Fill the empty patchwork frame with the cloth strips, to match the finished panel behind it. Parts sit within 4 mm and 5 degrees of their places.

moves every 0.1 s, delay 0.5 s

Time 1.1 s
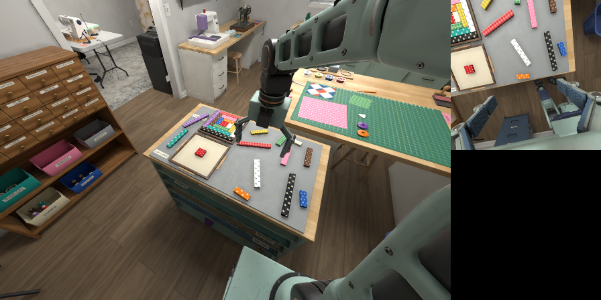C549 R532599339500600501590501457138e543499257

hold
B500501500
B500503500
B500507499
B500510499
B500513499
B500516499
B501520499
B501523498
B500525498
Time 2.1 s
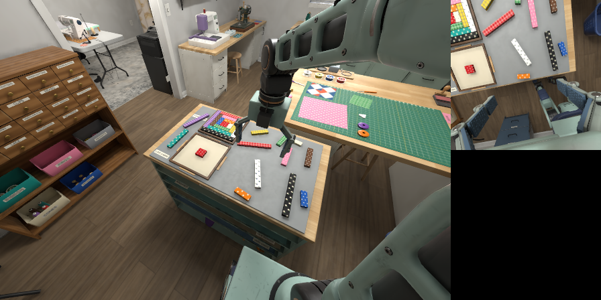C549 R532599339500600501590501457138e542499257

B500528498
B500530498
B501532498
B501534497
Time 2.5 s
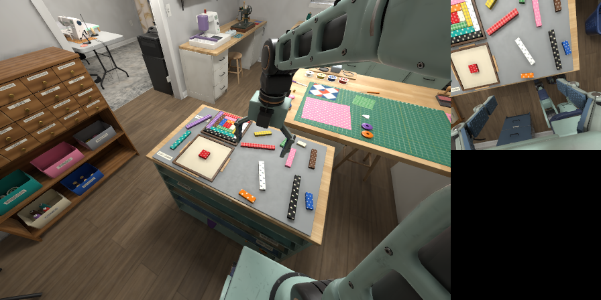C549 R532599339500600501590501457138e542499258

B501536497
B500537497
B500538498
B501538497
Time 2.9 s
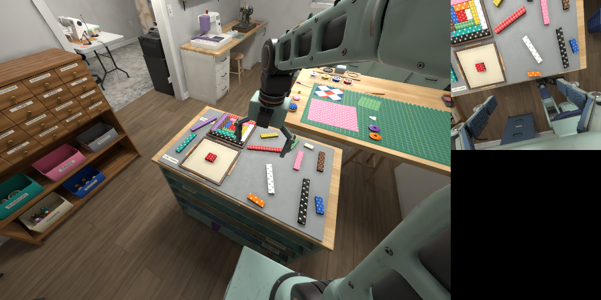C549 R532599339500600501590501457138e542499258

B501539497
B501539497
B501540497
B501539497
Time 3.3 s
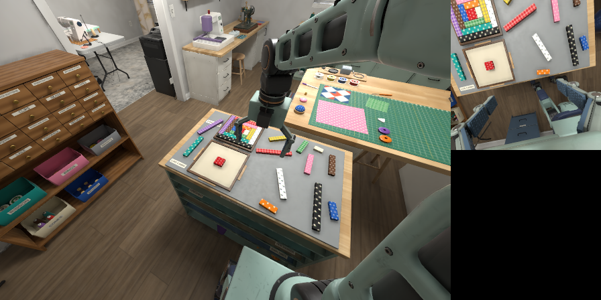C549 R532599339500600501590501457138e541499258

B500539497
B500537497
B500536497
B501534498
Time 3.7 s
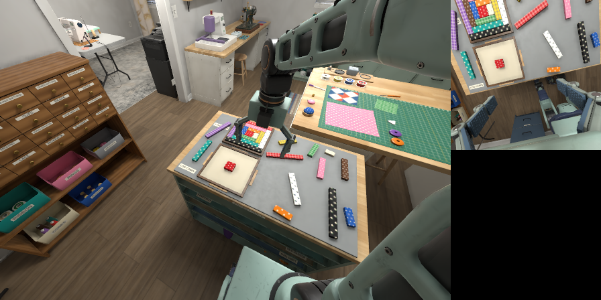C549 R532599339500600501590501457138e541499258

B501533498
B501531498
B500528498
B500526498
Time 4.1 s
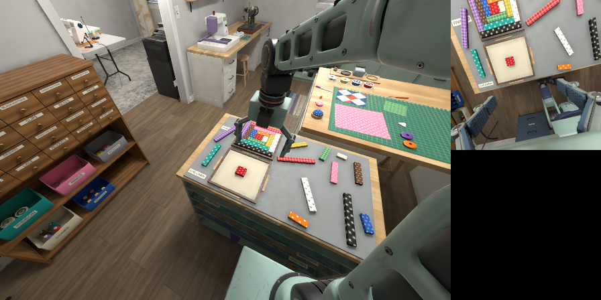C549 R532599339500600501590501457138e541499258

B500524498
B501521498
B501518499
B500515499
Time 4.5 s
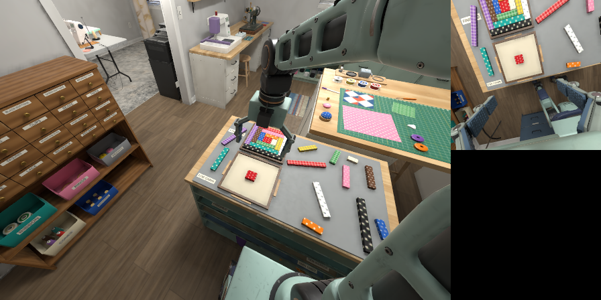C549 R532599339500600501590501457138e542499257

B500511499
B500508499
B500505500
hold
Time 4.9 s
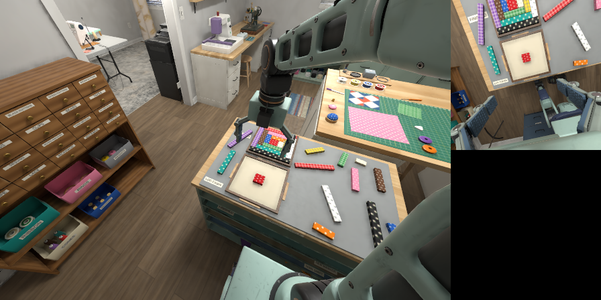C549 R532599339500600501590501457138e542499257

hold
hold
hold
hold
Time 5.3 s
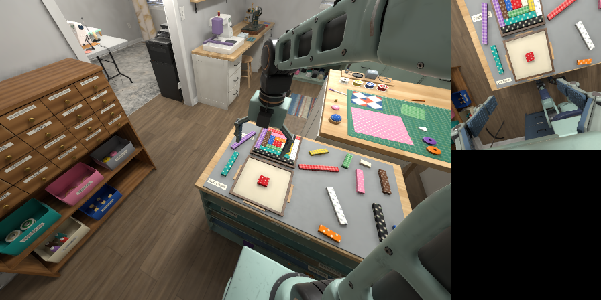C549 R532599339500600501590501457138e543499257

R505502501500500500486
R513505503501500500471
R524510506502501499500
R535514508503501498467
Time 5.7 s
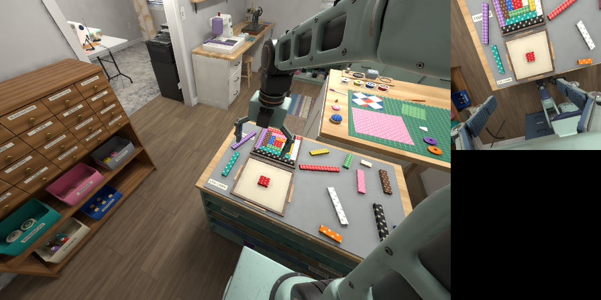C549 R532599339500600501590501457138e543499257

R546519511503501498500
R554522513504502498480
R558523514504502498500
R557522514504502498477
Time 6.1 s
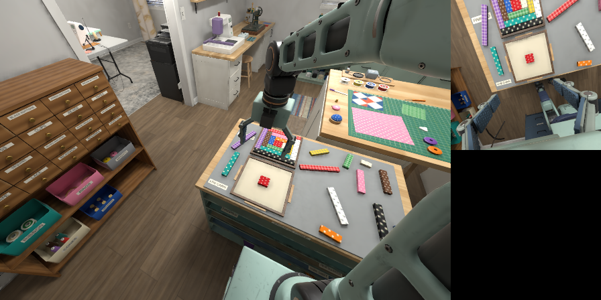C549 R537601340500600502590501456115e544499258

R557523514505502497500
R558524514505502497500
R558523514505502497500
R558523515505502497500
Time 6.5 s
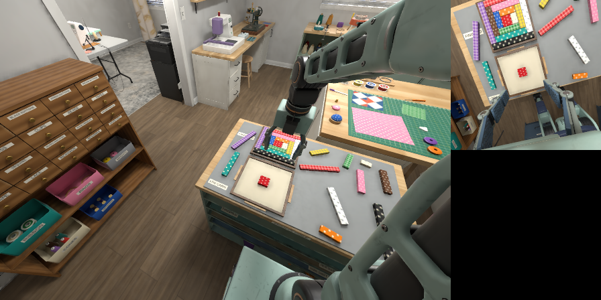C549 R559610346503600507589501454081e547500263

R557523514505502497500
R557522514505502497500
R558523515505502497500
R557523515505502497500
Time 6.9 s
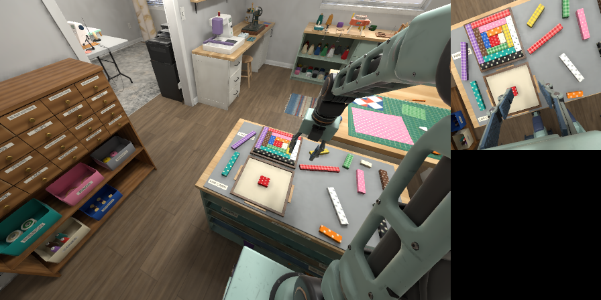C549 R585620352507599513588501452066e554504273

R557523515505502497500
R557523515505501497500
R558523515505501497500
R557523515505502497500
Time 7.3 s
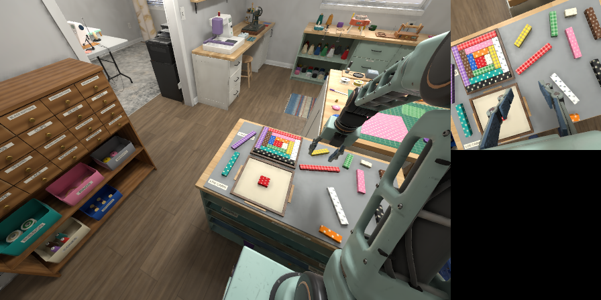C549 R609630358511598519586501449066e565511283

R557523516505502497500
R557523516505502497500
R557523515505502496500
R558523515505502496500
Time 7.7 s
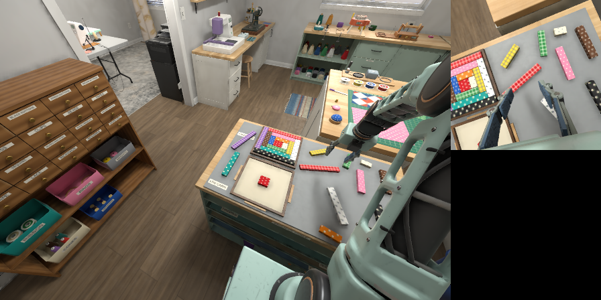C549 R634640363515596525585500448066e580522291

R557522516505502497500
R555522515505502497500
R550520513504502497500
R540516512504501497500
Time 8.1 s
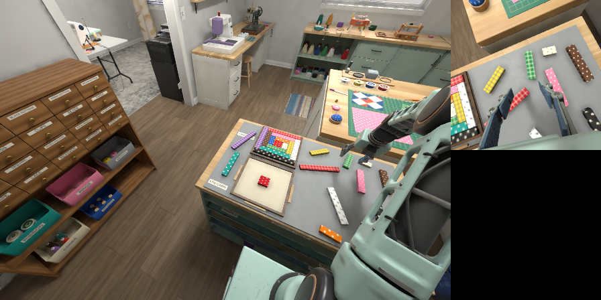C549 R660650369520593530584500445066e595538295

R528510510503501498500
R516506506502501498500
R507502504
hold
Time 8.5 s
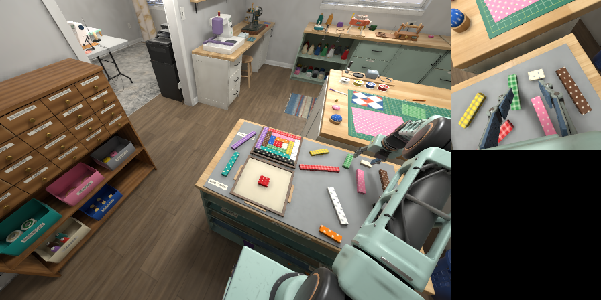C549 R683660375524591534582500443066e607560297

hold
hold
hold
R500506500
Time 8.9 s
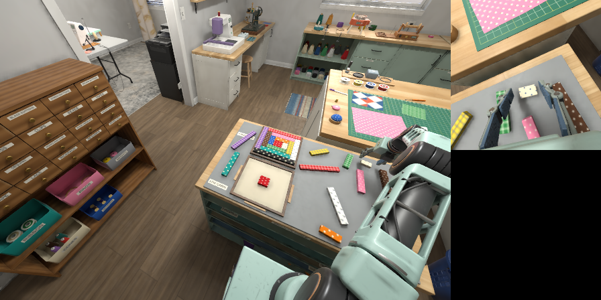C549 R692663377526590536582499442066e611571298

R500513500
R500516500
R500512500
R499507499
hold
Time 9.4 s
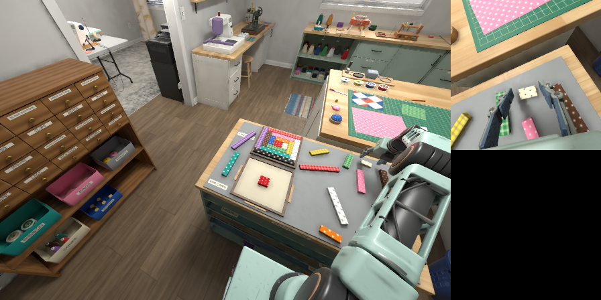C549 R692663378526589536582499442066e611572298

hold
R500500500500501500471
hold
R500500501
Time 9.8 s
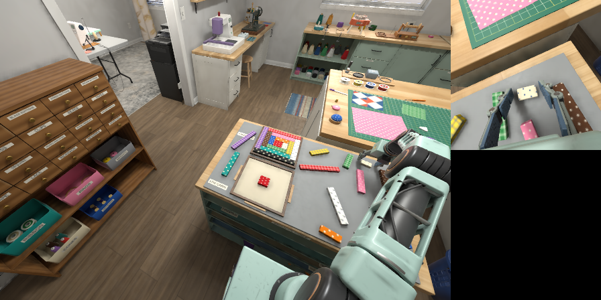C549 R692669377526589536582499442066e612575298

hold
R500500500
hold
R500499500
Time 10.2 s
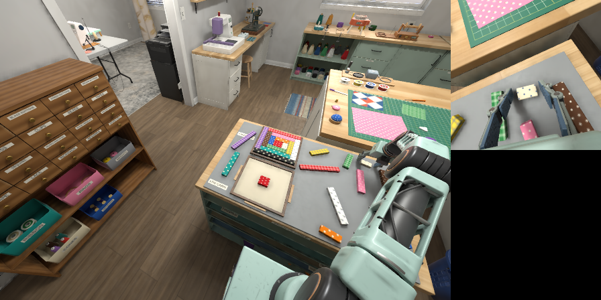C549 R692669377527589536581499442064e611575298

R500494500
R499488500500499500500
R494481499500497500500
R487477497500495500500
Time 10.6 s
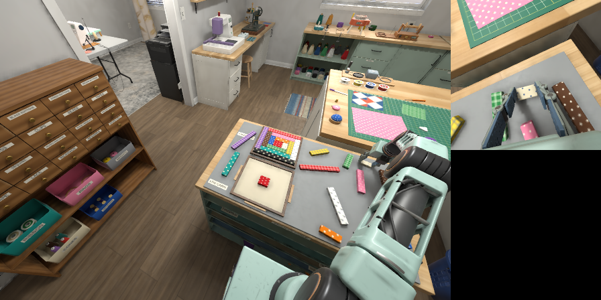C549 R692669377527589536581499442048e611575298

R475479494500491500500
R463484491500486501500
R451492488500481501500
R442497486500478501500
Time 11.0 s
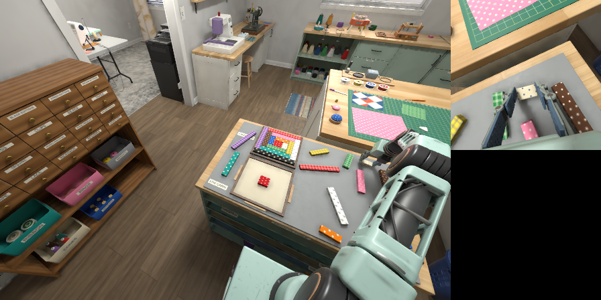C549 R691665377526589536582499442048e611570297

R437499485499476501500
R438499486499476501500
R438500486500476501500
R438501485500475501500
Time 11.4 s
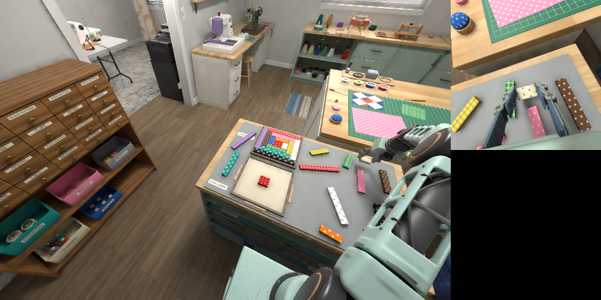C549 R679657374521589541590499456048e609551291

R437500484499475501500
R437500485499476501500
R439500485500476501500
R438500484500475501500
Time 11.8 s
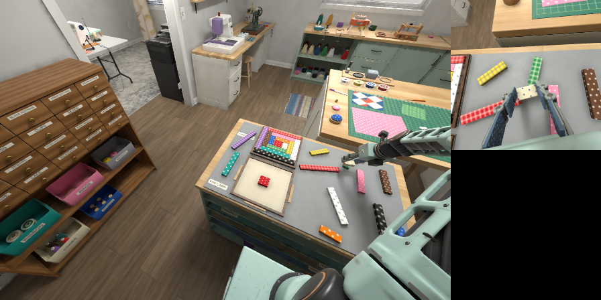C549 R652657368506589544599498489048e609539280

R438500485499476501500
R437500485499476501500
R438502485500476501500
R438503484500476501500
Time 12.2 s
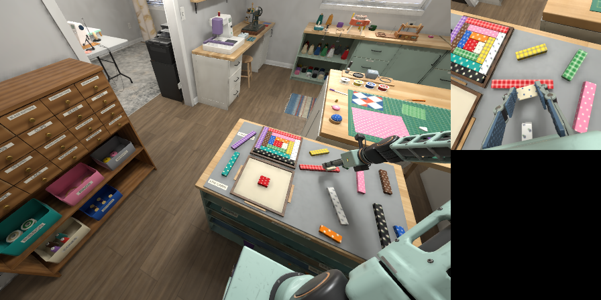C549 R625657362491590543597498525048e609533273

R439504485500477501500
R441506486499477501500
R448507487499480500500
R457507489500483500500
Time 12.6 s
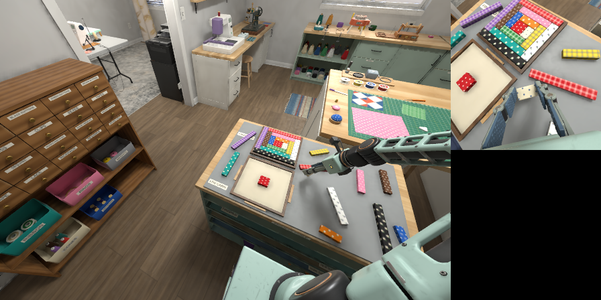C549 R598657355476590537582498558048e607530271

R470505492500488500500
R483504495500493501500
R492502498500497501500
hold
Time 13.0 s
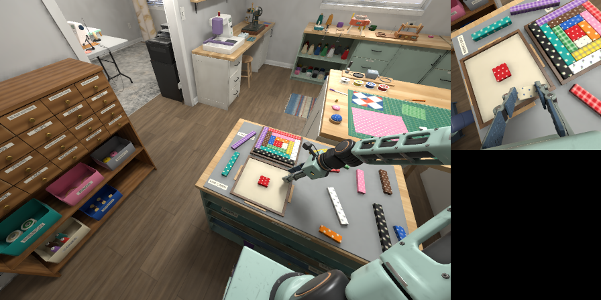C549 R573660349465590526557499582048e605530276

hold
hold
hold
R500503500
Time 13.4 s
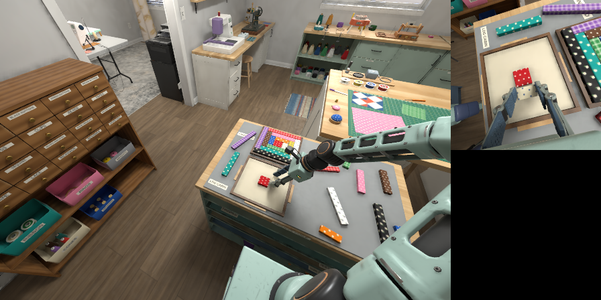C549 R561662346461590520544499590048e604531279

R500507499
R500510500
R499510500
R499509500
R499507500500501500500
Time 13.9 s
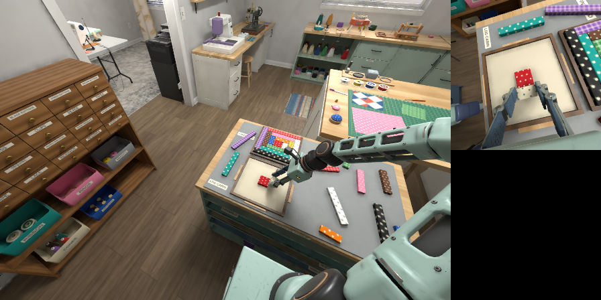C549 R561662346461590520544499590048e604532279

R499504500
R499503500
hold
hold
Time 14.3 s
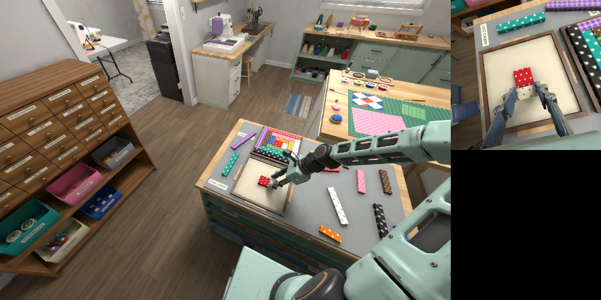C549 R560667346461590520544499590048e605534281

hold
R501500500500500500514
hold
R500500500
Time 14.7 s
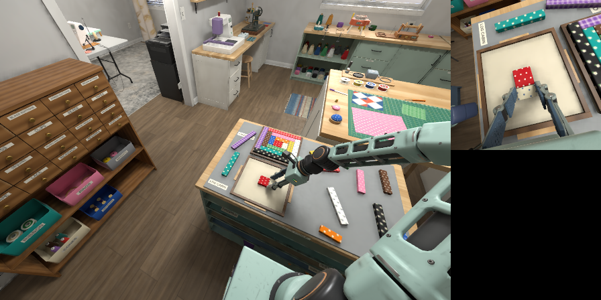C549 R560668346461590520544499590048e605535282

hold
R499497500500500500497
R500493500
R502488497500500499496e493488495
R506484494499500498500
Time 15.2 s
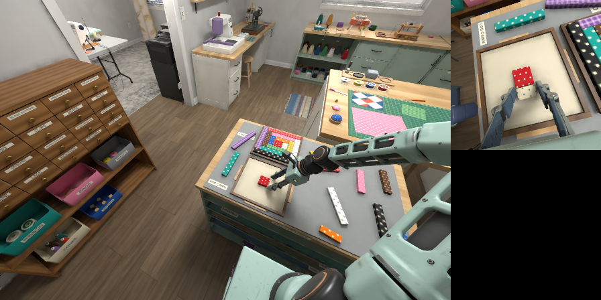C549 R560668346461590520544499590062e605535282

R512483487498501497500
R519486479498502496497
R527491469497502494494
R534496462495502492500
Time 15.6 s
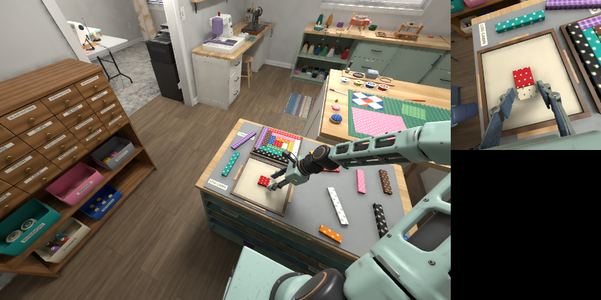C549 R560666346461590520545499590057e604533281

R537500458495503491500
R539501457495504491500
R539501456494503491500
R539502456493503490500
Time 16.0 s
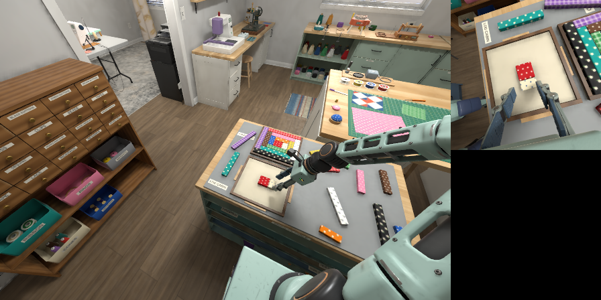C549 R567660339466592519546499589050e600524273

R539504458494503490497
R539506457494503491500
R536508459494503492500
R531508465494503492500
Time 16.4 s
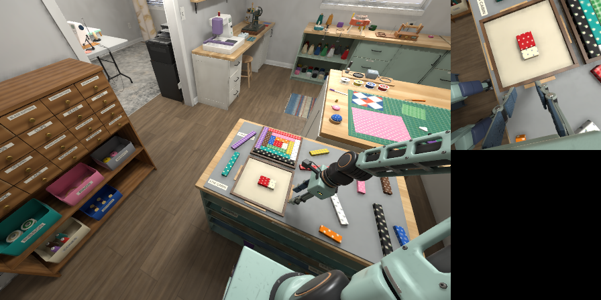C549 R583659320479597514551498586049e595516265

R523506475495502494500
R515504484497501496500
R509503491498501497500
hold
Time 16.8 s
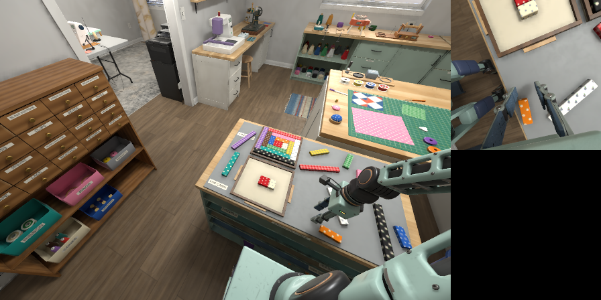C549 R599661302492600506554499584046e591513261

hold
hold
R500500500
R500504500
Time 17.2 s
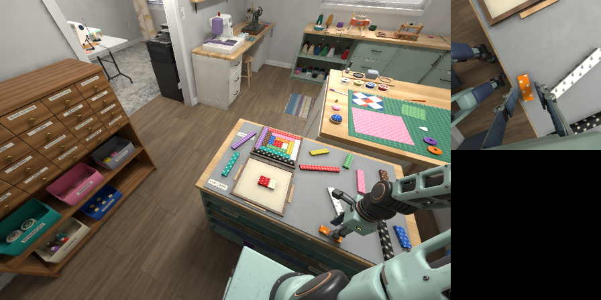C549 R608664292500600501556499583046e591513263

R500510500
R500513500
R499513500
R499510500
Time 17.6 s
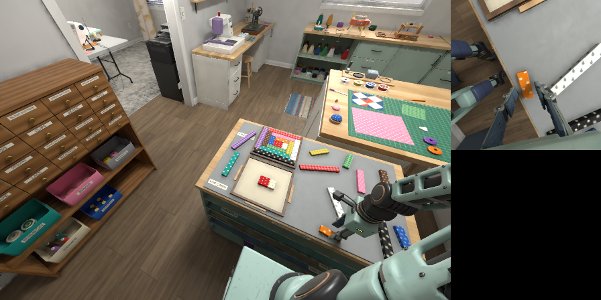C549 R609664291501600501557499582046e590513263

hold
hold
hold
R500500499500500500471
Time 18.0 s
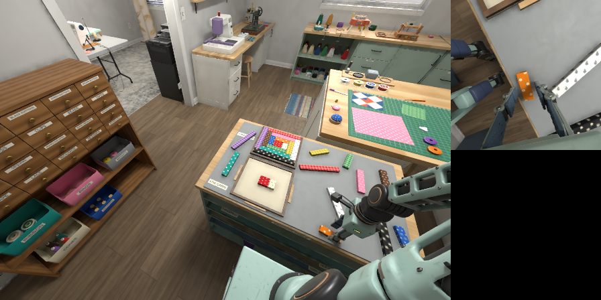C549 R608668291501600500557499582046e593516267

hold
hold
hold
hold
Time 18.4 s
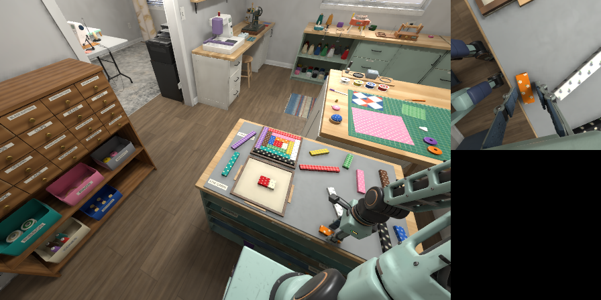C549 R608670292501600501557499582046e593517269

hold
hold
hold
R500497500
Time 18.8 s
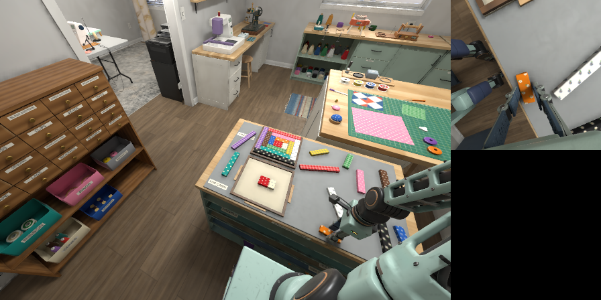C549 R608670291501600501557499582029e593517268

R500491500
R498483503
R495477507
R490476514500499500500
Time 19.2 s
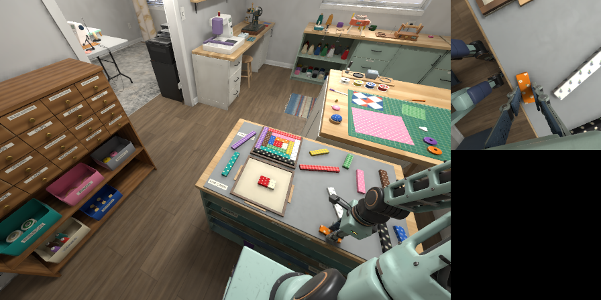C549 R608670291501600501557499582028e593517268

R483481523500498501500
R476488532500498501500
R471495539500497500500
R468500543500497500500
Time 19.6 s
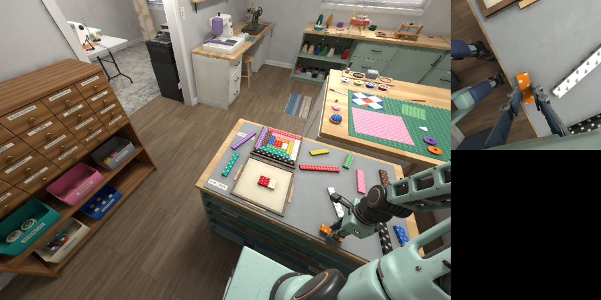C549 R608665292501600501557499582028e589512264

R466501546500497500500
R465500546501497500500
R466500546501497500500
R466501546501497501500
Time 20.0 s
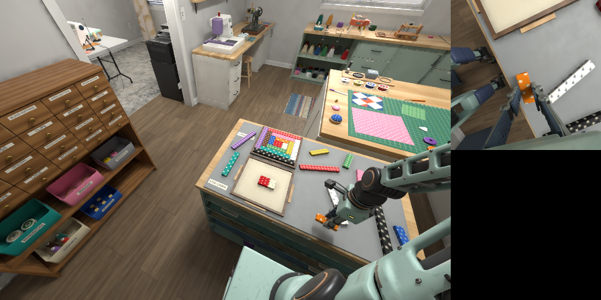C549 R599657303501600500555499584028e582510268

R466503545500497501500
R467504545501497500500
R466506546501497500500
R469507542501497500500
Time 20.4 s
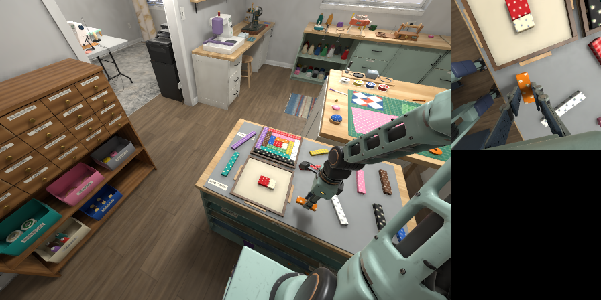C549 R585657323501600500551499586028e576513280

R474507536501497500500
R481506526
R487505517
R493503509
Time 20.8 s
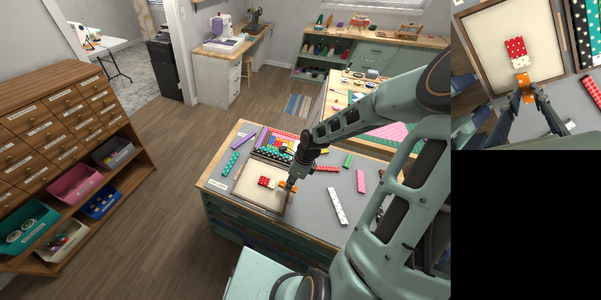C549 R570659343501600500547499588028e571519292

hold
hold
hold
R500500500
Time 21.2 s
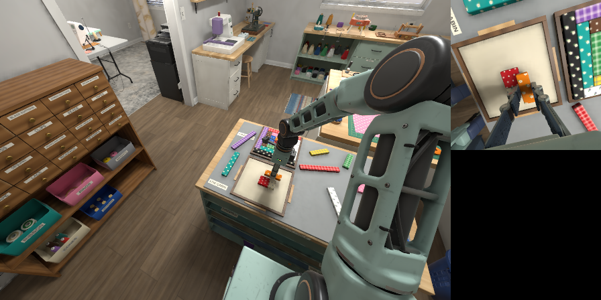C549 R560662357501600501544499590028e567525300

R500501500
R500504500
R501507500
R500508500500499500500
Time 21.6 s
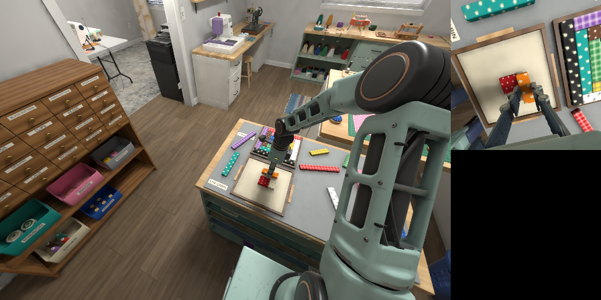C549 R558662358501600501544499590028e566526301

R500507499
R499506499500500500500
R499505499
R500503499
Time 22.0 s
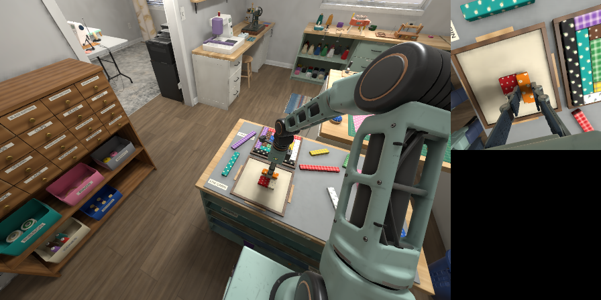C549 R559664358501600501544499590028e567527302

R500501500
hold
hold
R500500500500500500513
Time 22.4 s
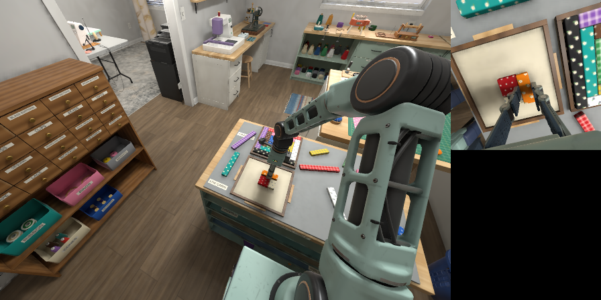C549 R558666358500600501543499590028e567528303

hold
hold
hold
hold
R500496500
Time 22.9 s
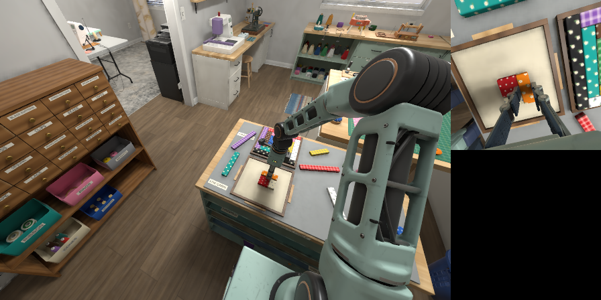C549 R558667358500600501543499590028e567528303

R501492499
R505487497500501500503
R510485494500504500500
R521486488500507500500
R531490482500510500500
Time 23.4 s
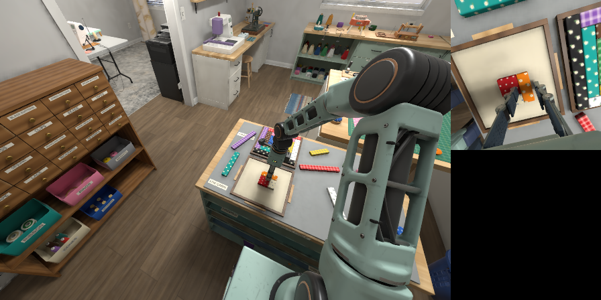C549 R558667358500600501543499590041e567528303

R542494476500513500500
R547498473500515501500
R550500471499516501500
R552500471499517500503
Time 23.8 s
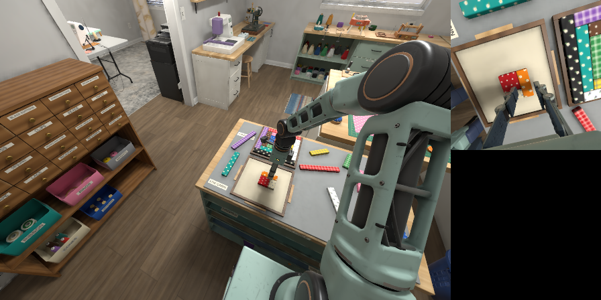C549 R561661356501600501547499588044e568524298

R551500471500516499500
R551500470500516499500
R552500470500517500500
R551501471499517500500
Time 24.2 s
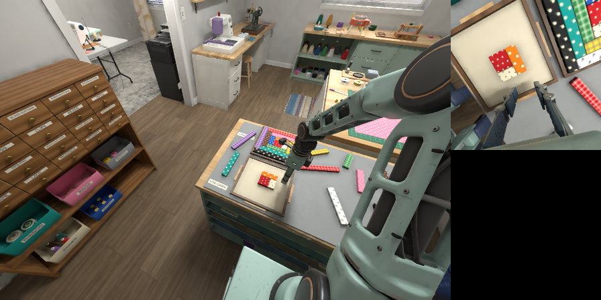C549 R580659345500600502564499577044e577520290

R552501471499516500500
R552500471500516500500
R551500470500517499500
R551500470500517499500
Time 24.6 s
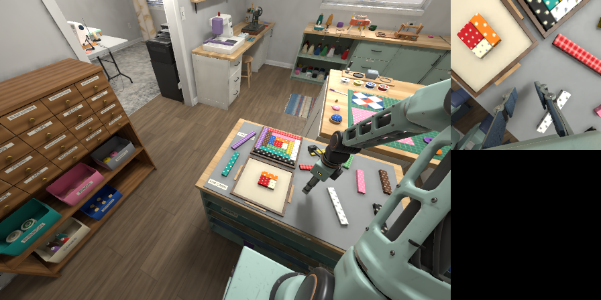C549 R602659332501600501581499559047e585519282

R551500471500516500500
R551500471500516500500
R552502471499517499500
R552503471500517499500
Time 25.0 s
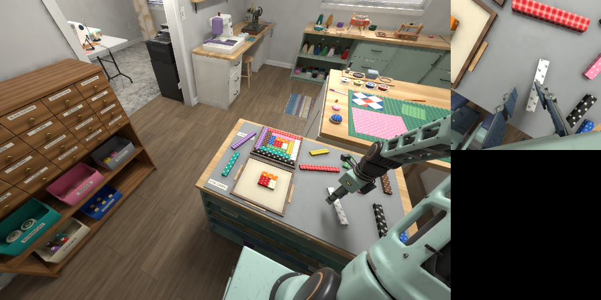C549 R625659319500600501593499537047e594520275

R551505471500516500500
R550507470500516500500
R544508475500514499500
R536507480500511499500
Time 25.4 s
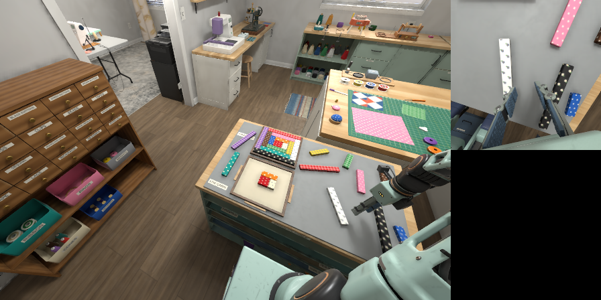C549 R647659307500600501599500513047e603524268

R525505486500508499500
R515504491500505499500
R506502497
hold
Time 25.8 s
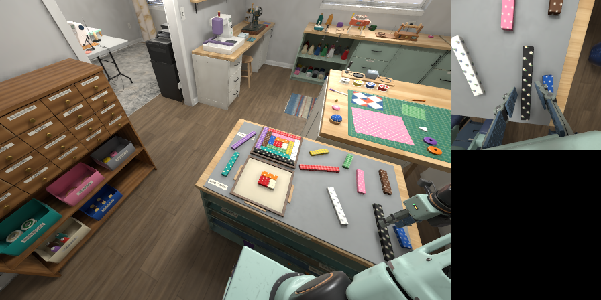C549 R669661294500600501599500489047e613533264

hold
R500500500
R500501500
R500506500
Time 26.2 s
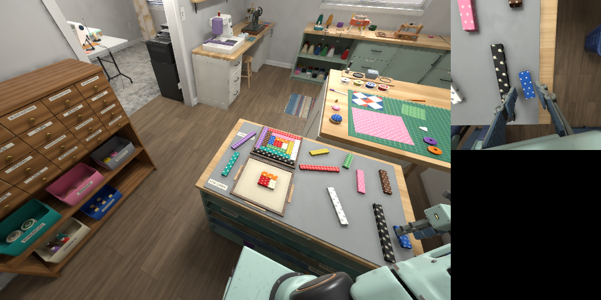C549 R678664288500600501598500479047e617537262

R500512500
R500514500
R500512500
R500507500
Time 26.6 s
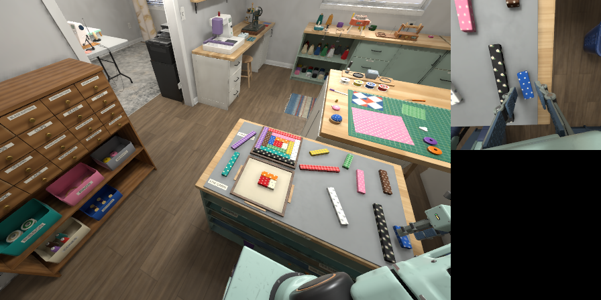C549 R678664288501600501598499479047e617537262

hold
hold
hold
R500500500500500500470
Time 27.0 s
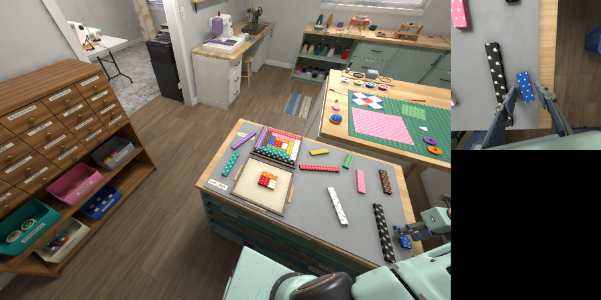C549 R678669288501600501598499479047e618540263

hold
hold
hold
hold
hold
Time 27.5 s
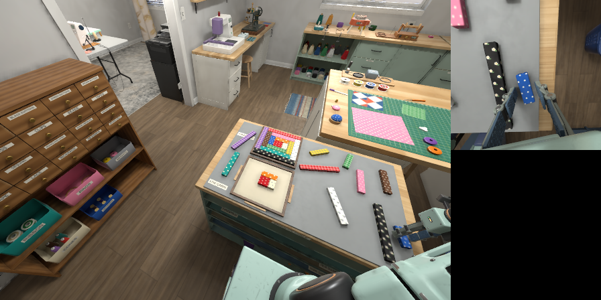C549 R678669288501600501598499479046e619540263

R500496500
R500490500
R498483502
R493478504500501500500
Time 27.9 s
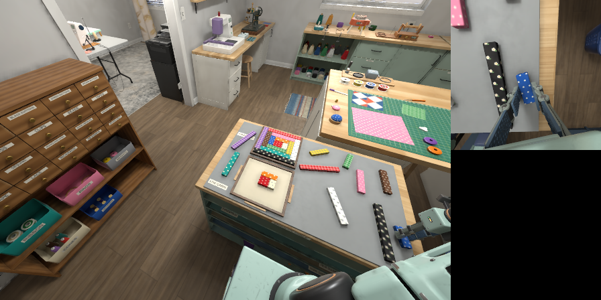C549 R678670288501600501598499479028e619540263

R484477509
R472481514499501500500
R462487520499502501500
R454494524500503501500
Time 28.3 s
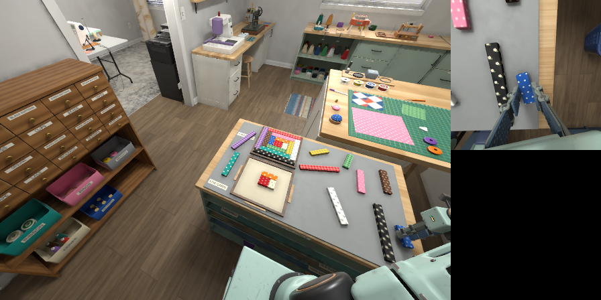C549 R678666289501600501598499479028e617538262

R449499526
R446500527500502500500
R446500527500503501500
R447500527500503501500
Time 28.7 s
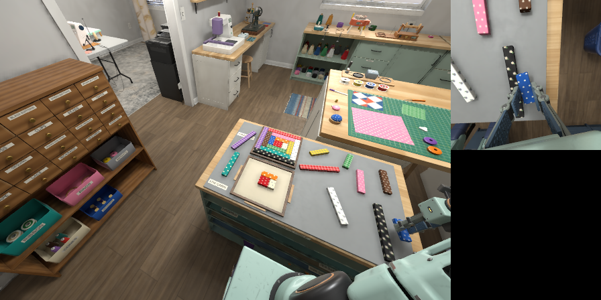C549 R667657294501600500597499477028e609528265

R448500527500502501500
R446500528500502501500
R446500527500503500500
R447500527500503500500
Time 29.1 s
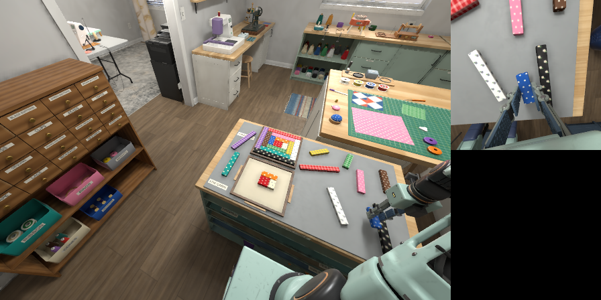C549 R644657306501600501596499473028e597521272

R447499527500503501500
R447500528500502501500
R448500527500502501500
R447500528500503500500
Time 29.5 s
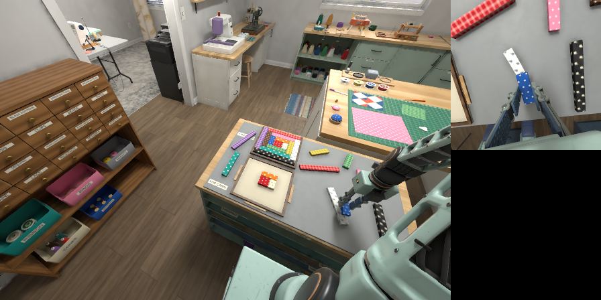C549 R621657318501600501595499469028e585517279

R446500528500503500500
R447500527501502500500
R448501527501502501500
R447502527501503501500
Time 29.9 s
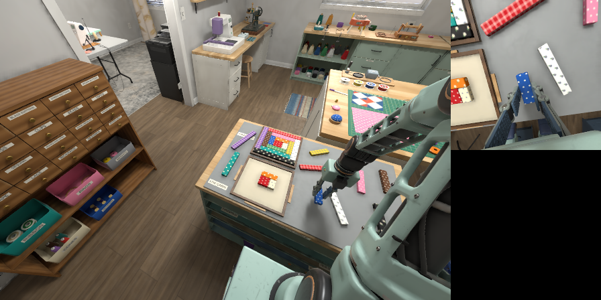C549 R599657330501600500594499466028e573516286

R447504527500503501500
R448506527500502500500
R452507525500502500500
R458507522501502500500
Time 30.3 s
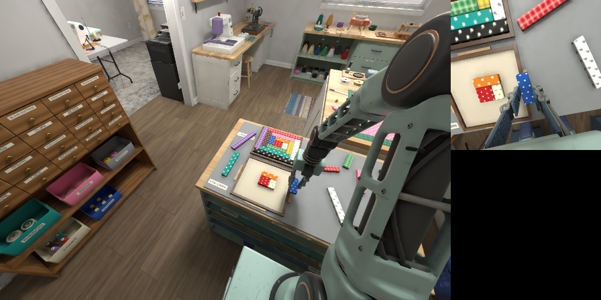C549 R575657342501600501593500462028e560516292

R468506516501502501500
R479505511
R489503506
hold
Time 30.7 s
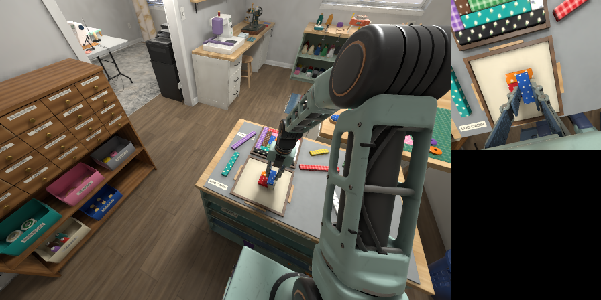C549 R553660353501600500591499458028e548521299

hold
hold
hold
R500503500
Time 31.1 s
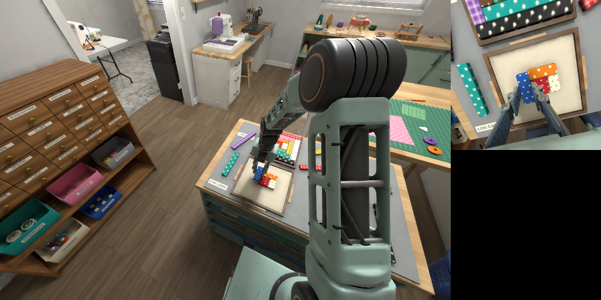C549 R543662358500600501590500457028e543524302

R500506500
R500508500
R501507500
R501507500
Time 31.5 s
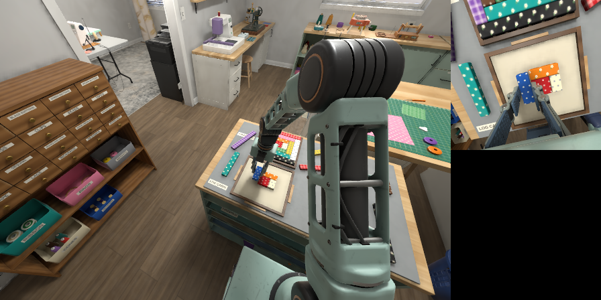C549 R543662358500600501590501457028e543524302

R501506500
R501504499
hold
R500501500
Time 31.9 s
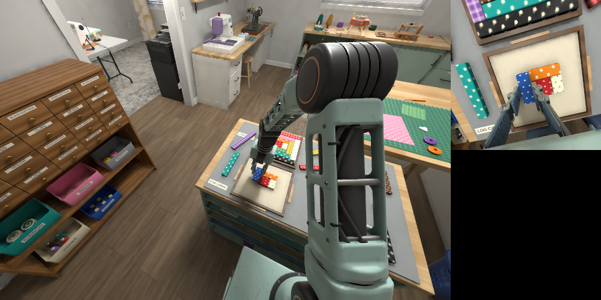C549 R543665358500600501590501457028e543526304

hold
hold
R500500500500500500513
hold
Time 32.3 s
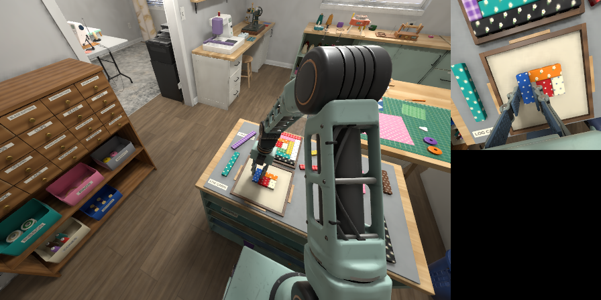C549 R543667358500600501590501457028e543527305

hold
hold
R500500500
R500496500
R501491500
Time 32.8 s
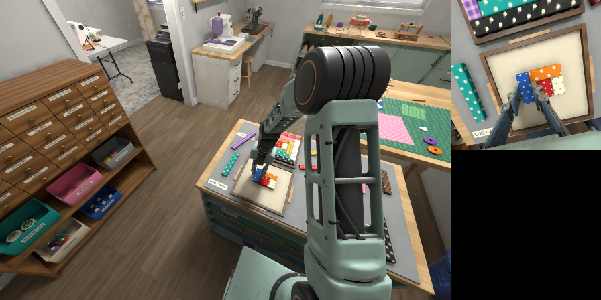C549 R543667358500600501590500457030e543527305

R506486501
R512484502501501499503
R524485505501502499500
R535490506501502499503
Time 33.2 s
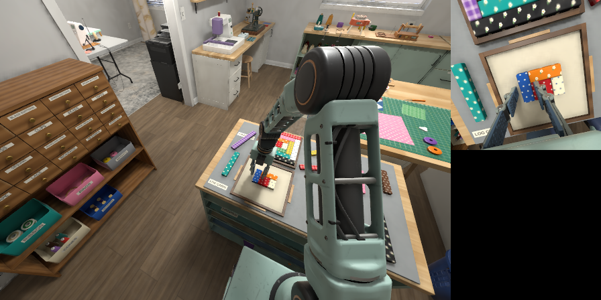C549 R543667358500600501590500457041e543526305

R548495509502502499500
R556498511503503499500
R559500511503503499500
R560500511503503498500
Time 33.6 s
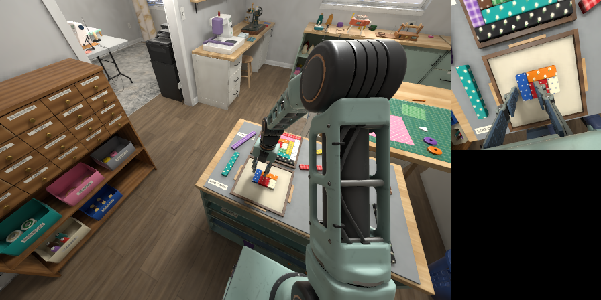C549 R547660359501600502590500456044e545523302

R558500511503503498500
R559500511503504498500
R559501510503504498500
R560500511504503498500
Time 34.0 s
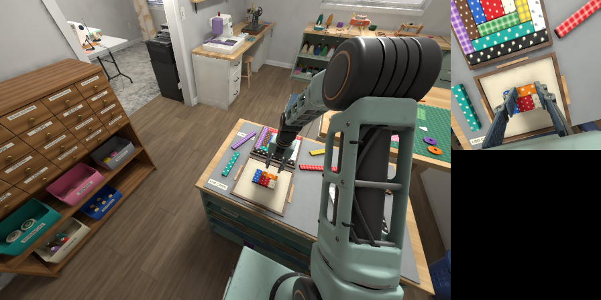C549 R568658363502600505588500453046e556524302

R559500511504503498500
R560500511503503497500
R559501511503503497500
R560501511503503497500
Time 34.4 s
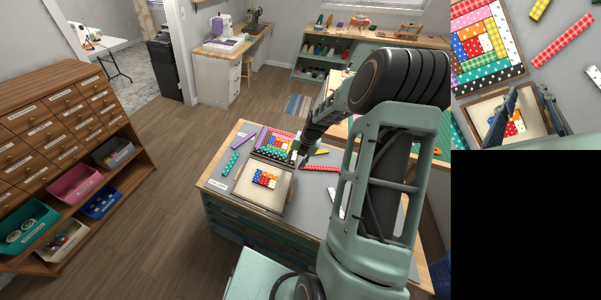C549 R594658367505599509585500448046e568529303

R559501511503503498500
R560503511503504498500
R559505511503504497500
R558507511503503497500
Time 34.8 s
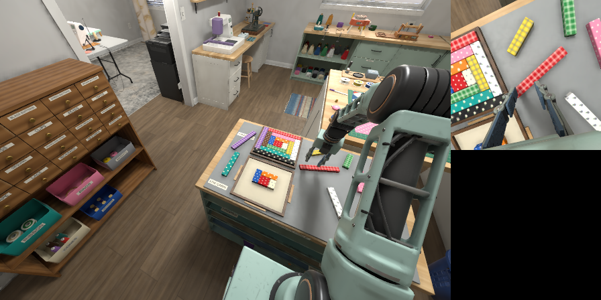C549 R620658372509599513583500445046e581537304

R551507510503503497500
R543508507503502498500
R529505506502501498500
R518504504502501498500
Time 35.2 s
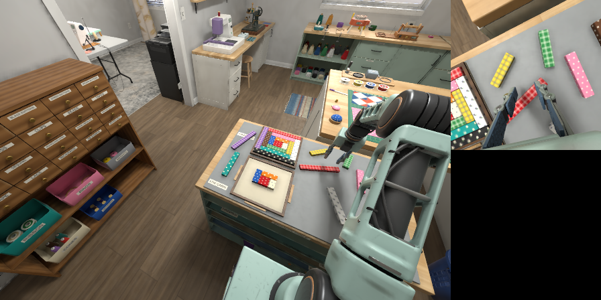C549 R646659377512598516580500440046e593550305

hold
R502500501
R500500501500500500500
hold
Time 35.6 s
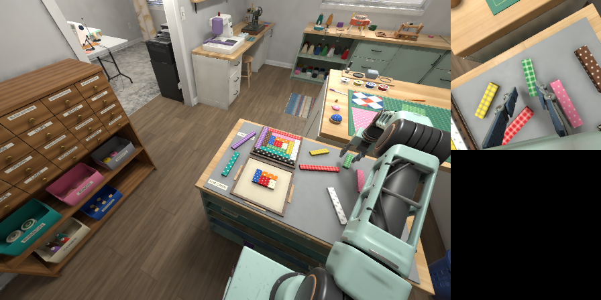C549 R666662380515597518578500438046e602566305

R500500500
hold
R501500501
R502500502
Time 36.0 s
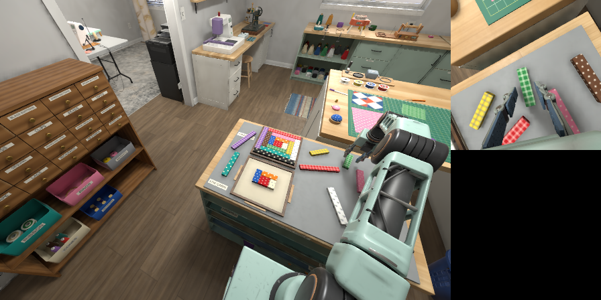C549 R669663381516597520578500437046e602568305

R502500503
R502500503
R501500502
hold
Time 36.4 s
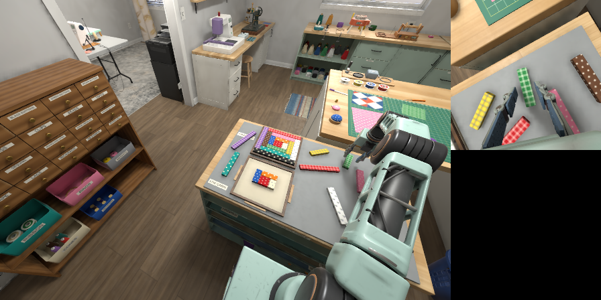C549 R669663381516597519578500437046e602569305

hold
R500506500
R500513500
R500515500
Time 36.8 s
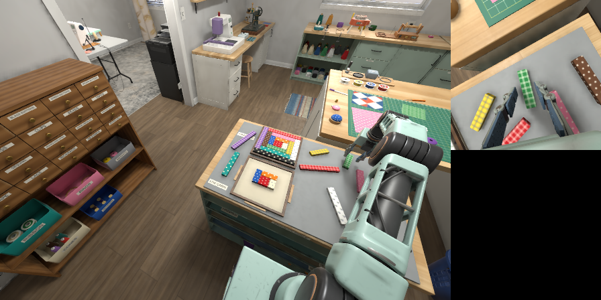C549 R670663382516597519578500437046e603571306

R501512501
R500507500
R500503500
hold
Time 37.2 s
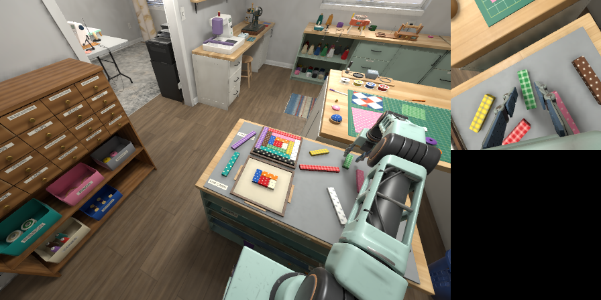C549 R670665382516597519578500437046e603573306

hold
R500500500500500500472
hold
hold
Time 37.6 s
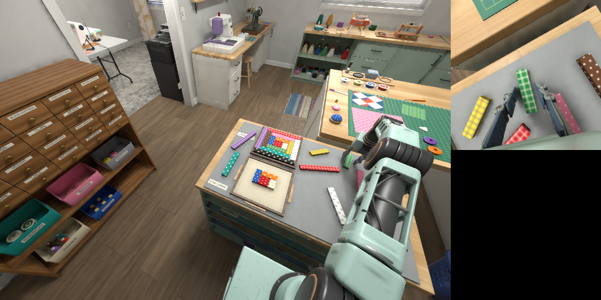C549 R670669382516597519578500437046e603575306

hold
hold
hold
R500499500
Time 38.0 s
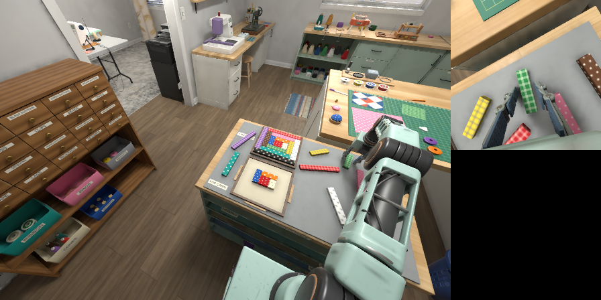C549 R670669382516597519578500437033e603575306

R500494500
R499488500
R494481498500502500500
R487477496500504500500
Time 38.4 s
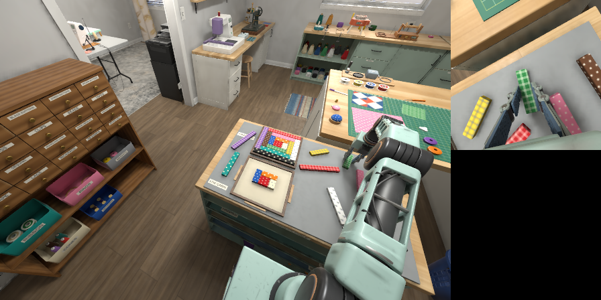C549 R670669382516597519578500437028e603575306

R476478492500507500500
R465484488499511500500
R453491484499515500500
R445497481499517501500
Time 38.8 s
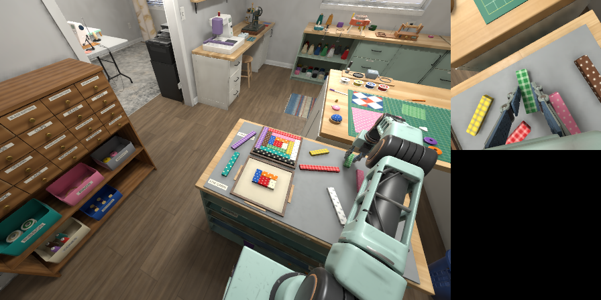C549 R669664382516597519577500436028e602570306

R441500479499518501500
R441500479498518501500
R441501480498518501500
R441501480499518500500e448481504
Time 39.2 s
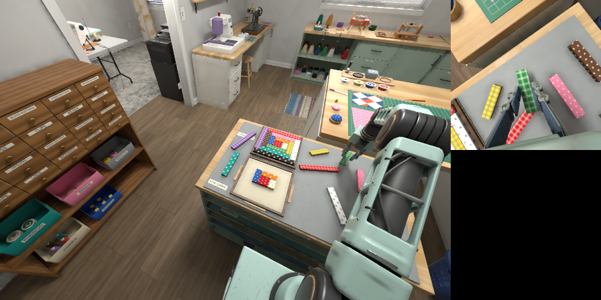C549 R655657378520597517566500425028e591549306

R441500480499518500500
R441500480499518501500
R442500480499518501500
R441501480499519500500
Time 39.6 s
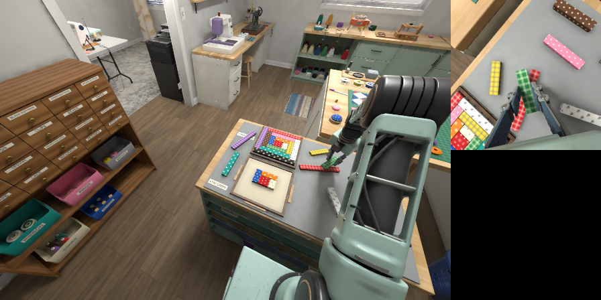C549 R630657369522597512544501410028e572535307

R442500481499519500500
R441500480499518500500
R442501480499518500500
R440503480499518500500
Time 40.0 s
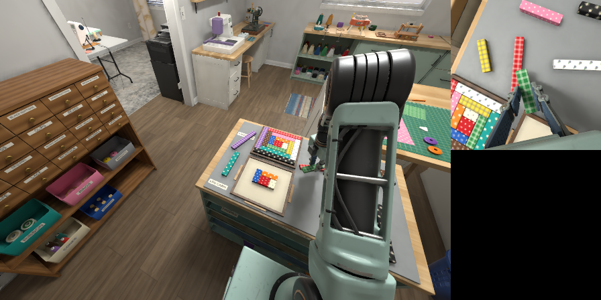C549 R604657360524597506518501402028e550528306

R441505481500518501500
R443507481500518501500
R451507483500516500500
R460507487500513500500
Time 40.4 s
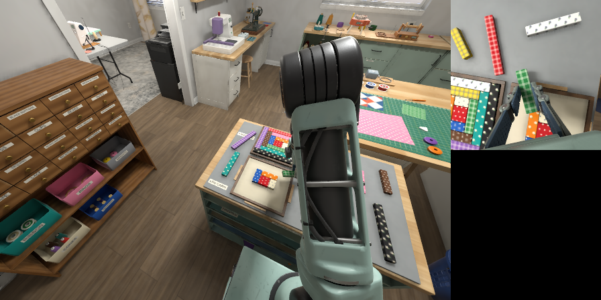C549 R579657352524597499491501400028e530525302

R472506491499509501500
R483504494499505501500
R492502497
R498500499500501500500
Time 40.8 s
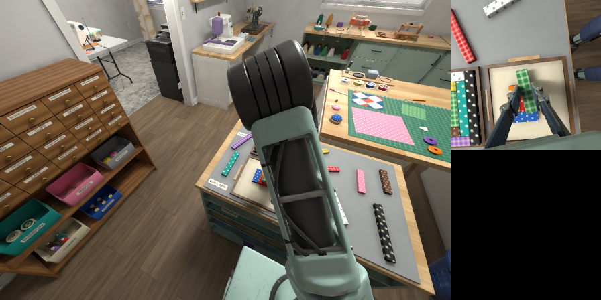C549 R555660344523597493466501406028e514526296

hold
hold
R500503500
R500506500
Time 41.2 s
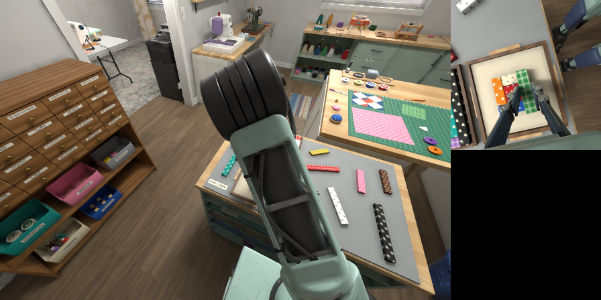C549 R546661341522597490457500410028e509527295

R501507500
R501507500501500501500
R500507501
R500506501
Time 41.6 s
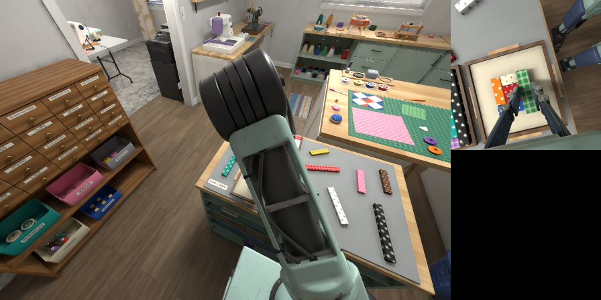C549 R546662341522597490457500410028e508528295

R500504501
hold
hold
R500500500
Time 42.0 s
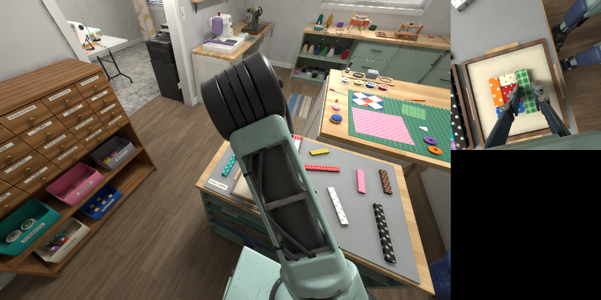C549 R546665341521597491457501410028e509529297

hold
hold
R500500500500500500513
hold
hold
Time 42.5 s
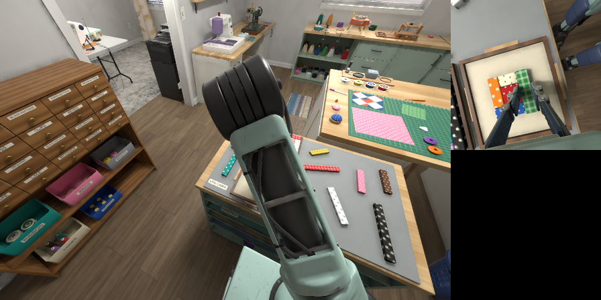C549 R546666341521597491457501410028e509530297

hold
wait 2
R500498500
R500494500
R503489501500499500503
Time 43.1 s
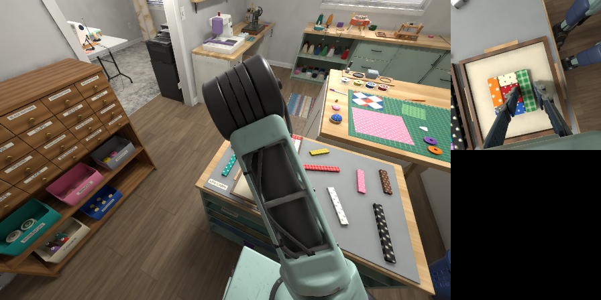C549 R546666341521597491457501410041e509530297

R508485504500498499500
R516485511500497499500
R526488518499495500500
R538492524499492500500
R548497529500490499500
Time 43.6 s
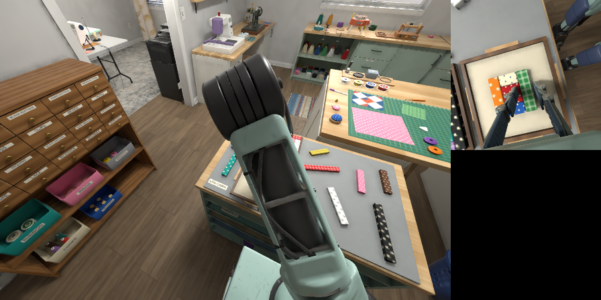C549 R546664341521597491457501410041e509528296

R552500533500490499500
R553501534500489499503
R554501534500489499500
R555500534501489499500
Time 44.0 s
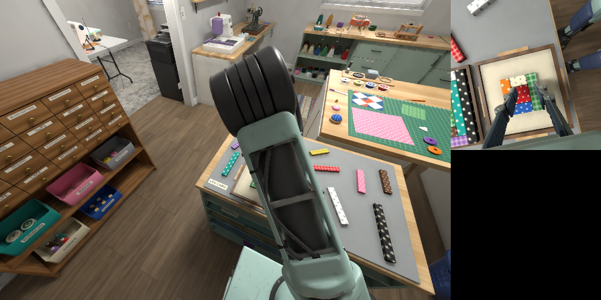C549 R555658347522597492463501407044e516527299

R554500534501489500500
R554500534501489499500
R554501534501489499500
R554503535501489499500
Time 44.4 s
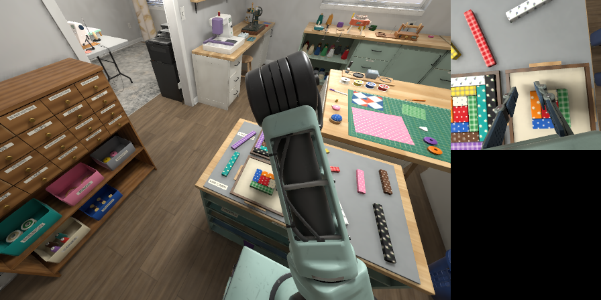C549 R578658361525597495478500402044e529534309

R554505534501489499500
R553506534501489499500
R550507532501490499500
R542508527501491499500
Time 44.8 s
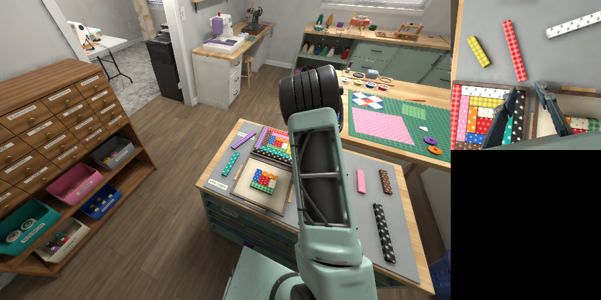C549 R601658376526596498494500400047e546543316

R532507521502493499500
R520505514502495499500
R510502508
R503501504
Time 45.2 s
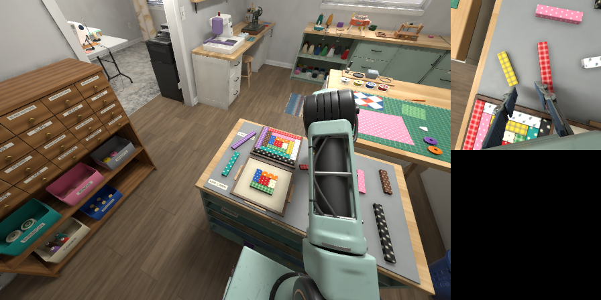C549 R624660390527596502510500400047e565559321

hold
hold
R500500500
R500504500
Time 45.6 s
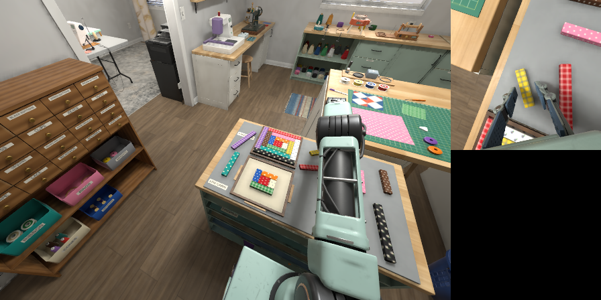C549 R637662398528596506519500402047e574570322

R500510500
R500514500
R500513500
R500509500
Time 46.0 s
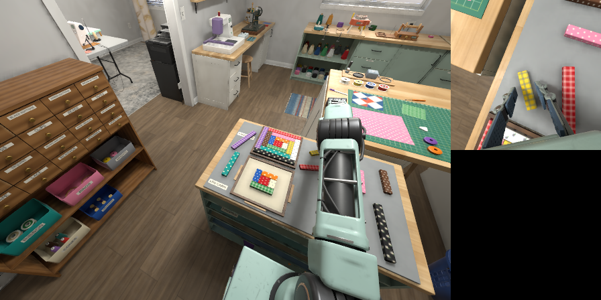C549 R637662398528596506519501402047e574571322

R500505500
hold
hold
hold
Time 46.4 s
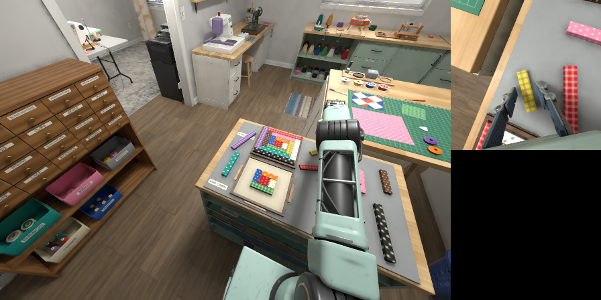C549 R637667398528596506519501402047e574574322

R500500500500500500470
hold
hold
hold
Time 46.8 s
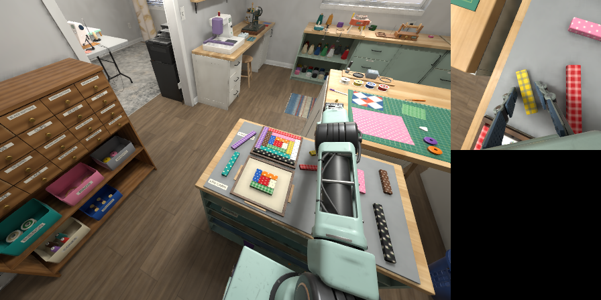C549 R637669398528596506519501402047e574574322

hold
hold
R500497500
R500491500
R498484499500501500500
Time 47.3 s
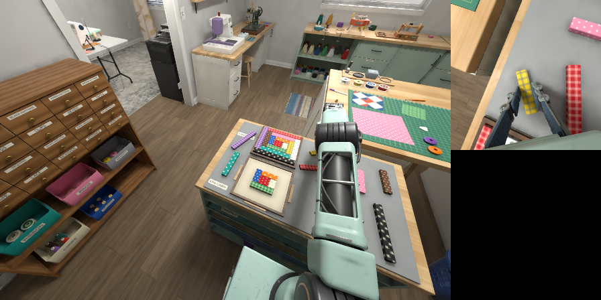C549 R637669398528596506519501402029e574574322

R495478496500504500500
R490477492500509500500
R483481487499515500500
R477488482499521500500
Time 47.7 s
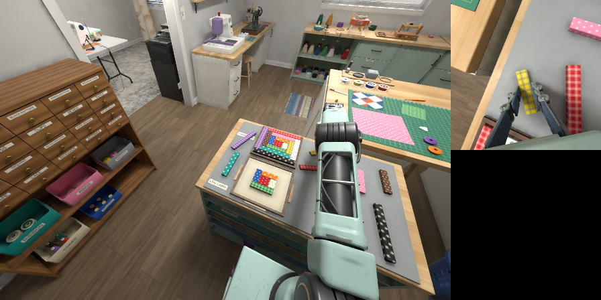C549 R637668398528596506519501402028e574573322

R471494476499527500500
R468498473499530500500
R468500474499530500500
R467500474499530500500
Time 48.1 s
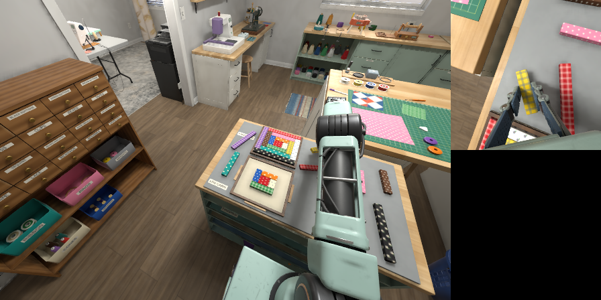C549 R634659396528596504510501400028e569564322

R466500473499530500500
R467500473499530500500
R467500473500530501500
R467500474500530500500
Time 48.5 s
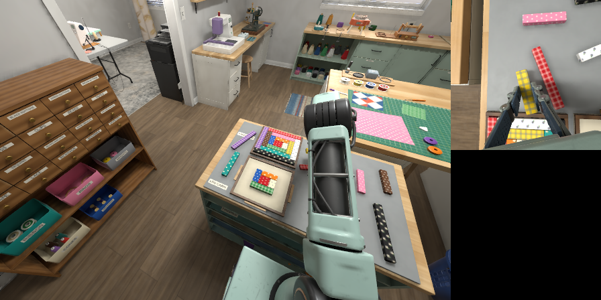C549 R621657386527596493470501405028e557557322

R467499474499530500500e478493497
R467500474499530500500
R467500474500530500500
R466500473500531501500
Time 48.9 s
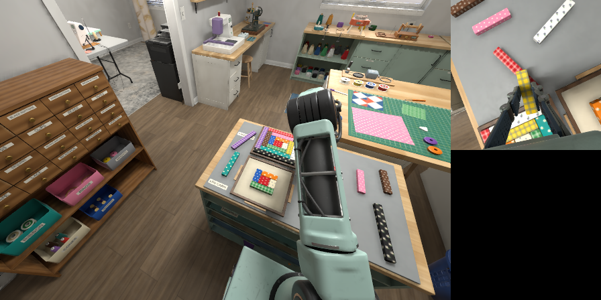C549 R607657374521596481431501427028e547551321

R466501473499531501500
R467504474499530500500
R467506475500530500500
R469506477500527500500
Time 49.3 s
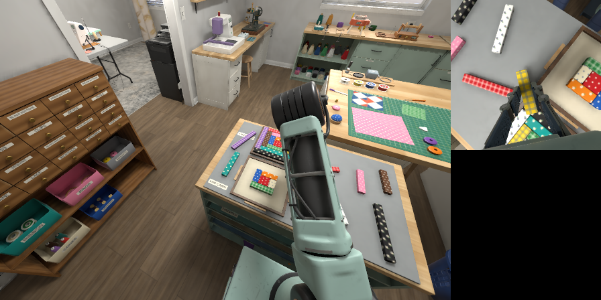C549 R593657363510596475407501464028e538547318

R474506480499523500500
R480506485499518500500
R488505490500512500500
R494503494500506500500
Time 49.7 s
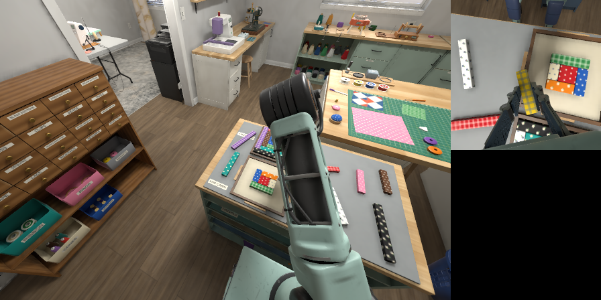C549 R578658351498596473400500510028e531541314

hold
R499500500
hold
hold
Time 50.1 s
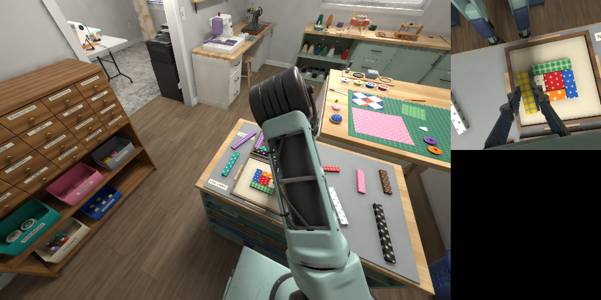C549 R568661343489596475409500541028e527539312

R500502499
R499505499
R499507500
R499507500
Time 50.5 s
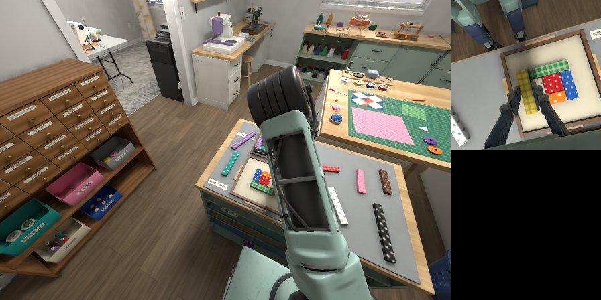C549 R567662343488596476410500543028e526539312

R499507500
R499506500
R499504501501501500500
hold
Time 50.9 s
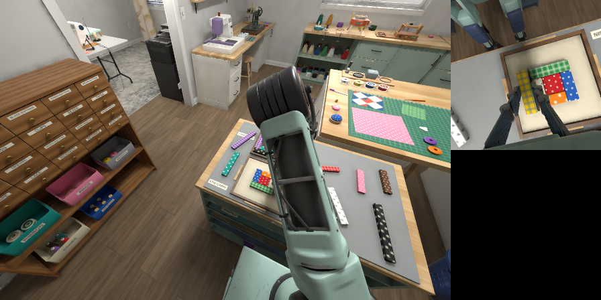C549 R566663342488596476410500543028e526540312

hold
R500500500
hold
hold
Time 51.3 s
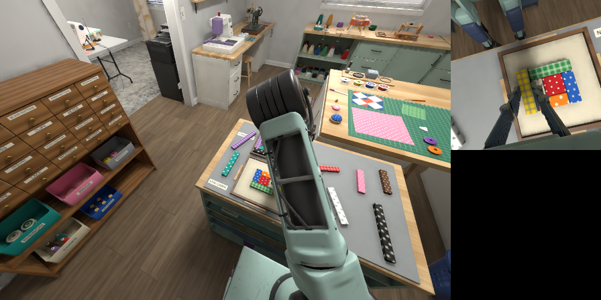C549 R566666342488596476410500543028e527541313

R500500500500500500513
hold
hold
hold
R500498500
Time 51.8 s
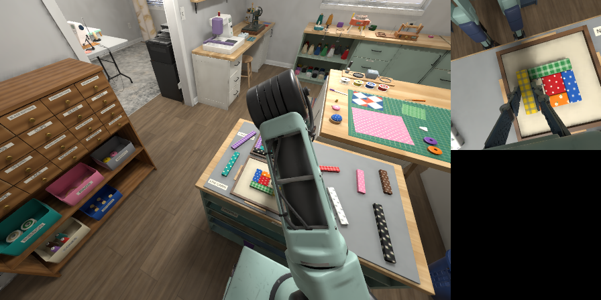C549 R566666343488596476410500544028e527541313

R500494500
R503490500
R508486501
R519486502501500500503
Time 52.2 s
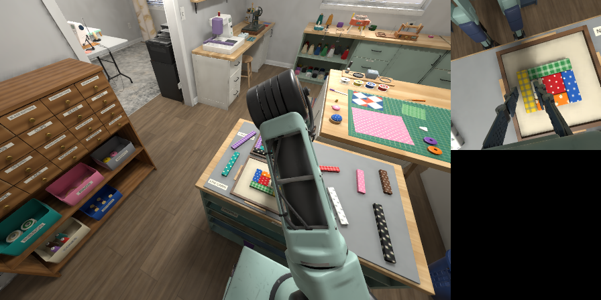C549 R566666343488596476410500544041e527541313

R532488503502499499500
R545492503503499499504
R554497505504500498500
R560500505504500498500
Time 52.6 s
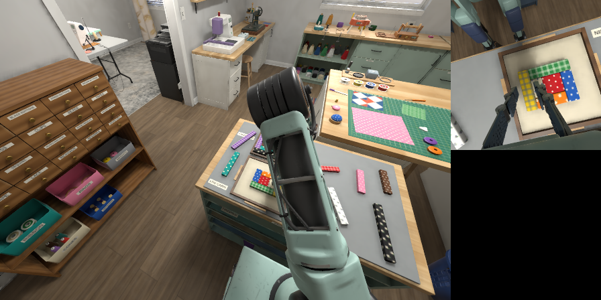C549 R567662343488596476410500544041e527539312

R562501505504500498500
R562500505505500497500
R563500506505500497500
R562500506505500497500
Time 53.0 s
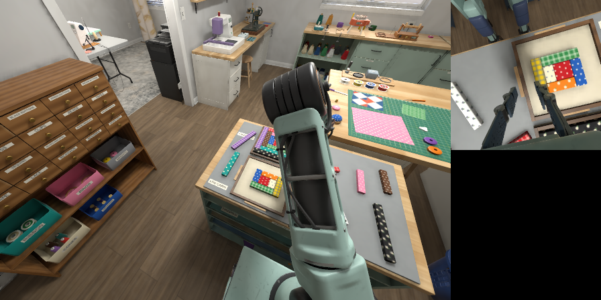C549 R585658344490598481410500543046e537538313

R563501506505500497500
R561502506505499497500
R561503506505499498500
R562505506505500498500
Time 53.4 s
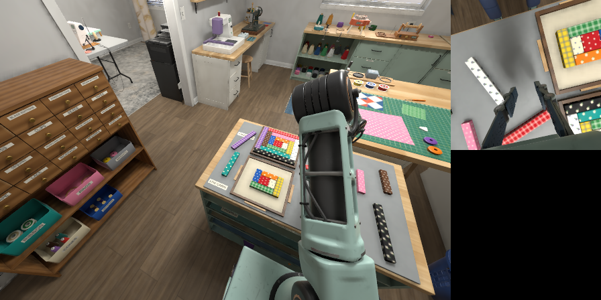C549 R612658347493599487410500543046e554543316

R562506506505500497500
R557507505505500497500
R549507504504500497500
R536507504504500498500
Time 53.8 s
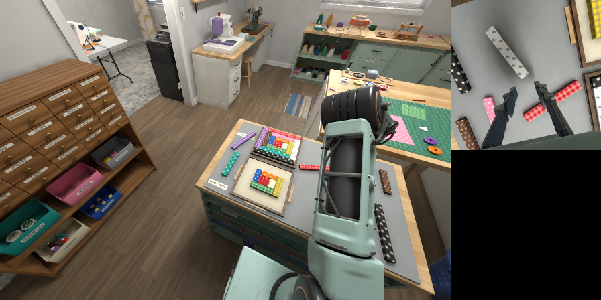C549 R639659349496600493409500542046e572551316

R522505504
R512503502
R505501501501500499500
hold
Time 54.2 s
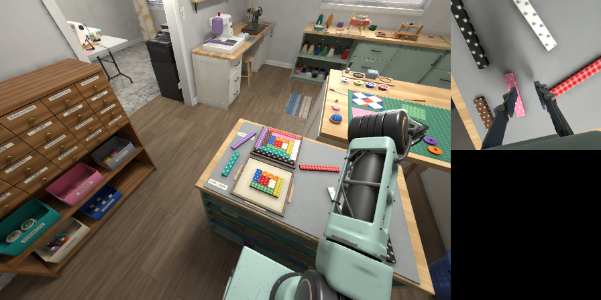C549 R664662351499600498409500542046e591564312

hold
hold
R500506500
R500512500
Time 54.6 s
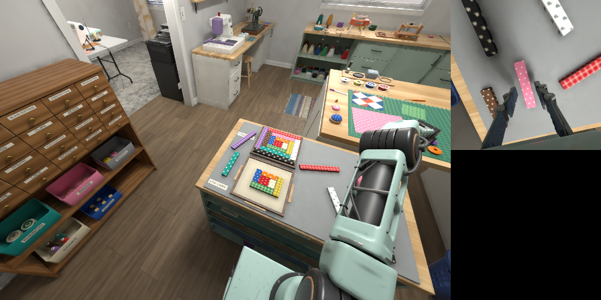C549 R670663351500600500409500542046e597568310

R500515500
R500513500
R500507500
hold
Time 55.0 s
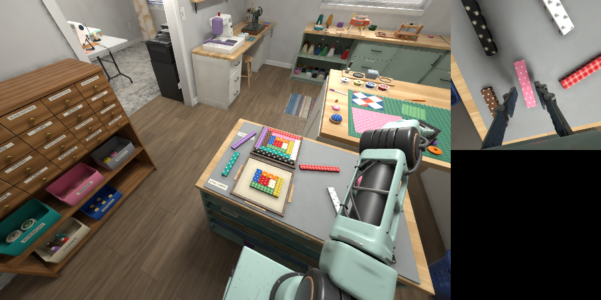C549 R671664351501600501409500542046e597568310

hold
R500501500500500500472
hold
R500500500
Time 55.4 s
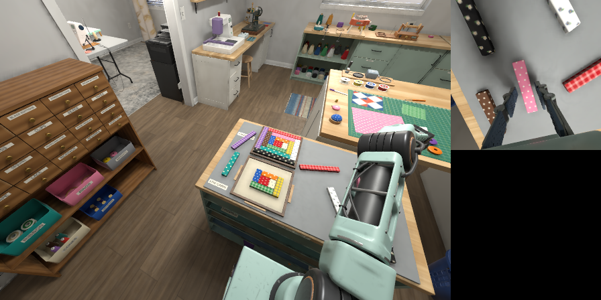C549 R670669351501600501409500542046e597571310

hold
hold
hold
R500499500
R500494500
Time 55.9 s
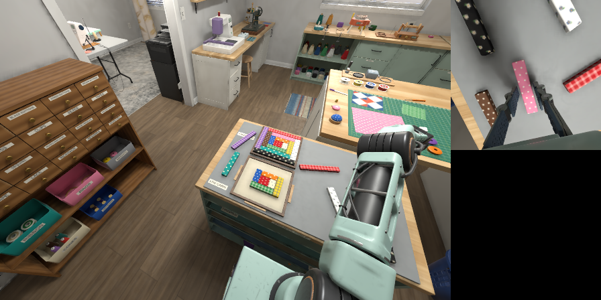C549 R671669351501600501409500542029e597572310

R499487500e495494502
R495480501500498500500
R488476502500495500500
R476478503499490500500
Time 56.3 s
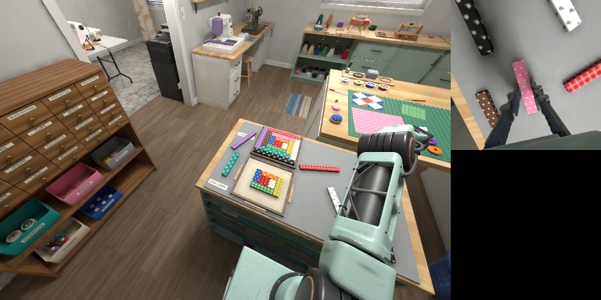C549 R671669351501600501409500542028e597571310

R465484504499486500500
R454491506499481500500
R446496507500478500500
R442499507500477500500
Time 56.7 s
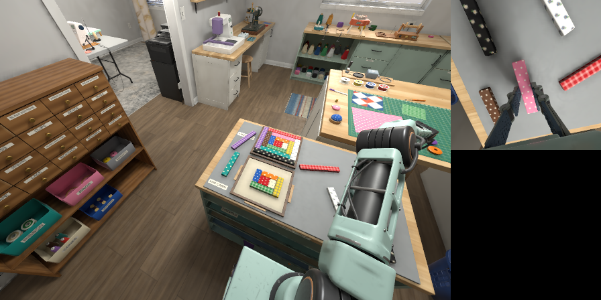C549 R668661352501600501408500539028e593565311

R442500507499476501500
R443500507499476501500
R443500507499476501500
R443499507499477500500
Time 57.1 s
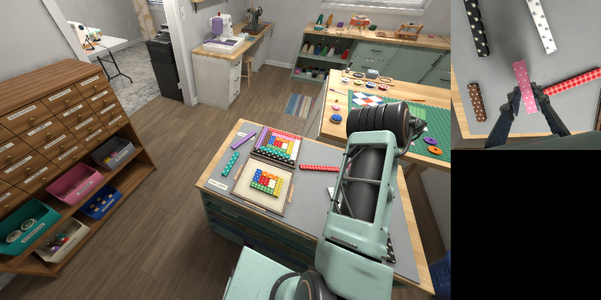C549 R650657354501600502401501514028e579551314

R442500507500477500500e467483496
R442500507500476501500
R443500507499476501500
R443501507499477500500
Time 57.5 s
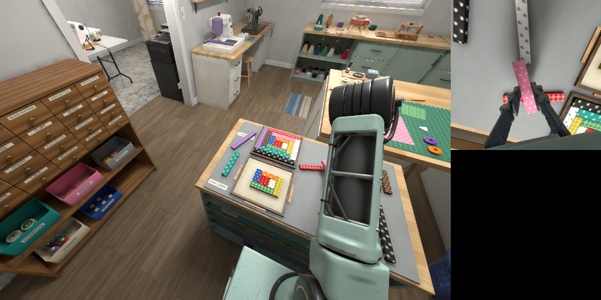C549 R625657357501600501402501478028e563541313

R444503507500477500500
R442505507500477501500
R445506506500478501500
R451507506500480501500
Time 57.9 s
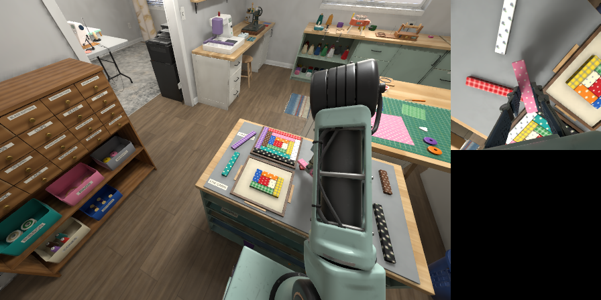C549 R599657360501600501417501445028e550534311

R461506505500483500500
R473505503500488500500
R483504502500493501500
R492502501
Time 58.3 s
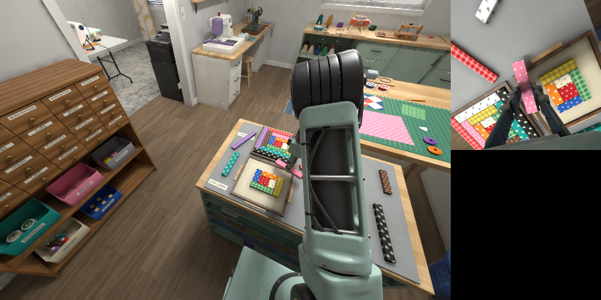C549 R575659363500600501440501420028e539530308

hold
R500500500500500500500
hold
hold
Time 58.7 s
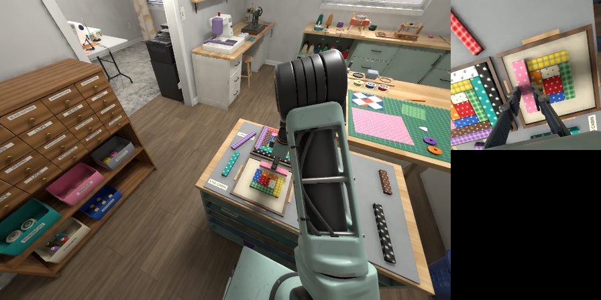C549 R562661365500600501456501410028e534531307

R501502500
R501505500501500501500
R500508500
R500509499
R500508499
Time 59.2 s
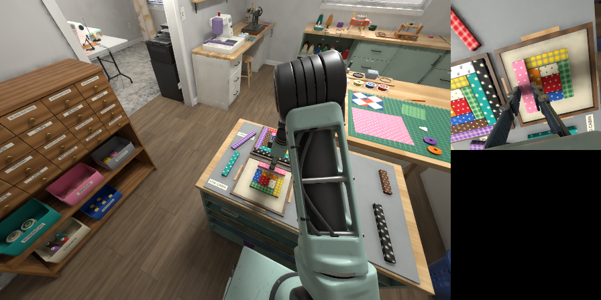C549 R561662365500600501457501410028e534531308

R500506499
R500503499
R499502500
hold
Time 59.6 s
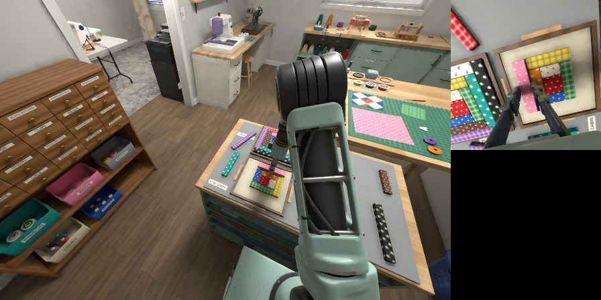C549 R561665365499600502457501410028e535532309

hold
R500500500
hold
R500500500500500500513
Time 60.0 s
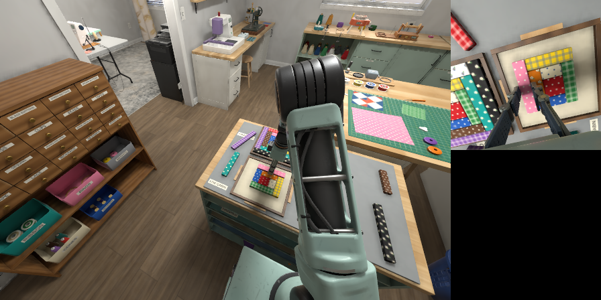C549 R561667365499600502457501410028e536533309

hold
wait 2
R500500500
R500496500
R501491500
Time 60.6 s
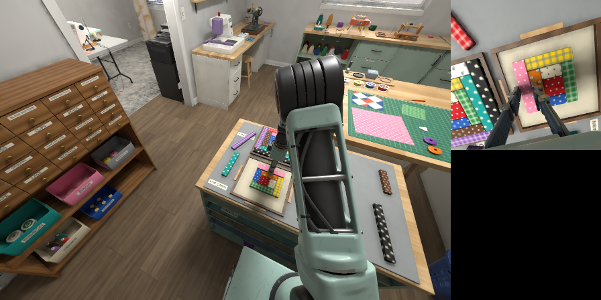C549 R561667365499600502457501410031e535533309

R506486499500498500500
R513485499499496499503
R525486498499492498500
R536489497499488498500
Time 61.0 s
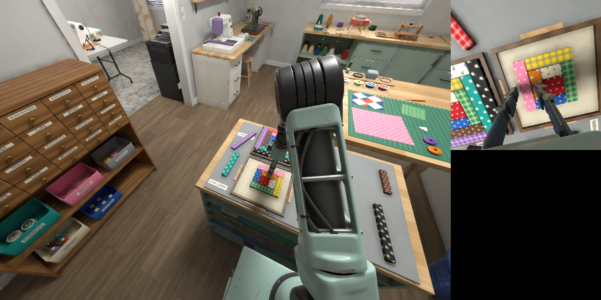C549 R561666365499600502457501410041e535533309

R548494494499484497500
R556498494499481496500
R559500494499480496500
R560501494499480496503
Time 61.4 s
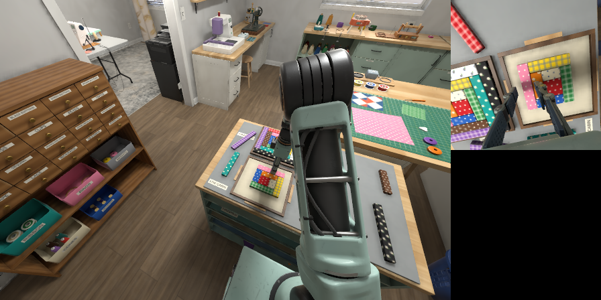C549 R567660364501600501463501407044e538530307

R559501494499480495500
R561500494500480495500
R561500494501480495500
R561500494501480495500
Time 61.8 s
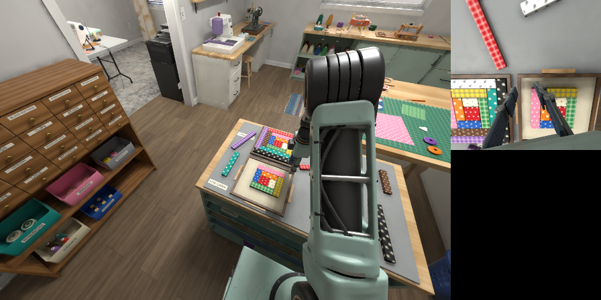C549 R590658362506600500489501401044e550530307

R559500495502480495500
R559500494502480496500
R560500494502480496500
R559500495503480496500
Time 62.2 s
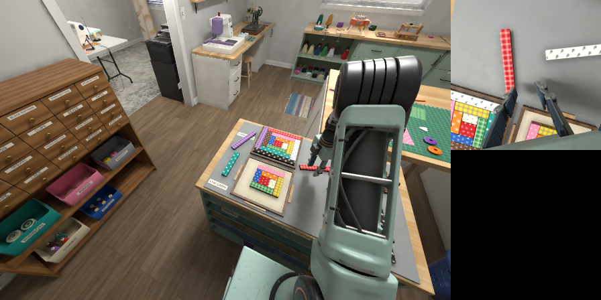C549 R616658359512599502518500402047e564532307

R558500495503480496500
R560500494503480496500
R560502495504480496500
R560503495504480496500
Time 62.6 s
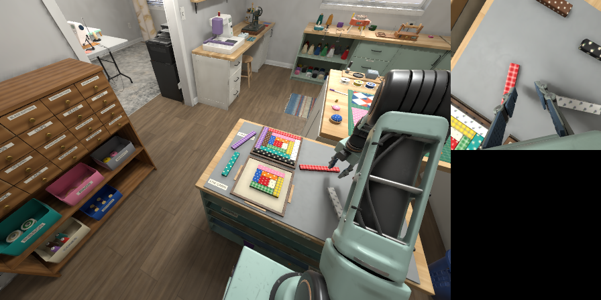C549 R642658356517598509547500412047e581535303

R559504495504480497500
R557506495505480497500
R550508495505483497500
R542507496504486498500
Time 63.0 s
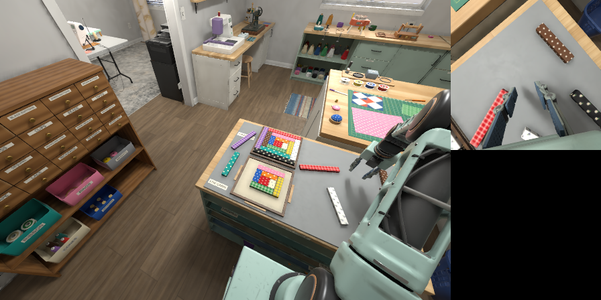C549 R668659354518597518571500429047e600542294

R528505499503490498500
R518504499502494499500
R507502501
R502501501
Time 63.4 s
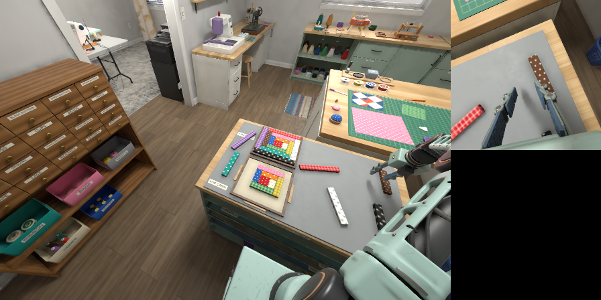C549 R692661351516595528588499452047e617558285

R500500501500500499500
hold
R500501500
R500506500
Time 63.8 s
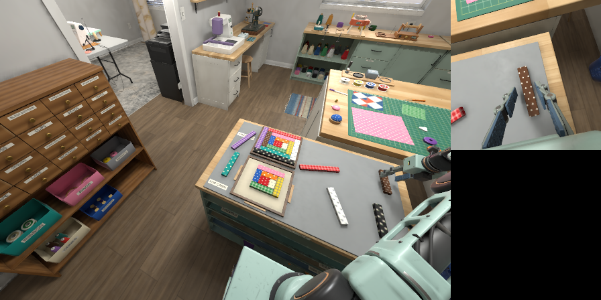C549 R701663351513594532592500462047e622570282

R499512500
R500514500
R500512500
R500508500
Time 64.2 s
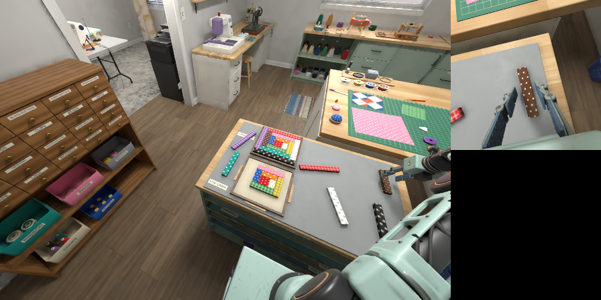C549 R701663351514594532592499462047e622569282

hold
hold
hold
R500500500500500500470
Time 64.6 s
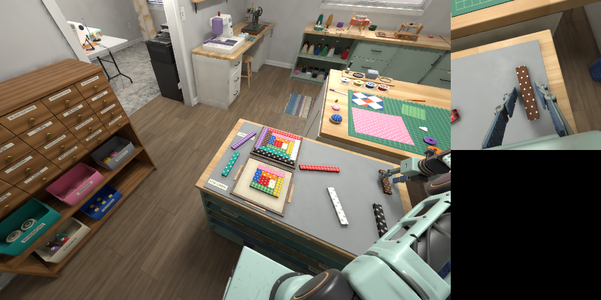C549 R701668351514594532592499462047e623573282

hold
hold
hold
hold
hold
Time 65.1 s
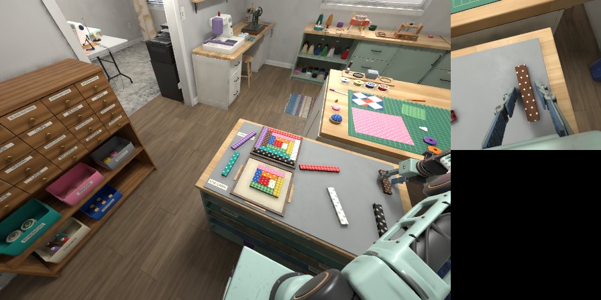C549 R701669351514594532592499462047e623573283

hold
hold
R500497500
R500491500
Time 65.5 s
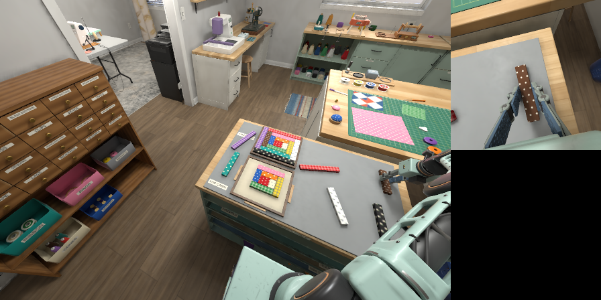C549 R701669351514594532592499462028e623573283

R497484500500498500500
R491478500500496500500
R481478501500490500500
R470481502500484500500
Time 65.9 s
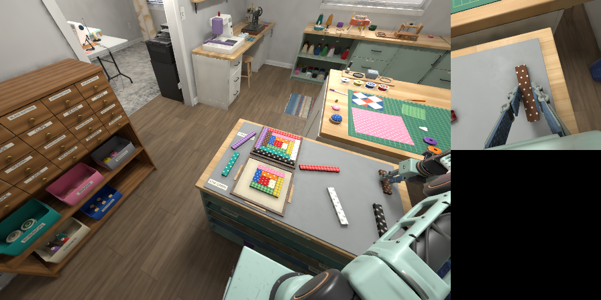C549 R701669351514594532592499462028e623573282

R457488503500477501500
R447494504500472501500
R441498504499469501500
R439500504499467501500
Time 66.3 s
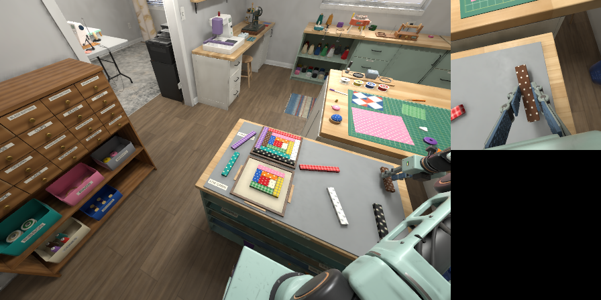C549 R697660351512594533595499468028e621563281

R439500504500467501500
R440500504500468501500
R439500504500467501500
R439500504499467501500
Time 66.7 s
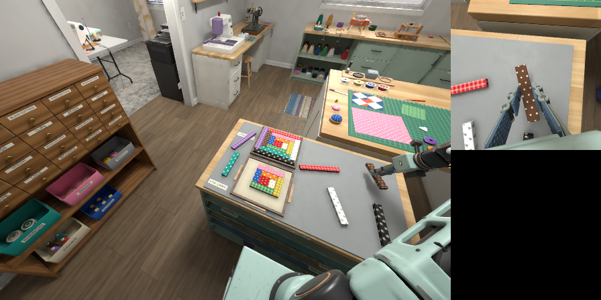C549 R676657353499594535600498507028e619551276

R440499504499468501500e491493509
R440499504500468501500e490494511
R440500503500468501500
R441500503500468500500
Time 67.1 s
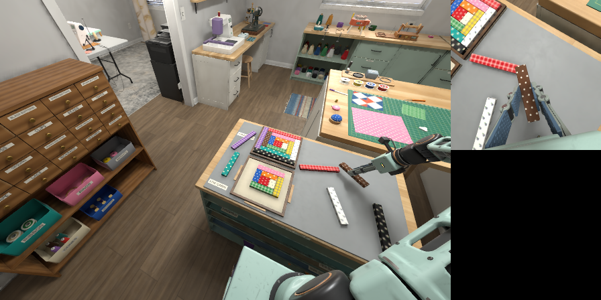C549 R650657354483594530585498553028e617545274

R441500503500468500500
R440500504500468501500
R440500503499468501500
R441500503500468500500
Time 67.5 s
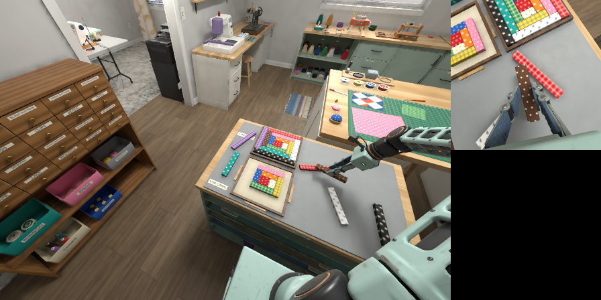C549 R623657356471594518550499586028e612542278

R441500503500468500500
R441499503500468500500
R442500504500469500500
R441502504500469501500
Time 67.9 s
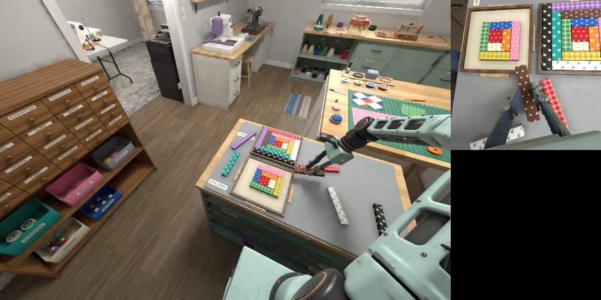C549 R598657357466594502504500600028e607541286

R442504503500469501500
R442506504500469500500
R446507504501471500500
R453507503501475500500
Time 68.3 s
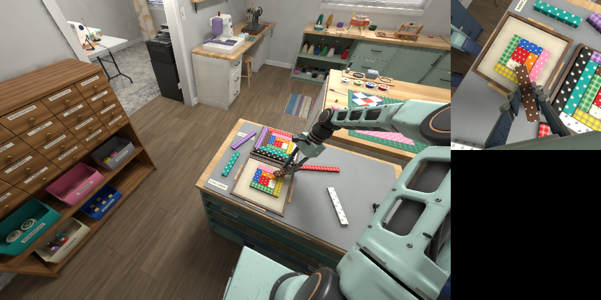C549 R572657359470594486457500590028e597542297

R466505502500481500500
R478504501500488501500
R489503501501494501500
R496501500
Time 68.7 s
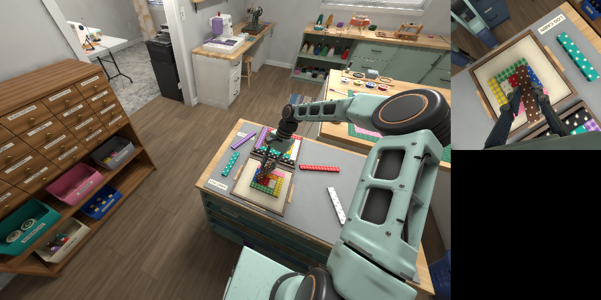C549 R547660360479594474421500561028e585547309

hold
R500500500500500500500
hold
R500502500
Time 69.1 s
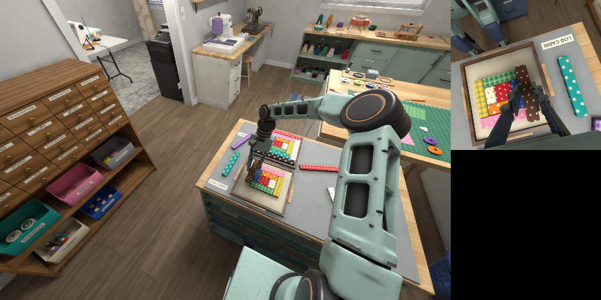C549 R536662361485594470410500544028e578551314

R500504500
R500506500
R501506500
R501506500
R502506500
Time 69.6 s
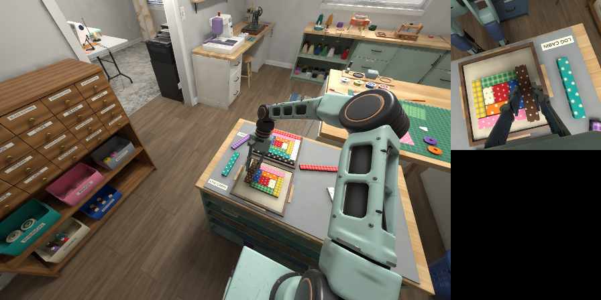C549 R536662361485594471410499544028e578551314

R501505500
R501503500
hold
hold
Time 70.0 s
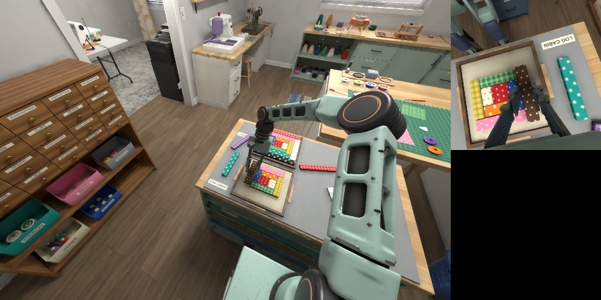C549 R536664361485594470410499544028e578552315

hold
R500500500500500500513
hold
hold
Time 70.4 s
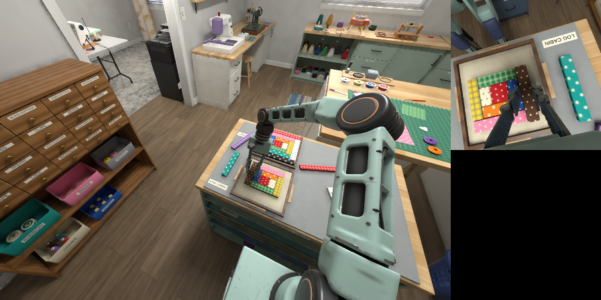C549 R536666361485594471410499544028e578553315

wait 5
R500498500
R500493500
R497487502501500499500
R491484506503500498500
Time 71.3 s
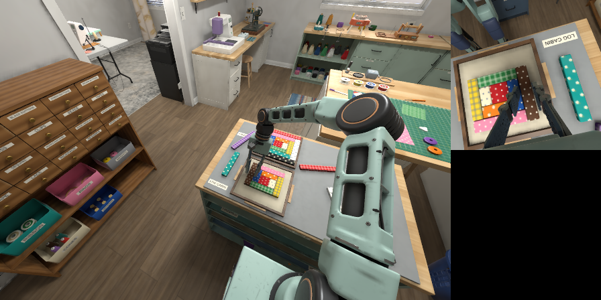C549 R536666361485594471410499544041e578553315

R479486513507500496503
R466493522511501494500
R458500529514501493504
R455507531516501492500
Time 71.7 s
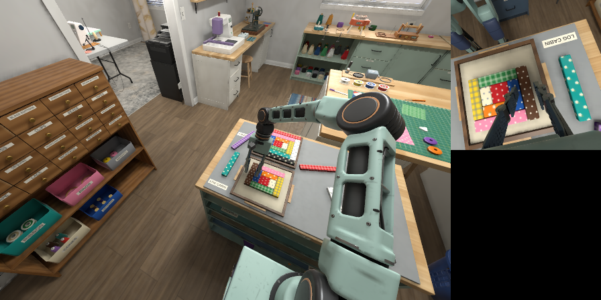C549 R536664361485594471410499544041e577551314

R463510526514501494500
R473509517510500496500
R487507509505500498500
R495503504
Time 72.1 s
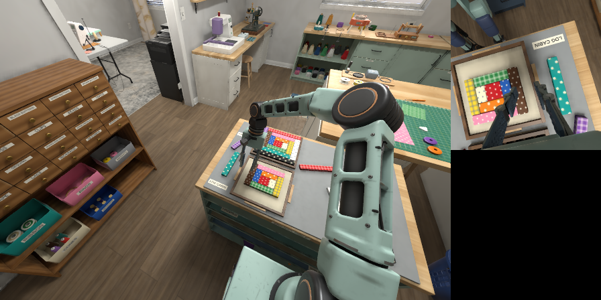C549 R525660368491598483410500544045e566546316

R500501502501501500500
hold
hold
R500506500
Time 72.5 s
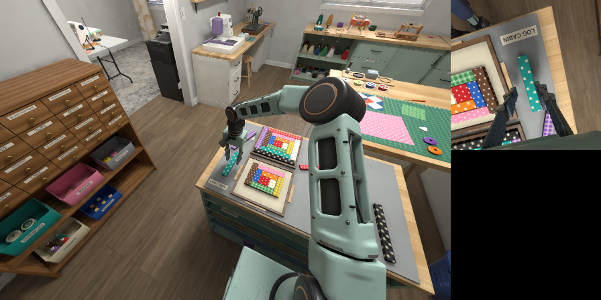C549 R511663378499600499411500545045e553546318

R500512500
R500515499
R500512500
R500507500
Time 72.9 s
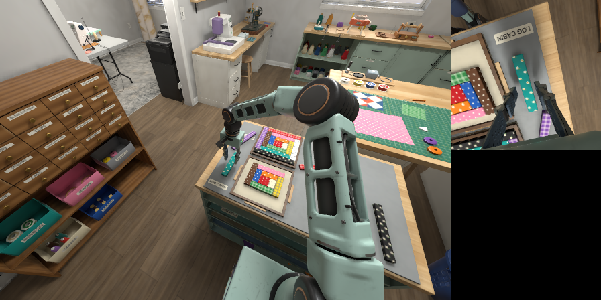C549 R511664379500600501411499546045e553546318

hold
hold
hold
R500500500500500500472
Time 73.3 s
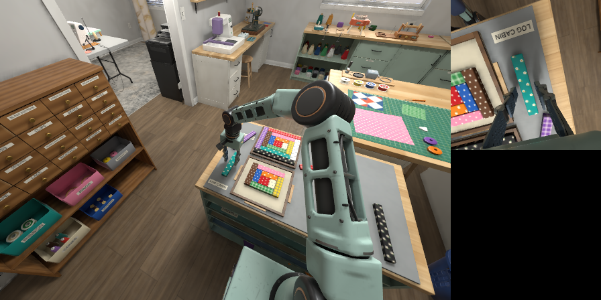C549 R511668378500600500411500546045e553549319

hold
hold
hold
hold
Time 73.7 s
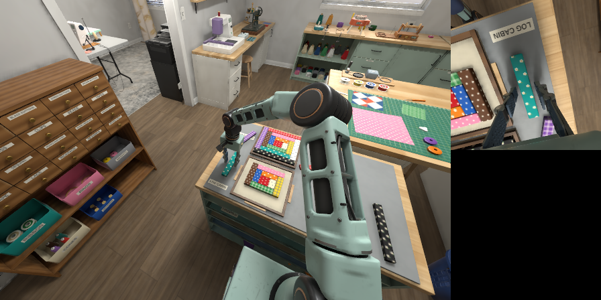C549 R511670379500600501411499546045e552550320

hold
R500497500
R500491500
R501483498500501500500
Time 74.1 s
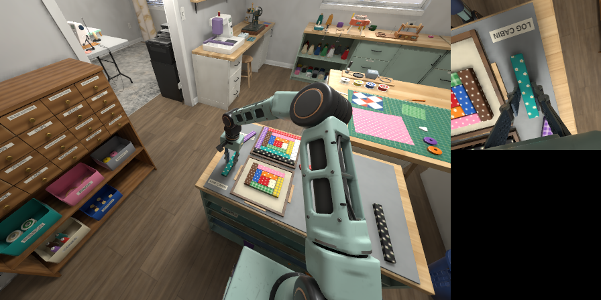C549 R511670379500600501411499546028e552550320

R503478496500504500500
R507477491500509500500
R511480485500515500500
R515487478499521500500
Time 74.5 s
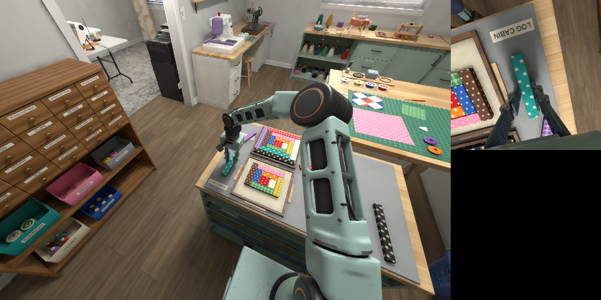C549 R511668378500600501411499546028e553548319

R519495473499527500500
R521499471499529500500
R522500470499530500500
R522500470499531500500
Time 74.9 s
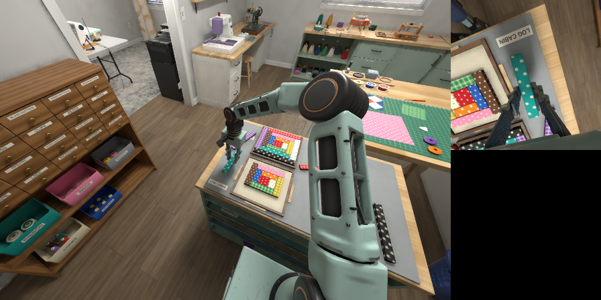C549 R514659375500600501418499557028e555540314

R522500469499531499500
R522500469499531499500
R521501470500530500500
R521504470500530500500
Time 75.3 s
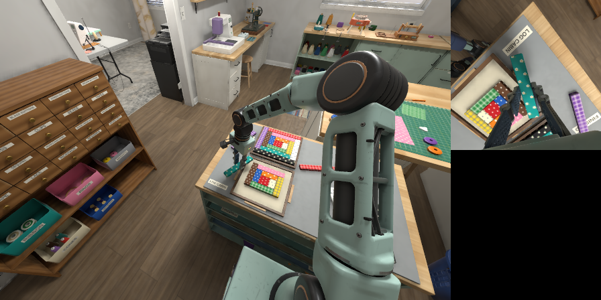C549 R522657363499600501448499585028e557529306

R521506470499530500500
R520507472499528500500
R518507476499524500500
R512506482499517500500
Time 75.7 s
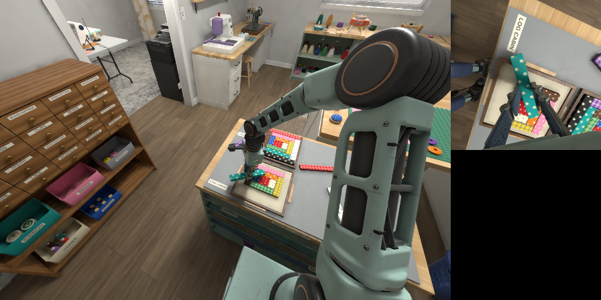C549 R532658349500600501492499600028e556521298

R508504488500512499500
R504502494500506499500
R501501498
hold
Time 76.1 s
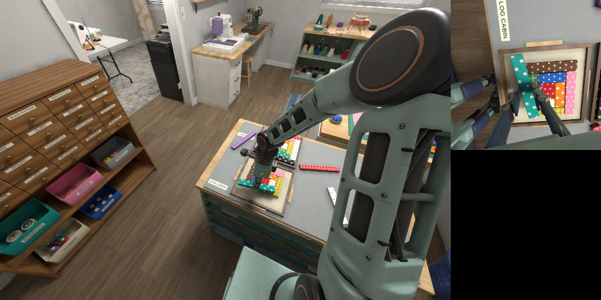C549 R540661338499600501533499594028e556516293

hold
hold
R501503500
R501506500
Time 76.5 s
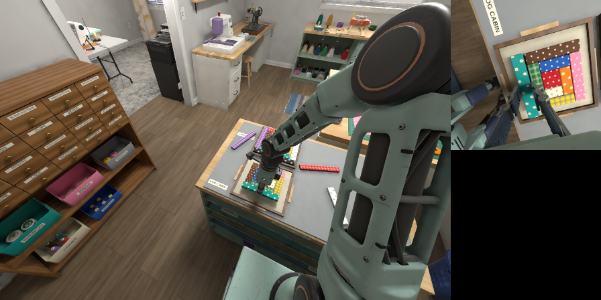C549 R543662334500600501543499590028e555516293

R501507500
R500507500
R500507501
R500506501
R500504501
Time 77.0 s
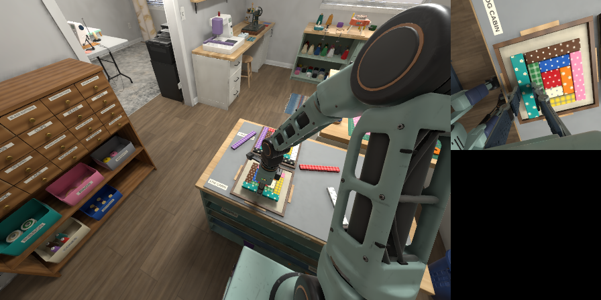C549 R543663334500600501543499590028e555516294

hold
hold
hold
R500500500500500500513
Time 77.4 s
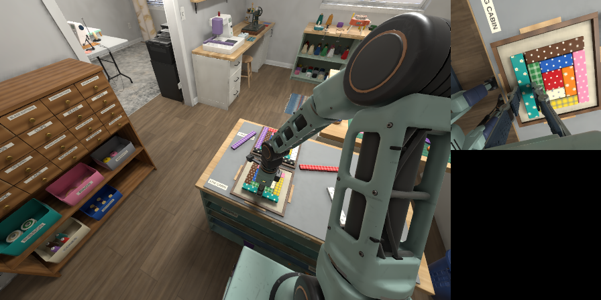C549 R543666335500600501543499590028e555518296

hold
hold
hold
R500498500
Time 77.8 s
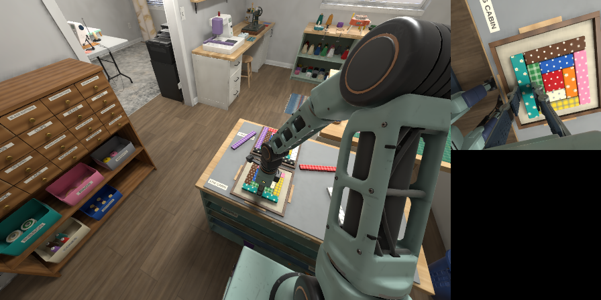C549 R543667335500600501543499590028e554519296

R500494500
R503490499500501500500
R508486498500503501503
R518485497500507501500
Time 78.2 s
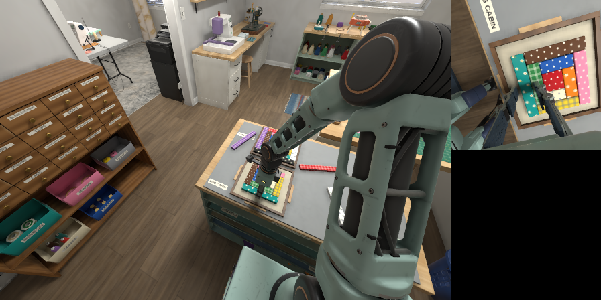C549 R543667335500600501543499590041e554519296

R530488495500512500500
R540492494500516500500
R550497493500520500500
R556499492500522500500
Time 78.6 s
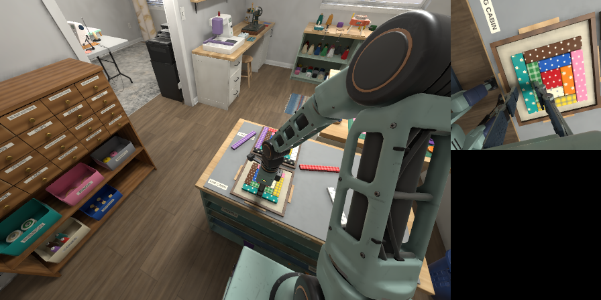C549 R545663334500600501545499589044e556516293

R558500491500523500503
R558500491499524499500
R558501491499523499500
R558501491500523499500
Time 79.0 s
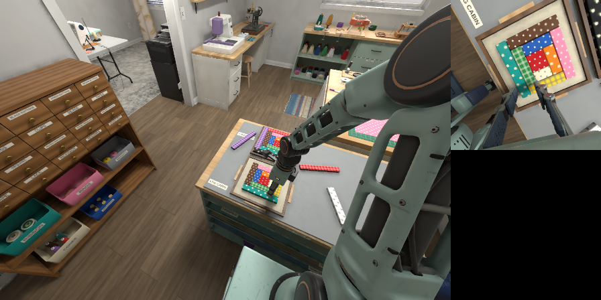C549 R561659332500600502564499577044e564513287

R558502490500523500500
R558504491500523500500
R557506492500523499500
R552507492500521499500
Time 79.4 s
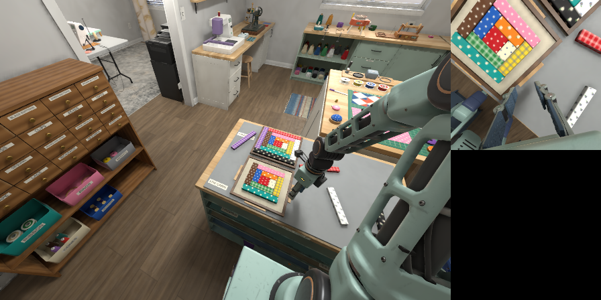C549 R586659328500600501586500550047e574514283

R546507492500518499500
R534506495500514499500
R522505497500509499500
R512503498500504499500
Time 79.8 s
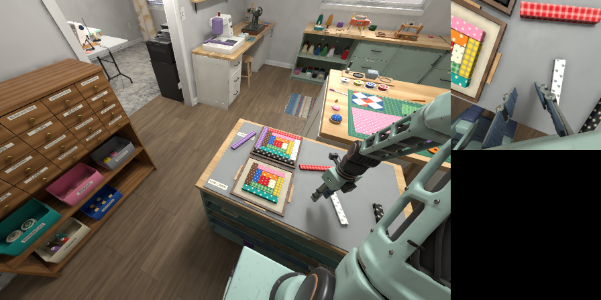C549 R611661324500600501598500518047e585518281

hold
hold
R499500500500500500500
hold
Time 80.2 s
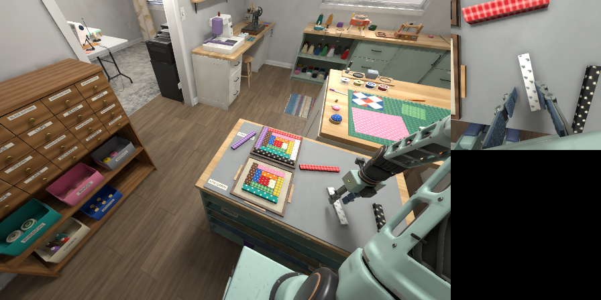C549 R627663321500600501600500496047e592523282

R500503500
R500509501
R500514501
R500514500
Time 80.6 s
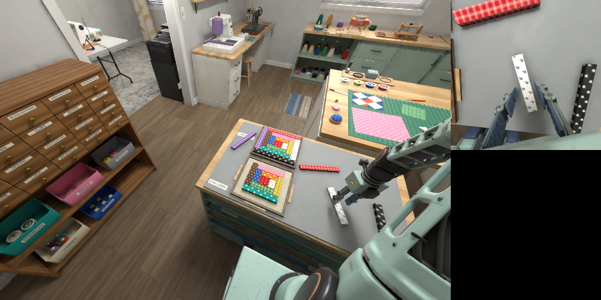C549 R628663321501600501600499495047e592523282

R500510500
hold
hold
hold
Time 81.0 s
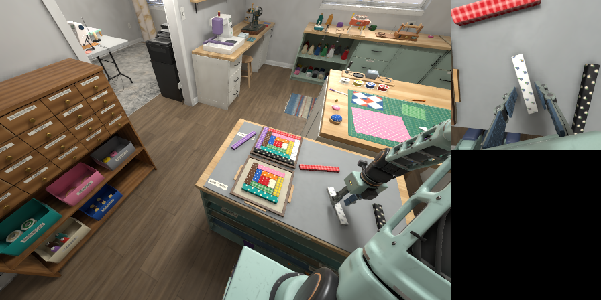C549 R628667321500600501600500495047e594525283

hold
R500500500500500500470
hold
hold
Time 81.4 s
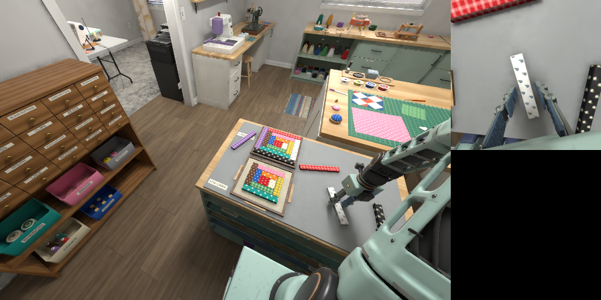C549 R628669321501600501600499495047e595527284

hold
hold
hold
R500497500
R500491500
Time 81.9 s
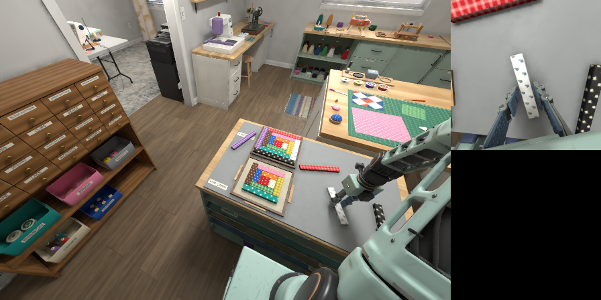C549 R628669321501600501600499495029e595527284

R497483501500501500500
R493477502500502500500
R484477506500503500500
R473481508499505500500
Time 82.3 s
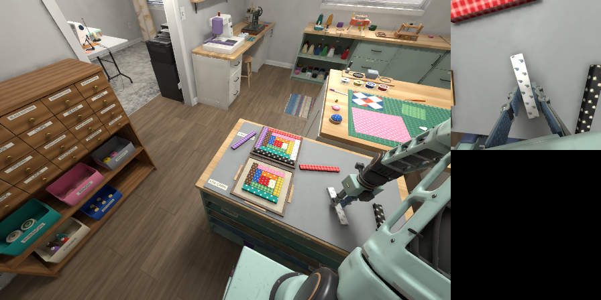C549 R628669321501600501600499495028e594527284

R463488512499508500500
R454495516500510500500
R449500518500510501500
R448502518500510501500
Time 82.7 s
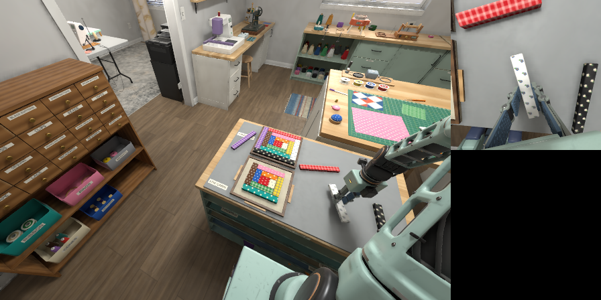C549 R624660322501600501600499492028e589521281

R448503518500511501500
R449505517500511500500
R452507516500510500500
R459508514500508500500
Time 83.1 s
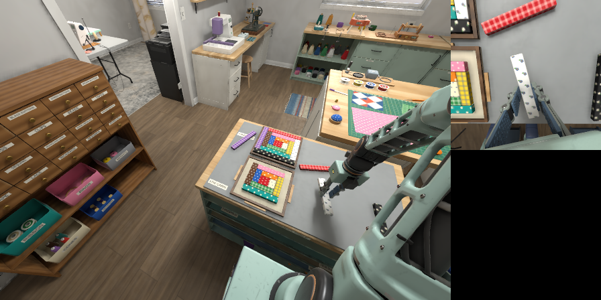C549 R606657329501600501598499479028e577517285

R469507510501506501500
R480504507501504501500
R489502503500503501500
hold
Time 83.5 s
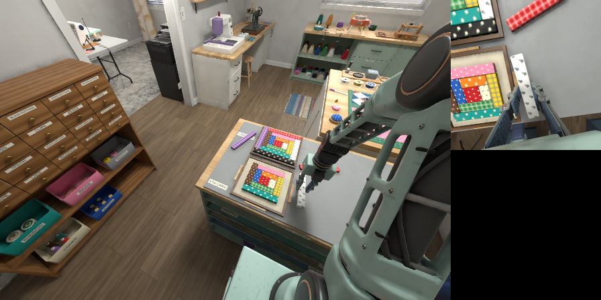C549 R584659336501600501593499464028e564517291

hold
R500500500
hold
R500502500
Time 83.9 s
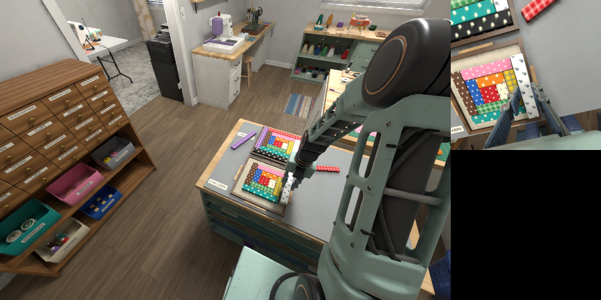C549 R574662340500600501590500457028e559518294

R500504500
R500506500
R500508500
R500508500
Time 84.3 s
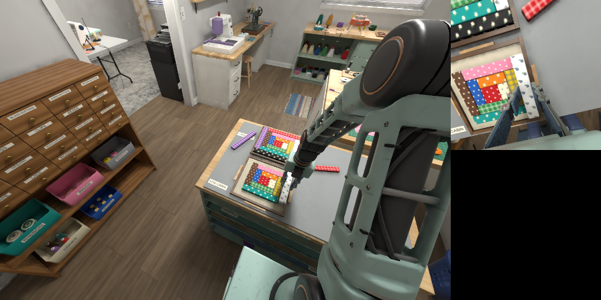C549 R574662340500600501590500457028e559518294

R499506501
R499504500
R499503500
R500502500
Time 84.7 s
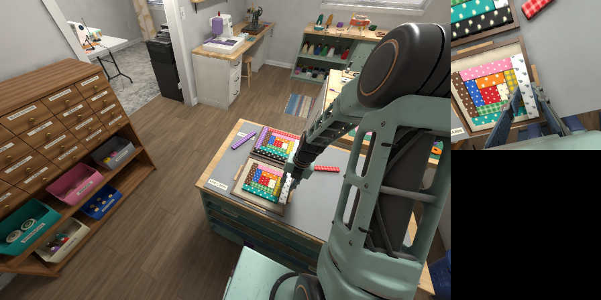C549 R574664340500600501590500457028e560519296

hold
hold
R500500500500500499513
hold
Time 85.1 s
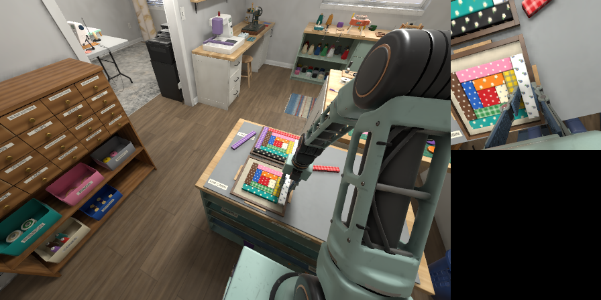C549 R573667340500600501590500457028e560521297

hold
hold
R500499500
R500496500
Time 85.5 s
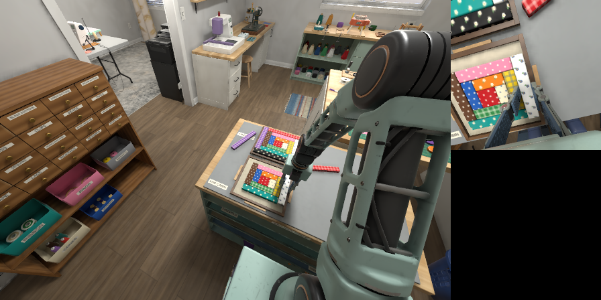C549 R573667340500600501590500457030e559521298

R501492501
R504487502500502500500
R509485505500506500503
R517486510500512500500
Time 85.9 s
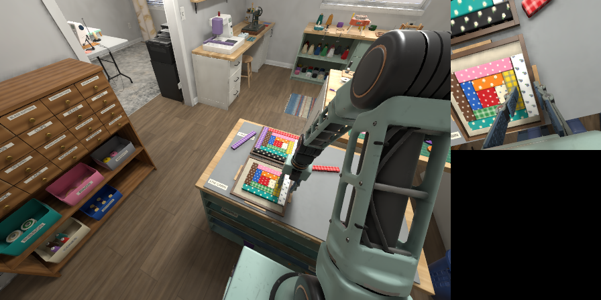C549 R573667340501600501590500457041e559521298

R525490515500517500504
R534495519500522500500
R540499522500526501500
R543500524500527500500
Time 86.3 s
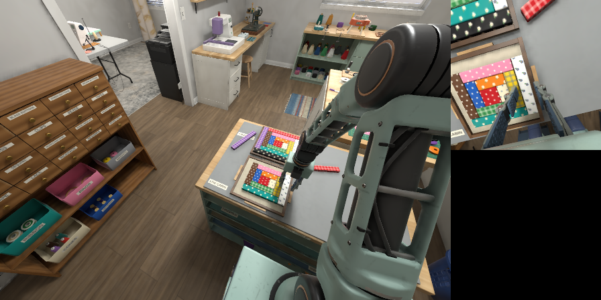C549 R575662341501600501588500453041e559518295

R544501525500528500500
R541502524500528500500
R542503524501528499500
R542505524501527499500
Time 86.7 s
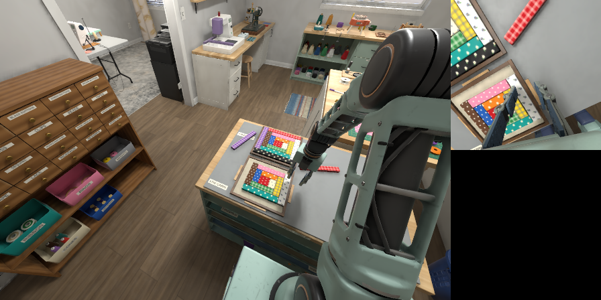C549 R589659348500600501570500428045e563522298

R541507523501526500500
R537508521500524500500
R530507517500520499500
R520505511501513499500
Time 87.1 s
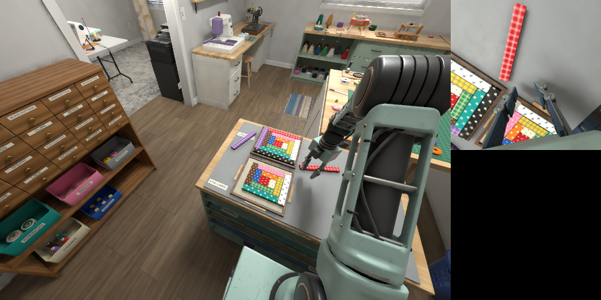C549 R607659359500600500534500406045e568532305

R512504507501508499500
R506502504
hold
hold
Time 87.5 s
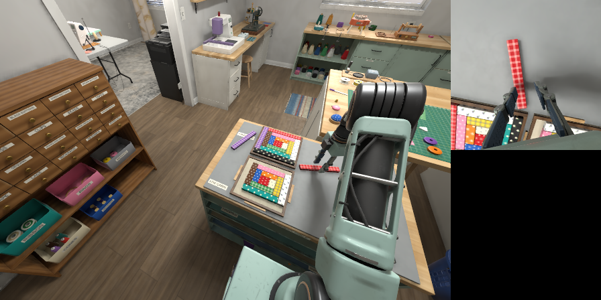C549 R623662368500600500499500400045e575545312

hold
R500506501
R500513502
R500515502500501500500
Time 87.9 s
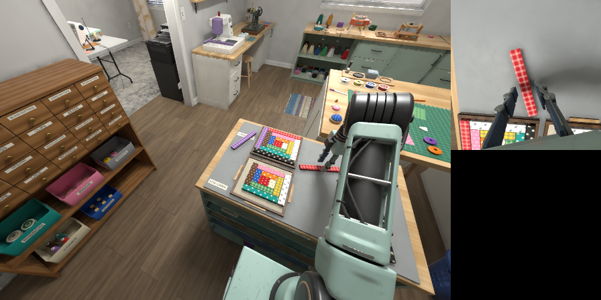C549 R627663370500600500492500400045e577548313

R500512501
R500507500
hold
hold
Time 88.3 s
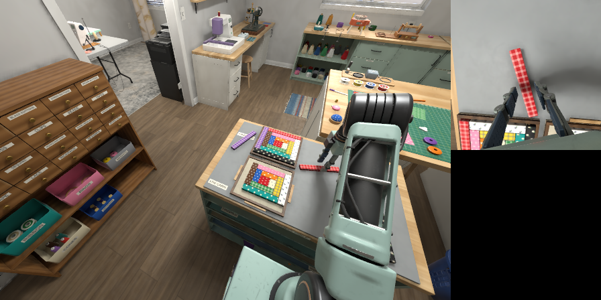C549 R627666370501600501492501400045e577550314

hold
R500500500500500500472
hold
hold
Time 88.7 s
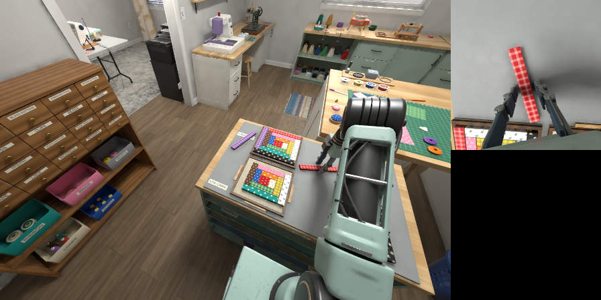C549 R626669370501600501491501400045e577552315

hold
hold
hold
R500499500
R500494500
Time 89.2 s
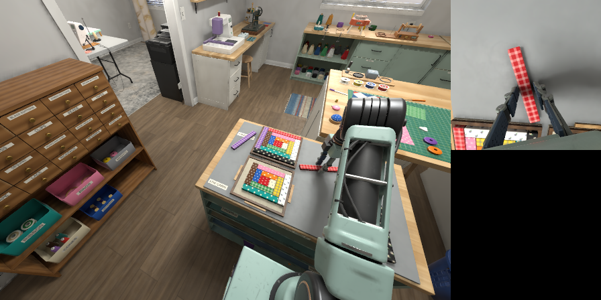C549 R626669370501600501491501400029e577552315

R499487500
R494480501
R488476501500502500500
R476478500500504500500
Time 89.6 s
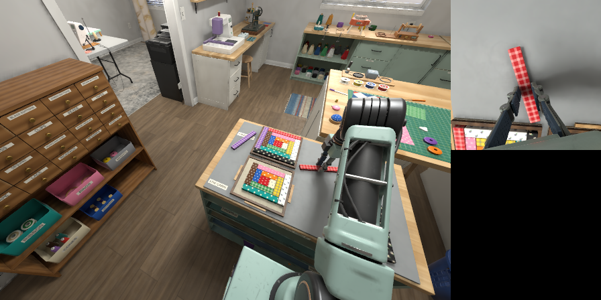C549 R626669370501600501491501400028e577552315

R464483500500506500500
R452491501500508500500
R444497502499509500500
R441501502499510500500
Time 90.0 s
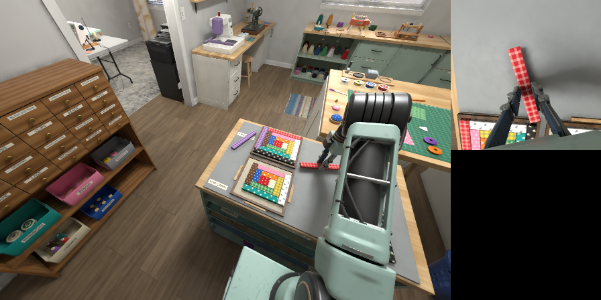C549 R624662371501600501490501401028e574546313

R440503501500510500500
R441505500500510501500
R442506501500510501500
R450507501499508501500
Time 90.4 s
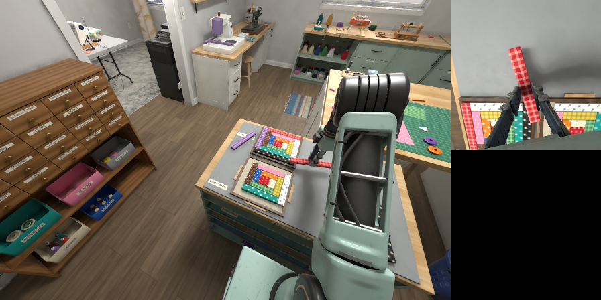C549 R605657371501600501479501402028e562538312

R458507501499506500500
R471506501500505500500
R483504500
R493502499500501501500
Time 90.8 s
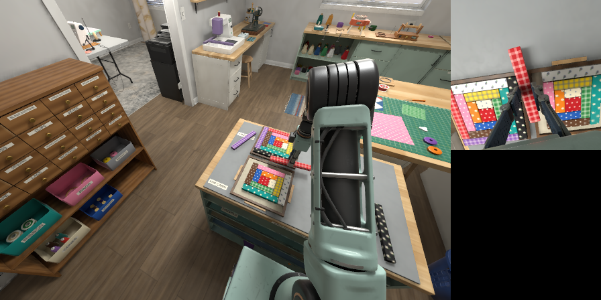C549 R579659372500600501464502407028e546534311

hold
hold
hold
R499502500
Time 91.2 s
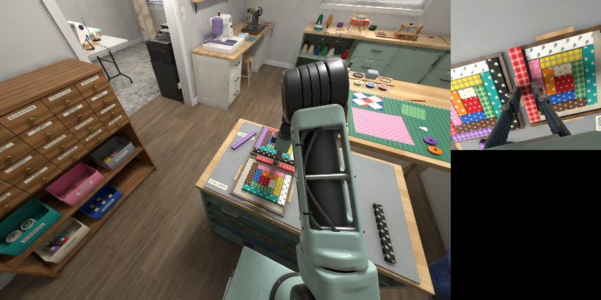C549 R566662372501600501458501409028e538534311

R499505500500501500500
R499508500
R500508499
R500507499
R500505499
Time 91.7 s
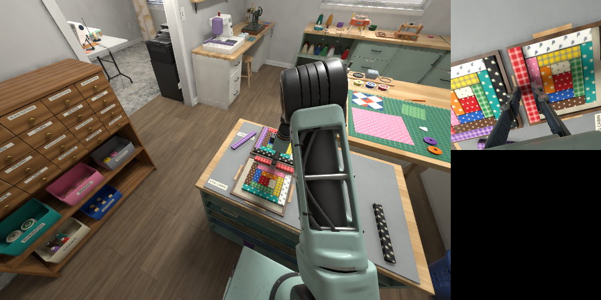C549 R565662372500600501457501410028e538534311

R500504499
hold
R500501500
hold
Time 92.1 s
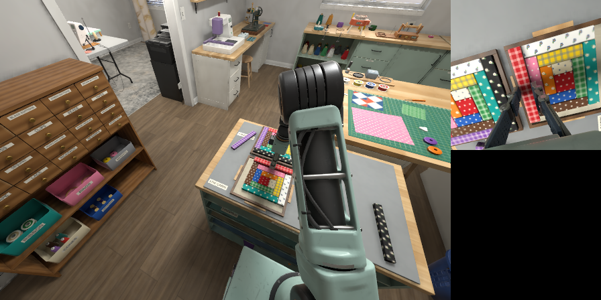C549 R565665371500600501457501410028e538536312

hold
hold
hold
R500500500500500500513
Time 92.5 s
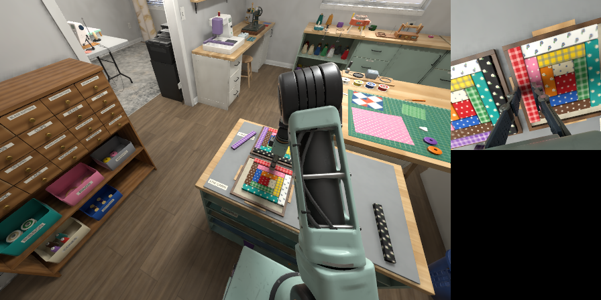C549 R565666371500600501457501410028e538537312

hold
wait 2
R500498500
R500494500
R499489502500498499500
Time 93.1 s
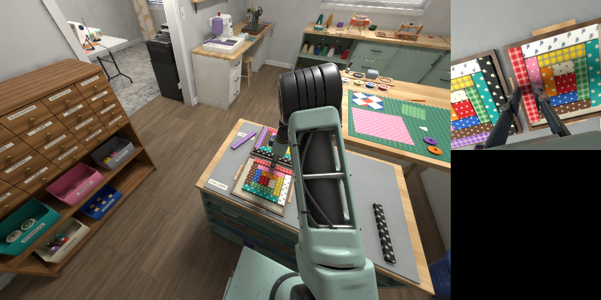C549 R565666371500600501457501410036e538537312

R496484506500496499503
R491484513500492498500
R487487520499486496500
R482492529498480495500
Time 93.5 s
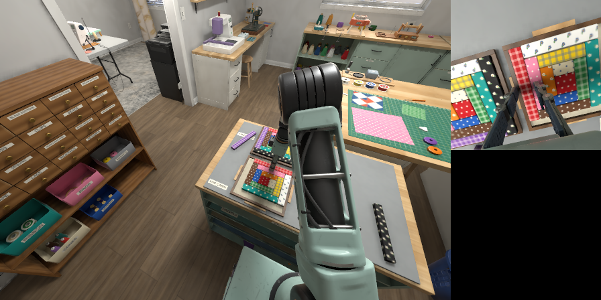C549 R565666371500600501457501410041e538536312

R477497536498476494500
R475501540499473493500
R473501541500472493500
R474501541501473493503
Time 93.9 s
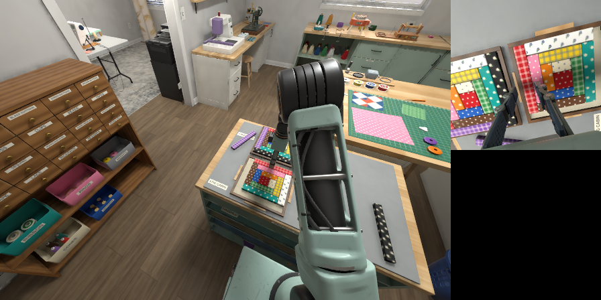C549 R562660375502600501465502406044e535535311

R474502542502472493500
R474505542503473493500
R474506542504472494500
R476507539504474494500
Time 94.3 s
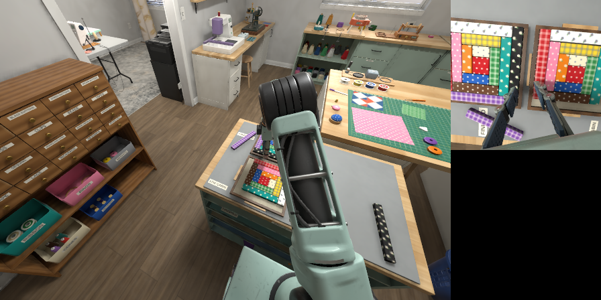C549 R552658391512599501501500400044e529546316

R480507533504478495500
R484507525504484497500
R490505517503489499500
R494503509502494500500
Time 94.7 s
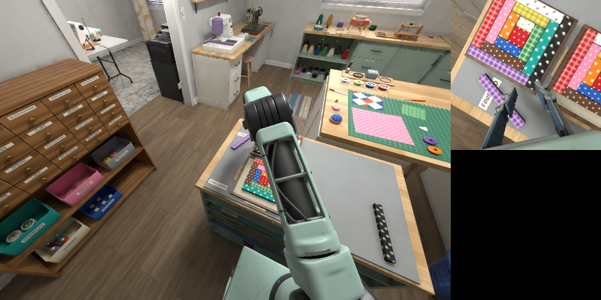C549 R541659409521597509542500409047e524560321

hold
hold
hold
R501506501
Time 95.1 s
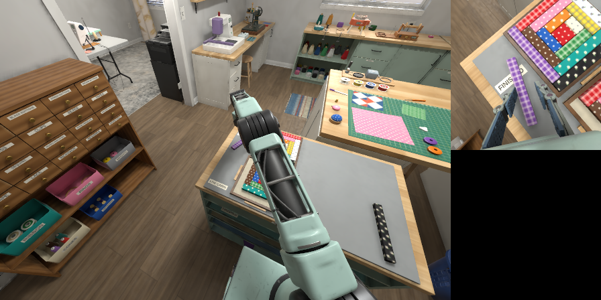C549 R532662421523595520566500425047e523570324

R501512501
R500515500
R499512500
R500507500
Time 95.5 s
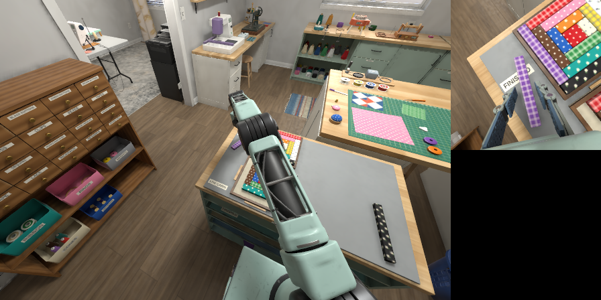C549 R532663423522595522569501427047e523571324

R500503500
hold
hold
R500499500500500500470
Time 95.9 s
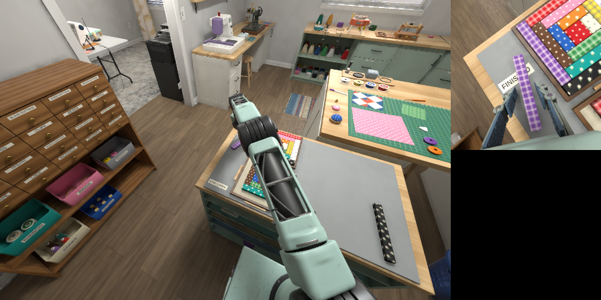C549 R532667423522595522569501427047e523574324

hold
hold
hold
hold
hold
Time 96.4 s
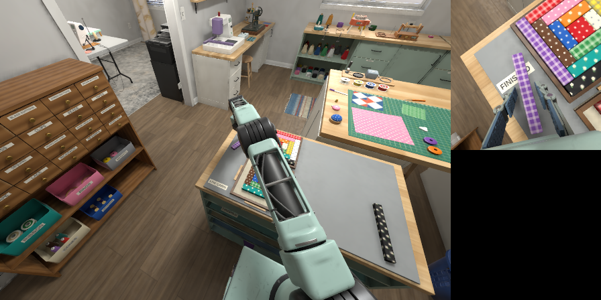C549 R532669423522595522569501427047e523575324

hold
R500494500
R500488500
R500480495500499500500
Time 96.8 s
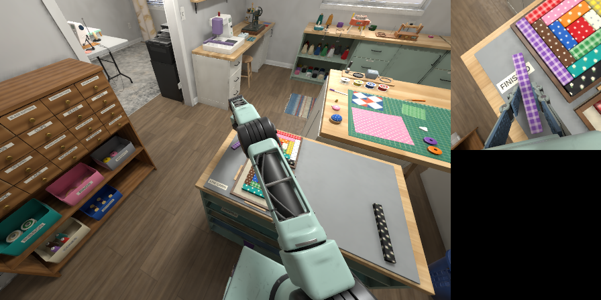C549 R532669423522595522569501427028e523575324

R499477488500497499500
R498477477500495499500
R498483466500494500500
R498491455499492500500
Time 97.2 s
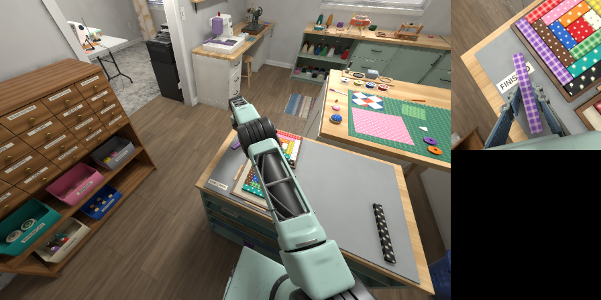C549 R532667423522595522569501427028e523573324

R498497446499491500500
R498502442499491500500
R497504441498490500500
R498506443498490500500
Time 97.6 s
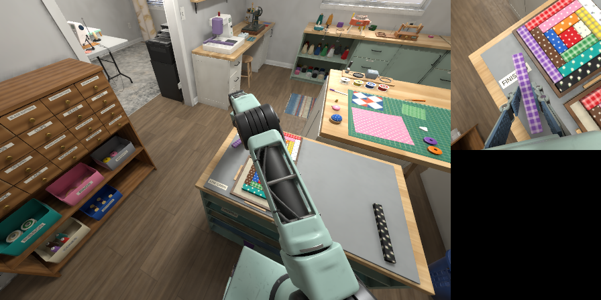C549 R531658416521595524573501431028e520554318

R498508444498491500500
R498508450498492500500
R499507459499493499500
R500506472499495499500
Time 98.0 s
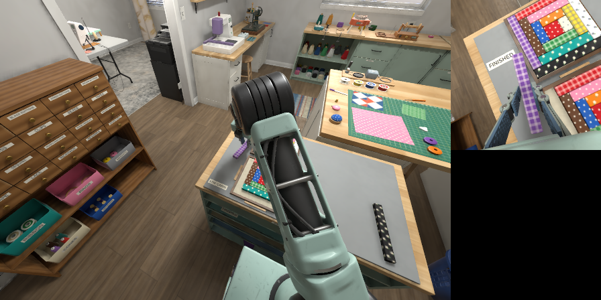C549 R530657394518594528581502442028e518533305

R499504483499497500500
R500502493
hold
hold
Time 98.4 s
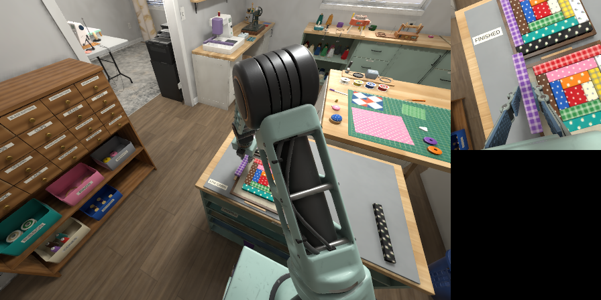C549 R529660371514595529589501453028e518524297

hold
R500503500
R501505500
R501507500
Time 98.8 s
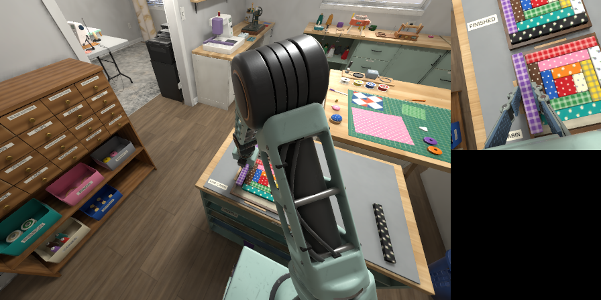C549 R529661365513595529590501457028e518523295

R501507500
R501506499
R501505499
hold
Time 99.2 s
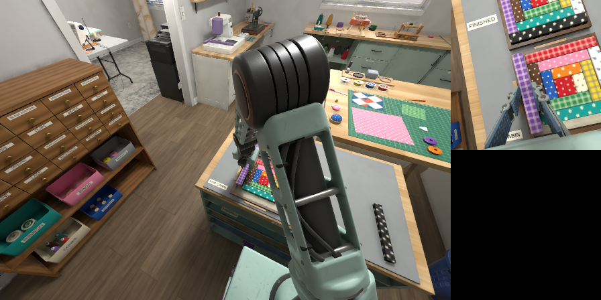C549 R529662365513595529590501457028e518524296

R500502500
hold
hold
hold
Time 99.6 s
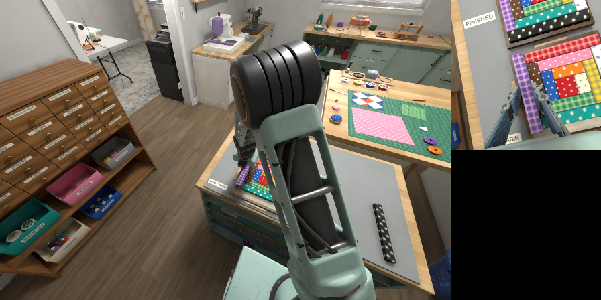C549 R529665365513595529590501457028e517525297

R500500500500501500513
hold
R500500500500500500500
hold
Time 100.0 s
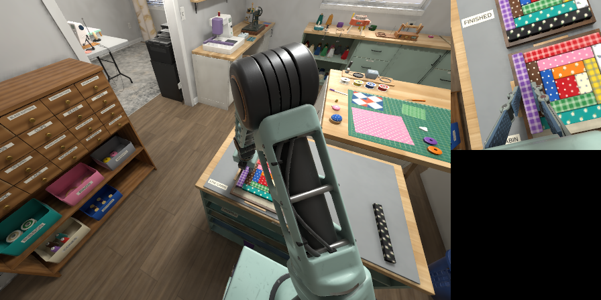C549 R529666365513595529590501457028e517526298

R500498500
R500495500
R503491498
R508487496500500500503
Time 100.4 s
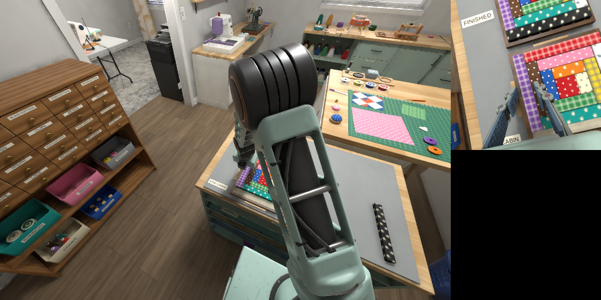C549 R529666365513595529590501456041e517526298

R516486492499500500500
R526489486498499501500
R537493481497499502500
R546497476497499502500
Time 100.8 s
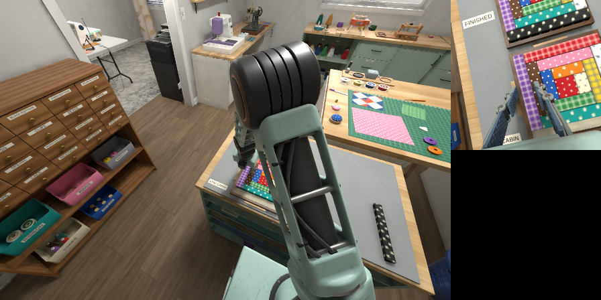C549 R530664364513595529590501456041e518524296

R550499473497499501500
R551500472496499501500
R552500472496499502503
R552500474497499502500
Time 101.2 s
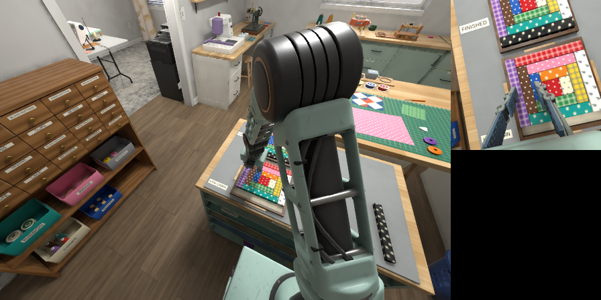C549 R541659359512596527590501457044e528518294

R553500473497499501500
R551500473496499501500
R552500472496499501500
R553500473496500501500
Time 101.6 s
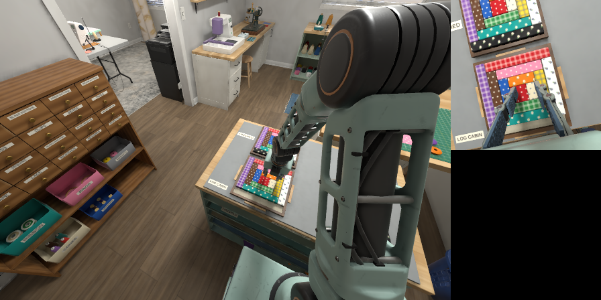C549 R563659347509597522591501459046e548514291

R553500473497500502500
R553500473497499502500
R554500472496499501500
R553500472496499501500
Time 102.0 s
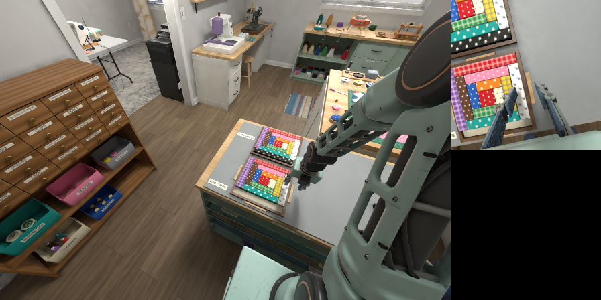C549 R585659335507598517592500461047e567513284

R552501473497499501500
R552500473497499501500
R552501473497500500500
R553502473497500500500
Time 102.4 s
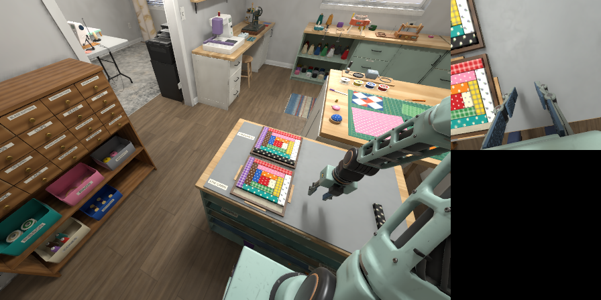C549 R608659323505599512592500462047e584514276

R553504473496499501500
R552506473496499501500
R548507475497499500500
R541507479498499500500
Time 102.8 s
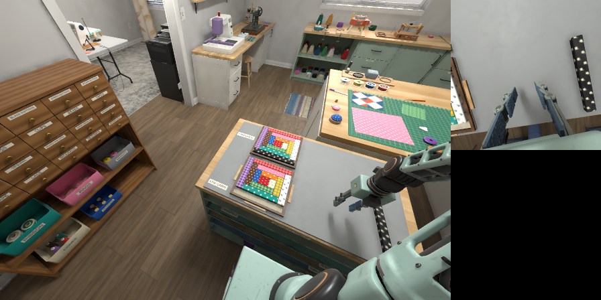C549 R631659312503600508593500463047e596518267

R532506483498499500500
R520505489
R510503495499500499500
R504501498
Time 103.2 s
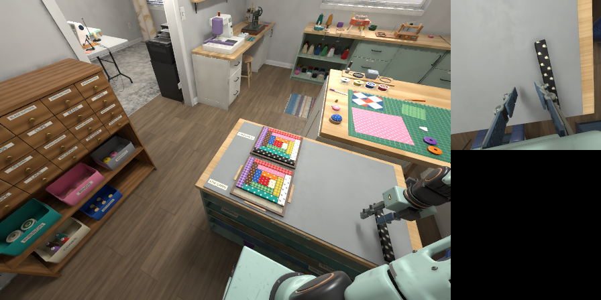C549 R653661300501600503593500464047e607526262

hold
hold
hold
R500507500
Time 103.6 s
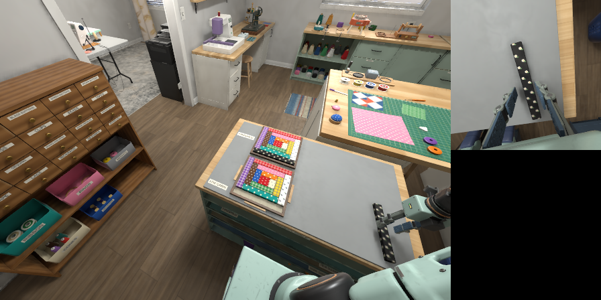C549 R663663295500600501594500465047e613531260

R500513500
R500514500
R500511501
R499507501
hold
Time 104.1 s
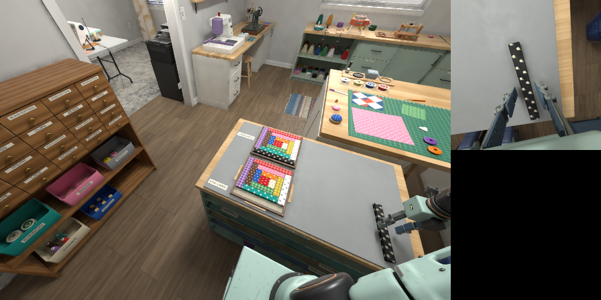C549 R663664294501600501594499465047e613531260

R500500500
hold
R500500500500500500470
hold
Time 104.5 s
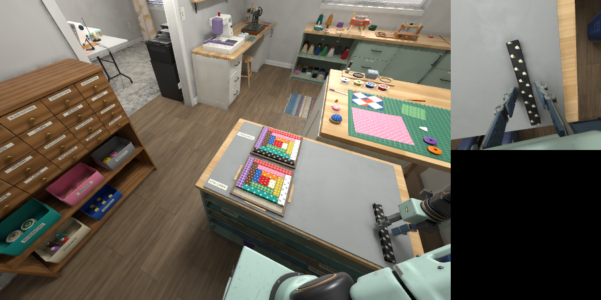C549 R663669294501600500594499465047e615534261

hold
hold
hold
hold
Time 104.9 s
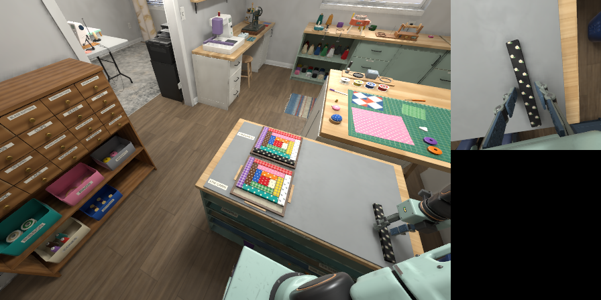C549 R663669295501600500594499465045e615534261

R500499500
R500494500
R499487500
R495480501500498500500
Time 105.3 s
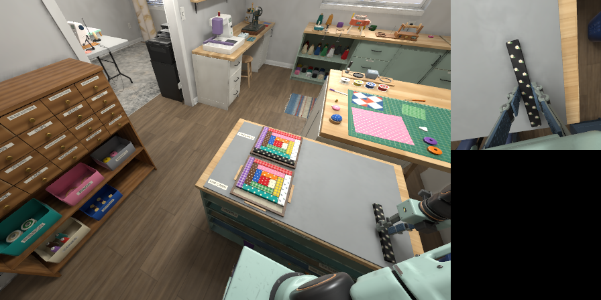C549 R663669295501600500594499465028e615534261

R488477503500496500500
R476478506500492500500
R465484509500488500500
R454492513500484501500
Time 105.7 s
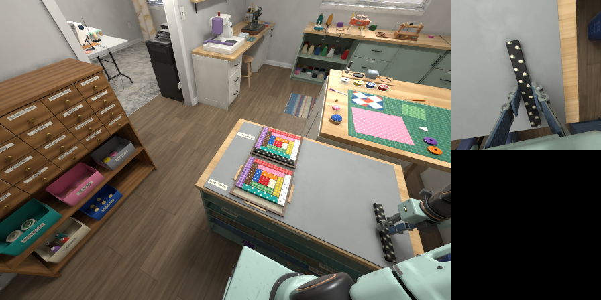C549 R663667295501600501594499465028e613532261

R446497515499481501500
R442499515499480500500
R441499515500480500500
R442500515500480501500
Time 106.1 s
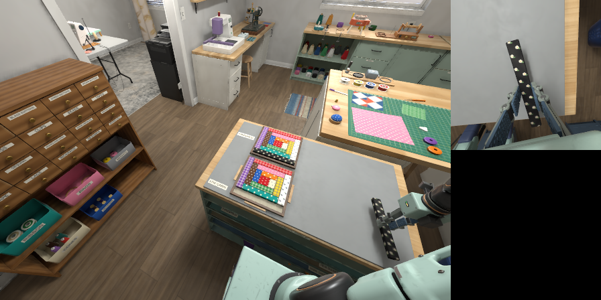C549 R653658297502600501597499476028e606524260

R442500515500480501500
R442500515500480501500
R441500516500480501500
R442500516500480501500
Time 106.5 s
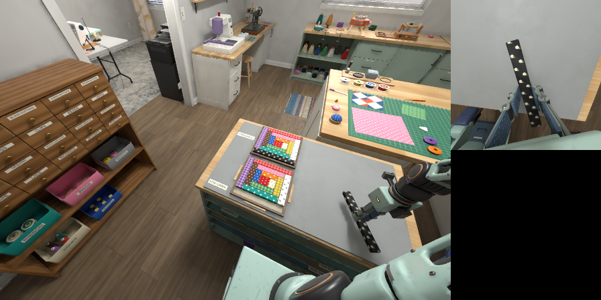C549 R629657304502600501600498505028e596516263

R441500515500480501500
R441500515500480501500
R442500515500480501500
R441501516500480501500
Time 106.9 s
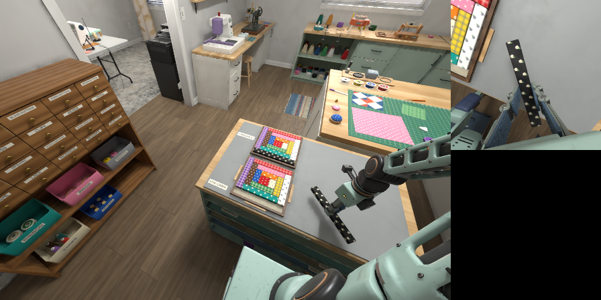C549 R604657311501600501594498535028e586512269

R442503515500480500500e481503518
R442505515500480500500
R444506515500481501500
R451507514500483501500
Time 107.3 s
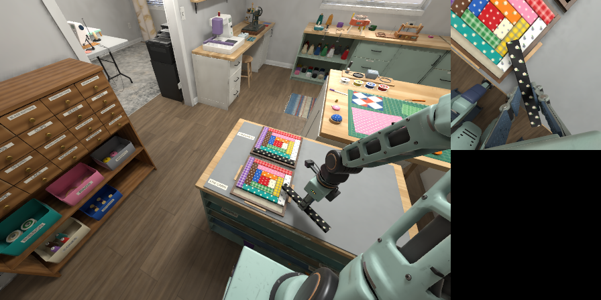C549 R578657317501600501579499561028e576510275

R460507511500486501500
R472506508501490501500
R483504504501494501500
R492501502
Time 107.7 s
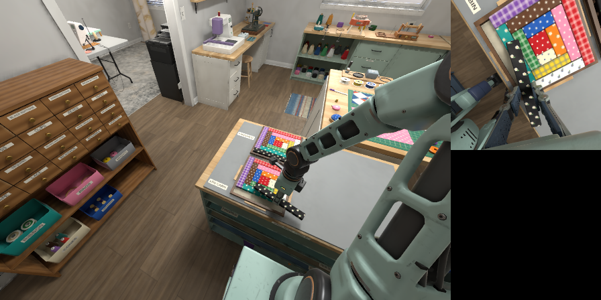C549 R553659324501600501558499582028e567512284

hold
R500500500
hold
hold
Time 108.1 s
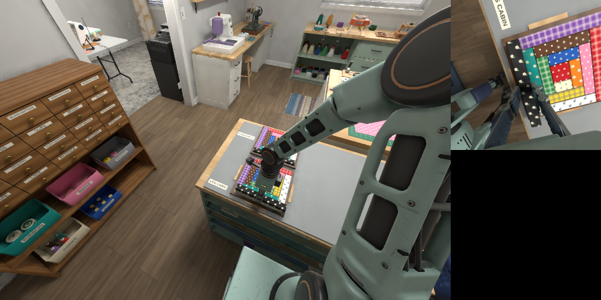C549 R540662327500600501544499590028e561515290

hold
R501502500
R501505499
R500508500
R500509500500499499500
R500507501
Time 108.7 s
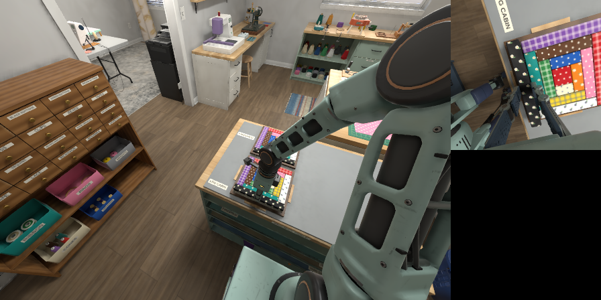C549 R539662328500600501544499590028e561515290

R500505501500500500500
R501504500
hold
R500501500
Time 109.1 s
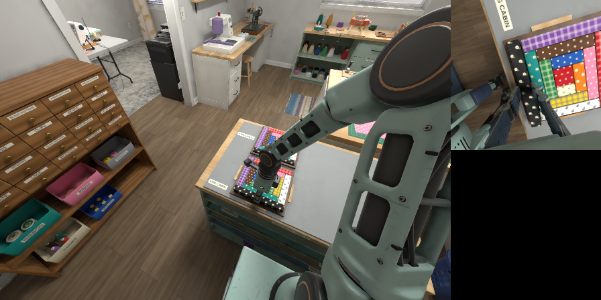C549 R540665327500600501543499590028e560517293

hold
hold
hold
R500500500500500500513
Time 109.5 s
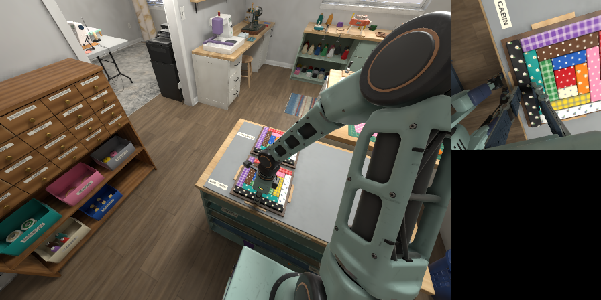C549 R540667328500600501543499590028e560518294

hold
hold
hold
R500497500
R500492500
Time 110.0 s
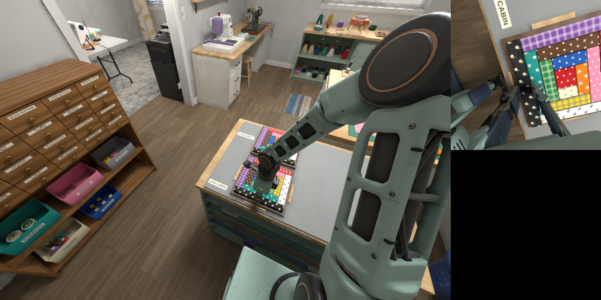C549 R540667328500600501543499590030e560518294

R501483501500500500515
R502473503
R503465506500500500540
R504463509500500500540
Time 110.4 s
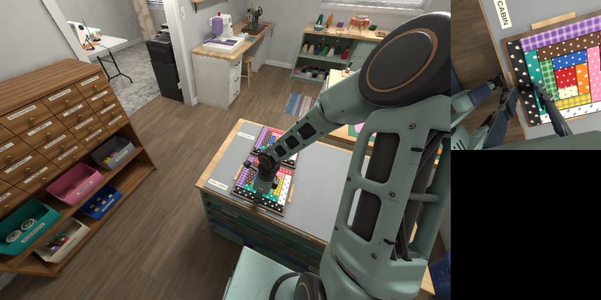C549 R540666328500600501543499590041e560518294

R504463511499500500540
R505464511499500500540
R505469510500500500540
R503479507500500500538
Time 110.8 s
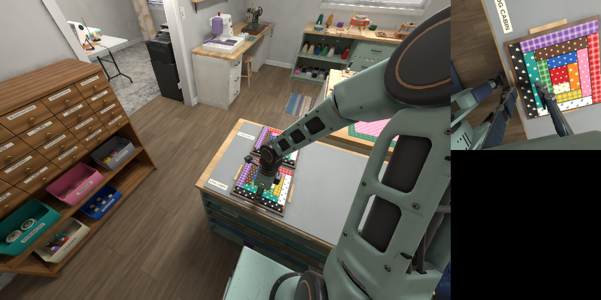C549 R541655329500600502543498590059e562512286

R502489504
R501496503
hold
hold
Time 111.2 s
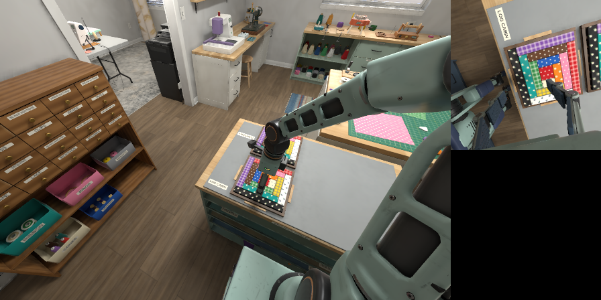C549 R542640333500600501543499590114e563507276

hold
hold
hold
hold
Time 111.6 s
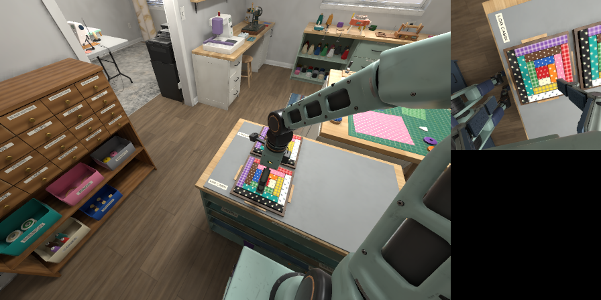C549 R543637335500600501543499590138e563506275

hold
hold
hold
hold
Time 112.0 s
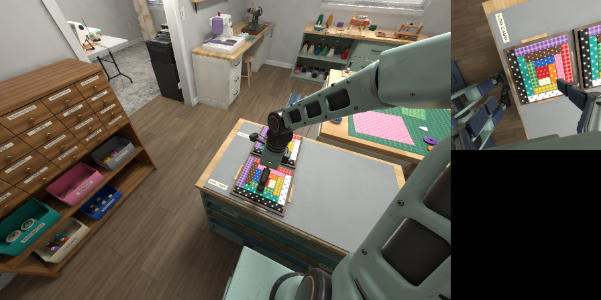C549 R543637335500600501543499590138e563506275

hold
hold
hold
hold
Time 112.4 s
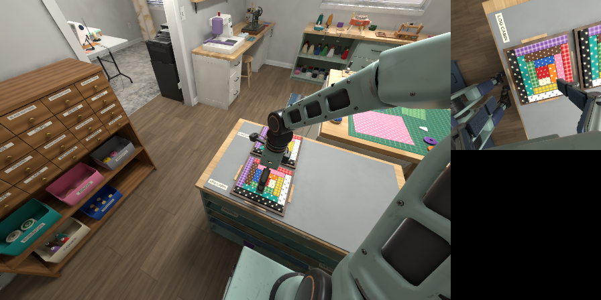C549 R543637335500600501543499590138e563506275

done
